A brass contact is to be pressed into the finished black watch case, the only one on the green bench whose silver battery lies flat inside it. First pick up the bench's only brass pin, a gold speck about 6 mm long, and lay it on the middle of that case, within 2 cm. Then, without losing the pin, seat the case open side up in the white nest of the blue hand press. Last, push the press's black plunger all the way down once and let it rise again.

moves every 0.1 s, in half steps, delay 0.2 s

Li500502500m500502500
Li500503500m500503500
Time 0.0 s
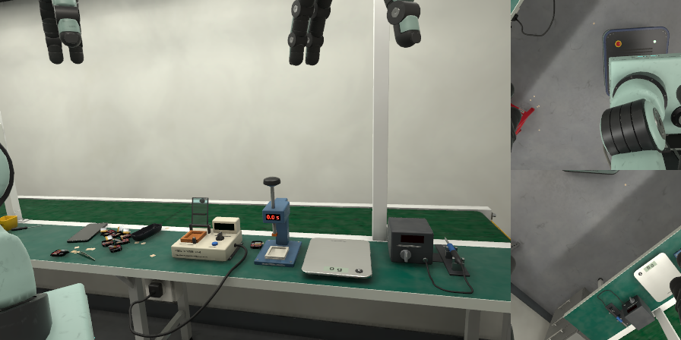C511 R527483370500600500452500588152t500408677i515590678m485590678e497431288 L431476383500600500549500413152t500592677i515410678m485410678e363427330

Li500520506m500520506
Li500520505m500520505
Li500520505m500520505
Li500520503m500520503
R500500500 Li500520502m500520502
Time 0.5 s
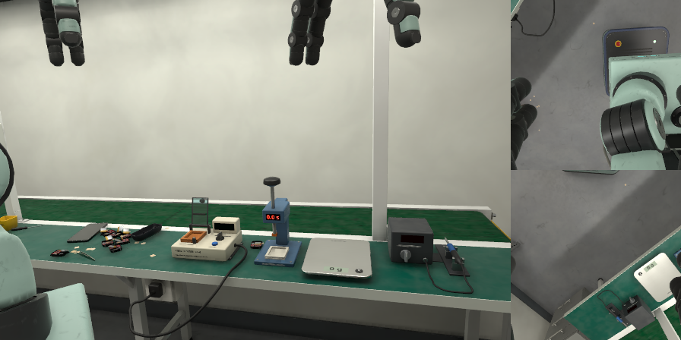C511 R527483370500600500452500588152t500408677i515590678m485590678e497431288 L431476383500600500549500413139t500592677i515430683m485430683e363427330

Li500520501m500520501
Li500520500m500520500
Li500520499m500520499
Li500520498m500520498
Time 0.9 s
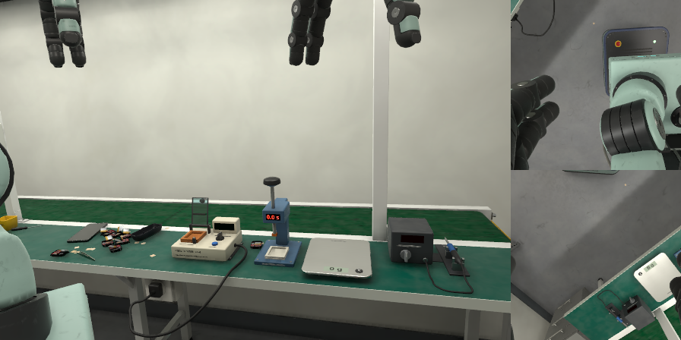C511 R527483370500600500452500588152t500408677i515590678m485590678e497431288 L431476383500600500549500413115t500592677i515455685m485455685e363427330

Li500519497m500519497
Li500519496m500519496
Li500513496m500513496
Li500513495m500513495
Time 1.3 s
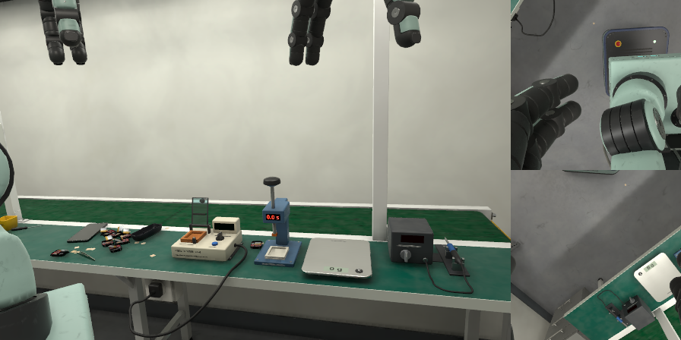C511 R527483370500600500452500588152t500408677i515590678m485590678e497431288 L431476383500600500549500413091t500592676i515479682m485479682e363427330

Li500518493m500518493
Li500517492m500517492
Li500513493m500517491
Li500508494m500516490
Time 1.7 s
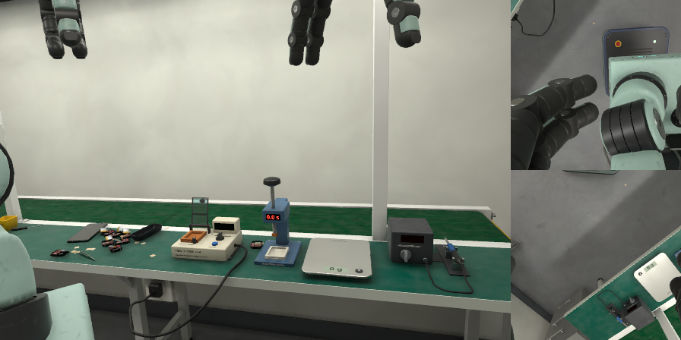C511 R527483370500600500452500588152t500408677i515590678m485590678e497431288 L431476383500600500549500413071t500592676i515498675m485498675e363427330

Li500506495m500515490
Li500505495m500511491
Li500504495m500507493
Li500503495m500504494
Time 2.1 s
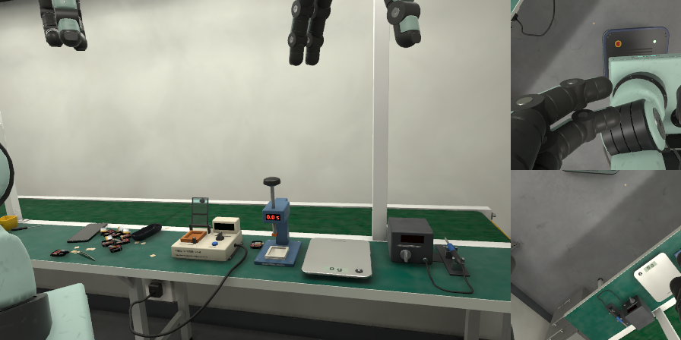C511 R527483370500600500452500588152t500408677i515590678m485590678e497431288 L431476383500600500549500413058t500592676i515508668m485516663e363427330

Li500503495m500503494
Li500503495m500503494
Li500503495m500503494
Lt500501500i500503495m500503494
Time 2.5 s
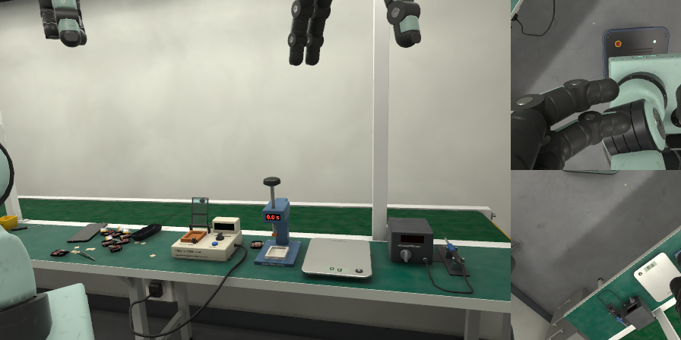C511 R527483370500600500452500588152t500408677i515590678m485590678e497431288 L431476383500600500549500413052t500592677i515512660m485522654e363427330

Lt500492504i500501500m500501500
Lt500455513i500496513m500494515
Lt500414509i500483526m500480530
Lt500388487i500471527m500470532
Lt500404470i500483515m500478519
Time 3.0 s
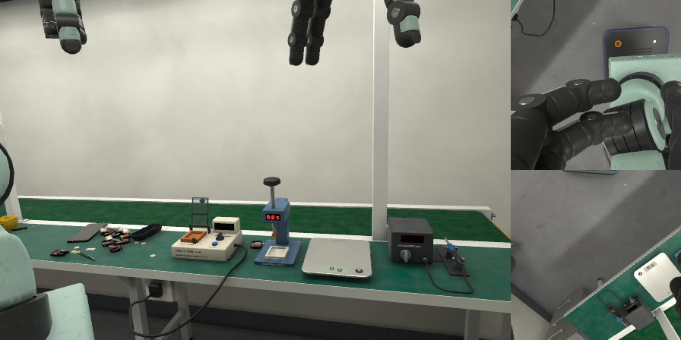C511 R527483370500600500452500588152t500408677i515590678m485590678e497431288 L431476383500600500549500413015t500549690i515507673m485515668e363427330

Lt500443473i500498504
Lt500466480i500503500m500502500
Lt500473482i500504500m500508499
Lt500479485i500508499m500503500
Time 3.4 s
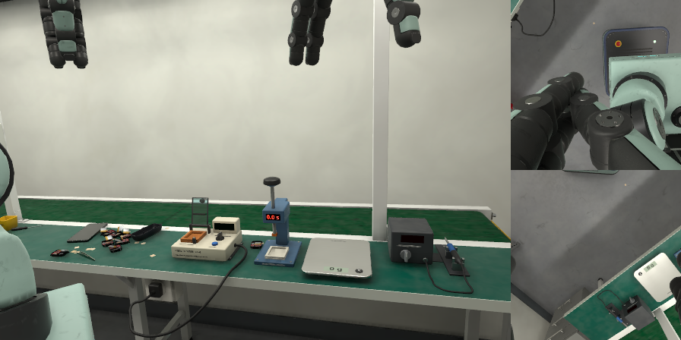C511 R527483370500600500452500588152t500408677i515590678m485590678e497431288 L431476383500600500549500413000t500481678i515476691m485479690e363427330

Lt500487490i500504500m500499501
Lt500520505i500484501m500483501
Lt500560510i500461498m500455496
Lt500599503i500444492m500442491
Lt500586494i500448488m500444487
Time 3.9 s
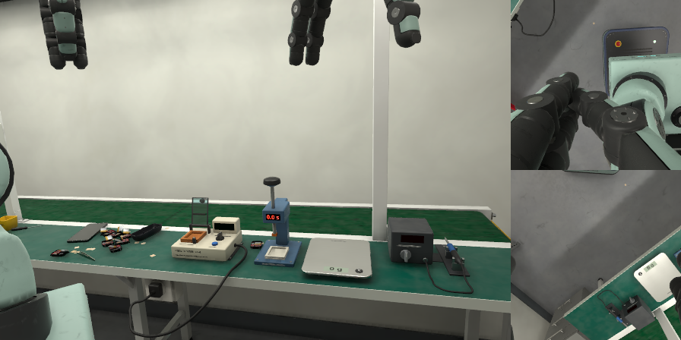C511 R527483370500600500452500588152t500408677i515590678m485590678e497431288 L431476383500600500549500413018t500502683i515460692m485463692e363427330

Lt500551490m500467491
Lt500524492i500486494m500484494
Lt500510496i500492496m500490496
Lt500504498i500498497m500497497
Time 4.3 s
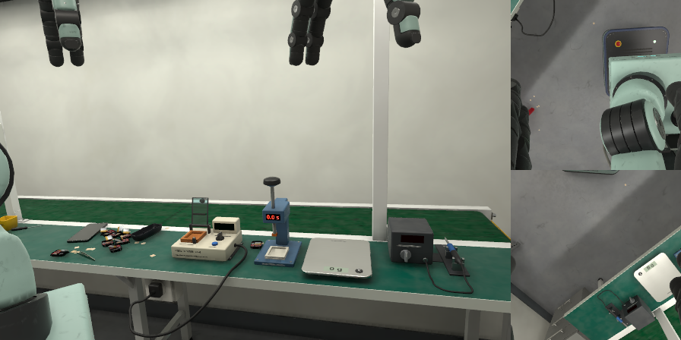C511 R527483370500600500452500588152t500408677i515590678m485590678e497431288 L431476383500600500549500413152t500588678i515412681m485412681e363427330

L508506507500502500500t500497500i500500497m500503499
L520514517503506499500t500493500i500505498m500508499
L536526533505512499500t500490500i500507498m500509498
L549536546508518498500t500489500i500508499m500508499
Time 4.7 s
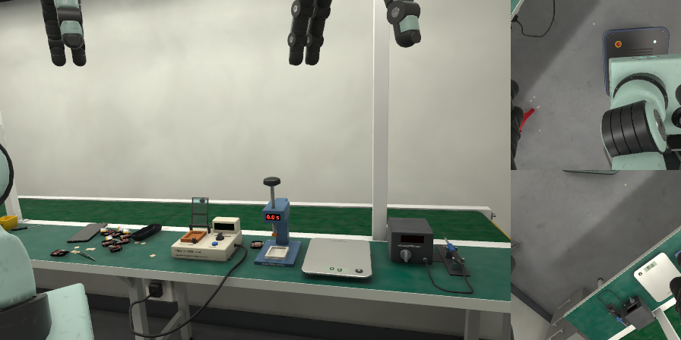C511 R527483370500600500452500588152t500408677i515590678m485590678e497431288 L433477384500600501547500412151t500588677i515415680m485414680e364427332

L560544555511520497500t500490500i500509499m500508499
L566548561512522496500t500492500i500509499m500509499
L568550562512524496500t500494499i500510499m500510499
L568550562512524496500t500495500i500510500m500510500
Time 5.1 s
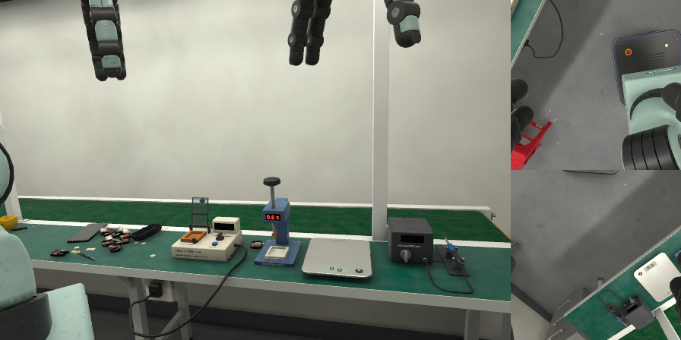C511 R527483370500600500452500588152t500408677i515590678m485590678e497431288 L445486396502600507534506406126t500575677i515427678m485426678e370423342

L570550563512524496500t500494500i500505500m500505500
L570550563513524494500t500493500i500505500m500506500
L569550564513524494500t500492500i500505500m500505500
L569550564513524494500t500500501
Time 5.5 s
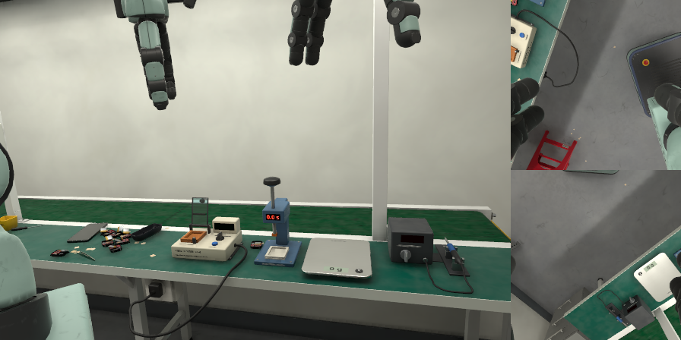C511 R527483370500600500452500588152t500408677i515590678m485590678e497431288 L460497409505599514517513402110t500568677i515435678m485435678e379420357

L569550564513524494500t500491501i500512500m500511500
L570550563512524496500t500501500i500501500m500501500
L569550564514524497500t500498499
L569550564515524495500
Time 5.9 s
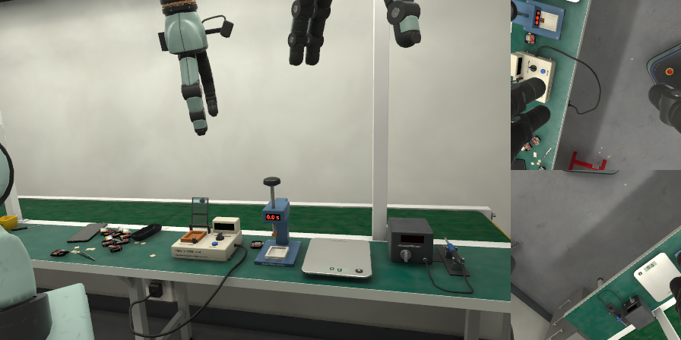C511 R527483370500600500452500588152t500408677i515590678m485590678e497431288 L475508423511597520500520402095t500561678i515444678m485444678e390420372

L569550564513524494500
L569550564512524496500
L569550564512524496500
L569550564513524494500
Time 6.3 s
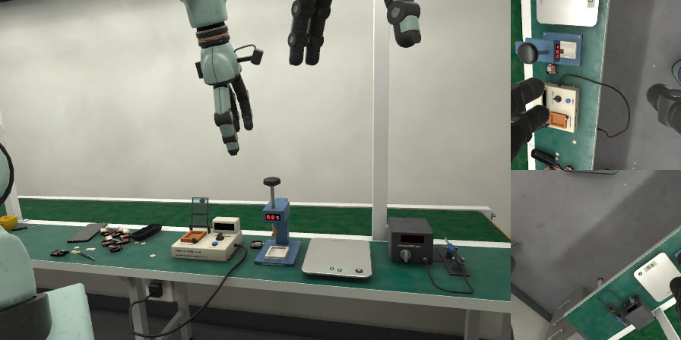C511 R527483370500600500452500588152t500408677i515590678m485590678e497431288 L490519437517595525484528405100t500562677i515440678m485440678e401424386

L567550563515524495500
L569550564514524497500
L569550564512524496500
L568550566512524496500
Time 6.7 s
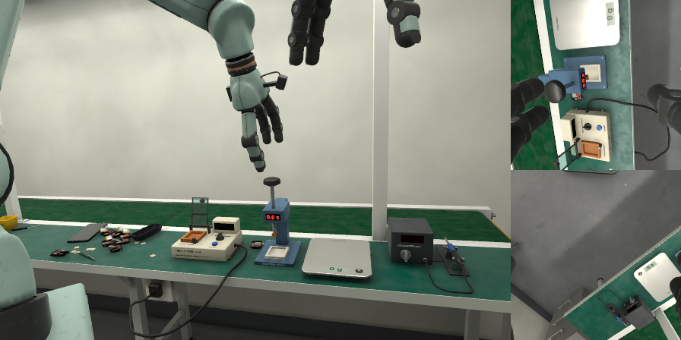C511 R527483370500600500452500588152t500408677i515590678m485590678e497431288 L505529450523593530468536412100t500562677i515440678m485440678e413431399

L568550566513524494500
L568550566513524494500e545552557
L568550566514524497500e543558556
L568550566514524497500
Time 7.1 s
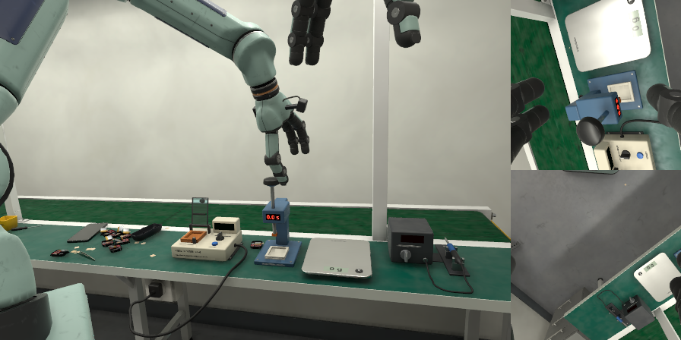C511 R527483370500600500452500588152t500408677i515590678m485590678e497431288 L520540464531590532455543422100t500562677i515440678m485440678e424441412

L568550566512524496500
L569550567513524494500
L569550567515524495500
L569550564514524497500
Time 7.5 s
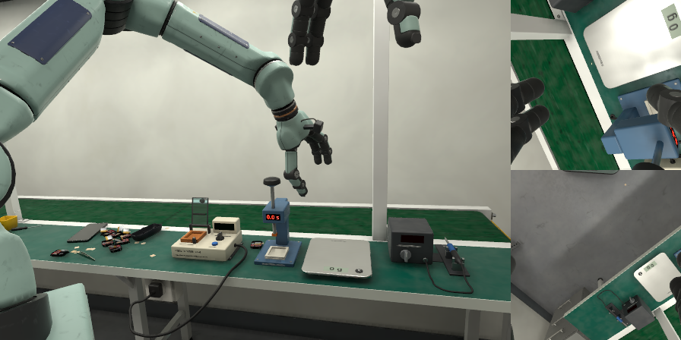C511 R527483370500600500452500588152t500408677i515590678m485590678e497431288 L535551478539586532443550435100t500562677i515440678m485440678e434455422

L569548564512522496500
L566550565512522496500
L560552564510518494500
L553552560509514496500
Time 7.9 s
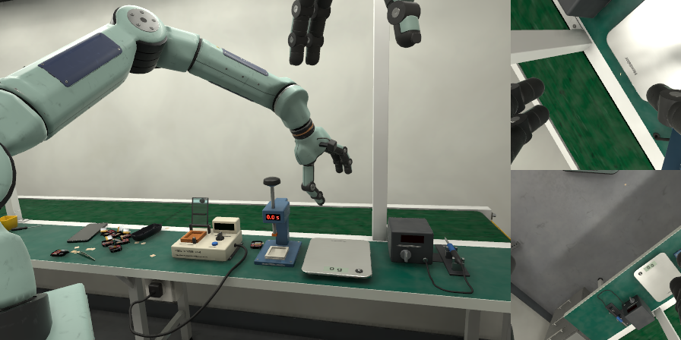C511 R527483370500600500452500588152t500408677i515590678m485590678e497431288 L550562491546583532434556449100t500562677i515440678m485440678e444474431

L544550552
L536548545
L528538535
L516526524
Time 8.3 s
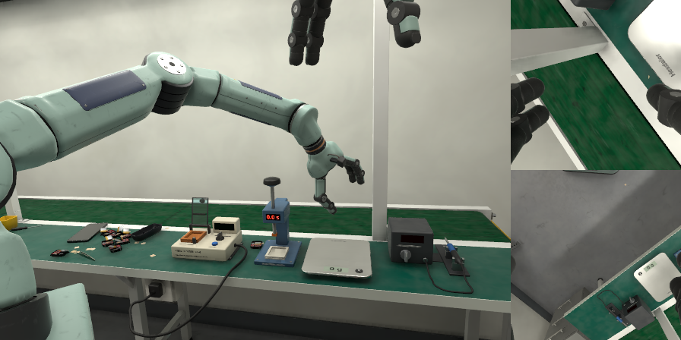C511 R527483370500600500452500588152t500408677i515590678m485590678e497431288 L559573502549582531432558455100t500562677i515440678m485440678e454494434

L509512512
hold
L502500501
hold
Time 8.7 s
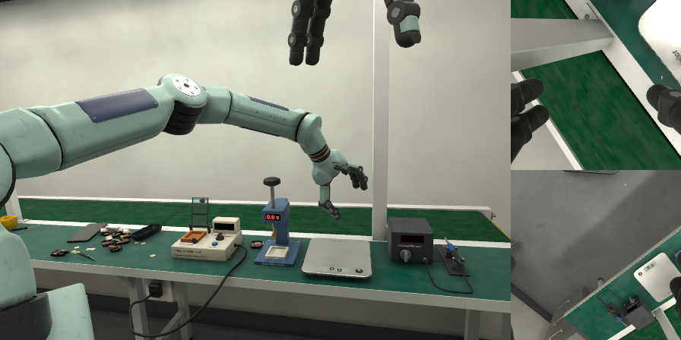C511 R527483370500600500452500588152t500408677i515590678m485590678e497431288 L562577505549581532432558455100t500562677i515440678m485440678e457500433

hold
L501508503
L500520507
L500530512500498500500
L501534514500496500500
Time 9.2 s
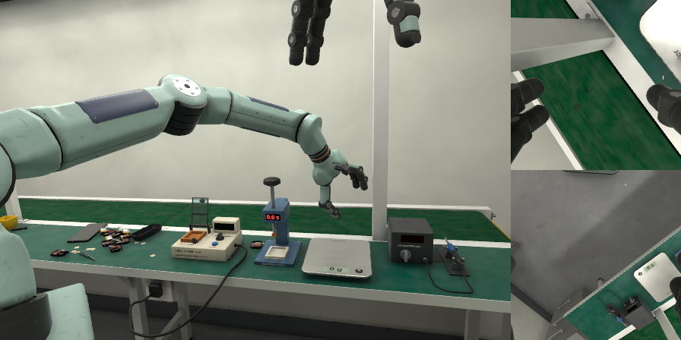C511 R527483370500600500452500588152t500408677i515590678m485590678e497431288 L562578506549581532432559456100t500562677i515440678m485440678e458502433

L502534513
L502534513501496498500
L500528512
L500522507500498500500
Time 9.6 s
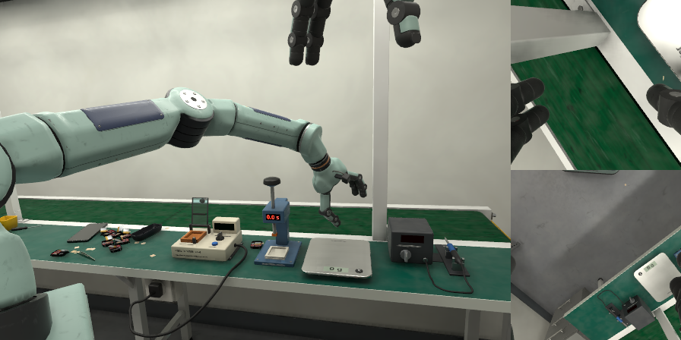C511 R527483370500600500452500588152t500408677i515590678m485590678e497431288 L562585509548581533433558454100t500562677i515440678m485440678e461510432

L500512504
hold
hold
hold
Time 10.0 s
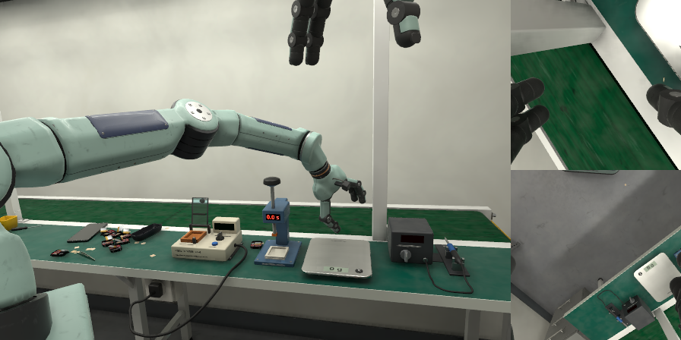C511 R527483370500600500452500588152t500408677i515590678m485590678e497431288 L562590510548581533434559453100t500562677i515440678m485440678e462513431

hold
L503498499501500498500t500502500i500498500m500498500
L504498500504500498500t500505500i500494500m500494500
L506496501504500498500t500508500i500491500m500491500
L507496500503500495500t500510500i500489500m500489500
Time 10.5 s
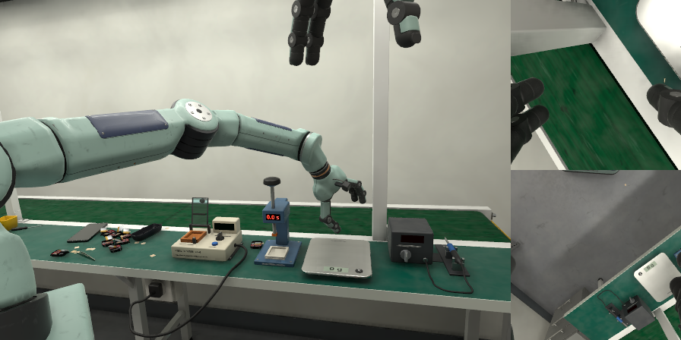C511 R527483370500600500452500588152t500408677i515590678m485590678e497431288 L563589510549580535434560454104t500564677i515438678m485438678e462512432

L507498500503500495500t500511500i500489500m500489500
L504500500503500495500t500511500i500489500m500489500
L504502500i500491500m500491500
L503504502502500497500t500506500
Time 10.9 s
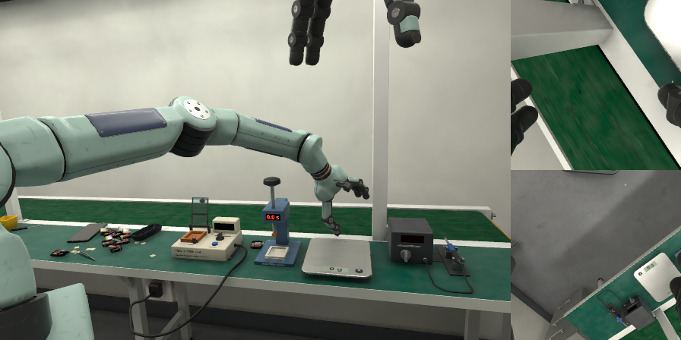C511 R527483370500600500452500588152t500408677i515590678m485590678e497431288 L564589510551578536436563455131t500577677i515424678m485424678e461511432

L503506502
L499506502
L499506502
L499506502
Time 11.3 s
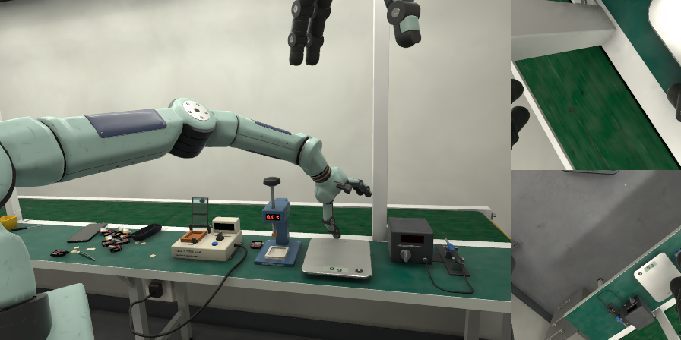C511 R527483370500600500452500588152t500408677i515590678m485590678e497431288 L565590511553577537437564456142t500583677i515418678m485418678e461512432

L501506503
hold
hold
hold
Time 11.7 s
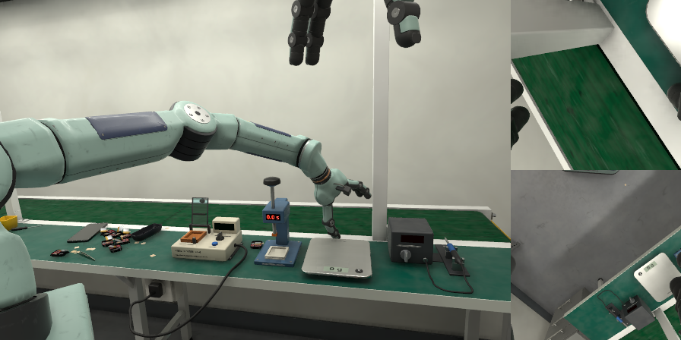C511 R527483370500600500452500588152t500408677i515590678m485590678e497431288 L564591512553577537437564456143t500583677i515418678m485418678e461514432

hold
L500500500
L500502500
L499504502
L499506502
L499506502
L502506501
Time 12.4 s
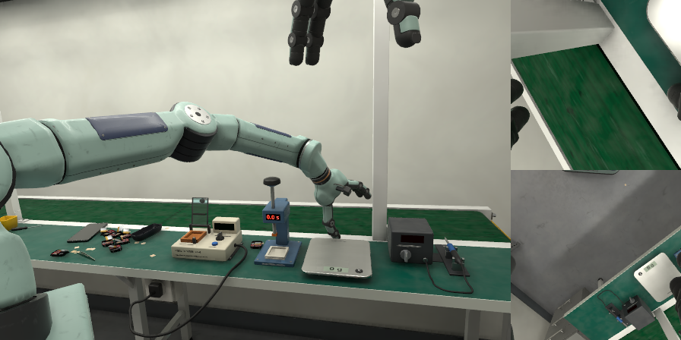C511 R527483370500600500452500588152t500408677i515590678m485590678e497431288 L564592512553577537437564456143t500583677i515418678m485418678e461515432

L500500500
hold
hold
hold
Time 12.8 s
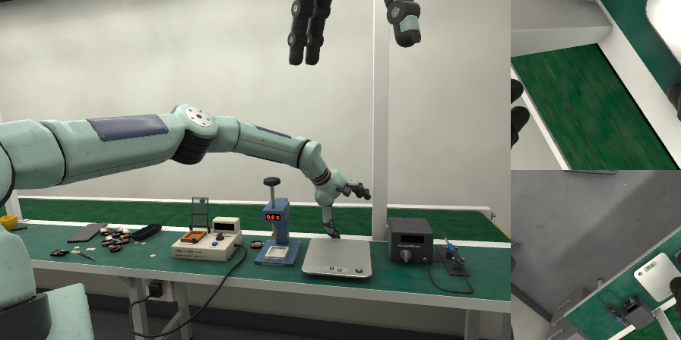C511 R527483370500600500452500588152t500408677i515590678m485590678e497431288 L564592512552577537437564456142t500583677i515418678m485418678e461515432

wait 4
L503498499501500498500
L504498500502500497500
L503498499505500496500
L503498499
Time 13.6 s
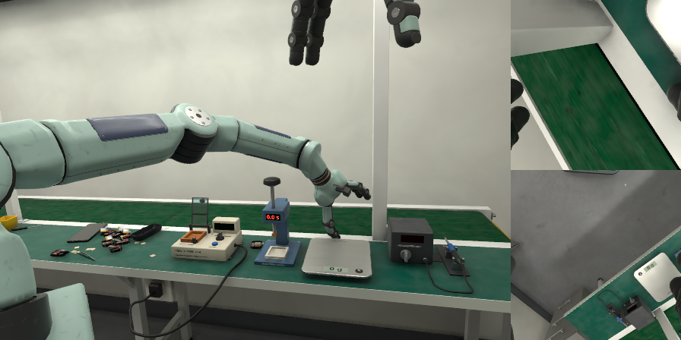C511 R527483370500600500452500588152t500408677i515590678m485590678e497431288 L565592512553576537438565456142t500583677i515418678m485418678e461515432

L502498501502500497500
L503498502503498495500
L502498501503498495500
L502498501503500495500
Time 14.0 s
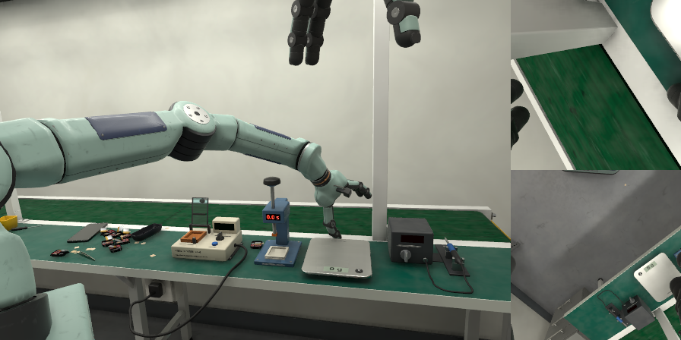C511 R527483370500600500452500588152t500408677i515590678m485590678e497431288 L565591512555574539440567457142t500583677i515418678m485418678e460513433

L501498503
L502500504
L502500501501500498500
hold
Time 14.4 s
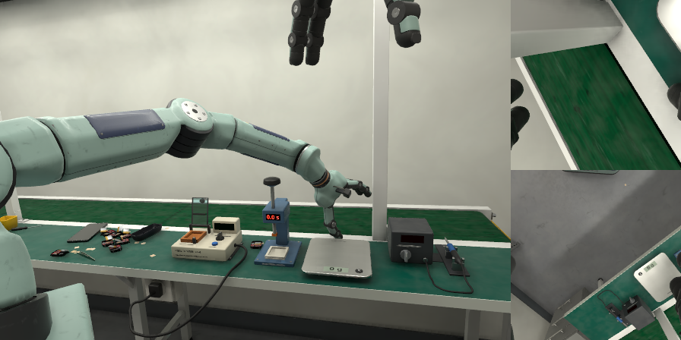C511 R527483370500600500452500588152t500408677i515590678m485590678e497431288 L566591512557572541442570458143t500583677i515418678m485418678e459513433

L500500500
hold
hold
hold
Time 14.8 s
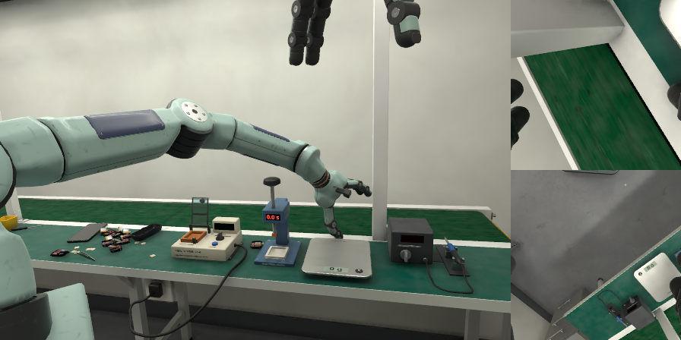C511 R527483370500600500452500588152t500408677i515590678m485590678e497431288 L566591513557571541442570458143t500583677i515418678m485418678e459512433

hold
hold
hold
hold
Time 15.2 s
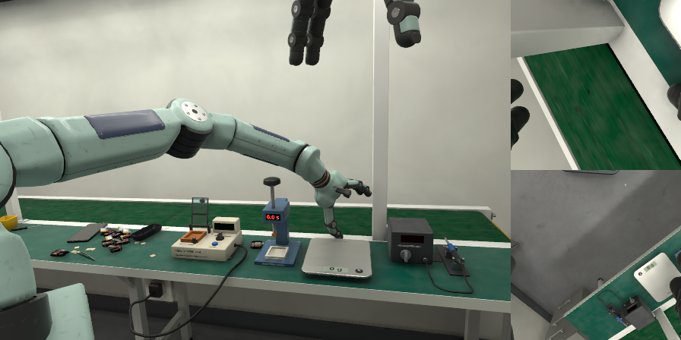C511 R527483370500600500452500588152t500408677i515590678m485590678e497431288 L566591512557571541442570458142t500583677i515418678m485418678e459512433

L502500501
L501500503
L502500504
L503500507
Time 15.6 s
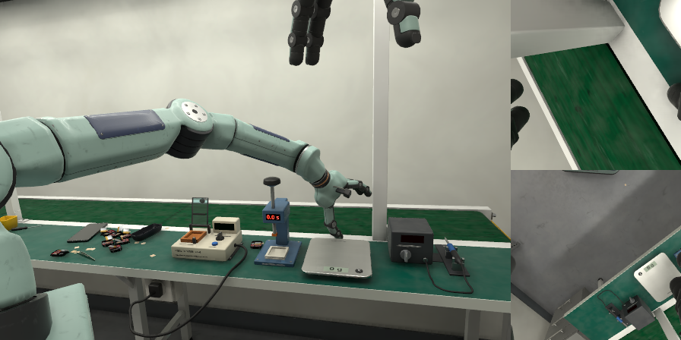C511 R527483370500600500452500588152t500408677i515590678m485590678e497431288 L566591513557571541442570458142t500583677i515418678m485418678e459513433

L503500507501500498500t500499499
L502500508
L502500508
L503498507503500499500t500501500
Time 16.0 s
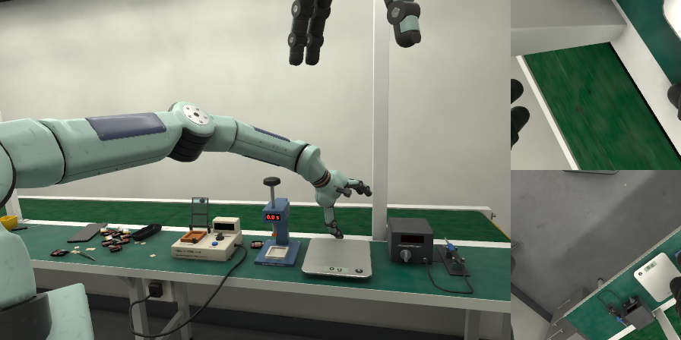C511 R527483370500600500452500588152t500408677i515590678m485590678e497431288 L566591514557571541442570458142t500583676i515418678m485418678e460515433

L503498507
L503498507501500498500
hold
hold
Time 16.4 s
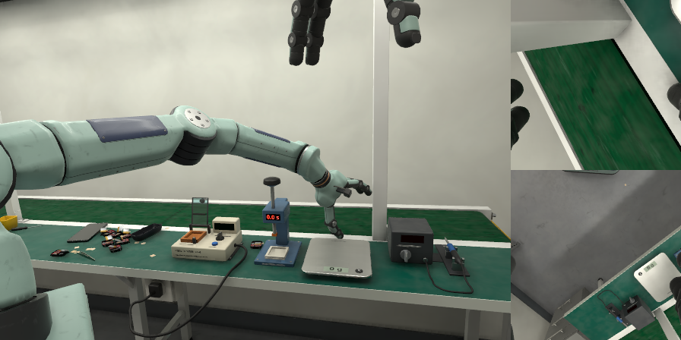C511 R527483370500600500452500588152t500408677i515590678m485590678e497431288 L567591515558570542443571459142t500583676i515418678m485418678e461517432

Lt500500501
hold
L500498500
L498490499
L498480499
L497474501
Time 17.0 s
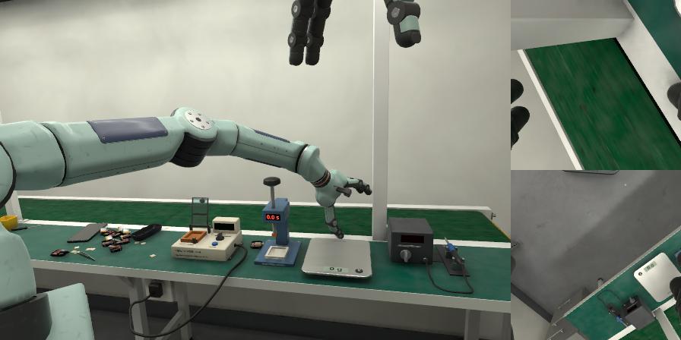C511 R527483370500600500452500588152t500408677i515590678m485590678e497431288 L567590515558570542443571459143t500583677i515418678m485418678e461516433

L498480499
L498488499
hold
L500500500
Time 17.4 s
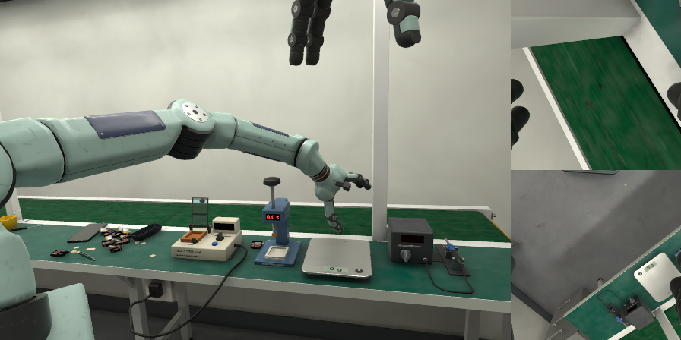C511 R527483370500600500452500588152t500408677i515590678m485590678e497431288 L567586515558570542443571459143t500583677i515418678m485418678e459513433

hold
hold
Lt500501502i500506500m500506500
Li500520504m500519504
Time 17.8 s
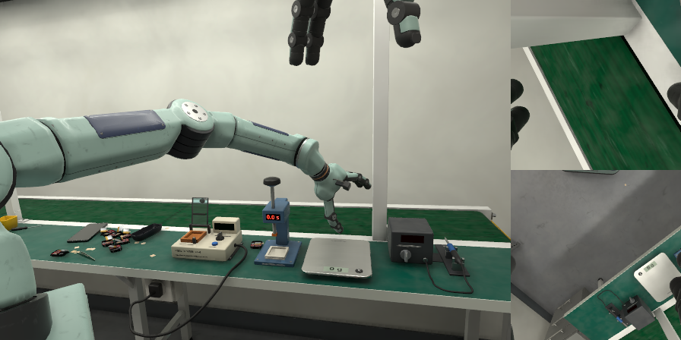C511 R527483370500600500452500588152t500408677i515590678m485590678e497431288 L567586516558570542443571459143t500583677i515418678m485418678e459513433

Lt500503501i500519504m500519504
Lt500506499i500519503m500519503
Lt500507498i500520501m500520501
Li500520500m500520500
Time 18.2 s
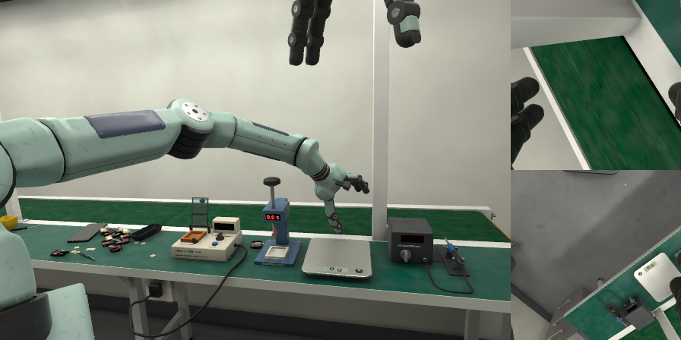C511 R527483370500600500452500588152t500408677i515590678m485590678e497431288 L567586516558570542443571459127t500587678i515438682m485438682e460513433

Li500519499m500519499
Li500519498m500519498
Lt500501499i500519497m500519497
Lt500502499i500519496m500518496
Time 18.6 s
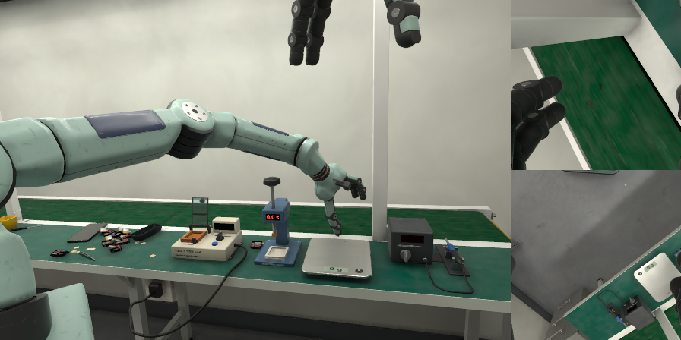C511 R527483370500600500452500588152t500408677i515590678m485590678e497431288 L567586515558570542443571459107t500592677i515462681m485462681e460513433

Lt500503499i500518495m500518495
Lt500503499i500518494m500518494
Li500509501m500508501
Lt500501500i500517492m500517492
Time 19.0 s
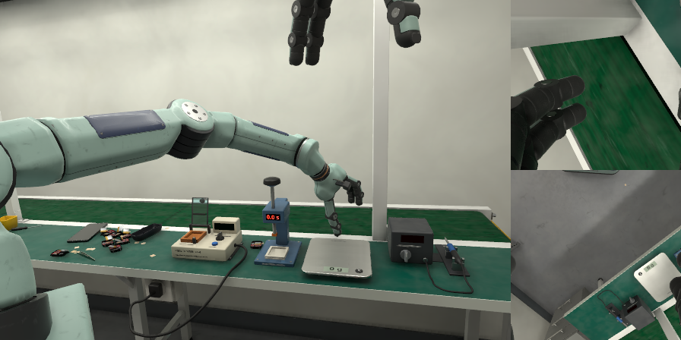C511 R527483370500600500452500588152t500408677i515590678m485590678e497431288 L567586516558570542443571459088t500595675i515486676m485485676e459513433

Li500516492m500516492
Li500516491m500516491
Li500513491m500515490
Li500510492m500511491
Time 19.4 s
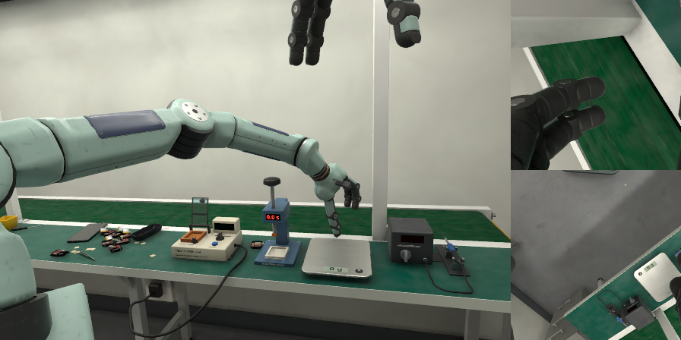C511 R527483370500600500452500588152t500408677i515590678m485590678e497431288 L567586516558570542443571459071t500596675i515504668m485503668e459513433

Li500507493m500508492
Li500505494m500505494
Li500503494m500504494
Lt500499500i500503494m500503494
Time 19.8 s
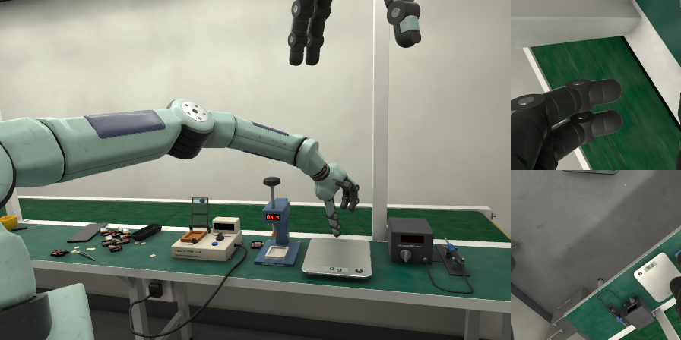C511 R527483370500600500452500588152t500408677i515590678m485590678e497431288 L567586516558570542443571459059t500596676i515514659m485514658e459513433

Lt500498501i500502495m500502495
Lt500497501i500502495m500502495
Li500502494m500502494
Lt500498500i500502494m500502494
L504498498502504501500i500501495
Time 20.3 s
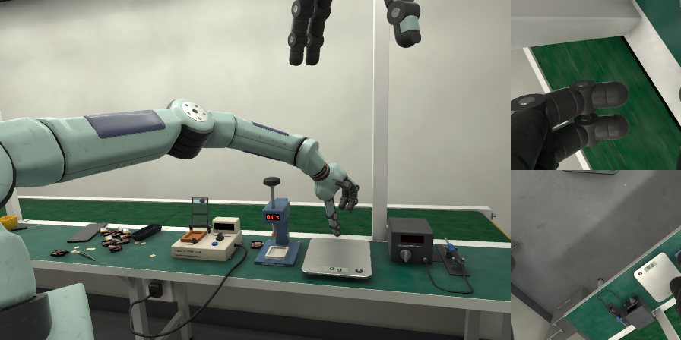C511 R527483370500600500452500588152t500408677i515590678m485590678e497431288 L567586516558570542443571459053t500593677i515518651m485518650e459513433

L508498495503508499500
L514498492505514499500
L518498490507518497500
L522498487508522498500
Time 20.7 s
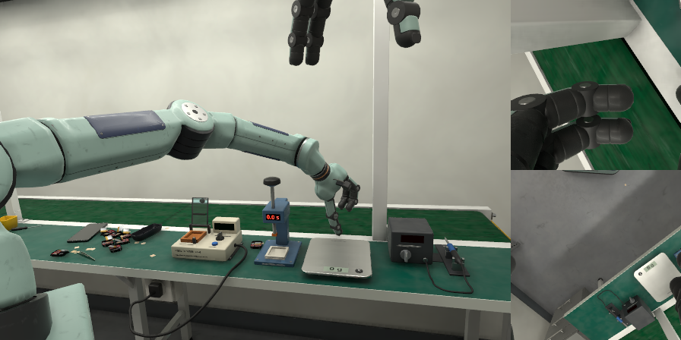C511 R527483370500600500452500588152t500408677i515590678m485590678e497431288 L568586515560569540441572463050t500592676i515519645m485520645e459514433

L523500486508522498500
L522500487505520499500
L514500492505514499500
L508504495504508498500
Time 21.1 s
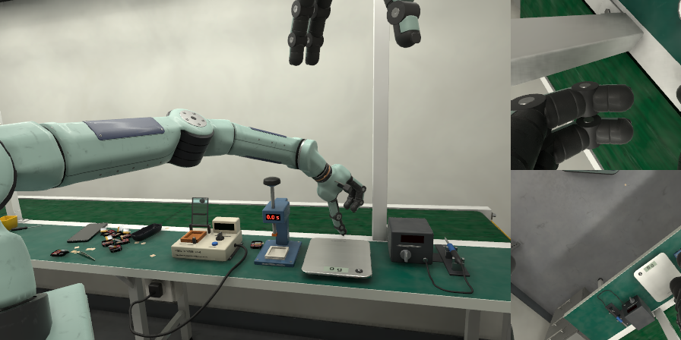C511 R527483370500600500452500588152t500408677i515590678m485590678e497431288 L573585512566567534437574476050t500592676i515519645m485520645e460520433

L503508499501504498500
hold
hold
hold
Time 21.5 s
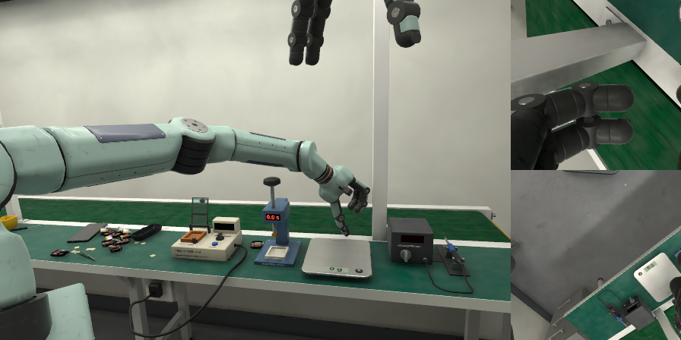C511 R527483370500600500452500588152t500408677i515590678m485590678e497431288 L574587511568566532437575481050t500592676i515519645m485520645e461522432

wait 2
L501502498
hold
L500504500
L500504500
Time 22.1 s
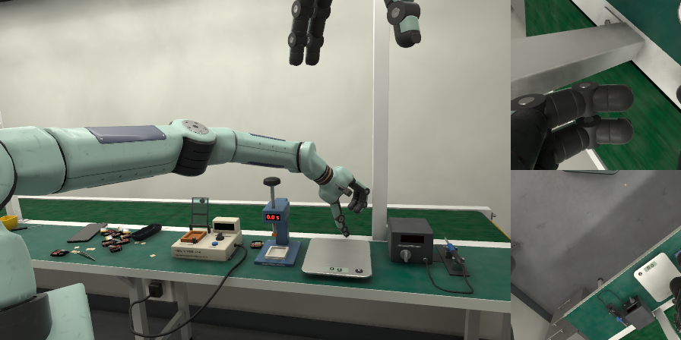C511 R527483370500600500452500588152t500408677i515590678m485590678e497431288 L574587511569566532437575481050t500592676i515519645m485520645e460522432

L500504500
L500504500
L500504500
L500504500
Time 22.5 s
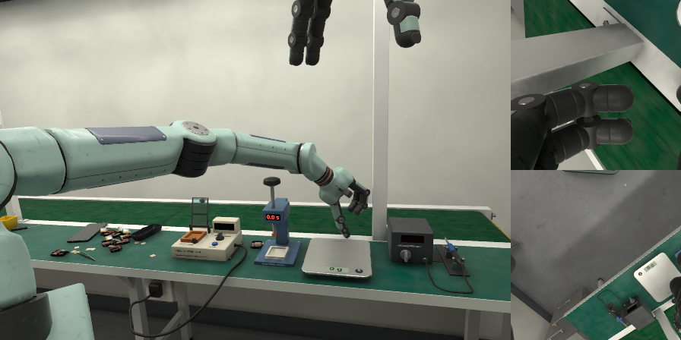C511 R527483370500600500452500588152t500408677i515590678m485590678e497431288 L574588511569566532437575481050t500592676i515519645m485520645e461523432

L500504500
L500506500
Lt500499500
L500500500
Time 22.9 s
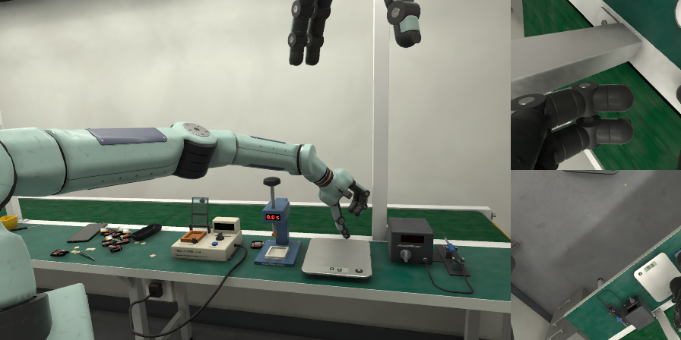C511 R527483370500600500452500588152t500408677i515590678m485590678e497431288 L574588511569566532437575481050t500592676i515519645m485520645e461524432

hold
hold
hold
hold
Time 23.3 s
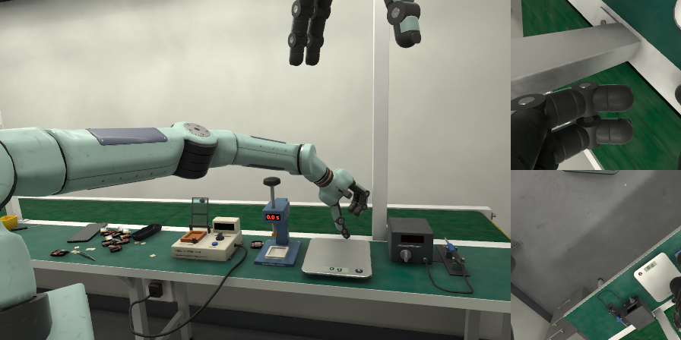C511 R527483370500600500452500588152t500408677i515590678m485590678e497431288 L574588511568566532437575481049t500591677i515519645m485520645e461524432

hold
L498500499500498500500
L494500499501498503500
L494500499502498504500
L494502499501498505500
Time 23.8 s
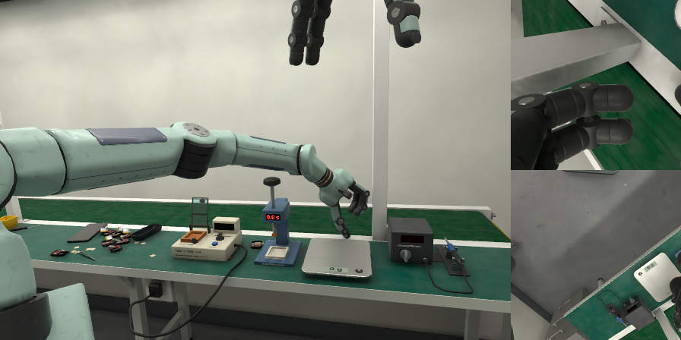C511 R527483370500600500452500588152t500408677i515590678m485590678e497431288 L574588511568566532437575480049t500591677i515519645m485520645e460523433

L497502498500498507500
L498502496500498507500
hold
L498502496501500505500
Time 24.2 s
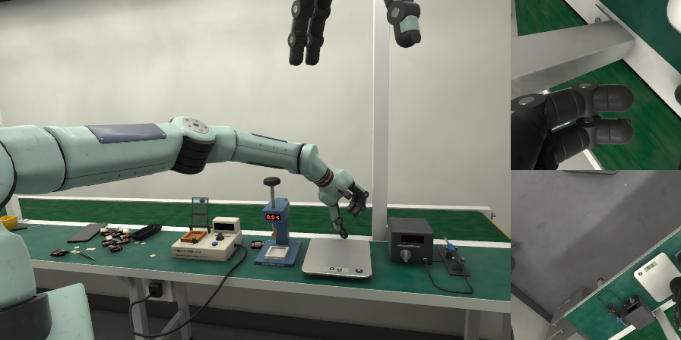C511 R527483370500600500452500588152t500408677i515590678m485590678e497431288 L573589511565568534434572480049t500591676i515519645m485520645e461520432

L498502496500502507500
L497502493501502505500
L497502493501502505500
L497502493502504504500
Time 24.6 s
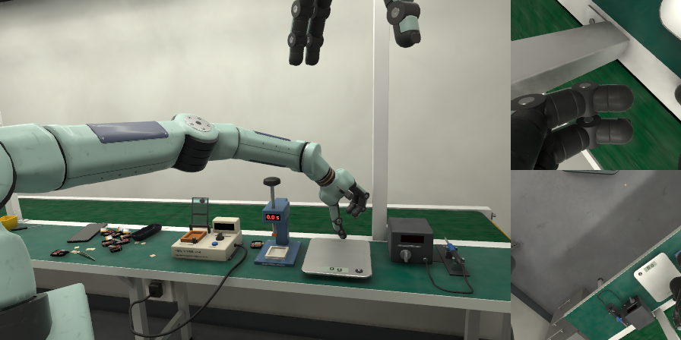C511 R527483370500600500452500588152t500408677i515590678m485590678e497431288 L572589510562571534431570481049t500591676i515519645m485520645e462519432

L497500493501506503500t500500501
L496500495501506503500
L497500498
hold
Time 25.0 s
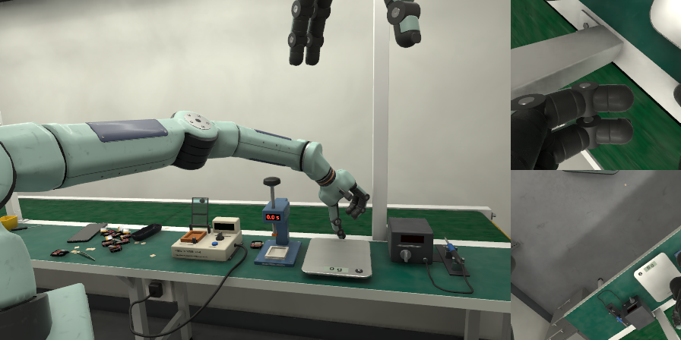C511 R527483370500600500452500588152t500408677i515590678m485590678e497431288 L571590509561572533428568484048t500590677i515519645m485520645e461518432

Lt500500499
hold
hold
hold
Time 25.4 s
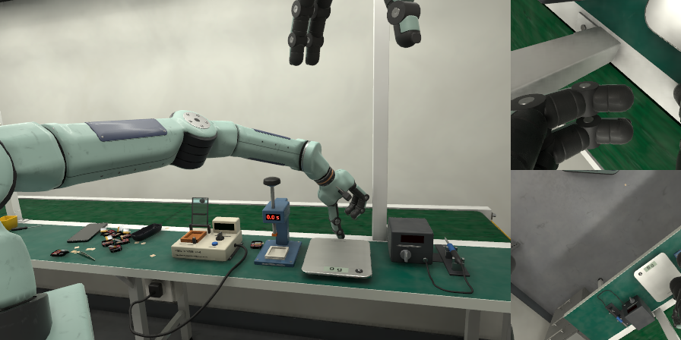C511 R527483370500600500452500588152t500408677i515590678m485590678e497431288 L571590508561572532428568485048t500590677i515519645m485520645e461518432

L503498499
L504496500t500500501
L501496505
L498496511
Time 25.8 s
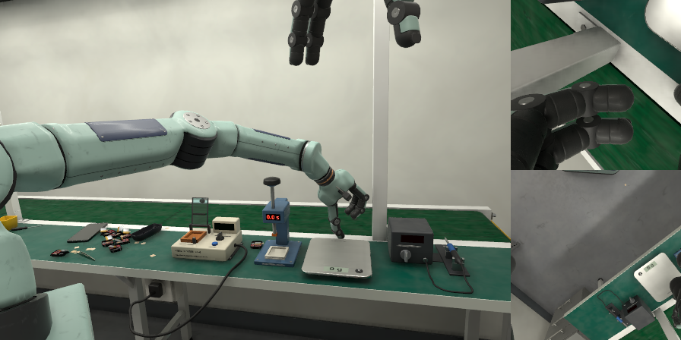C511 R527483370500600500452500588152t500408677i515590678m485590678e497431288 L571590508561572532428568485048t500590677i515519645m485520645e462519432

hold
hold
L500500500
hold
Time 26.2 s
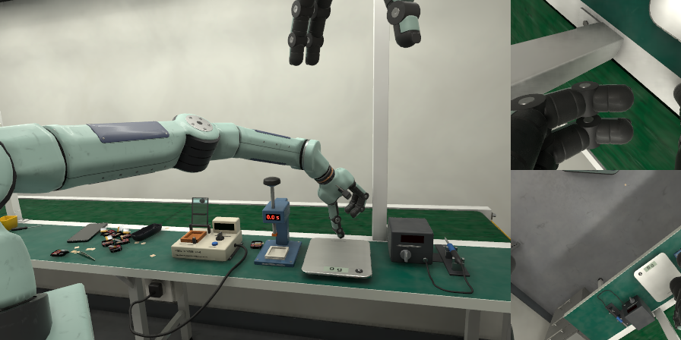C511 R527483370500600500452500588152t500408677i515590678m485590678e497431288 L571589510561572532428568485048t500590678i515519645m485520645e462520431

hold
L504502493500502500500
L507504488
L503504490499502502500
L498502496
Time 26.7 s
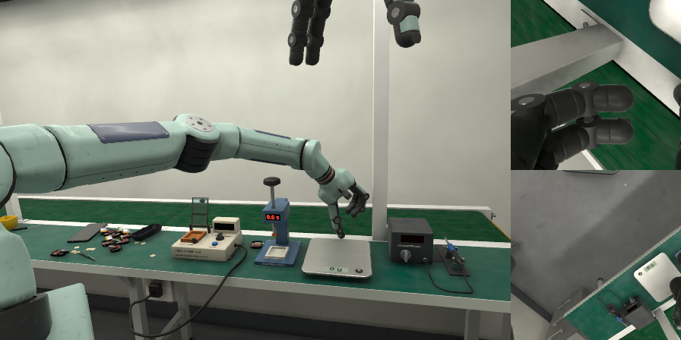C511 R527483370500600500452500588152t500408677i515590678m485590678e497431288 L572590509562572532428568485048t500590678i515519645m485520645e463520431

L494502494502508501500
L494500490503516502500
L494500487503518502500
L495500485502518501500
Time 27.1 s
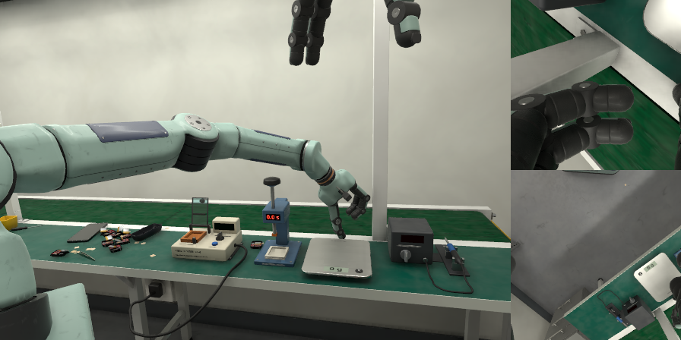C511 R527483370500600500452500588152t500408677i515590678m485590678e497431288 L571590507562573529426567491047t500589678i515519645m485520645e461520432

L495500485502520501500
L494502487503520502500
L493500489503518502500
L493500489502518501500
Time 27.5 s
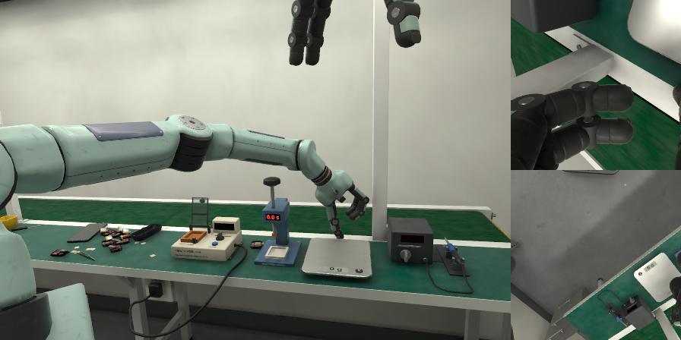C511 R527483370500600500452500588152t500408677i515590678m485590678e497431288 L570590504565573521425566503047t500589678i515519645m485520645e458520434

L491500492502514501500
L489502496500508500500
L488500497499506502500t500499500
L488500497
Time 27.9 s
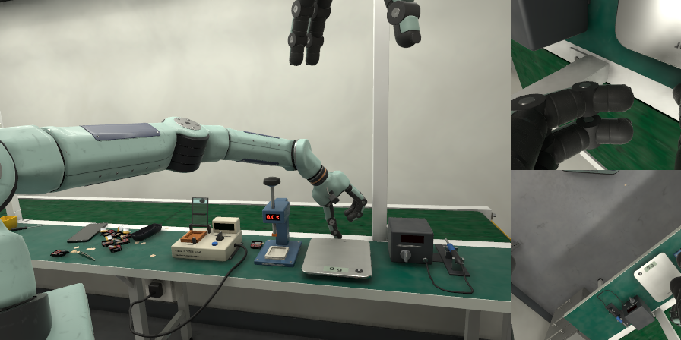C511 R527483370500600500452500588152t500408677i515590678m485590678e497431288 L568590502566573516425565511047t500589678i515519645m485520645e456521435

L489500498499504502500
L488500500499506502500t500501500
L486500501497504501500
L485500502496502500500
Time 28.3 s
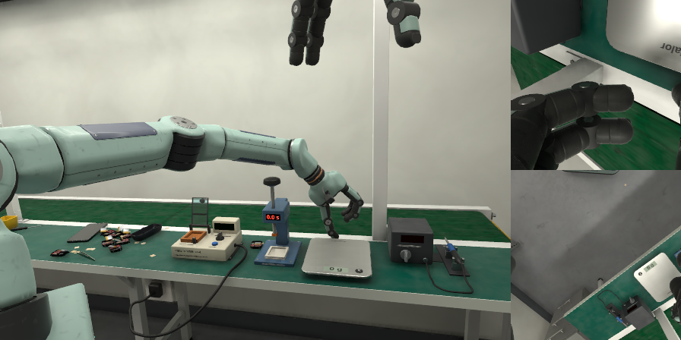C511 R527483370500600500452500588152t500408677i515590678m485590678e497431288 L566591502566574513425564513047t500588678i515519645m485520645e454520436

L486500503
L487500502497502501500t500499500
L486500501497502501500t500500499
L485500502496502500500t500501500
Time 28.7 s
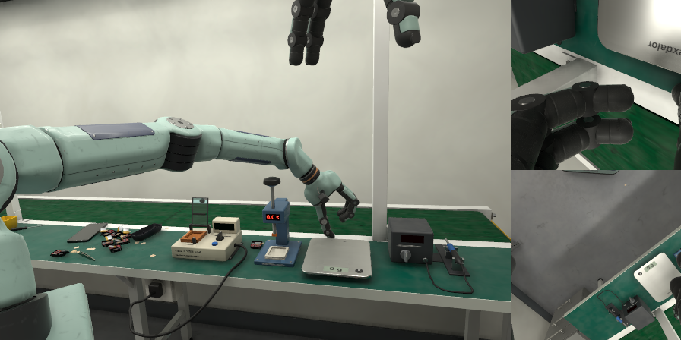C511 R527483370500600500452500588152t500408677i515590678m485590678e497431288 L563591502566575511425564513046t500588678i515519645m485520645e452520437

L486500503t500501500
L491500504497500501500
L491500504497500501500
L489500503496500500500
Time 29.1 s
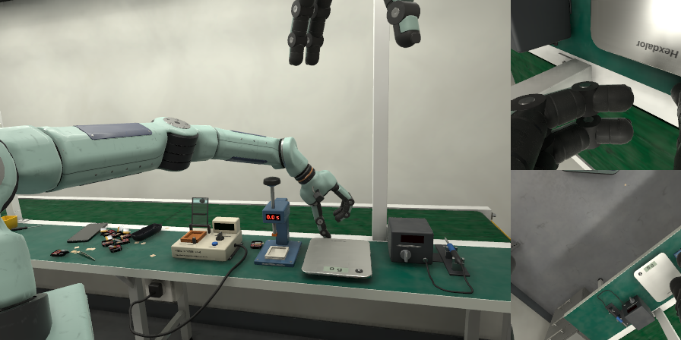C511 R527483370500600500452500588152t500408677i515590678m485590678e497431288 L560591503566575508425565512046t500588679i515519645m485520645e450521438

L489500503t500499500
L489500503497498501500
L492500502
L495498501498500499500
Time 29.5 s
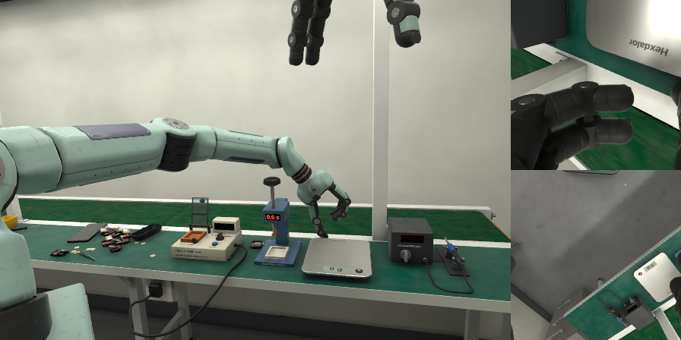C511 R527483370500600500452500588152t500408677i515590678m485590678e497431288 L558591504566575507425565510045t500587679i515519645m485520645e449521439

L496500502498500499500
hold
L500500500
hold
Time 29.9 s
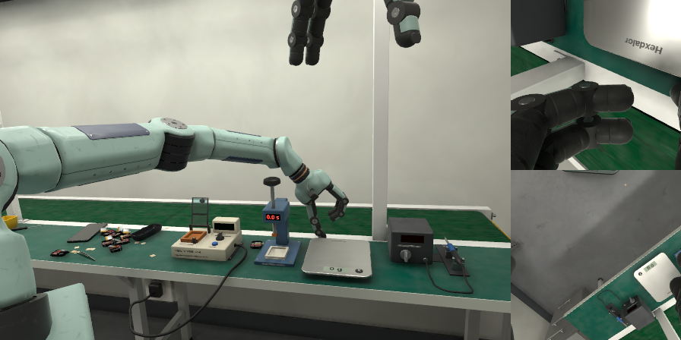C511 R527483370500600500452500588152t500408677i515590678m485590678e497431288 L557591504566575506425565509045t500587679i515519645m485520645e449521439

hold
L503498499
L504496500
L504496505
L501496510
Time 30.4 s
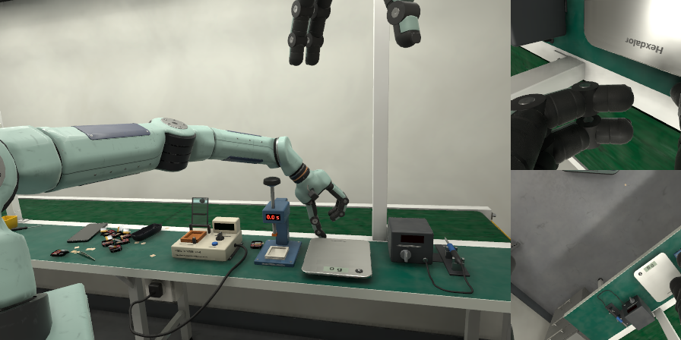C511 R527483370500600500452500588152t500408677i515590678m485590678e497431288 L557590504566575506425565509045t500587679i515519645m485520645e449521439

L500496507
hold
hold
hold
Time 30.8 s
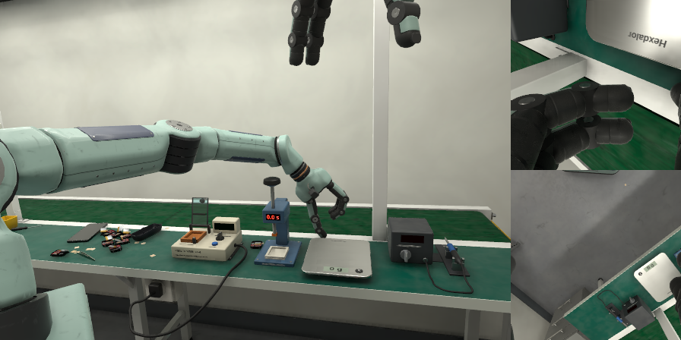C511 R527483370500600500452500588152t500408677i515590678m485590678e497431288 L558590505566575506425565509045t500587678i515519645m485520645e452522437

L500500504496492500500
L497500510492484498500
L496502511492480498500
L496502511494482499500
L497502505497488498500
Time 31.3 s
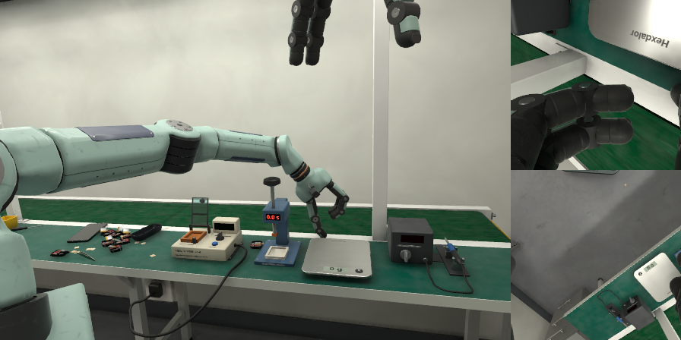C511 R527483370500600500452500588152t500408677i515590678m485590678e497431288 L557590507566575509425566501045t500587678i515519645m485520645e450521438

L495502501
L493502500
L493500500498502499500
L496500500
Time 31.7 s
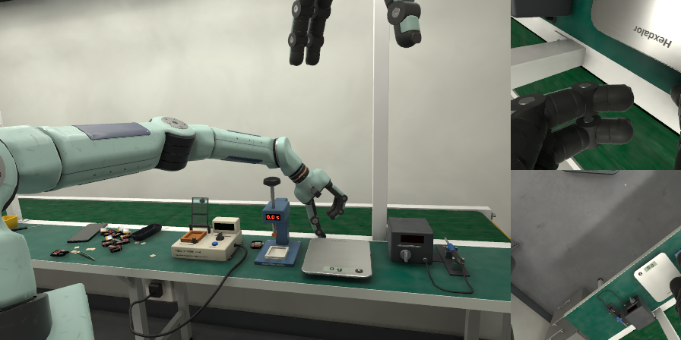C511 R527483370500600500452500588152t500408677i515590678m485590678e497431288 L556590508566574512426567494045t500587678i515519645m485520645e448520439

L496500500
L494500499499500502500
L491500499
L492500498499500502500
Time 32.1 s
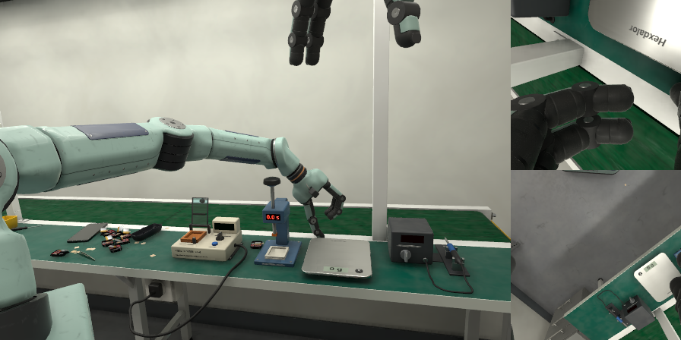C511 R527483370500600500452500588152t500408677i515590678m485590678e497431288 L555590508566574511426567494045t500587679i515519645m485520645e447520440

L493500500
L493500500499502502500
L493500500499500502500
L492502505498488503500
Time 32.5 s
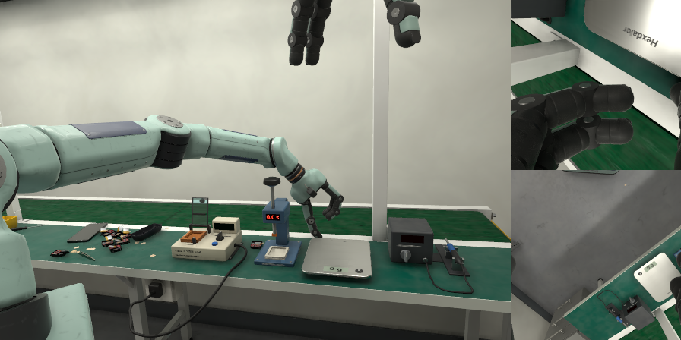C511 R527483370500600500452500588152t500408677i515590678m485590678e497431288 L553591508565575510425566493045t500587679i515519645m485520645e446520440

L490502513498476503500
L489502514498472503500t500500501
L489502514498472503500e495478504
L490502513497472505500
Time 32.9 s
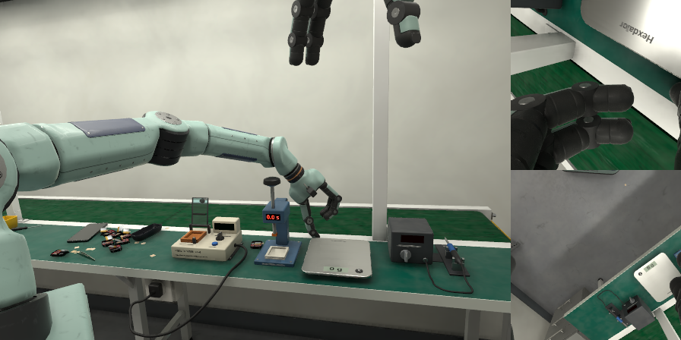C511 R527483370500600500452500588152t500408677i515590678m485590678e497431288 L552591510562577516425564484044t500586679i515519645m485520645e444515441

L487502513497470505500t500501499
L487502511498472503500t500501499
L488500509499474502500
L488500509499476502500
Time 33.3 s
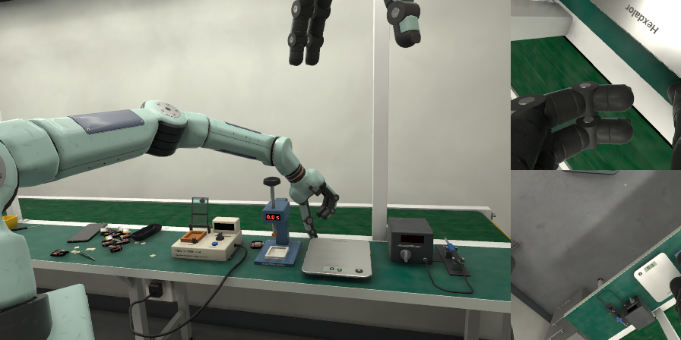C511 R527483370500600500452500588152t500408677i515590678m485590678e497431288 L549592513555579527428561467043t500585680i515519645m485520645e445509440

L488500509499476502500t500501500
L486502508499476502500t500499500
L484500507499476502500
L489500503500482500500
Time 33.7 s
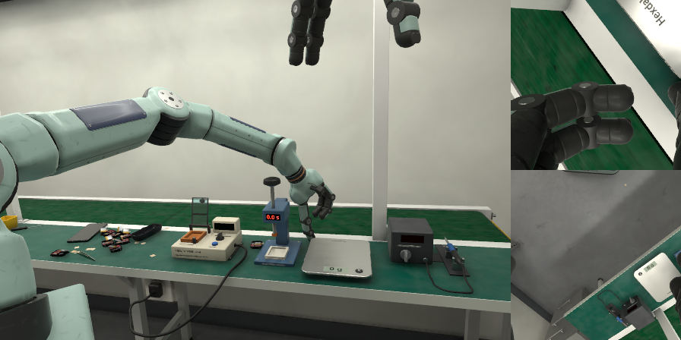C511 R527483370500600500452500588152t500408677i515590678m485590678e497431289 L546592515549580535435561454043t500585680i515519645m485520645e447504439

L495500501500488500500
L496500502500492500500
L496500502500494500500
L499498502
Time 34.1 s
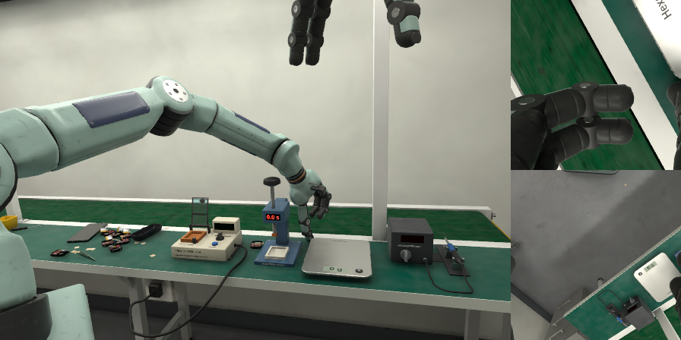C511 R527483370500600500452500588152t500408677i515590678m485590678e497431288 L544592516545580541441560446042t500584680i515519645m485520645e449500437

L502496501
L503492502
L501488503
L498482503
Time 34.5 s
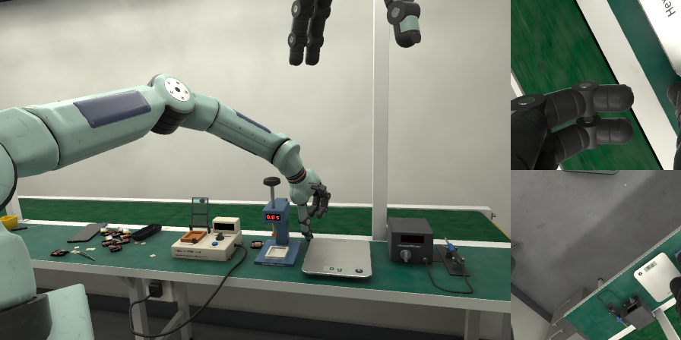C511 R527483370500600500452500588152t500408677i515590678m485590678e497431288 L544591517544580541442560445042t500584679i515519645m485520645e450500437

L498480503
L499486502
hold
hold
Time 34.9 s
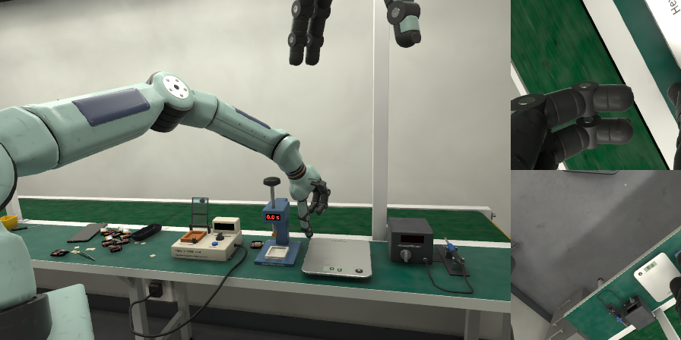C511 R527483370500600500452500588152t500408677i515590678m485590678e497431288 L543588517544580541442560445043t500584679i515519645m485520645e449498437

L505506499500504500500
L511514497502508501500
L510518494501510503500
L509516493502510501500
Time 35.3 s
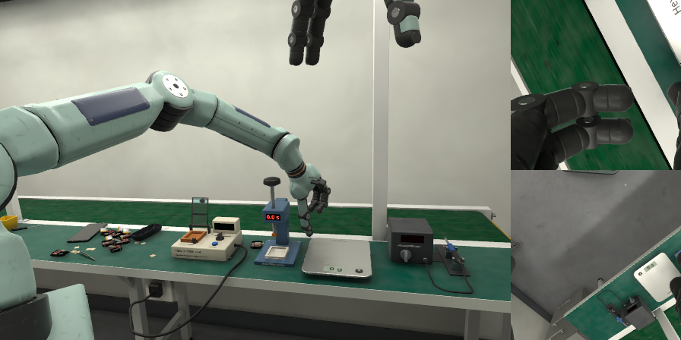C511 R527483370500600500452500588152t500408677i515590678m485590678e497431288 L544589517545580541441560446043t500584679i515519645m485520645e450500437

L505510496500508500500
L499508497500502500500
L491504499500490500500
L485502498500482500500
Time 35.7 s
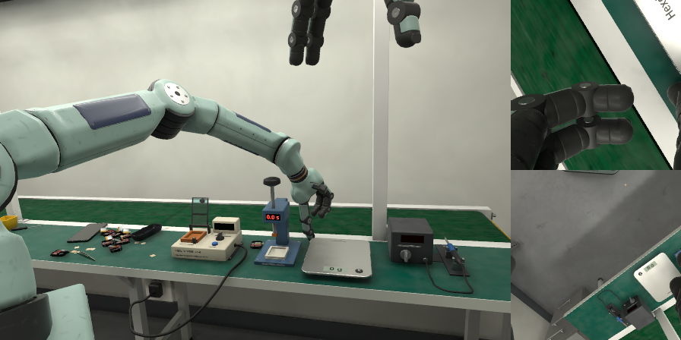C511 R527483370500600500452500588152t500408677i515590678m485590678e497431288 L546592516546580538437560450043t500584679i515519645m485520645e450503438

L484500500500478500500
L483500501500476500500
L483500501502476501500t500500501
L483500501502476501500
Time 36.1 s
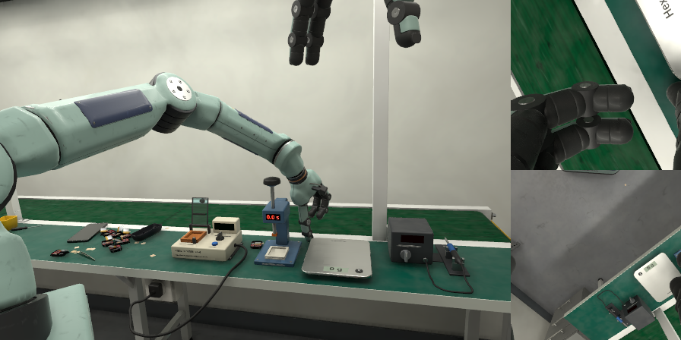C511 R527483370500600500452500588152t500408677i515590678m485590678e497431288 L543592516541580544445560442042t500584680i515519645m485520645e453497435

L484500500501476503500
L484500500501476503500t500501499
L485500498502476501500t500501499e524488484
L486500496500476500500e522490483
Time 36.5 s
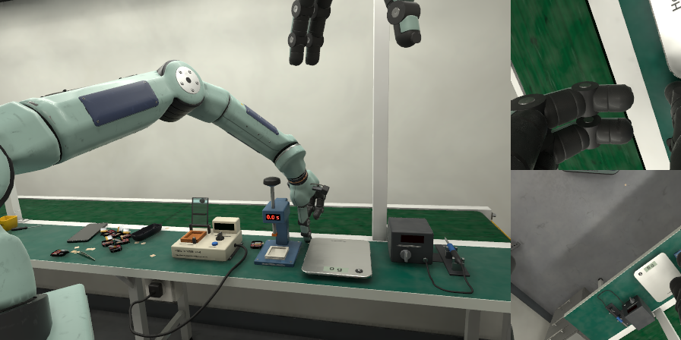C511 R527483370500600500452500588152t500408677i515590678m485590678e497431289 L539592517532580551455560434041t500582681i515519645m485520645e458492430

L486498496502476501500t500501500e527490479
L487498495502476501500e529490475
L485498494503476499500e527490479
L485498494503478499500t500499500e527492479
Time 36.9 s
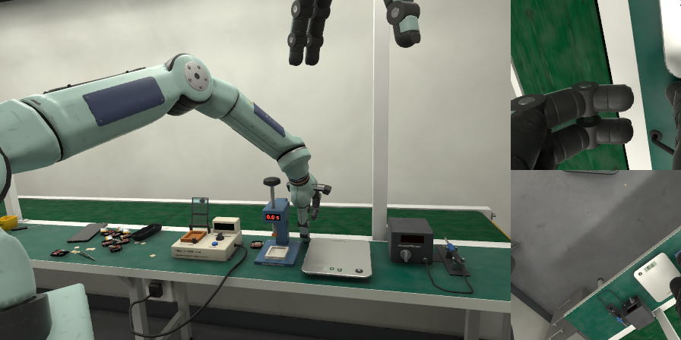C511 R527483370500600500452500588152t500408677i515590678m485590678e497431288 L535592516523580556467560427041t500583681i515519645m485520645e463490426

L489498491504486500500e523490481
L493498484503494502500
L494498483503498502500
L495498485503500499500
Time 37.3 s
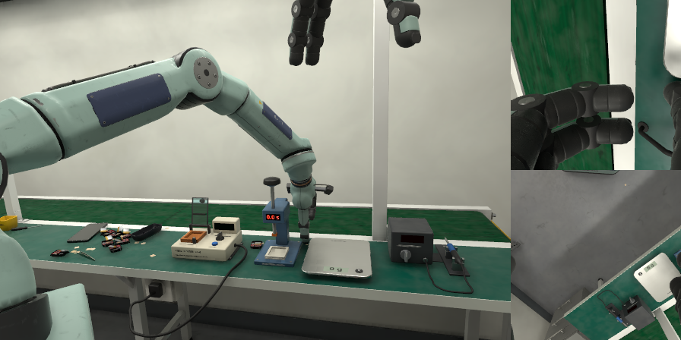C511 R528483370500600500452500588152t500408677i515590678m485590678e497431288 L533592515516578560477562425038t500580681i515519645m485520645e467487422

L497498486503500499500
L495498485504500500500
L496498484
L495498485503500499500
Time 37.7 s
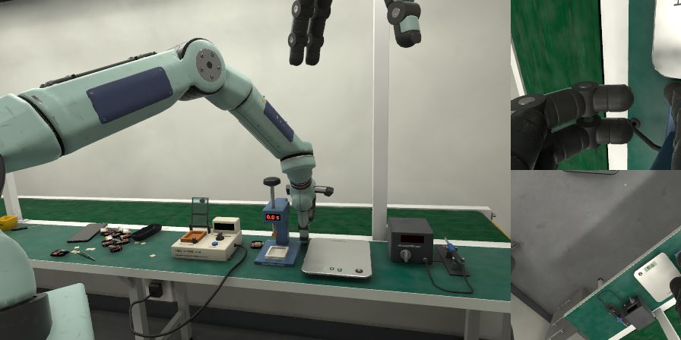C511 R527483370500600500452500588152t500408677i515590678m485590678e497431288 L532591512516577562478564426039t500581681i515519645m485520645e470484419

L494500490
L497500493t500500501
Lt500501500
L499500497t500501500
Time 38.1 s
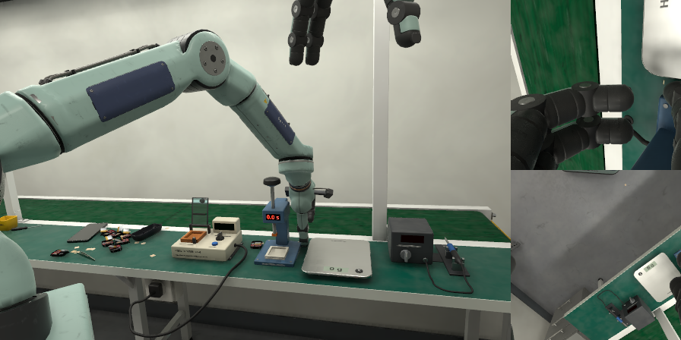C511 R527483370500600500452500588152t500408677i515590678m485590678e497431288 L531591509517575564479566428039t500581681i515519645m485520645e471481416

L498500499t500500499
L499496502
L501486503501500503500
L501476503
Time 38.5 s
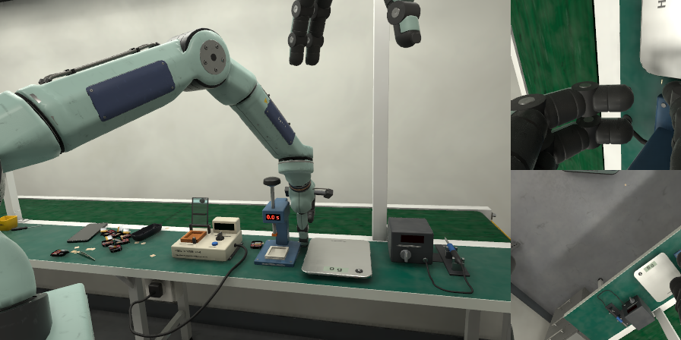C511 R527483370500600500452500588152t500408677i515590678m485590678e497431288 L531591509516576563479566428038t500580681i515519645m485520645e471481416

L504468500501502503500
L504468498501502505500
L503480499
hold
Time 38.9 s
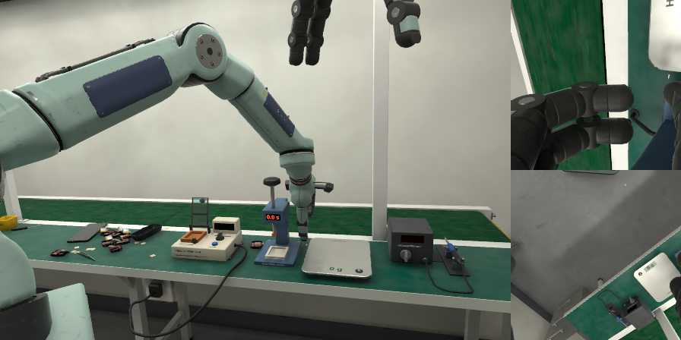C511 R527483370500600500452500588152t500408677i515590678m485590678e497431288 L531585509515575564477565428039t500580681i515519645m485520645e470478416

hold
L500500500
Li500500501m500499501
Lt500502500i500489514m500490512
Lt500506499i500463533m500464533
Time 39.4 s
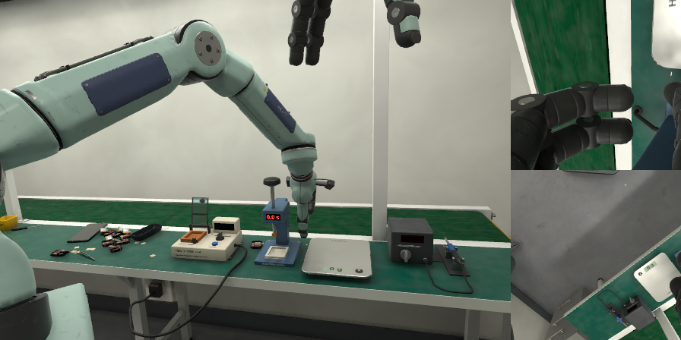C511 R527483370500600500452500588152t500408677i515590678m485590678e497431288 L531584509514575564476565428039t500581681i515519645m485520645e470478416

Lt500509497i500418535m500418536
Lt500508496i500406518m500406519
Lt500506497i500437502m500437502
Li500464493m500463492
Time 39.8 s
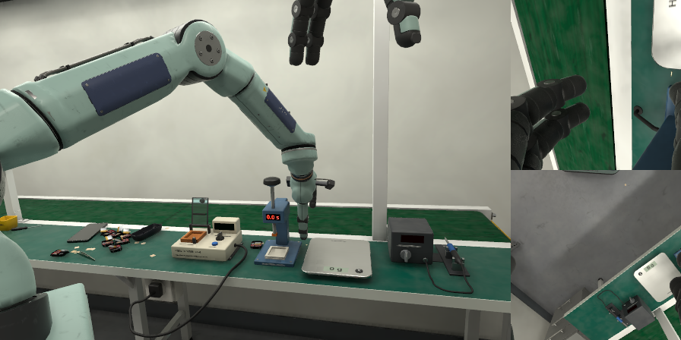C511 R527483370500600500452500588152t500408677i515590678m485590678e497431288 L531584509514575564476565428120t500589678i515446685m485447686e470478416

Lm500484495
Li500491497
L501500503
L504502516499500497500
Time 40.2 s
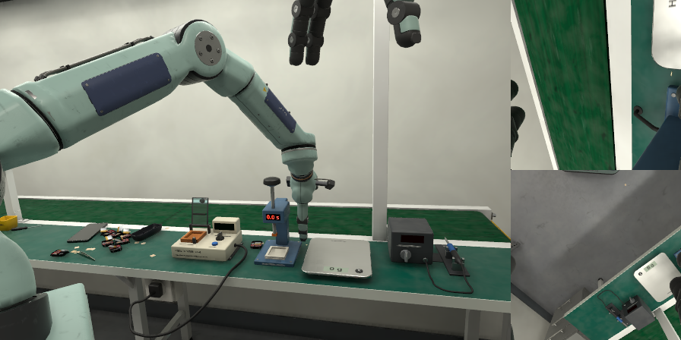C511 R527483370500600500452500588152t500408677i515590678m485590678e497431288 L531584509514575564476565428152t500592677i515411679m485411678e470478416

L508506533498500496500
L509512543496500495500
L512516542
L507518527
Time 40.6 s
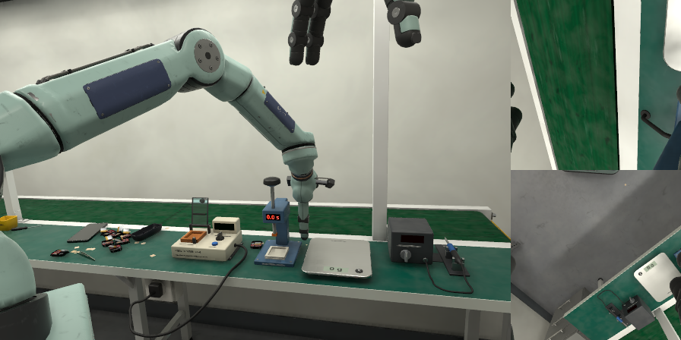C511 R527483370500600500452500588152t500408677i515590678m485590678e497431288 L533585515516576563478565427152t500592676i515409678m485410678e468484420

L503518511
L501510503
L500504500498500499500
hold
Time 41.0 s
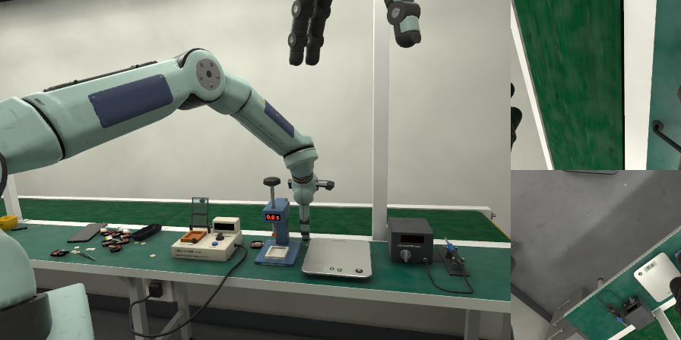C511 R527483370500600500452500588152t500408677i515590678m485590678e497431288 L534589519516576562478565427152t500592677i515409678m485410678e468490423

hold
L504504500500504500500
L507510500
L504512498
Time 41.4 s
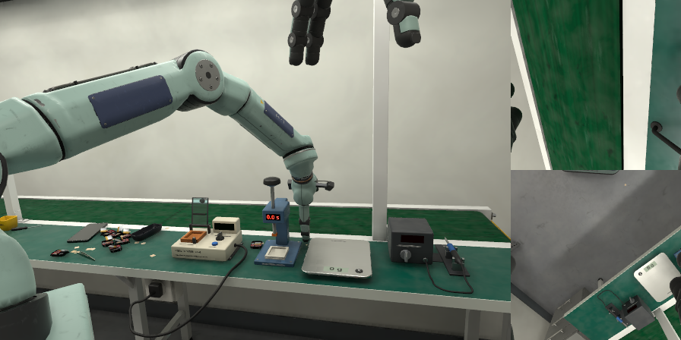C511 R527483370500600500452500588152t500408677i515590678m485590678e497431288 L534589519517577562477564427152t500592677i515409678m485410678e467490424

L500506496501502498500
L499502495
L499502495
L498502492
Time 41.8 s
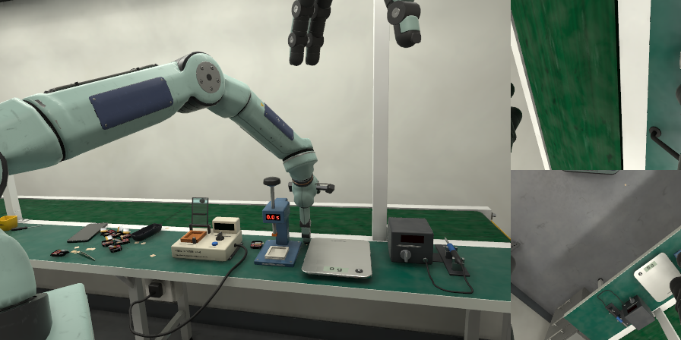C511 R527483370500600500452500588152t500408677i515590678m485590678e497431288 L535591518518577562477564427152t500591677i515409678m485410678e467490423

L497502486
L496502484
L494502483t500503499
L495502481t500504498
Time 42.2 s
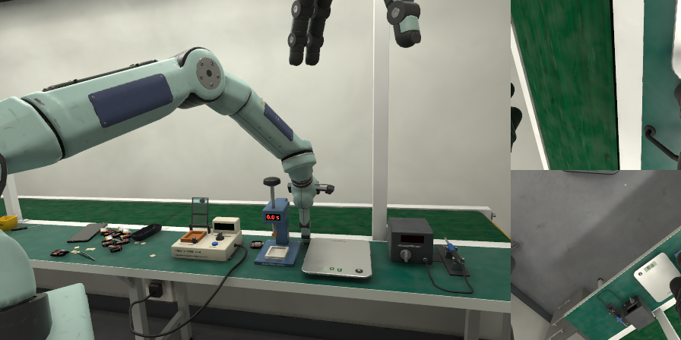C511 R527483370500600500452500588152t500408677i515590678m485590678e497431288 L534591516518577562477564427152t500590678i515409678m485410678e468488422

L493502480
L493502480t500505497
L493500480t500505498
L493502480t500505498
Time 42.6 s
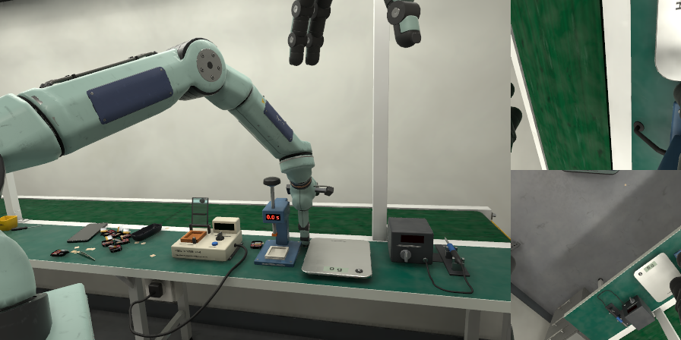C511 R527483370500600500452500588152t500408677i515590678m485590678e497431288 L533591512519577562477564427152t500590677i515409678m485410678e469484419

L495502481
L496502484t500505498
L497502486
L497502489
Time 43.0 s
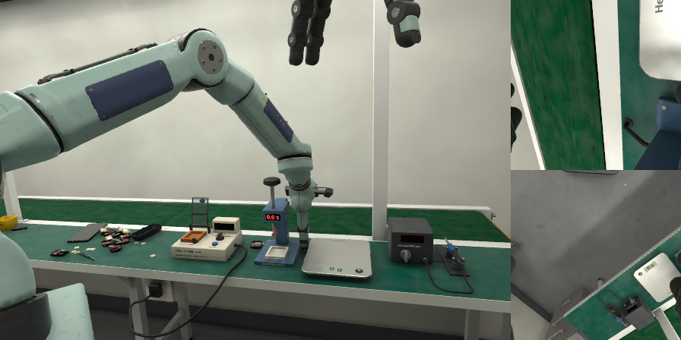C511 R527483370500600500452500588152t500408677i515590678m485590678e497431288 L532591508519577562477564427152t500592677i515409678m485410678e470481417

L497502489
L498502492
hold
hold
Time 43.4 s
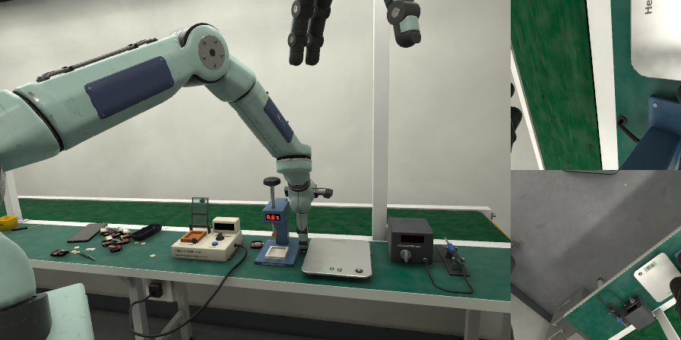C511 R527483370500600500452500588152t500408677i515590678m485590678e497431288 L531591506519577562477564427152t500593676i515409678m485410678e471479415

hold
hold
hold
Lt500503499
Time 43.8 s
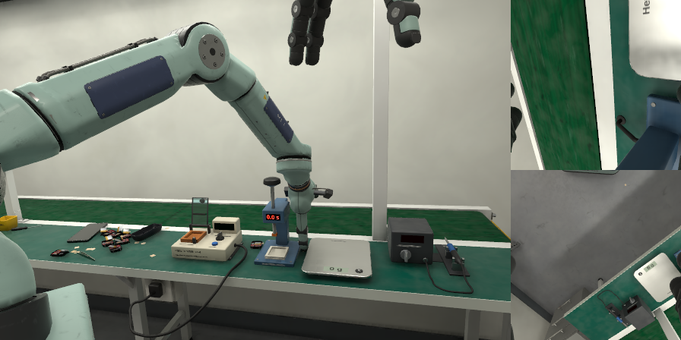C511 R527483370500600500452500588152t500408677i515590678m485590678e497431288 L531591506518577561477564427152t500593676i515409678m485410678e471479415

hold
L501498503
L502492504
L501484505t500502499
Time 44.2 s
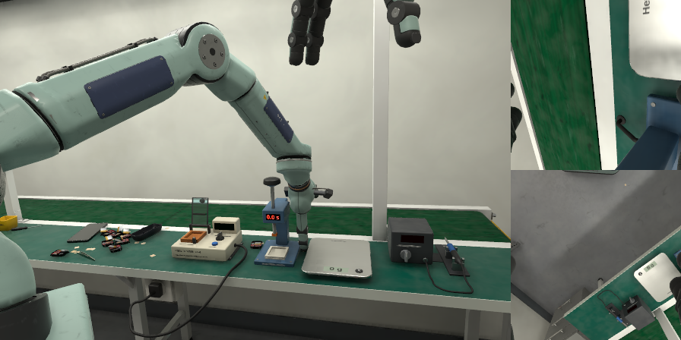C511 R527483370500600500452500588152t500408677i515590678m485590678e497431288 L531591506518577561477564427152t500593676i515409678m485410678e471479415

L501480503t500498500
Lt500497501
hold
L502500501
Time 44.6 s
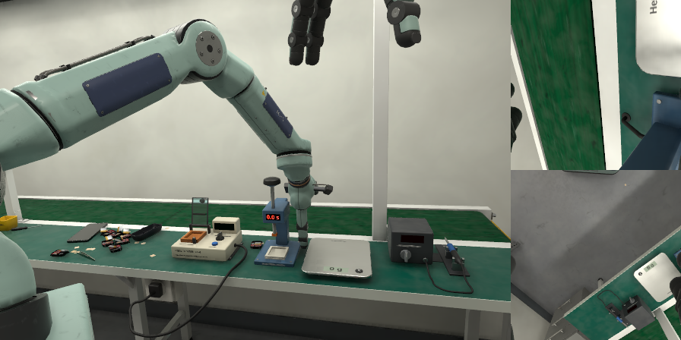C511 R527483370500600500452500588152t500408677i515590678m485590678e497431288 L531588506518577562477564427152t500593676i515409678m485410678e470478415

hold
hold
L497510501
L499518502500498500500
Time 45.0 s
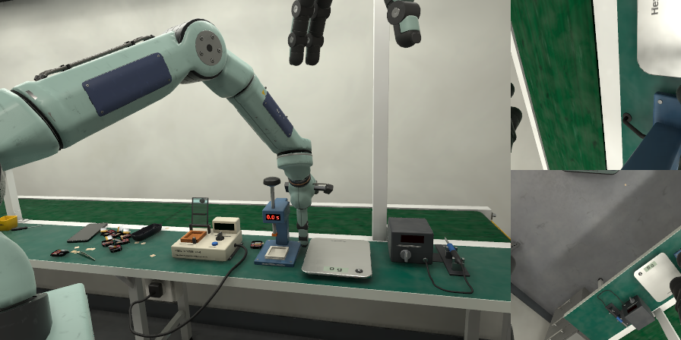C511 R527483370500600500452500588152t500408677i515590678m485590678e497431288 L531588506518577562477564427152t500592676i515409678m485410678e470478415

L500516500
L501510498499500502500
L498504496499500502500e494502506
L498502496
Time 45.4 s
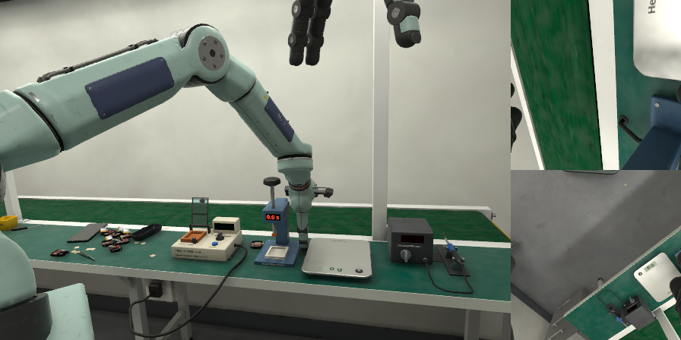C511 R527483370500600500452500588152t500408677i515590678m485590678e497431288 L531591506518577561477564427152t500592677i515409678m485410678e471480416

L497502493
L497502489497500501500
L497502486
L493502484t500502499
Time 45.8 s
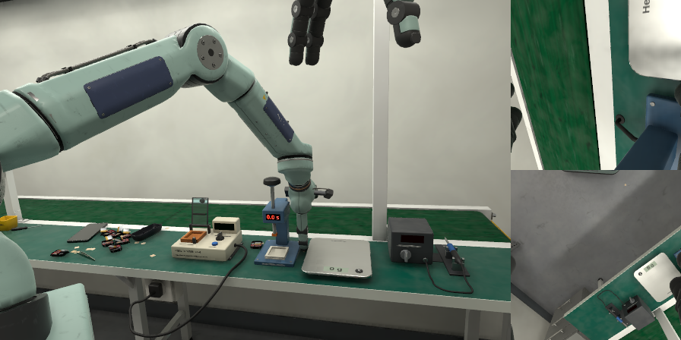C511 R527483370500600500452500588152t500408677i515590678m485590678e497431288 L531591505517578561477563426152t500591677i515409678m485410678e470479416

L494502478
L493502477499500502500t500503499
L494502475t500504498
L492502474t500504498
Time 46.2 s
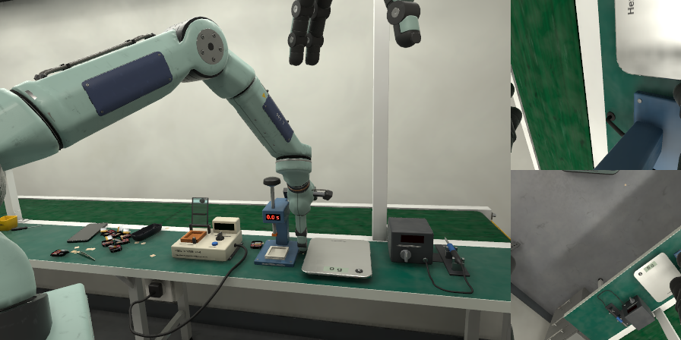C511 R527483370500600500452500588152t500408677i515590678m485590678e497431288 L529591501517578560476562425152t500590677i515409678m485410678e471476414

L493502473497500501500
L493502473t500505498
L492502474
L493502473
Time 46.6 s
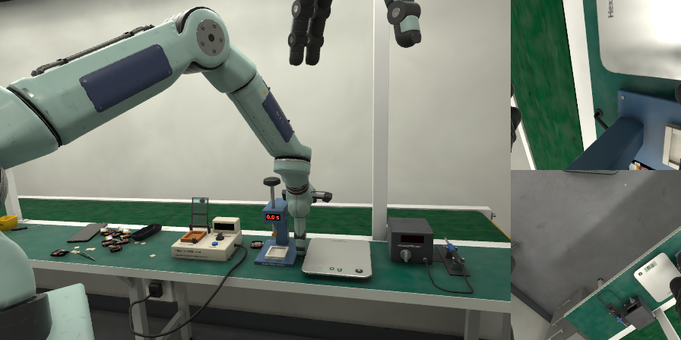C511 R527483370500600500452500588152t500408677i515590678m485590678e497431288 L528591495517579559476561424152t500591677i515409678m485410678e472473411

L493502473499500502500t500504499
L493502473
L492502474
L492504474
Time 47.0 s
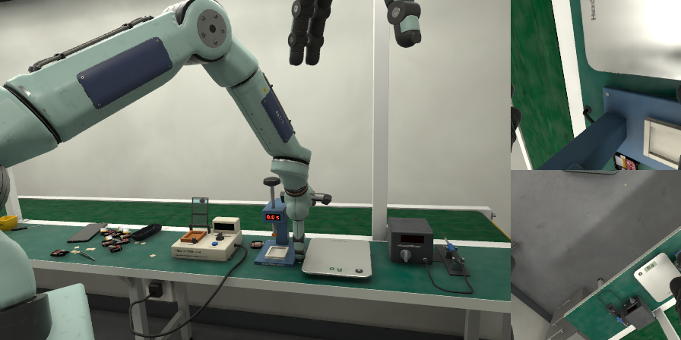C511 R527483370500600500452500588152t500408677i515590678m485590678e497431288 L526591490516580558476561424152t500593677i515409678m485410678e473470407

L492504474
L492502474
L494502475
L494502478500500500500
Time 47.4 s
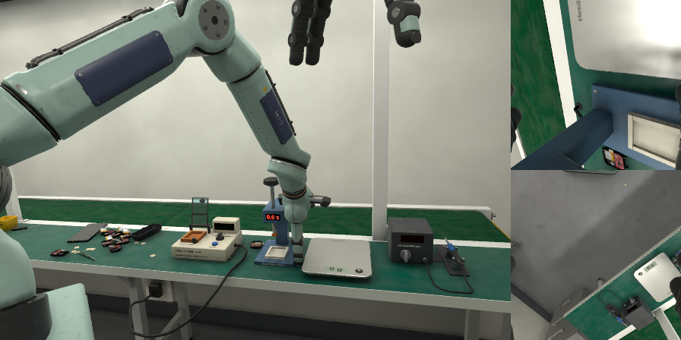C511 R527483370500600500452500588152t500408677i515590678m485590678e497431288 L524591485516580558476561424152t500591677i515409678m485410678e475467402

L494502483t500504497
L495502485499502502500
L501502487500512500500e495494501
L508502486500522500500e482490515
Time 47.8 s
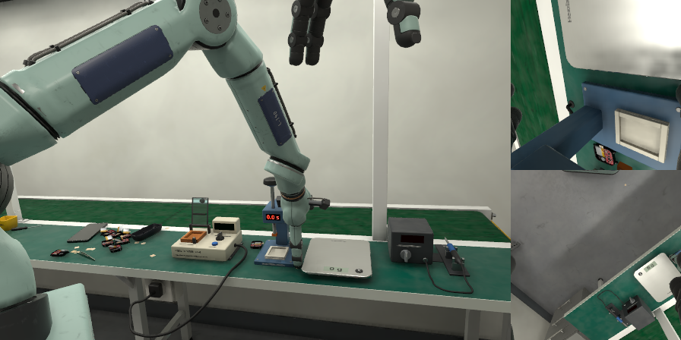C511 R527483370500600500452500588152t500408677i515590678m485590678e497431288 L523592481516580558476560424152t500592676i515409678m485410678e476466399

L512502484499528502500t500503499e463488534
L515502483500532500500e451490547
L513502482500534500500t500503499
L512502479500534500500t500503499
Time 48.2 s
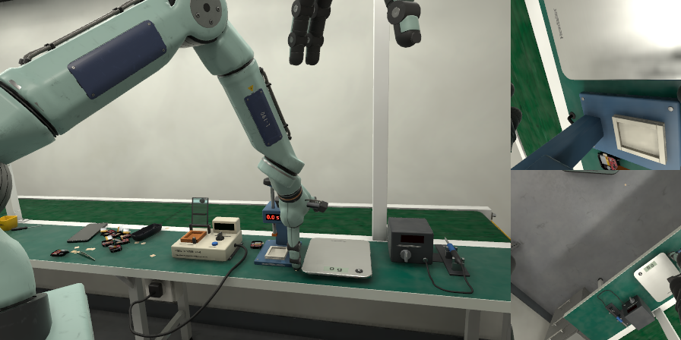C511 R527483370500600500452500588152t500408677i515590678m485590678e497431288 L526592477526580554462560429152t500592676i515409678m485410678e470463405

L512502479501534498500
L512502479499534497500
L511502478498534499500
L507502476498534499500t500505498
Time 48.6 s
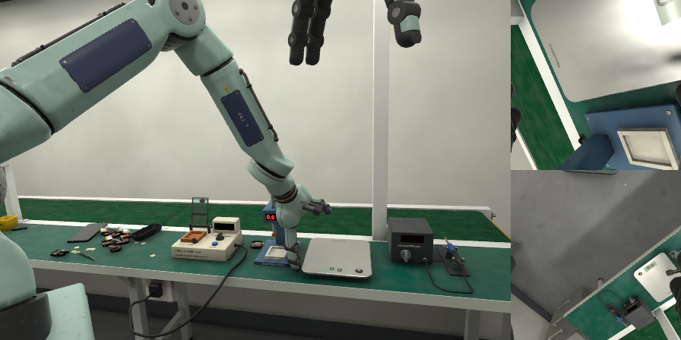C511 R527483370500600500452500588152t500408677i515590678m485590678e497431288 L528592473539580546446560441152t500591677i515409678m485410678e459463414

L505502475501532498500e439512547
L504500477501532498500t500505498e439514547
L500500484499524497500
L494502490
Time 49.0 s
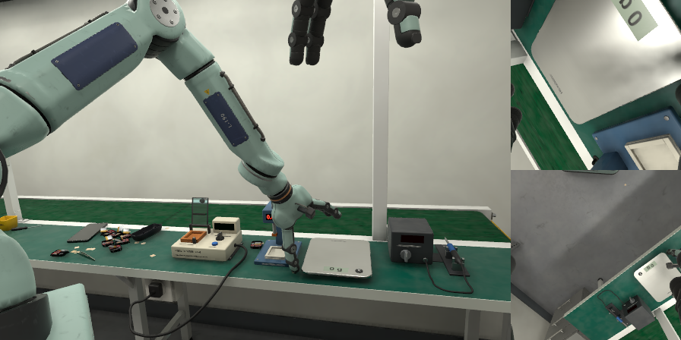C511 R527483370500600500452500588152t500408677i515590678m485590678e497431288 L530592468548580536433560455152t500592677i515409678m485410678e449464422

L491502492
L491502492e479504511
L489502496t500503499e478506513
L489502496e481504512
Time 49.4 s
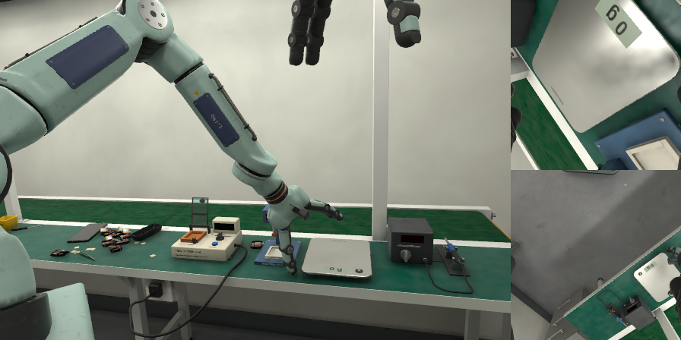C511 R527483370500600500452500588152t500408677i515590678m485590678e497431288 L529592466550580533432560458152t500593676i515409678m485410678e444464425

L490502497t500503498e481504512
L493502496t500503498e484506511
L495502497500500500500e488506509
L497502498e488506509
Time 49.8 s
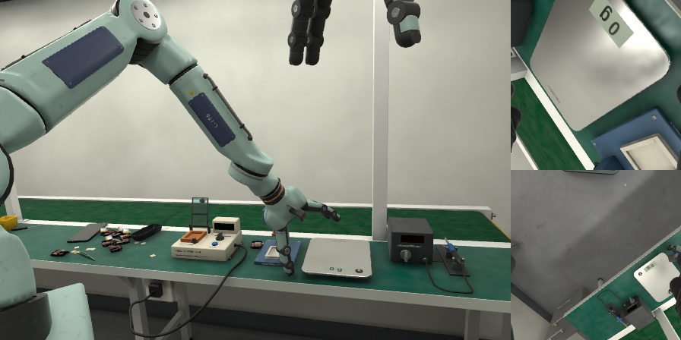C511 R527483370500600500452500588152t500408677i515590678m485590678e497431288 L527592465550580533432560458152t500592676i515409678m485410678e441465427

hold
L498502499t500502499
hold
hold
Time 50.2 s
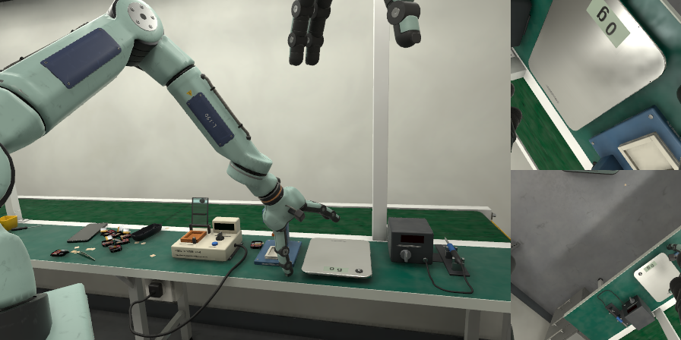C511 R527483370500600500452500588152t500408677i515590678m485590678e497431288 L526592464550580533432560458152t500592676i515409678m485410678e440465428

hold
L501494503t500501499i500501500m500501500
L501488503t500496500i500505500m500504500
L501482498498494499500t500491501i500508500m500507500e496490495
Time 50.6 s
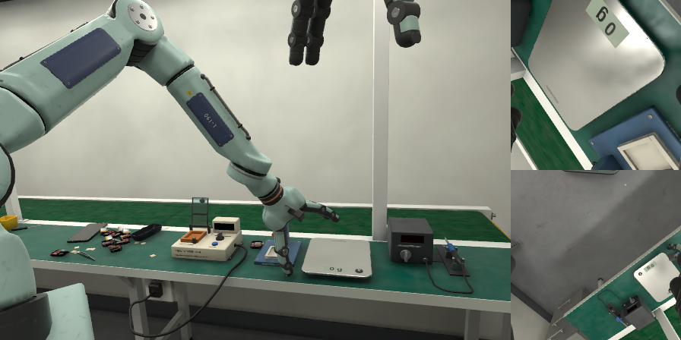C511 R527483370500600500452500588152t500408677i515590678m485590678e497431288 L526591464550580533432560458152t500593676i515410678m485410678e440465427

L498484492496490500500t500489501i500509500m500509500e499486490
L492488486493482500500t500489500i500510500m500510500e508482484
L489494479490476501500t500491500i500510500m500510500e514480480
L487496471487472502500t500493500i500510500m500511500
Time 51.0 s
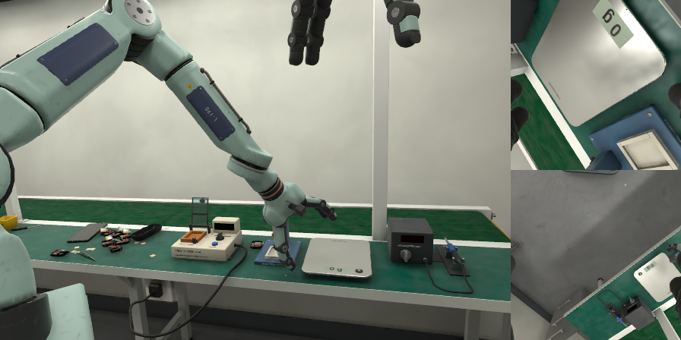C511 R527483370500600500452500588152t500408677i515590678m485590678e497431288 L525588463548581534435559451137t500580677i515421678m485421678e439462425

L482498468487468502500t500494500i500510500m500511500
L480496467487464502500t500494500i500511500m500511500
L478496466485464502500t500494500i500511500m500511500
L480496467485464502500t500493500i500511500m500511500
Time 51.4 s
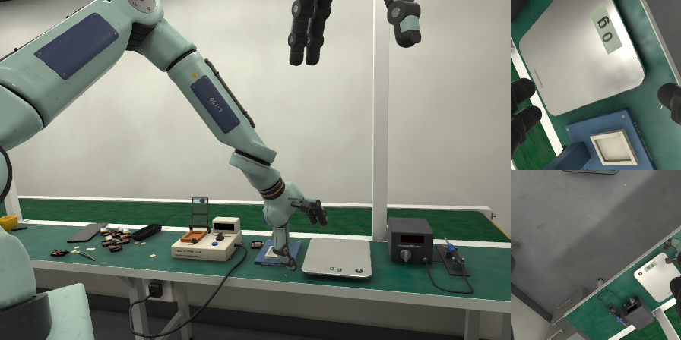C511 R527483370500600500452500588152t500408677i515590678m485590678e497431288 L522588457539585536449553432114t500571677i515434678m485435678e442458421

L480498467485464502500t500492500i500511500m500511500
L481498473485464502500t500491500i500512500m500511500e519484476
L483498478485464502500t500491500i500512496m500511496
L485498482485464502500t500491500i500512491m500511491
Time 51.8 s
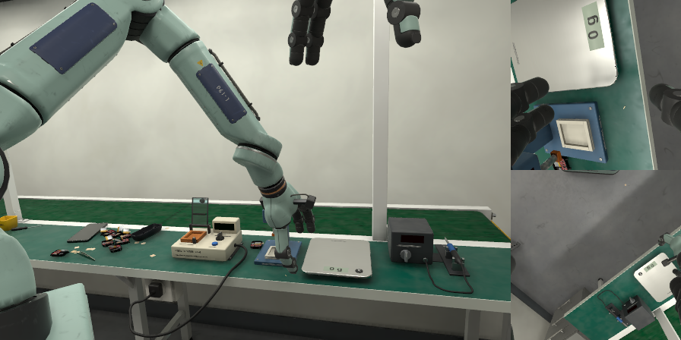C511 R527483370500600500452500588152t500408677i515590678m485590678e497431288 L517587450529589535469543415092t500562677i515448678m485448678e445454416

L485500486485464502500t500491499i500511486m500511486
L486502492485464502500t500491499i500510486m500510486
L489502496485464502500t500491495i500509491m500510491
L491502499483462501500t500490490i500509496m500510496
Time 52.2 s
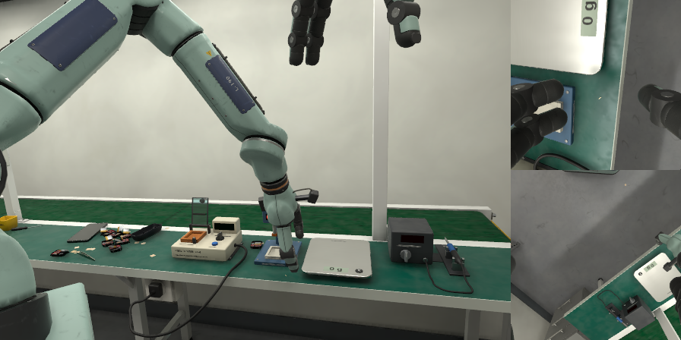C511 R527483370500600500452500588152t500408677i515590678m485590678e497431288 L513587447518593531493533406064t500551676i515464664m485464664e446453415

L491502504483462501500t500490486i500510499m500510499
L491502507485464502500t500490487i500511500m500510500
L490504508485466502500t500490492i500510500m500505500
L490504508486464501500t500492497i500505500m500506500
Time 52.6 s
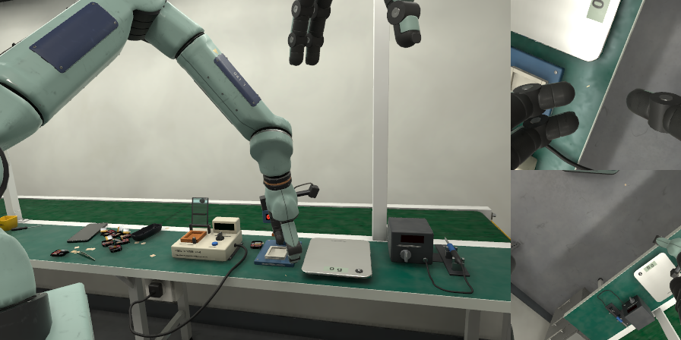C511 R527483370500600500452500588152t500408677i515590678m485590678e497431288 L511588447509597524520521404039t500537662i515476660m485476661e445456418

L489502510486464501500t500494499i500504499m500505499
L492502509486464501500t500495500i500502500
L490502508485464502500t500494500m500502500
L490504508485466502500t500494500m500501500
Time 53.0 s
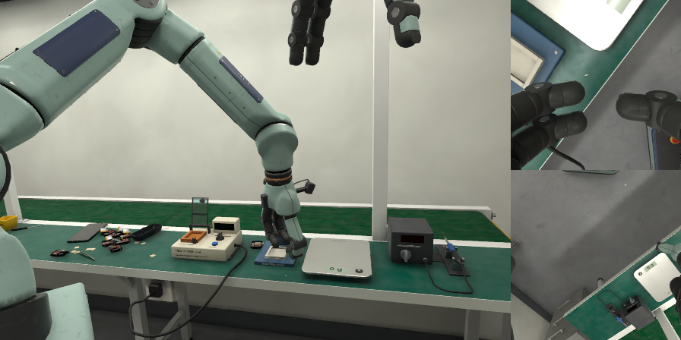C511 R527483370500600500452500588152t500408677i515590678m485590678e497431288 L509588449504599515545511411024t500528659i515482660m485482660e444459421

L493502508486468501500t500494500
L493502508488472500500t500495500e488516516
L494502506491476499500t500499499i500501499m500502499
L495502504493482500500t500497498i500503499m500503499
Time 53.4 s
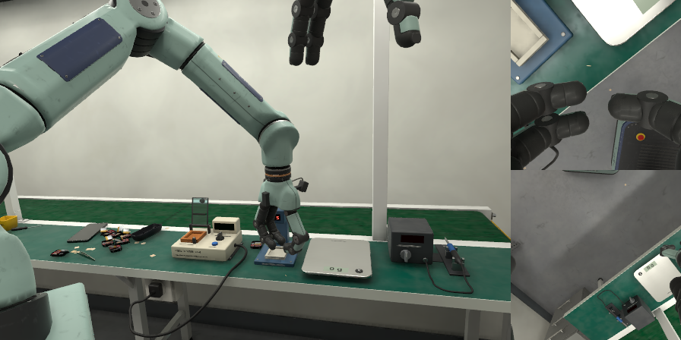C511 R527483370500600500452500588152t500408677i515590678m485590678e497431288 L507589450500600505565503424016t500521659i515483660m485483660e443462424

L496500502495488501500t500500499i500501500m500500501
L496500502496492500500t500498500i500501500m500501500
Lt500499501i500499500m500499500
L499500502500498500500m500499500
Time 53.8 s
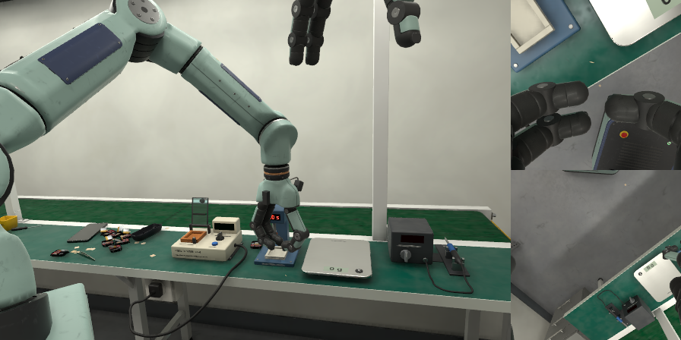C511 R527483370500600500452500588152t500408677i515590678m485590678e497431288 L506589451500600500572500431013t500519658i515484660m485484660e442464426

Li500499500
hold
hold
L505510508
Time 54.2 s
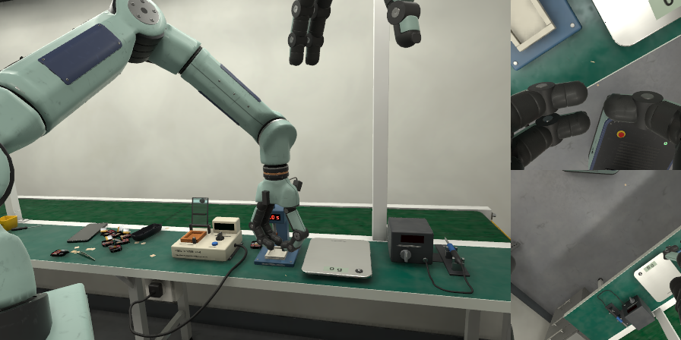C511 R527483370500600500452500588152t500408677i515590678m485590678e497431288 L506589451500600500573500432013t500519658i515484660m485483660e442464426

L510522518
L515534525
L516540528500498500500
L513542522
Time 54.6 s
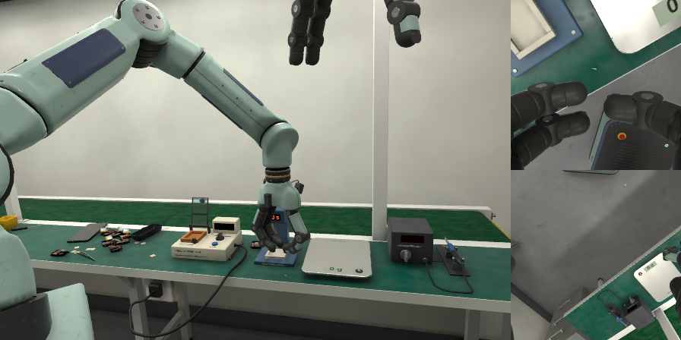C511 R527483370500600500452500588152t500408677i515590678m485590678e497431288 L508593454500600500573500431013t500519658i515483660m485483660e444468427

L507540511
L502532504
L502520501
L500508500
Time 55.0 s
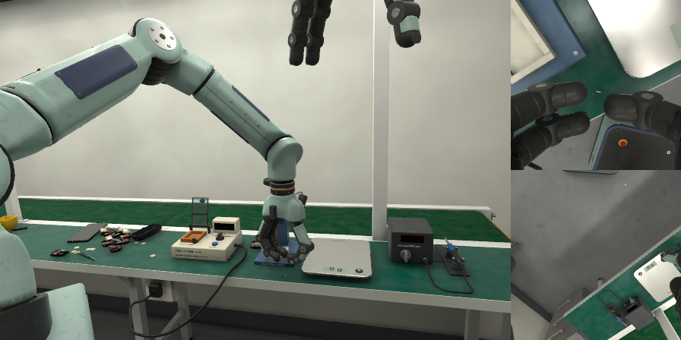C511 R527483370500600500452500588152t500408677i515590678m485590678e497431288 L510602457500600500573500432013t500519658i515483660m485483660e448476430

hold
hold
hold
L500502500
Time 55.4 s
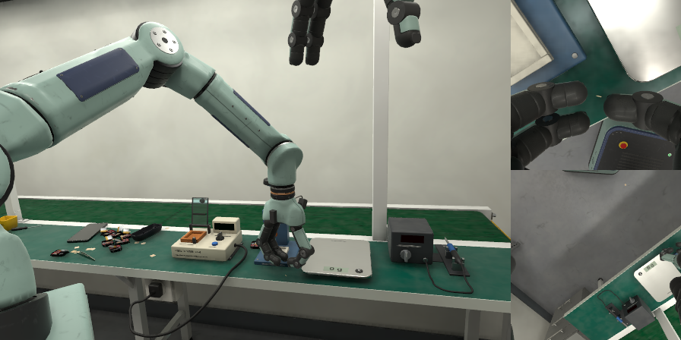C511 R527483370500600500452500588152t500408677i515590678m485590678e497431288 L510603457500600500573500432013t500519658i515483660m485483660e448476430

L499506497
L498508496
L496508495
L498508496
L498508496
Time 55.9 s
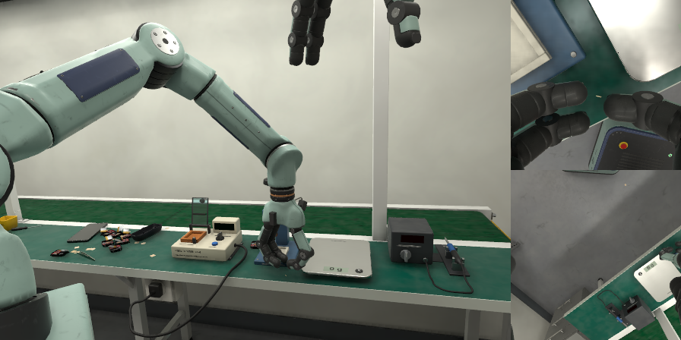C511 R527483370500600500452500588152t500408677i515590678m485590678e497431288 L510604457500600500573500432013t500519658i515483660m485483660e448476430

L498508496
L498508496
L498508496
L496508495
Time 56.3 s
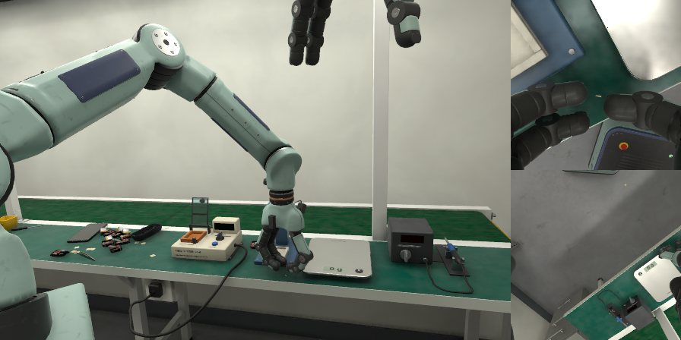C511 R527483370500600500452500588152t500408677i515590678m485590678e497431288 L509606456500600500573500432013t500519658i515483660m485483660e449477430

L496508495
L497506498
L498506499
L499506497
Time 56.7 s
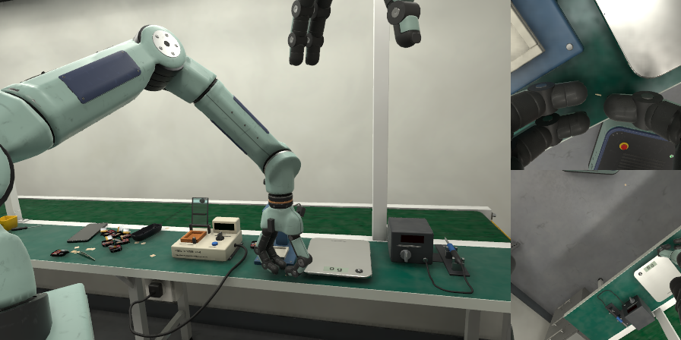C511 R527483370500600500452500588152t500408677i515590678m485590678e497431288 L508608455500600500573500432013t500519658i515483660m485483660e449478430

L499506497
L498504499
L498504499
L497506498e494506506
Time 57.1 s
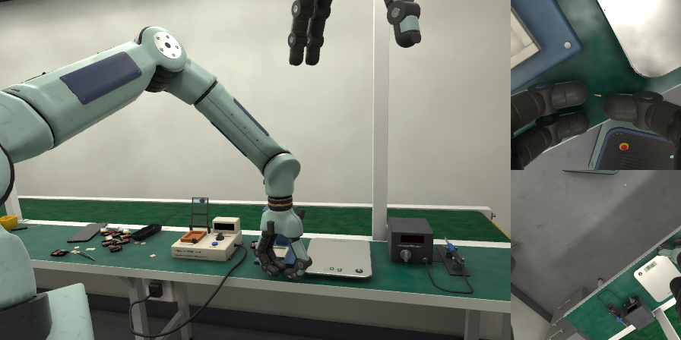C511 R527483370500600500452500588152t500408677i515590678m485590678e497431288 L508609455500600500573500432013t500519658i515483660m485483660e449478430

L498506496
L499504497
L500500500
hold
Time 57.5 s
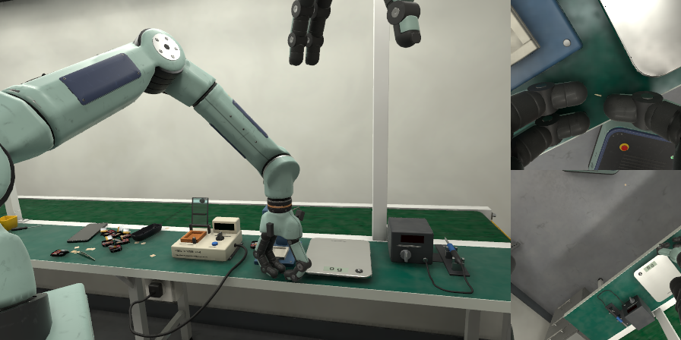C511 R527483370500600500452500588152t500408677i515590678m485590678e497431288 L508610455500600500573500432013t500518658i515483660m485483660e448479431

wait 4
Lt500497500i500502500m500502500
Lt500495500i500505500m500505500
hold
Lt500496500i500505500m500505500
Lt500497500i500505500m500505500
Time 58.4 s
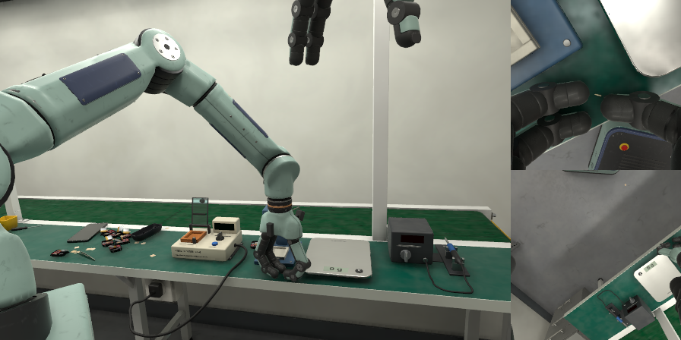C511 R527483370500600500452500588152t500408677i515590678m485590678e497431288 L508610455500600500573500432005t500514658i515487660m485487660e448479431

Lt500497500i500505500m500505500
Lt500496500m500504500
Lt500500499i500501499m500500499
Lt500500499
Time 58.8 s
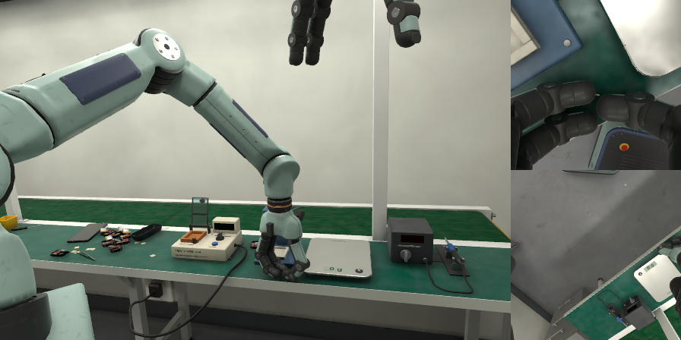C511 R527483370500600500452500588152t500408677i515590678m485590678e497431288 L508610455500600500573500432000t500512659i515490661m485492660e448479431

Lt500498499i500503499m500501500
Lm500501500
hold
Lt500498499
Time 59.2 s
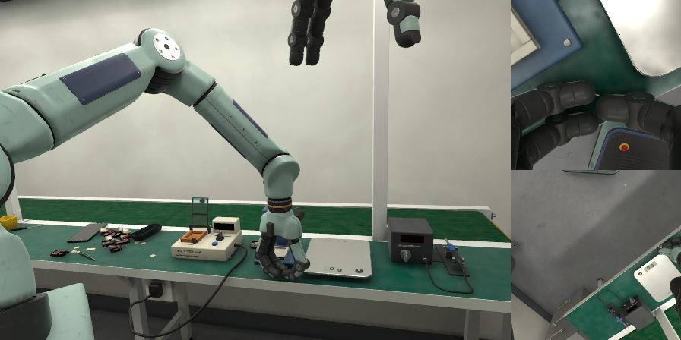C511 R527483370500600500452500588152t500408677i515590678m485590678e497431288 L508610455500600500573500432000t500512659i515490661m485492659e448479431

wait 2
L500488500
L498474499500502500500
L487458499500506500500
L469450498500512500500
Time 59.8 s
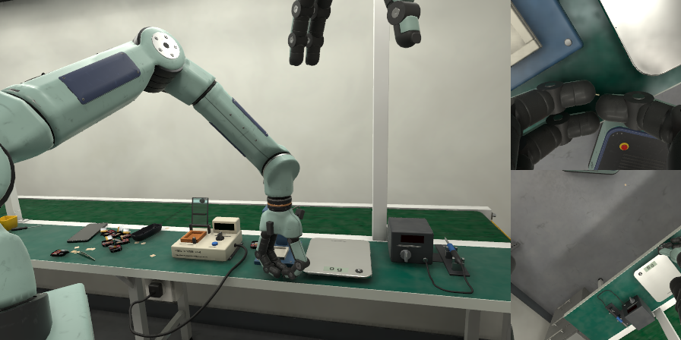C511 R527483370500600500452500588152t500408677i515590678m485590678e497431288 L508607455500600500573500432000t500512659i515490661m485493659e448477430

L450436502500520500500
L436428506498528499500
L431422510499532497500
L430422516501532498500
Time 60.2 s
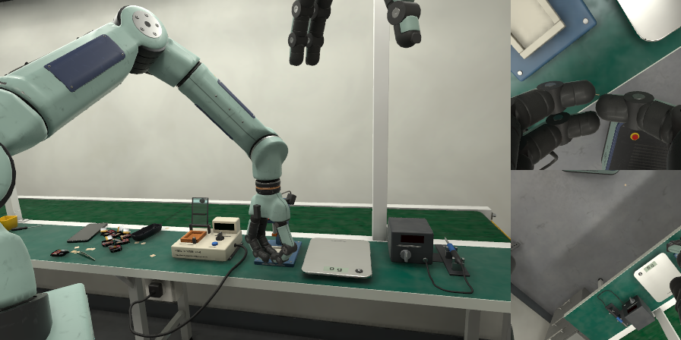C511 R527483370500600500452500588152t500408677i515590678m485590678e497431288 L498594455501600501563500422000t500512659i515490661m485493659e437465429

L438428530500534500500
L451436547500536500500e441478497
L474454571498538499500
L493470589498536499500
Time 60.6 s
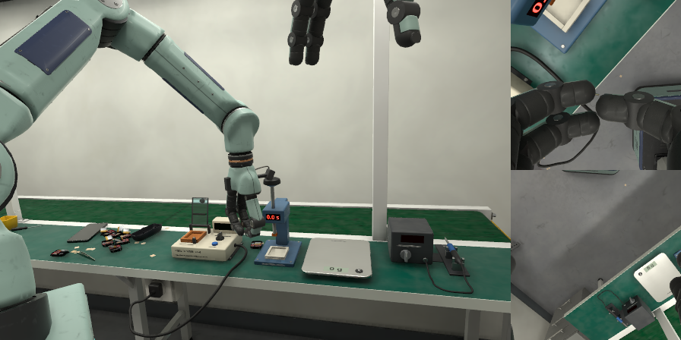C511 R527483370500600500452500588152t500408677i515590678m485590678e497431288 L485579462502600502541500409000t500512659i515490661m485493659e422455426

L510488599500534500500
L522498604501532498500
L521512601501532498500
L517522596501532498500
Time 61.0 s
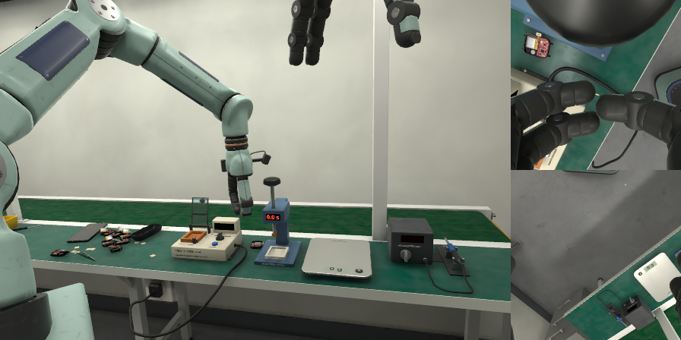C511 R527483370500600500452500588152t500408677i515590678m485590678e497431288 L486575482504600500516499401000t500512659i515490661m485493659e423464432

L512536582501530498500
L504548568503526499500
L501546549503520499500
L499534532503514499500
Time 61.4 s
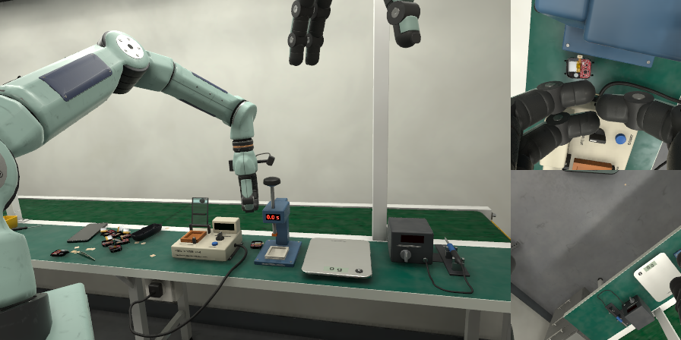C511 R527483370500600500452500588152t500408677i515590678m485590678e497431288 L488582500504600498494499400000t500512659i515490661m485493659e429482439

L500518516i500504497
L500506504503502499500
hold
hold
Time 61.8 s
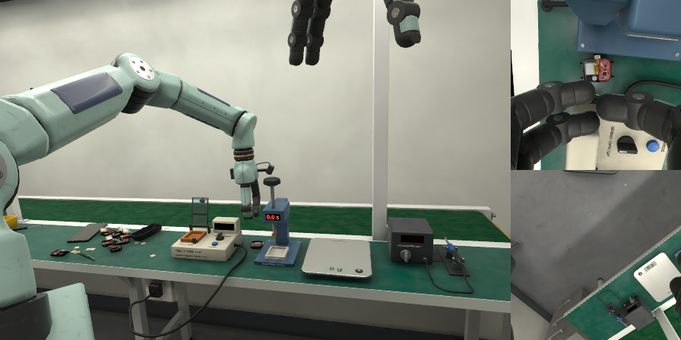C511 R527483370500600500452500588152t500408677i515590678m485590678e497431288 L488587504505600499488500401000t500512659i515490661m485493659e431488441

hold
L501518498499498495500
L499536495499498490500e474516512
L497550493498498487500
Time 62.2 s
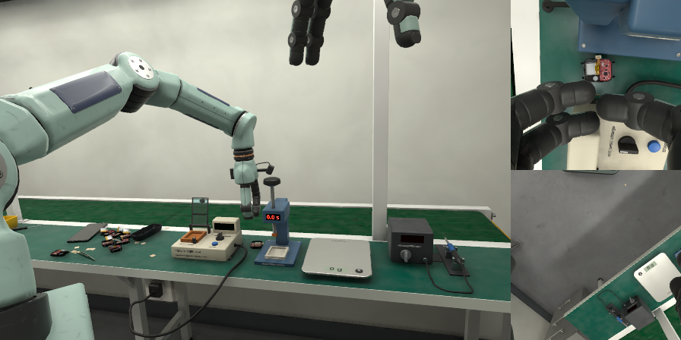C511 R527483370500600500452500588152t500408677i515590678m485590678e497431288 L489588504506600499488500401000t500512659i515490660m485493659e430488441

L499554495498496487500
L499554495
L499548497
L499542497501500498500
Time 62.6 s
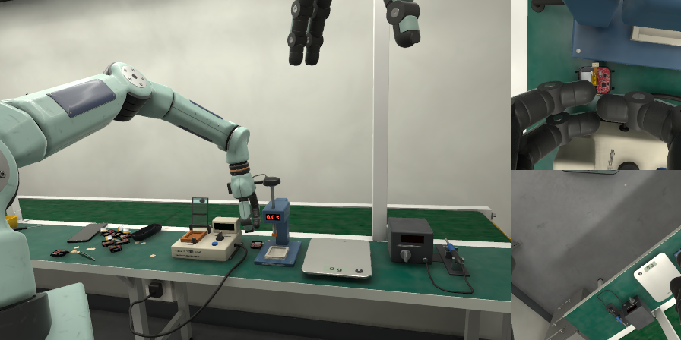C511 R527483370500600500452500588152t500408677i515590678m485590678e497431288 L488599503513599498490499400000t500512659i515490660m485493659e426493444

L500532500
L500522500
L500514500
L500506500
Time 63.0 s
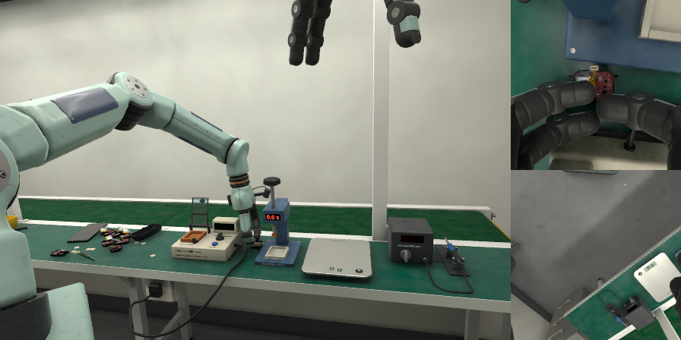C511 R527483370500600500452500588152t500408677i515590678m485590678e497431288 L488606503514599498490500400000t500512659i515491660m485493659e426498445

hold
hold
hold
hold
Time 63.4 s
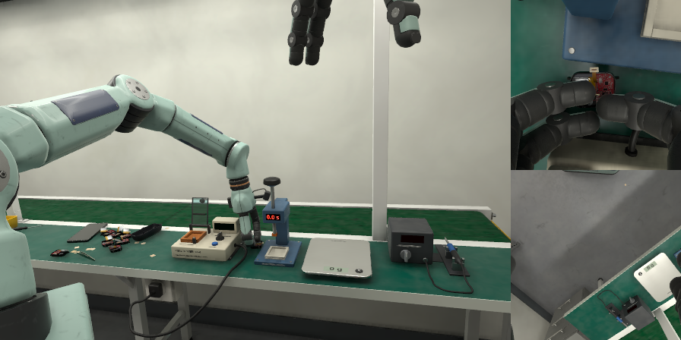C511 R527483370500600500452500588152t500408677i515590678m485590678e497431288 L488607503514599498490500400000t500512659i515490660m485493659e426498445

hold
L499502497
L499502495
hold
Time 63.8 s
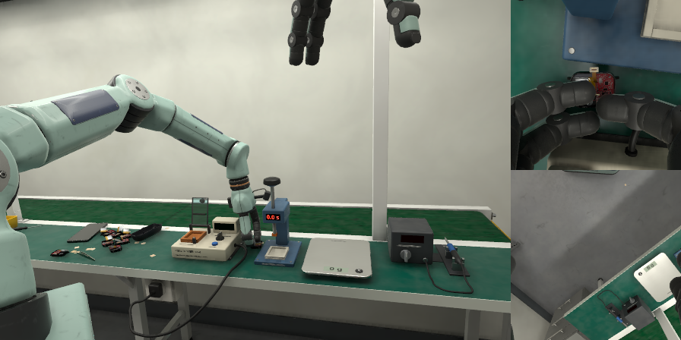C511 R527483370500600500452500588152t500408677i515590678m485590678e497431288 L488607503514599499490500400000t500512659i515490660m485493659e426498445

hold
hold
Lt500499499i500502499
Lt500499500i500501500
Lt500501500i500499500m500499500
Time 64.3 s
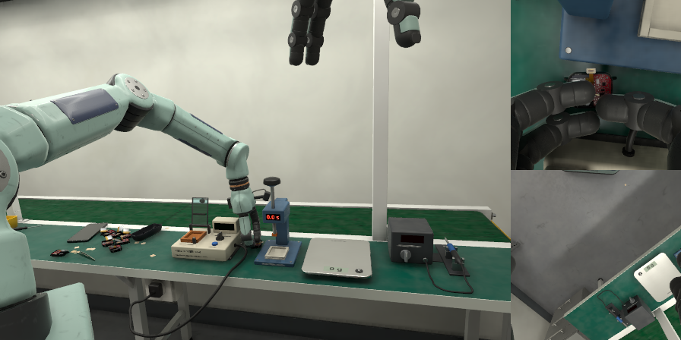C511 R527483370500600500452500588152t500408677i515590678m485590678e497431288 L488607502514599499490500400000t500512659i515490660m485493659e426498445

hold
Lt500502500i500498500m500498500
Lt500503500i500498500m500498500
Lt500507500i500494500m500494500
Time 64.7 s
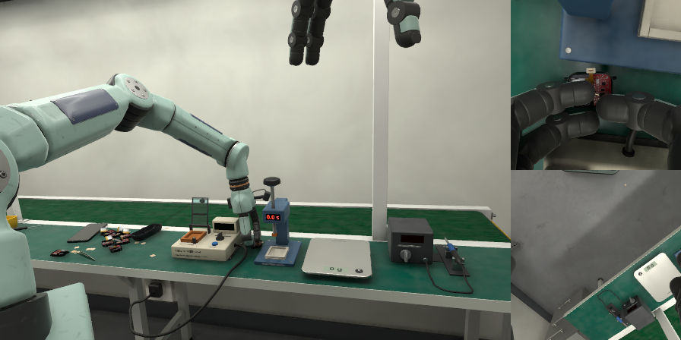C511 R527483370500600500452500588152t500408677i515590678m485590678e497431288 L488607502514599499490500400000t500512658i515490660m485492659e426498445

Lt500511501i500492500m500490501
Lt500515501i500490500m500488501
Lt500517501i500489500m500487501
Lt500518501i500489500m500488500
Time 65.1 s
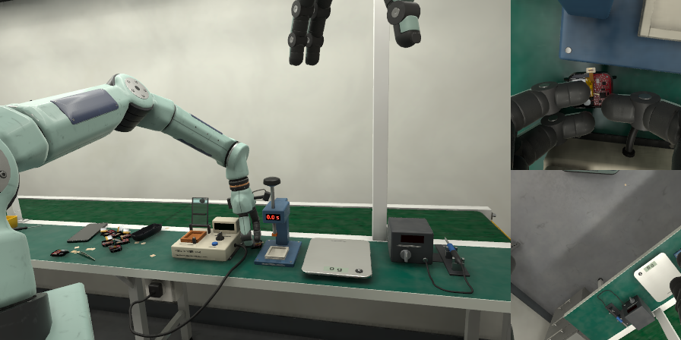C511 R527483370500600500452500588152t500408677i515590678m485590678e497431288 L488607502514599499490500400014t500521658i515483660m485484660e426498445

Lt500510501i500488500m500488500
Lt500502501m500491500
Lt500498500
Lt500497499i500497500
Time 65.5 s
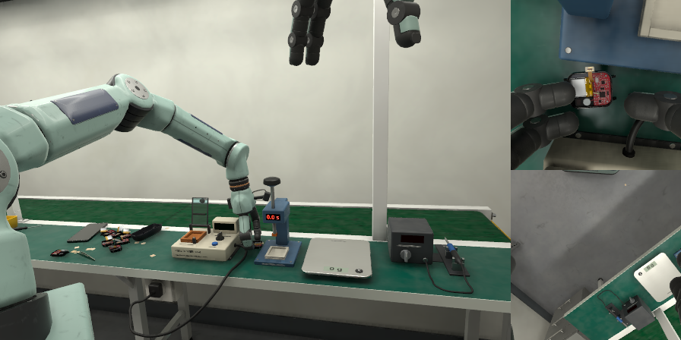C511 R527483370500600500452500588152t500408677i515590678m485590678e497431288 L488608502514599498490500400047t500539660i515470660m485469660e426498445

hold
L500498500
L500494500
L503490499
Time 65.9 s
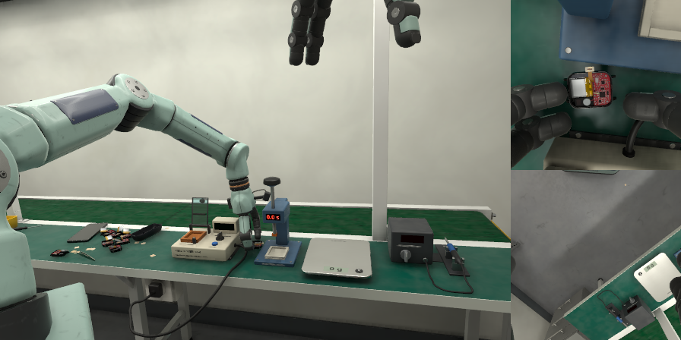C511 R527483370500600500452500588152t500408677i515590678m485590678e497431288 L488607502514599499490500400047t500536659i515466660m485466660e426498445

L503488499
L503490502501500498500
L507492504500500496500
L511496504500498496500
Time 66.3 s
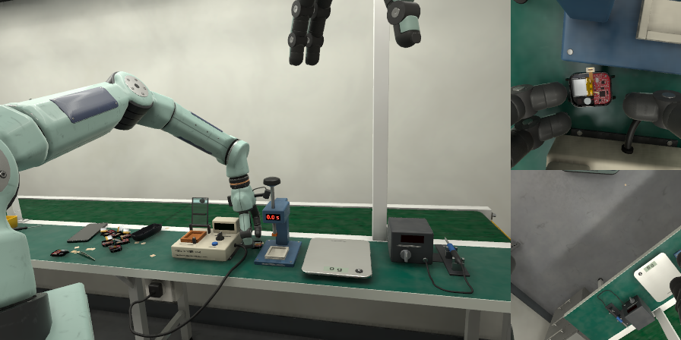C511 R527483370500600500452500588152t500408677i515590678m485590678e497431288 L489605503515599499490500400047t500536659i515466660m485466660e426496444

L510498503502498497500
L508500502502500497500
L503498502
hold
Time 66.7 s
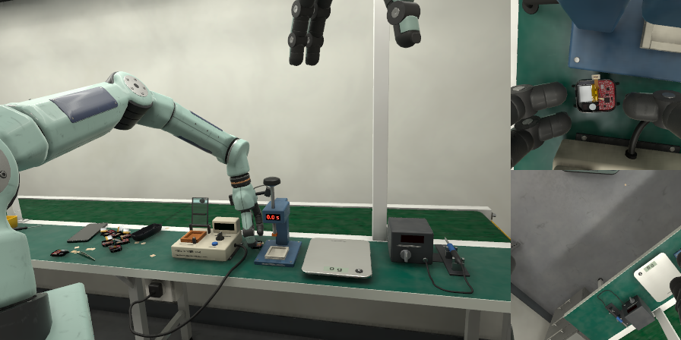C511 R527483370500600500452500588152t500408677i515590678m485590678e497431288 L491605503517598500491501400047t500536659i515466660m485466660e425496444

L502500501
hold
hold
hold
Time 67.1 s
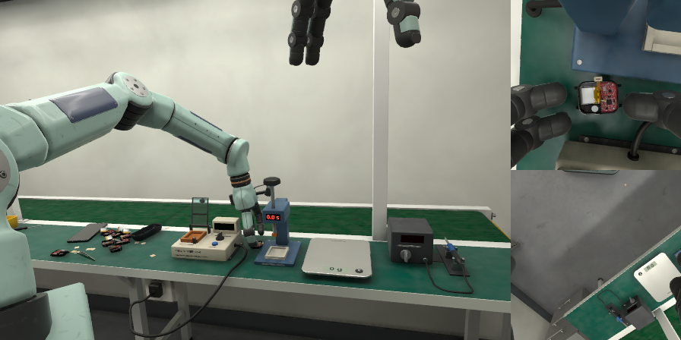C511 R527483370500600500452500588152t500408677i515590678m485590678e497431288 L491605504518598500491501400047t500536659i515466660m485466660e426497445

L498508499500498500500
L498514499
L498516499
L500512500
L500510500
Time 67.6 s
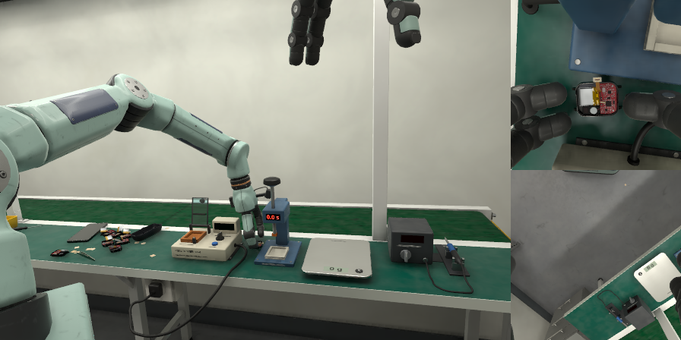C511 R527483370500600500452500588152t500408677i515590678m485590678e497431288 L491607504518598500492501400047t500536659i515466660m485466660e426498445

L500508500
hold
hold
L500500500
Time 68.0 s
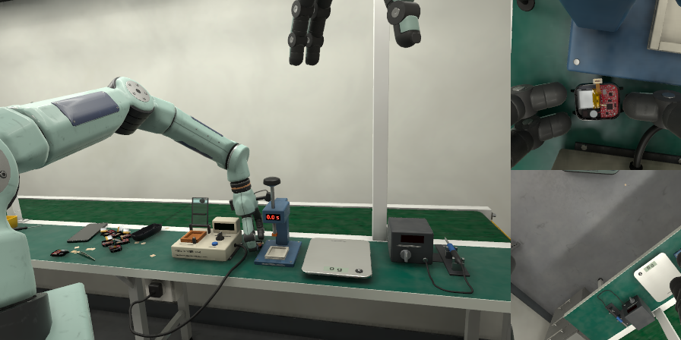C511 R527483370500600500452500588152t500408677i515590678m485590678e497431288 L491609504518598500492501400047t500536659i515466660m485466660e426499445

hold
Lt500499500i500501500m500502500
Lt500496500i500505500m500505500
Lt500492500i500508500
Li500505500m500505500
Lt500498500i500505500m500501500
Lt500499499i500501499m500502499
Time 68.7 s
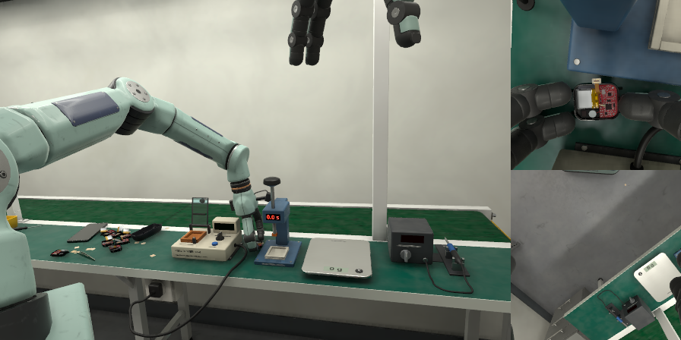C511 R527483370500600500452500588152t500408677i515590678m485590678e497431288 L491609504518598500492501400038t500530659i515471660m485469661e426499445

Lt500497498i500502499m500504498
Lt500497498i500501499
Li500502499
Lt500497498m500505498
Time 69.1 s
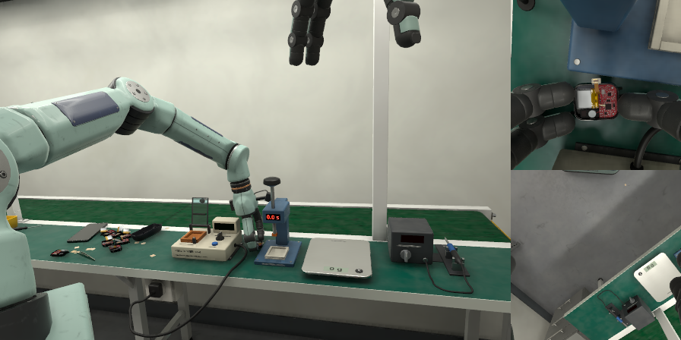C511 R527483370500600500452500588152t500408677i515590678m485590678e497431288 L491609504518598500492502400037t500530659i515472660m485469660e426499445

Lt500496499
Li500502500m500506498
hold
Lt500495498i500503499m500507497
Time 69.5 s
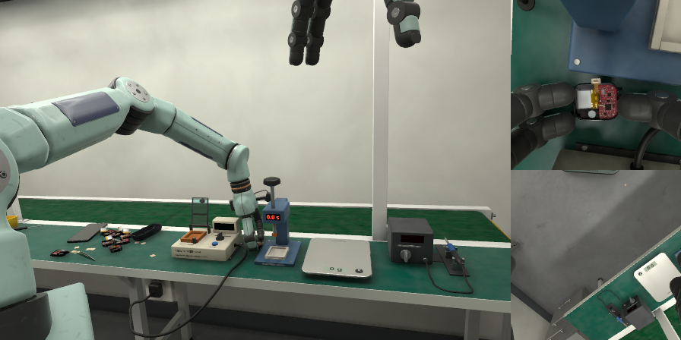C511 R527483370500600500452500588152t500408677i515590678m485590678e497431288 L491609504518598500492502400037t500530658i515473660m485469660e426499445

L500494500
L498486499
L497482501
L497484501
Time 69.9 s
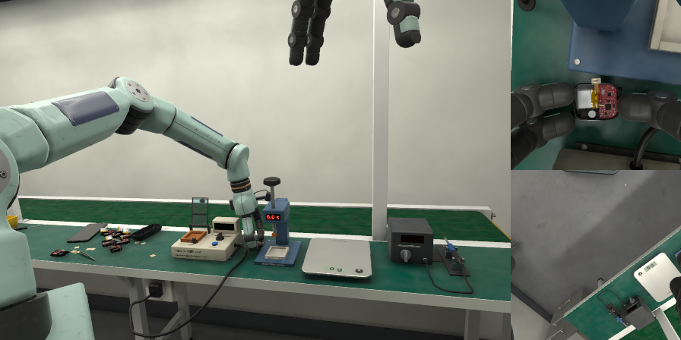C511 R527483370500600500452500588152t500408677i515590678m485590678e497431288 L491608504518598500492501400036t500530658i515473660m485469660e426498445

L500490500
L500496500
hold
hold
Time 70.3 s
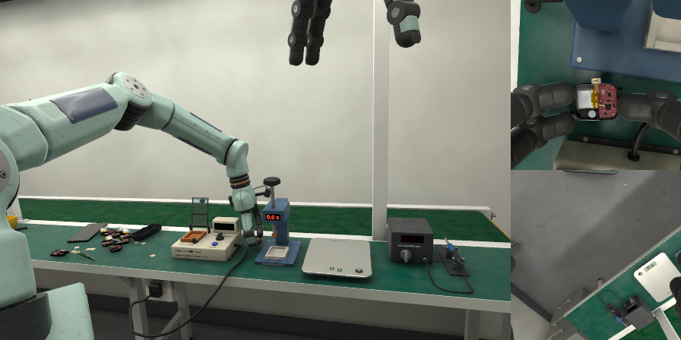C511 R527483370500600500452500588152t500408677i515590678m485590678e497431288 L490605504518598500492501400036t500530658i515473660m485469660e425497445

L498488499e488496500
L497474501e488486497
L492462498500504500500
L490458489500510500500
L483460474500522500500
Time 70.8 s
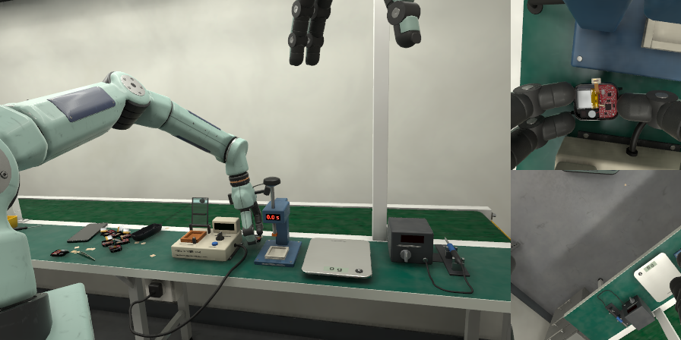C511 R527483370500600500452500588152t500408677i515590678m485590678e497431288 L490602504518598500492502400036t500530658i515473660m485469660e423494444

L476464458500534500500
L470474445498544499500
L469488439498548499500
L466500436497548501500
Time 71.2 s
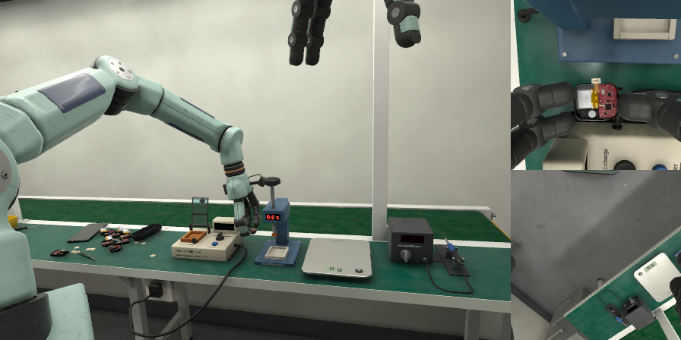C511 R527483370500600500452500588152t500408677i515590678m485590678e497431288 L486594497518598497473502404036t500530658i515473660m485469660e416484443

L468506432499550502500
L468508432499550502500e465484496
L470510433497548501500
L477512437497548501500
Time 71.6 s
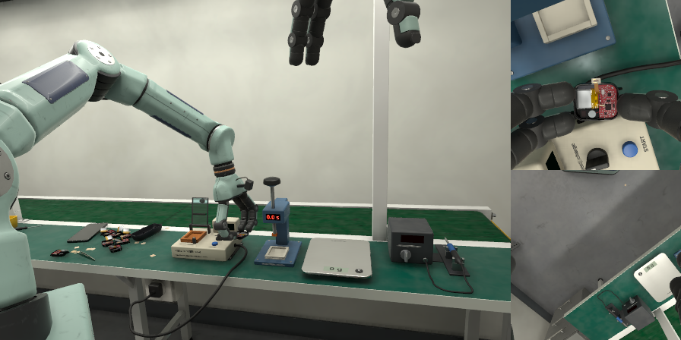C511 R527483370500600500452500588152t500408677i515590678m485590678e497431288 L479594483515598491440502420036t500530658i515473660m485469660e408479441

L488512439498548499500t500494498m500508496
L501510444500548500500
L511508451499548502500
L527506455499550502500
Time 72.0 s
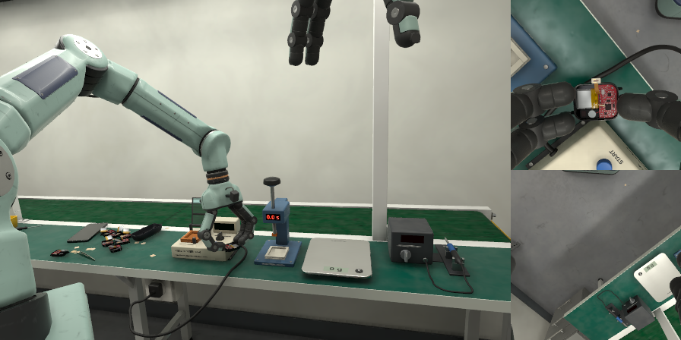C511 R527483370500600500452500588152t500408677i515590678m485590678e497431288 L475596469512598486415502447036t500530658i515473660m485469660e406477440

L540504461500550500500
L551502465500548500500
L562500470499548502500e552526506
L572500473499548502500
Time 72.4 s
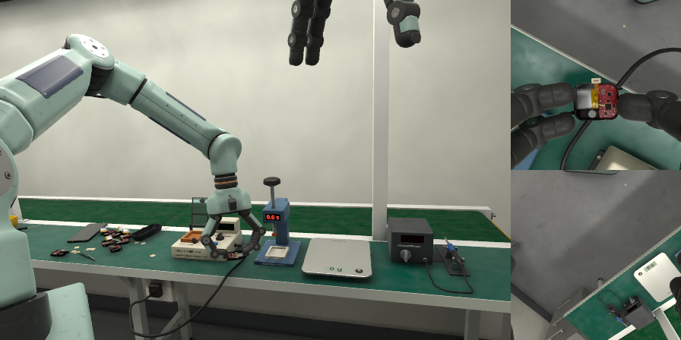C511 R527483370500600500452500588152t500408677i515590678m485590678e497431288 L481598460505598483402502481036t500530658i515473660m485469660e413478441

L574500474500548500500
L575500475500548500500
L574500477500548500500
L575500480500548500500
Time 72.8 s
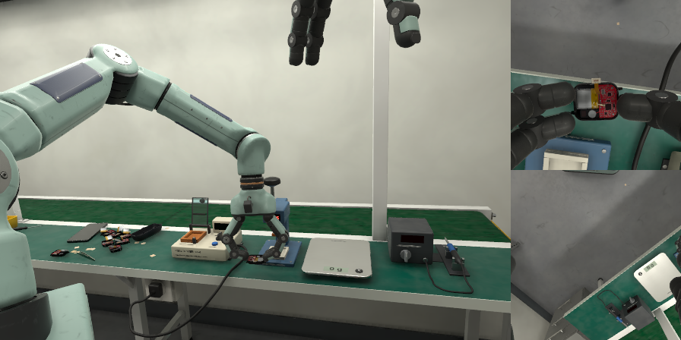C511 R527483370500600500452500588152t500408677i515590678m485590678e497431288 L496598454498598482401502517036t500530658i515473660m485469660e427484441

L573500483501548498500
L573500488501548498500
L572500496502548501500
L569502509502546501500
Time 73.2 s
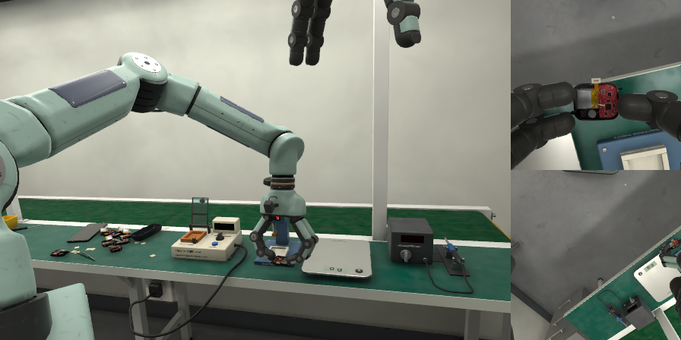C511 R527483370500600500452500588152t500408677i515590678m485590678e497431288 L511598450492598483414502551036t500530658i515473660m485469660e443490438

L565504520500546500500
L557504529501542498500
L548506529501536498500
L534512521503524499500
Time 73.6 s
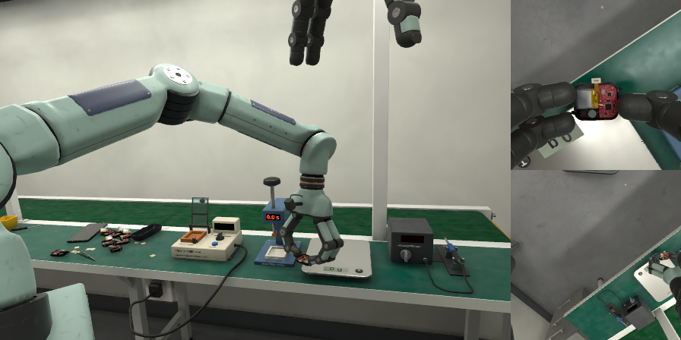C511 R527483370500600500452500588152t500408677i515590678m485590678e497431288 L526598453487598486436502577036t500530658i515473660m485469660e459499431

L521518512503514499500
L509516508503508499500
L502514504
L500512500
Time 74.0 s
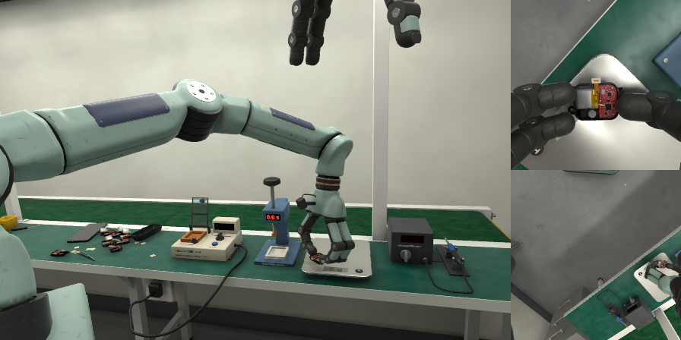C511 R527483370500600500452500588152t500408677i515590678m485590678e497431288 L532601457485598489450502586036t500530658i515473660m485469660e467505428

L500512500
L500510500
L500506500
hold
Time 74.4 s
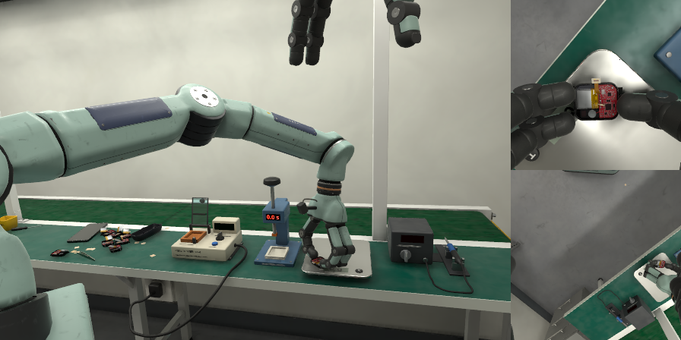C511 R527483370500600500452500588152t500408677i515590678m485590678e497431288 L532604457485598490451501587036t500530658i515473660m485469660e467506428

hold
Lt500497499i500502500m500504498
Lt500500499i500501500m500501500
Lt500501500i500499500m500499500
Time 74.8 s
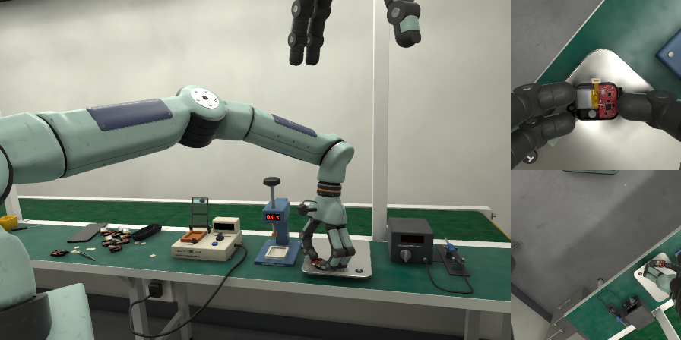C511 R527483370500600500452500588152t500408677i515590678m485590678e497431288 L532604457485598490450501587036t500530658i515473660m485469660e467507428

Lt500501500
Lt500501500i500498500m500498500
Lt500502500i500498500m500498500
Lt500504500i500495500m500496501
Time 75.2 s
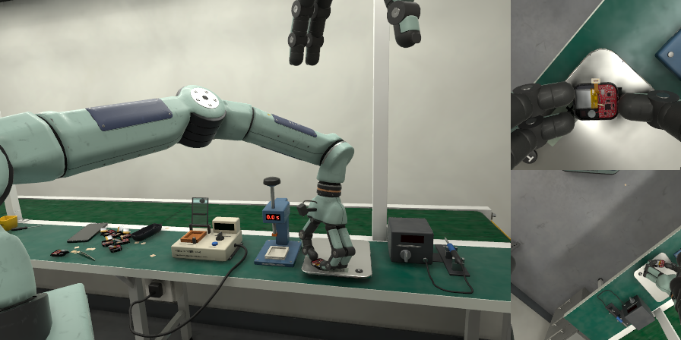C511 R527483370500600500452500588152t500408677i515590678m485590678e497431288 L532604457485598490450501587038t500531658i515472660m485469660e467507428

Li500495500m500498500
hold
hold
hold
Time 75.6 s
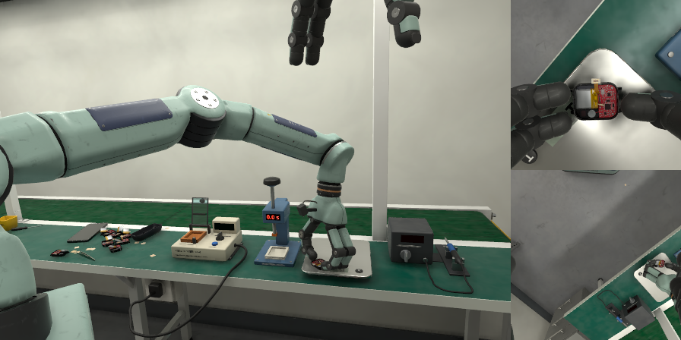C511 R527483370500600500452500588152t500408677i515590678m485590678e497431288 L532604457485598490450501587046t500535658i515467660m485466661e467506428

hold
L500490500t500498500i500502500m500503499e498500503
L498480499500498500500t500500501i500501500m500501500
L499476497504490498500t500501500i500501500
L499480497512482496500t500498500m500501500
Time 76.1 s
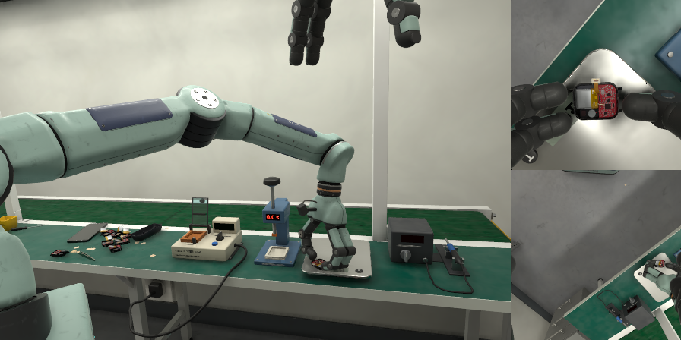C511 R527483370500600500452500588152t500408677i515590678m485590678e497431288 L532603457485598490450501587045t500534658i515467660m485467660e466506428

L499486497517470494500t500498500i500501500e477452507
L499494497523462493500e483440497
L498498496525458489500e491430488
L499498495527456490500e504430474
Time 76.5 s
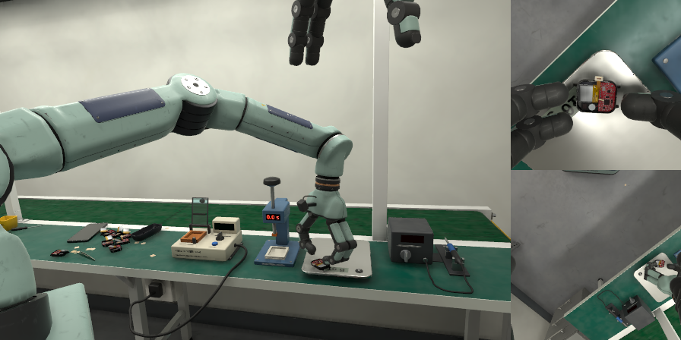C511 R527483370500600500452500588152t500408677i515590678m485590678e497431288 L532600457490599498436495577043t500533659i515468660m485468660e462496429

L498498496527454490500e518434462
L500498496527452490500e533438450
L499498497528452489500e538446444
L500496496528454489500
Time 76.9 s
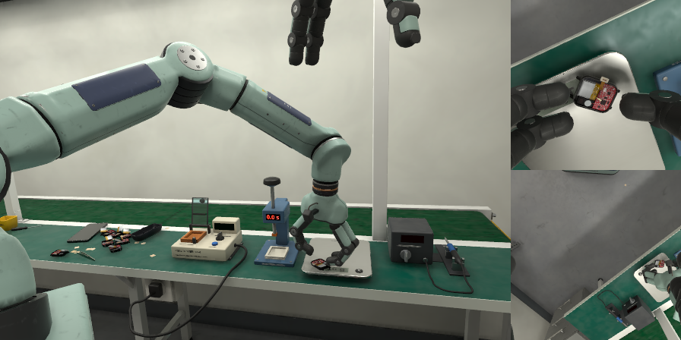C511 R527483370500600500452500588152t500408677i515590678m485590678e497431288 L532600457495599515414488550042t500533659i515468660m485468660e465482421

L499498497528454491500
L499500497528454491500
L500500496528454491500
L501498494529452490500
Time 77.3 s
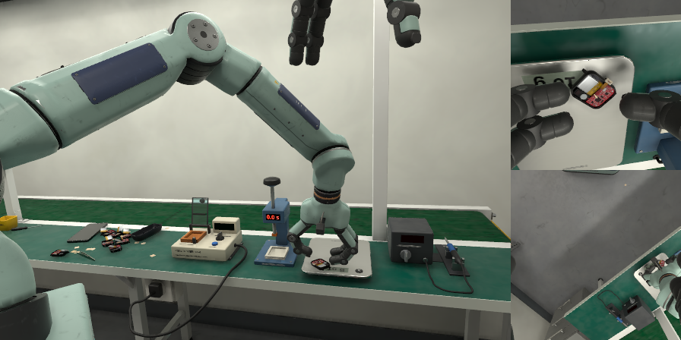C511 R527483370500600500452500588152t500408677i515590678m485590678e497431288 L532599457494594533402488515042t500533659i515468660m485468660e473476411

L503500495531448491500
L502500497532448489500
L502500497532448489500
L502500497531448491500
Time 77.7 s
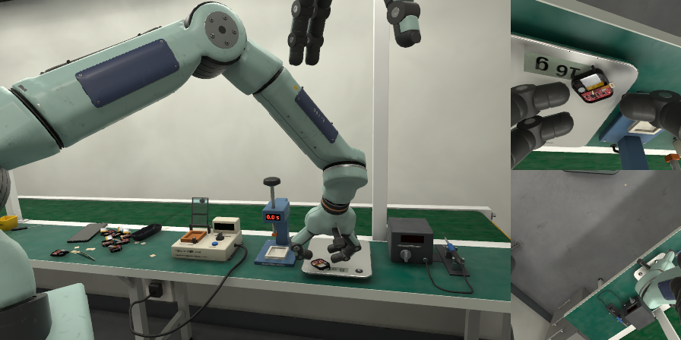C511 R527483370500600500452500588152t500408677i515590678m485590678e497431288 L532599456486586549403497477042t500533659i515468660m485468660e484477399

L503502495530450492500e538552471
L504502498526458492500
L500502500520468493500
L501500498515478495500
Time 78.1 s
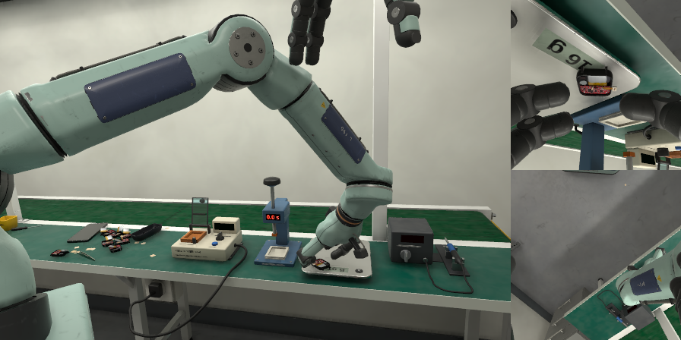C511 R528483370500600500452500588152t500408677i515590678m485590678e497431288 L532599456471576559418513444042t500533659i515468660m485468660e492486392

L501500498510488499500
L500498500504494500500
hold
L500500500
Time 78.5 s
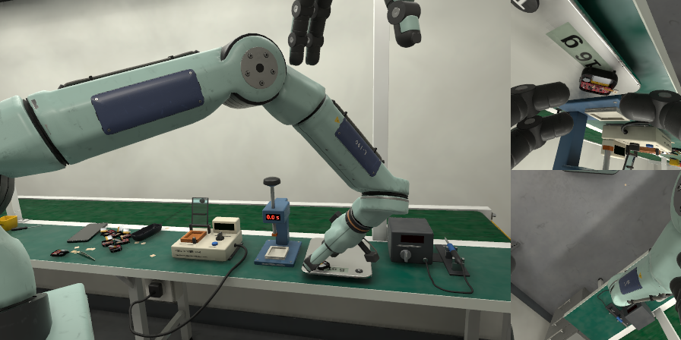C511 R527483370500600500452500588152t500408677i515590678m485590678e497431288 L532599456465571561427521434042t500533659i515468660m485468660e494491389

hold
hold
L500506500
L500514500
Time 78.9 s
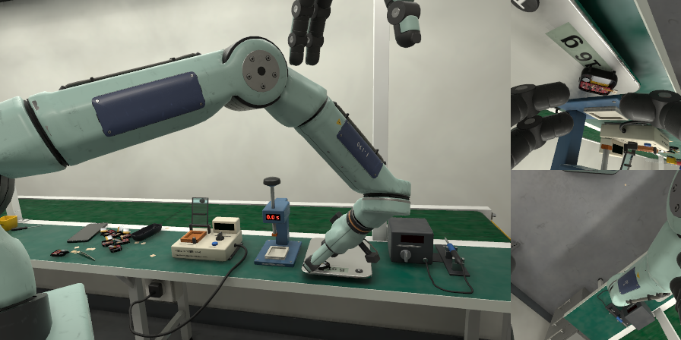C511 R527483370500600500452500588152t500408677i515590678m485590678e497431288 L532599456464571561428521434042t500533659i515468660m485468660e494491389

L499518502
L499516502
L500512500
L500510500
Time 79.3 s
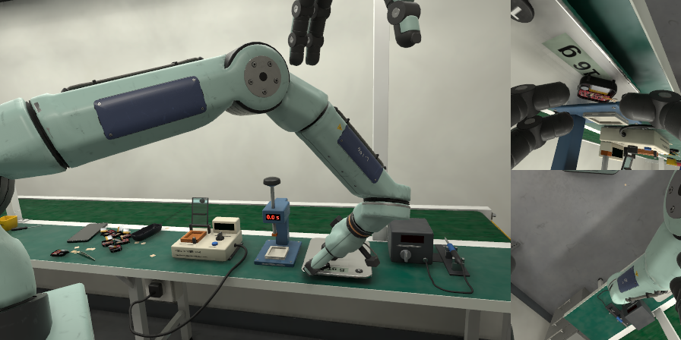C511 R527483370500600500452500588152t500408677i515590678m485590678e497431288 L532602456464571561428521434042t500533659i515468660m485468660e495493389

L500506500
Lt500501500
hold
hold
Lt500498501i500503500m500503500
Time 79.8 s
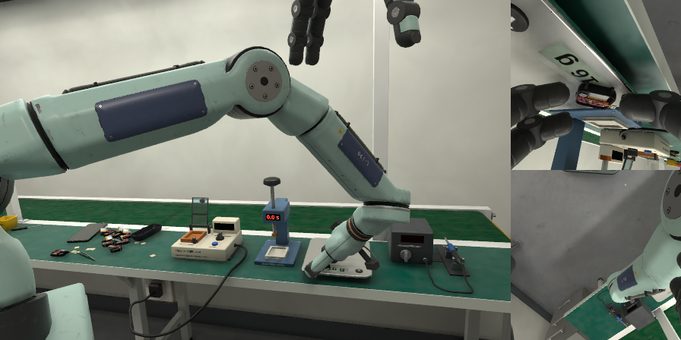C511 R527483370500600500452500588152t500408677i515590678m485590678e497431288 L532603456464571561428520434042t500532658i515468660m485468660e495494390

Lt500494501i500506500m500506500
Lt500491501i500509500m500509500
Lt500501500i500500501m500501500
Lt500500499i500501499m500501499
Lt500498498i500503499m500502499
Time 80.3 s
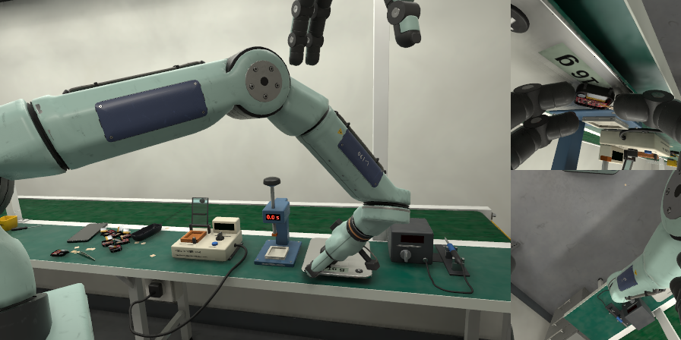C511 R527483370500600500452500588152t500408677i515590678m485590678e497431288 L532603456465571561428521434030t500527659i515474660m485475660e495494390

Lt500494498i500506498m500505498
Lt500494498
Li500506499m500504499
Lt500495498
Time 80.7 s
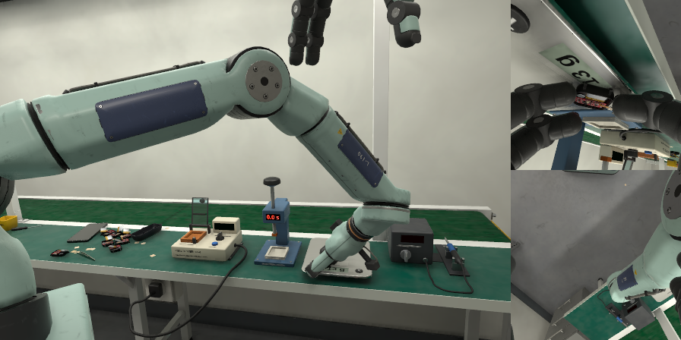C511 R527483370500600500452500588152t500408677i515590678m485590678e497431288 L532603456465571561428521434028t500526658i515474659m485478658e495494390

Li500507498
Lt500494498i500508498m500502500
hold
hold
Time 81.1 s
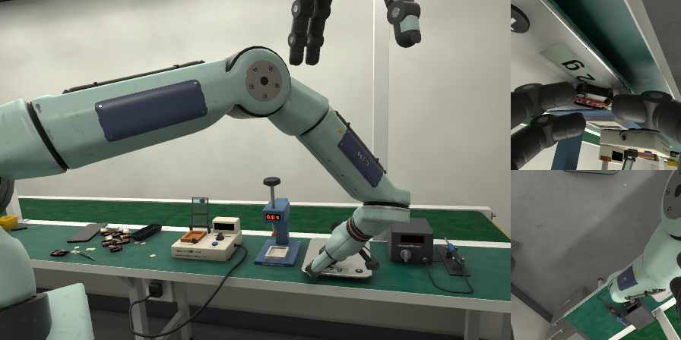C511 R527483370500600500452500588152t500408677i515590678m485590678e497431288 L532603456465571561428521434026t500525658i515474660m485480658e495494389

Li500509498m500501500
L497498501500502500500
L493490503500504500500e490482508
L484484507500510500500
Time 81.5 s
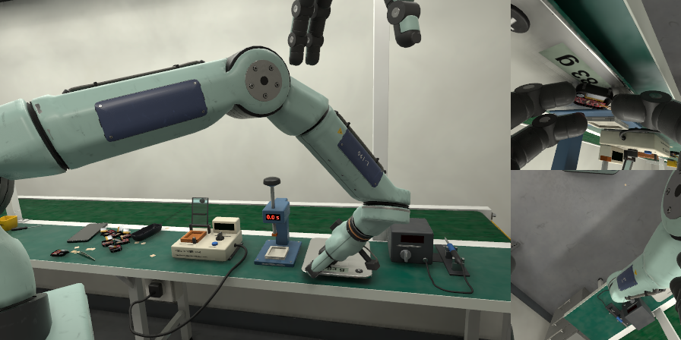C511 R527483370500600500452500588152t500408677i515590678m485590678e497431288 L532603456465571561427521435025t500525658i515474661m485481658e495494389

L472488509500520500500t500496498i500507497m500499501
L459494510500528500500t500497499m500498501
L448498513497534501500
L445498514497538501500t500496498m500499500
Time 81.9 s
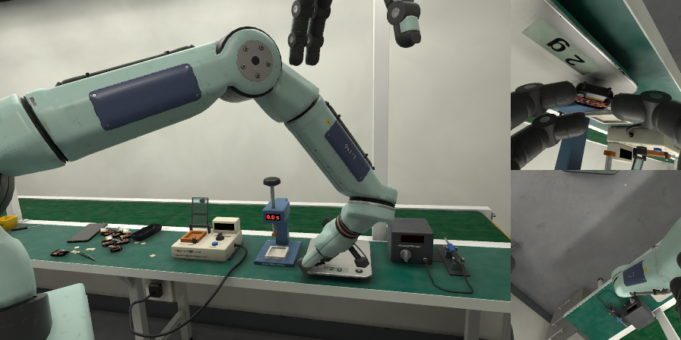C511 R527483370500600500452500588152t500408677i515590678m485590678e497431288 L526601458474571565419521445025t500525659i515474661m485481659e491484391

L442500514498538499500t500495498i500507497m500501500
L446500512498536499500m500501500
L451500512497534501500
L452500513497532501500
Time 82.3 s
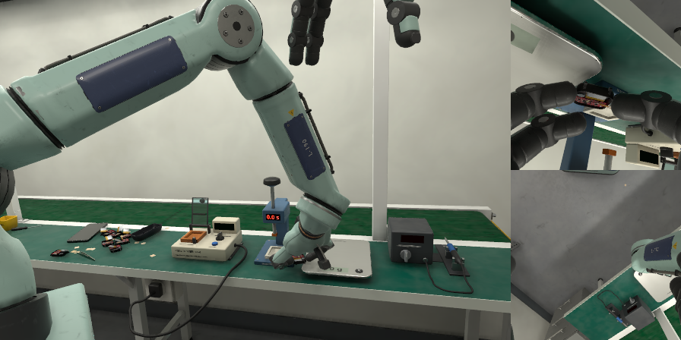C511 R527483370500600500452500588152t500408677i515590678m485590678e497431288 L515601461493572569407521469025t500525659i515474661m485481659e484472393

L453500516497530501500
L457500517498528499500
L463500522498526499500
L476502537498524499500
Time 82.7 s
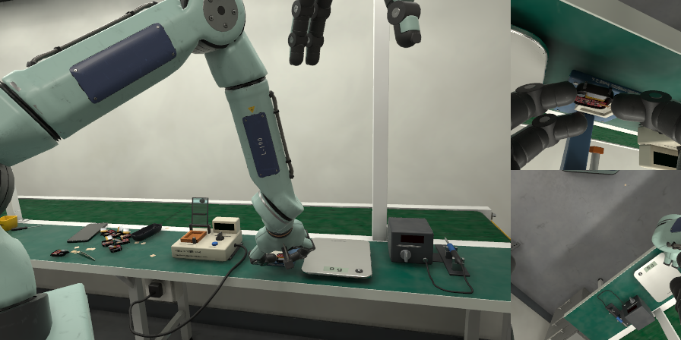C511 R527483370500600500452500588152t500408677i515590678m485590678e497431288 L506601464508573568402520491025t500525659i515474661m485481659e477466398

L487502548500518500500
L501502549500510500500t500494497i500508497m500501500
L509500543t500495498i500507498m500499500
L512498535t500497498i500506498
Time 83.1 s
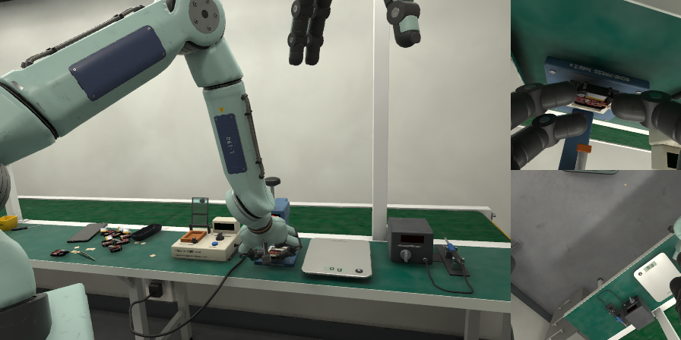C511 R527483370500600500452500588152t500408677i515590678m485590678e497431288 L503602473517573566402520503025t500525659i515474661m485481659e470466407

L506500525
L504500512
hold
hold
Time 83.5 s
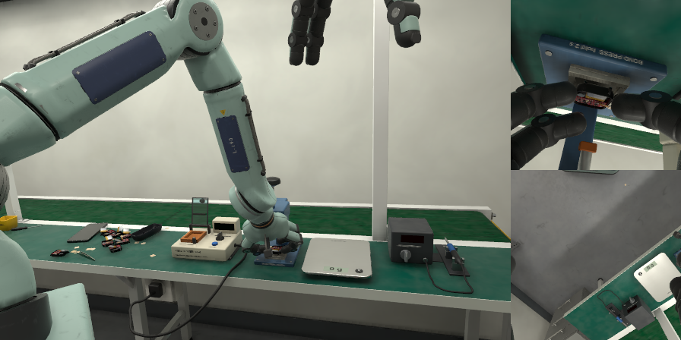C511 R527483370500600500452500588152t500408677i515590678m485590678e497431288 L505602479517573566402520503026t500525659i515474661m485480659e470468409

hold
L498500503500496500500
L499502506500494500500
L501504505
L501504505
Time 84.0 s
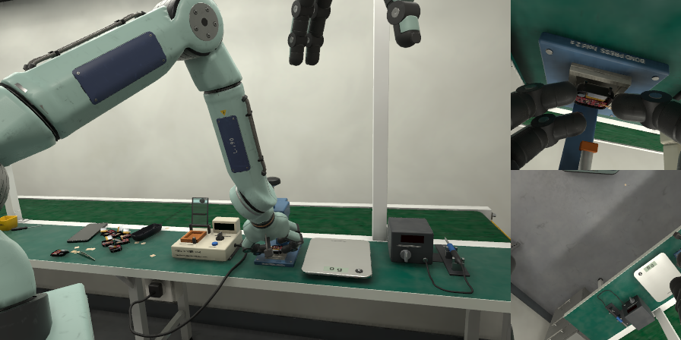C511 R527483370500600500452500588152t500408677i515590678m485590678e497431288 L504602479516573566402520502026t500525659i515474661m485480659e470468409

L500504504
hold
L500504500t500496498
Lt500495498i500506498
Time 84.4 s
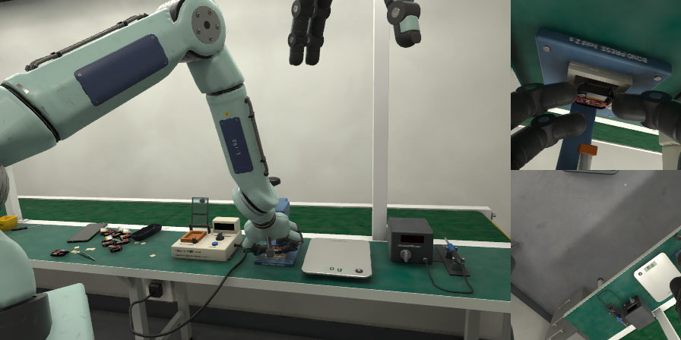C511 R527483370500600500452500588152t500408677i515590678m485590678e497431288 L505602480516573566402520501026t500526659i515475661m485480659e471469409

Lt500494498i500507498m500501500
Lt500494497
L500500500t500493497i500508497m500502499
hold
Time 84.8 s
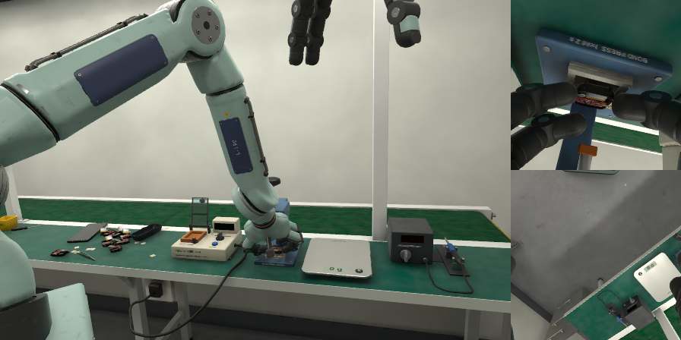C511 R527483370500600500452500588152t500408677i515590678m485590678e497431288 L505602480516573566402520501026t500526659i515475660m485480659e470469409

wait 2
Lt500494497i500507497
Lt500498499i500503499
Lt500501500i500500501
Li500499500m500499500
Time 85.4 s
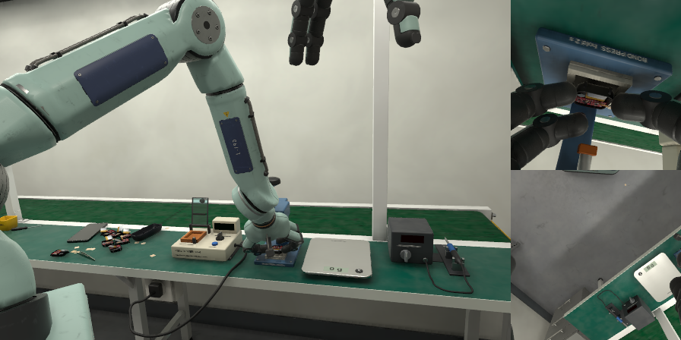C511 R527483370500600500452500588152t500408677i515590678m485590678e497431288 L505602480516573566402520501025t500525659i515474660m485482658e471469409

Lt500501500m500498500
Lt500502500i500498500
Lt500503500i500496500m500497500
Lt500505500i500493500m500493501
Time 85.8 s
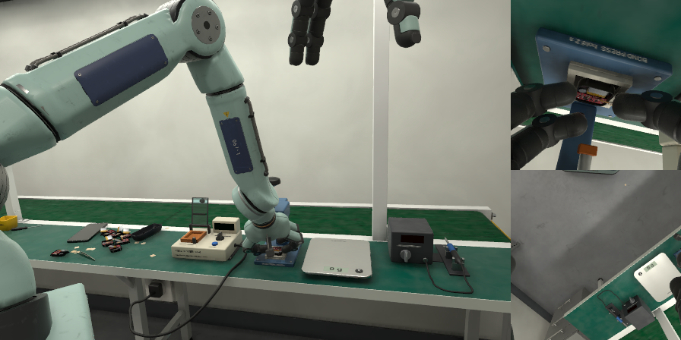C511 R527483370500600500452500588152t500408677i515590678m485590678e497431288 L505602480516573566402520501027t500527659i515474660m485480658e471469409

Li500493500m500492501
Li500497500m500493502
Lt500501500i500501500
Li500503500
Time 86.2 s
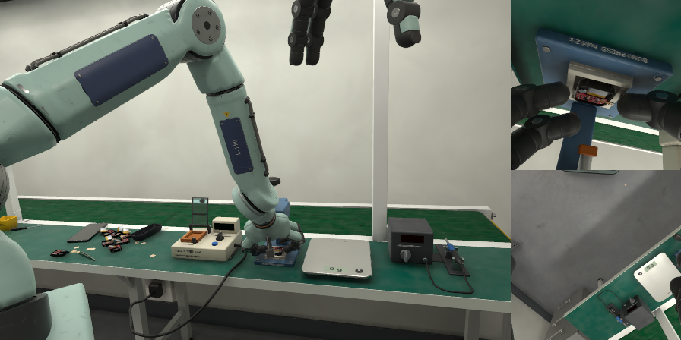C511 R527483370500600500452500588152t500408677i515590678m485590678e497431288 L505602480516573566402520501039t500531659i515467660m485473659e471469409

hold
Li500502500
hold
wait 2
L499498495
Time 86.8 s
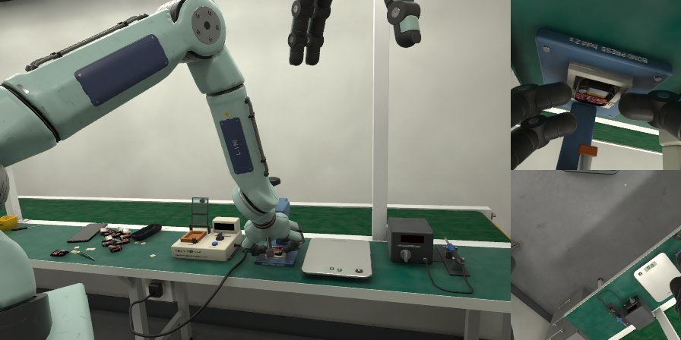C511 R527483370500600500452500588152t500408677i515590678m485590678e497431288 L505602480515573566402520501038t500532659i515470660m485471660e471469409

L496496488
L494490475
L489486463
L484480449
L481476438
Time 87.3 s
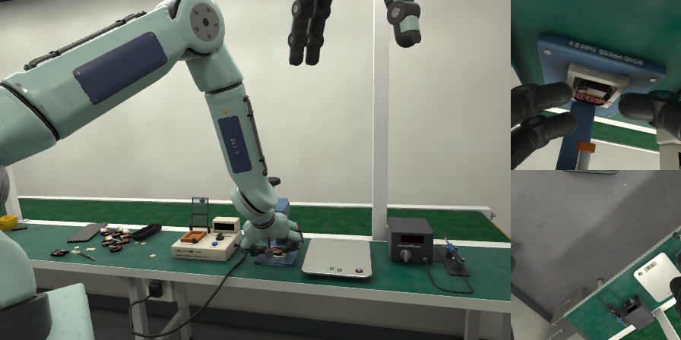C511 R527483370500600500452500588152t500408677i515590678m485590678e497431288 L504601476516573566402520501038t500532659i515470660m485471660e470466407

L484478441
L486484454
L493492473
hold
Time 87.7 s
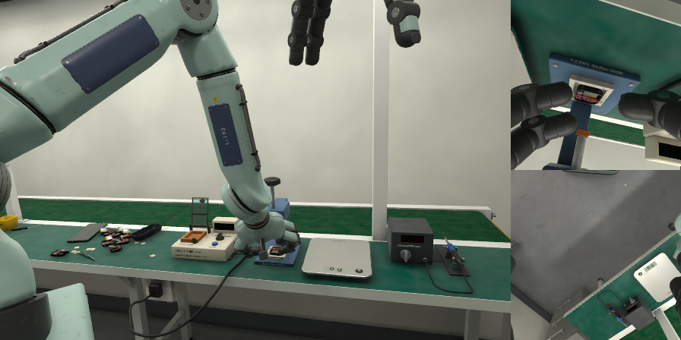C511 R527483370500600500452500588152t500408677i515590678m485590678e497431288 L500596464516573566402520501038t500532659i515470660m485471660e468460403

hold
hold
L498482499495490497500t500499500i500501500m500501500e498482485
L499464497490480494500t500495500i500505500m500505500e490466473
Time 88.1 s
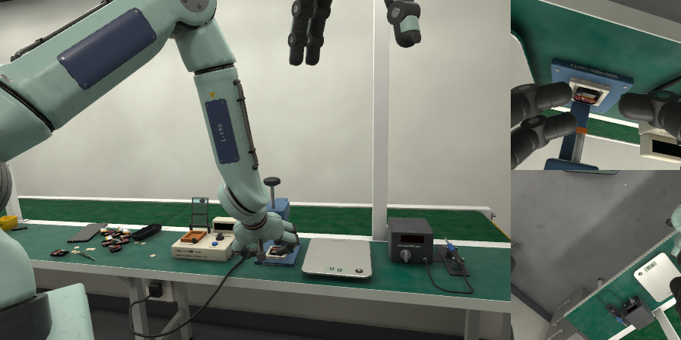C511 R527483370500600500452500588152t500408677i515590678m485590678e497431288 L500596462516573566402520501038t500532659i515470660m485471660e468459403

L502454497487476495500t500492500i500508500m500508500e480458474
L499452497485474494500t500490500i500510500m500510500e471460483
L499454497485474494500t500490500i500511500m500511500e464462490
L502452497485474494500t500492500i500505500m500505500e458466500
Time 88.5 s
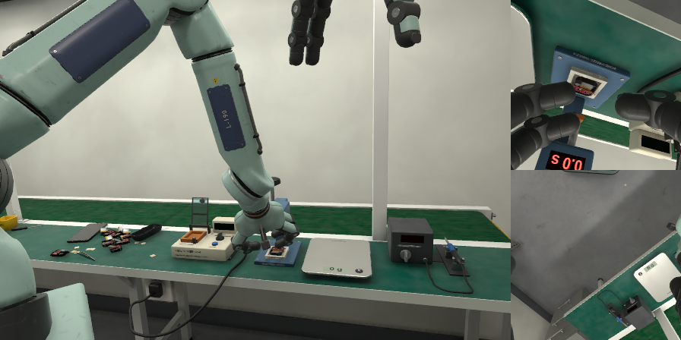C511 R527483370500600500452500588152t500408677i515590678m485590678e497431288 L499588462509577562404523486027t500526659i515476660m485477660e464451398

L502450497484472492500t500494500i500505500m500505500e449470511
L499450497484472492500t500501498i500503499m500503499e443474522
L498450496484472492500t500502500i500501500m500501500e441480525
L499440497479466492500t500499500i500502500m500501500e435482526
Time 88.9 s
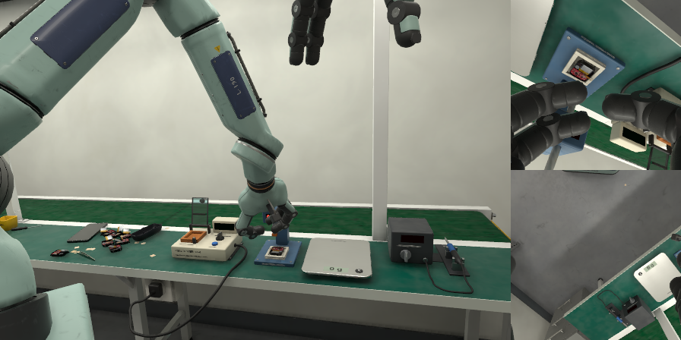C511 R527483370500600500452500588152t500408677i515590678m485590678e497431288 L499578461503584555410526464009t500516659i515484660m485485660e453445400

L498426496476458490500t500496499i500503499m500503499e435482519
L498416499472452488500t500499500i500501500m500501500e443482513
L501414505469448486500t500499500
L507422520467446485500
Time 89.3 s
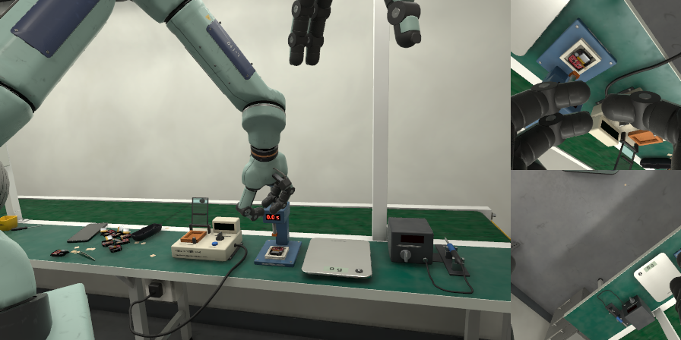C511 R527483370500600500452500588152t500408677i515590678m485590678e497431288 L499564460496591541425524438006t500515658i515487660m485487660e440440404

L512438542469446486500
L515456560470448487500
L518474571474454489500
L518488571478462489500
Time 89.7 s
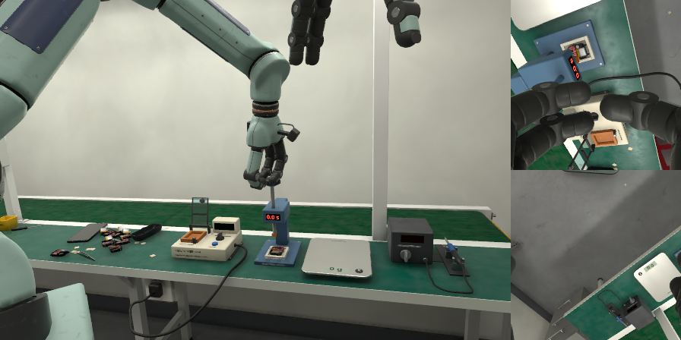C511 R527483370500600500452500588152t500408677i515590678m485590678e497431288 L501549465495598517458513410006t500515658i515487660m485487660e438444409

L514504558484472492500
L508518542490480494500
L504528521495488497500
L500532507
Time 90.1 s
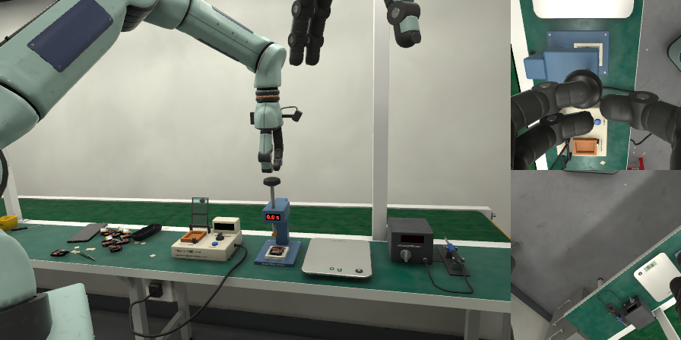C511 R527483370500600500452500588152t500408677i515590678m485590678e497431288 L504547478499600501482501402006t500515658i515487660m485487660e443455418

L500534500
L500534500
L500536500
L498538499
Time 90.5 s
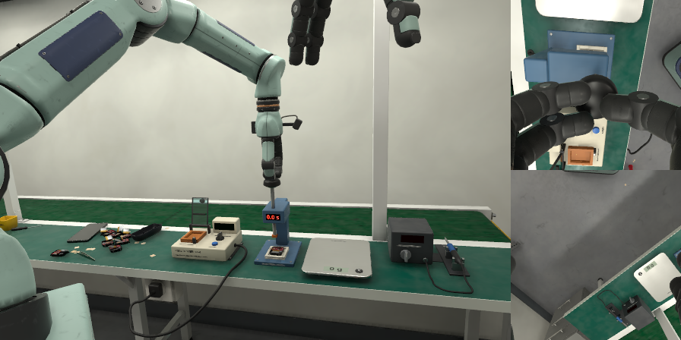C511 R527483370500600500452500588152t500408677i515590678m485590678e497431288 L505554479500600499486499401006t500515658i515487660m485487660e445458420

L498536499
L498532499t500500501m500499501
L498526499
L500522500
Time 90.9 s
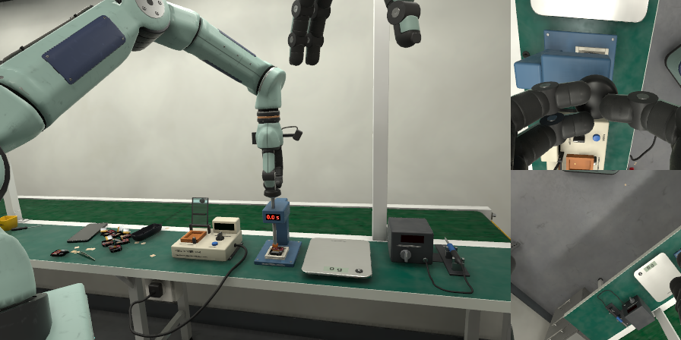C511 R527483370500600500452500588152t500408677i515590678m485590678e497431288 L505561479500600500486500401005t500515658i515487660m485487660e445460421

L500518500t500501501m500499501
L500518500i500500501
L498522499
L498526499t500501502m500498502
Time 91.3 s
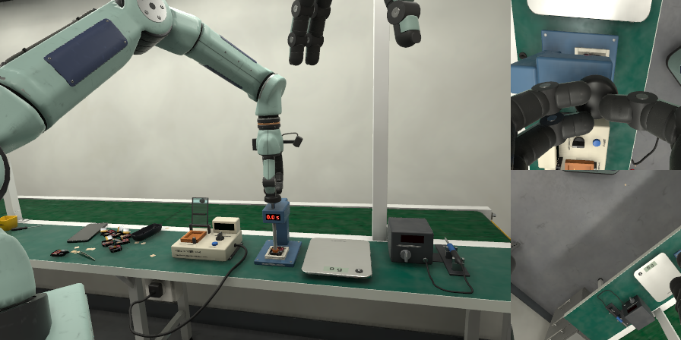C511 R527483370500600500452500588152t500408677i515590678m485590678e497431288 L505563479500600500486500401005t500514658i515487659m485487659e446461422

L498526499i500499502
Lt500502503
Lt500501501i500500501m500499501
Lt500499500i500501500m500501500
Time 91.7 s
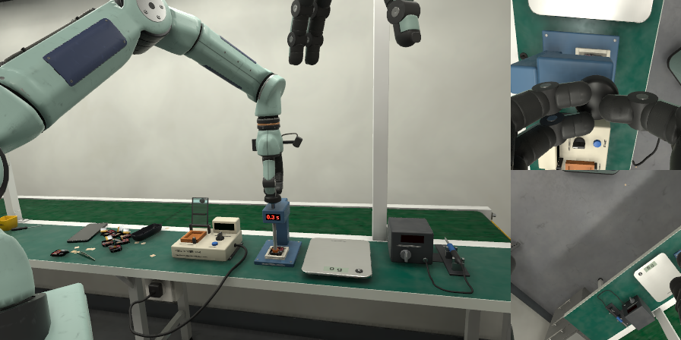C511 R527483370500600500452500588152t500408677i515590678m485590678e497431288 L505563479501600500486501401005t500514657i515487659m485488659e445461422

Lt500498500i500502500
Lt500497500i500503500m500502500
Lt500496500m500503500
hold
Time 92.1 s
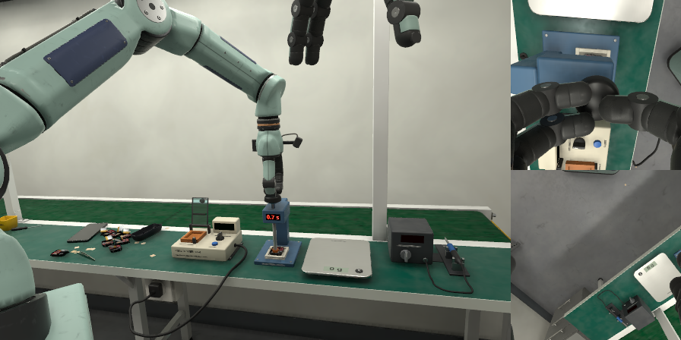C511 R527483370500600500452500588152t500408677i515590678m485590678e497431288 L505564480501600500486500401004t500514656i515488658m485488657e446461422

Lt500498501
Lt500499501m500499502
Lt500500502i500499502
Li500498502
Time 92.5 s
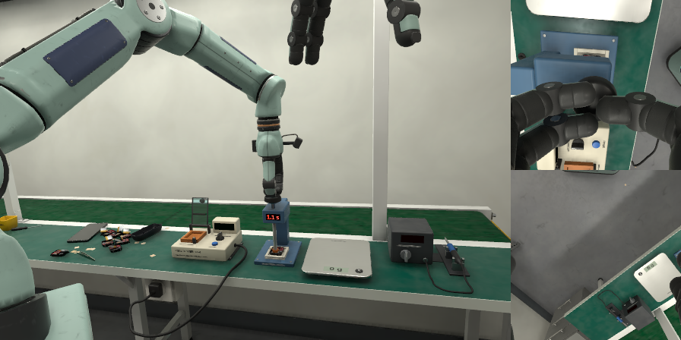C511 R527483370500600500452500588152t500408677i515590678m485590678e497431288 L505564479500600500486500401000t500512655i515491656m485491656e446461422

Lt500501503i500498503m500498503
Lm500497503
hold
Lt500502503i500497503
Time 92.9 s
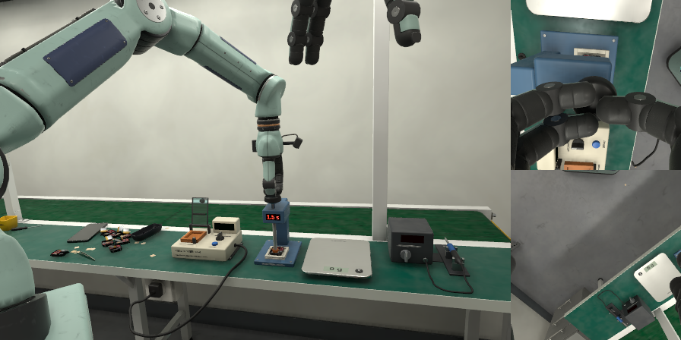C511 R527483370500600500452500588152t500408677i515590678m485590678e497431288 L505564479500600500486500401000t500512655i515491656m485491656e446461422

hold
Lm500496503
hold
hold
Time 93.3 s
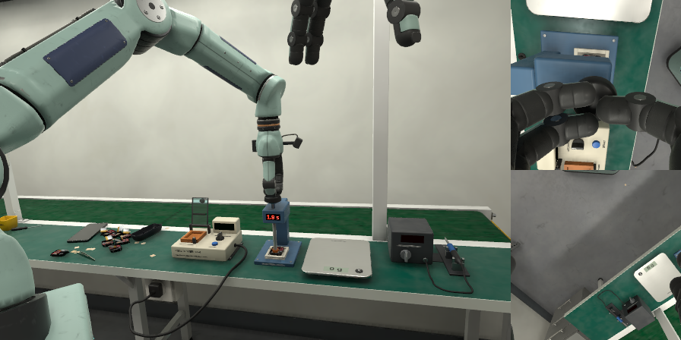C511 R527483370500600500452500588152t500408677i515590678m485590678e497431288 L505564479500600500486500401000t500512655i515491657m485491656e446461422

hold
L499506502t500504503i500495503m500494503
L499488502t500512505i500487504m500487504
L499472502t500519504i500479503m500479503
L500460500t500519502i500484502m500484502
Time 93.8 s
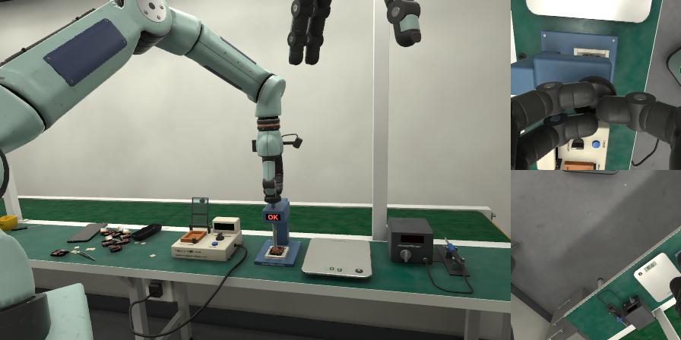C511 R527483370500600500452500588152t500408677i515590678m485590678e497431288 L505564479500600500486500401002t500513656i515489658m485489658e445461422

L500458500t500517501i500486500m500487500
L500460500t500510501i500490500m500492500
L500456500i500494500
L499450497t500500501i500499500m500498500
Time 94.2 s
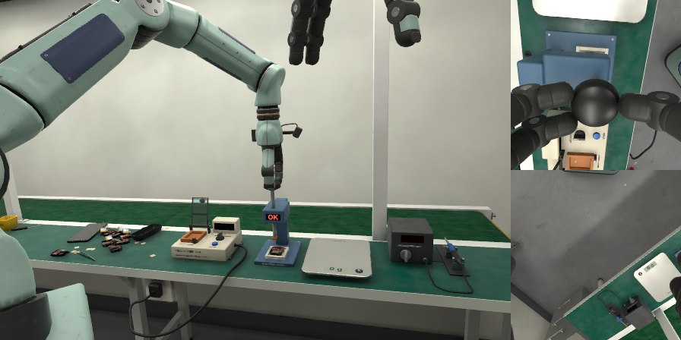C511 R527483370500600500452500588152t500408677i515590678m485590678e497431288 L505555479500600500486500401044t500535659i515469660m485469660e444458420

L492450479t500498499
L483458455t500497499m500501500e465456477
L473476432i500501500
L466494417t500499500
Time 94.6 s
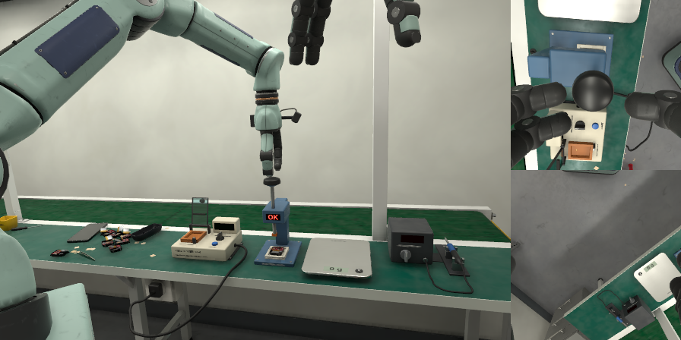C511 R527483370500600500452500588152t500408677i515590678m485590678e497431288 L503545476500600500486500401048t500536659i515466660m485466660e440451416

L464502408
L466502409
L467502415
L469502423
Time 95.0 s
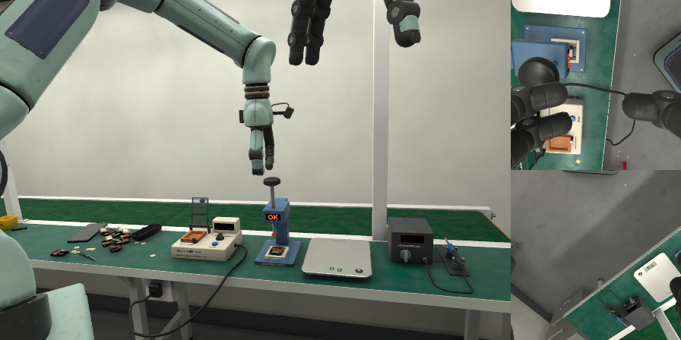C511 R527483370500600500452500588152t500408677i515590678m485590678e497431289 L496544459500600500485500401046t500535659i515466660m485467660e430439407

L476502439
L483500457
L492500479
hold
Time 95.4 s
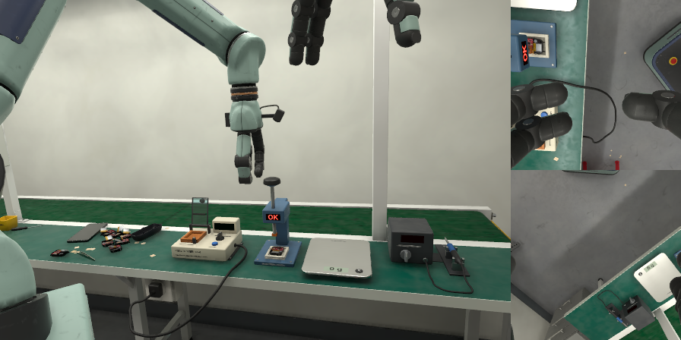C511 R527483370500600500452500588152t500408677i515590678m485590678e497431289 L490544444500600500486500401046t500535659i515466660m485467660e423433401

hold
L500500500
hold
hold
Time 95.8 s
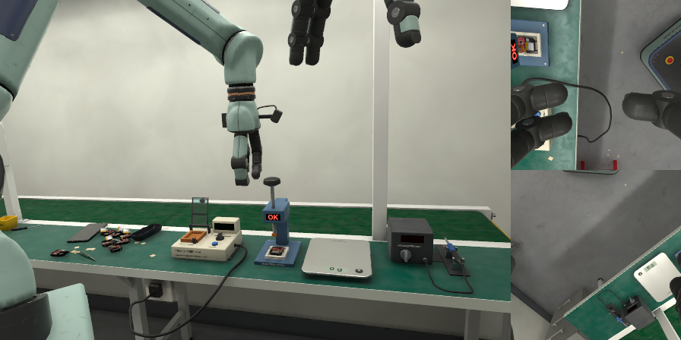C511 R527483370500600500452500588152t500408677i515590678m485590678e497431288 L490544442500600500486500401046t500535659i515466660m485467660e423433401

hold
hold
hold
hold
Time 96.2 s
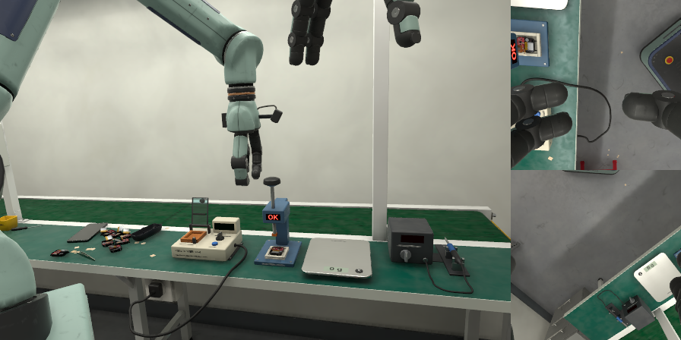C511 R527483370500600500452500588152t500408677i515590678m485590678e497431288 L490544442500600500486500401046t500535659i515466660m485467660e423433401

hold
hold
hold
hold
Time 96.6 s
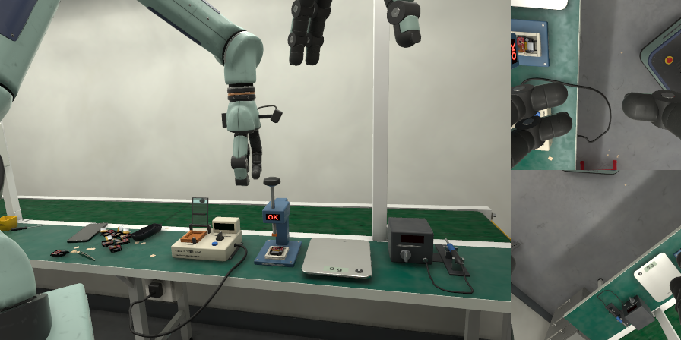C511 R527483370500600500452500588152t500408677i515590678m485590678e497431288 L490544442500600500486500401046t500535659i515466660m485467660e423433401

done
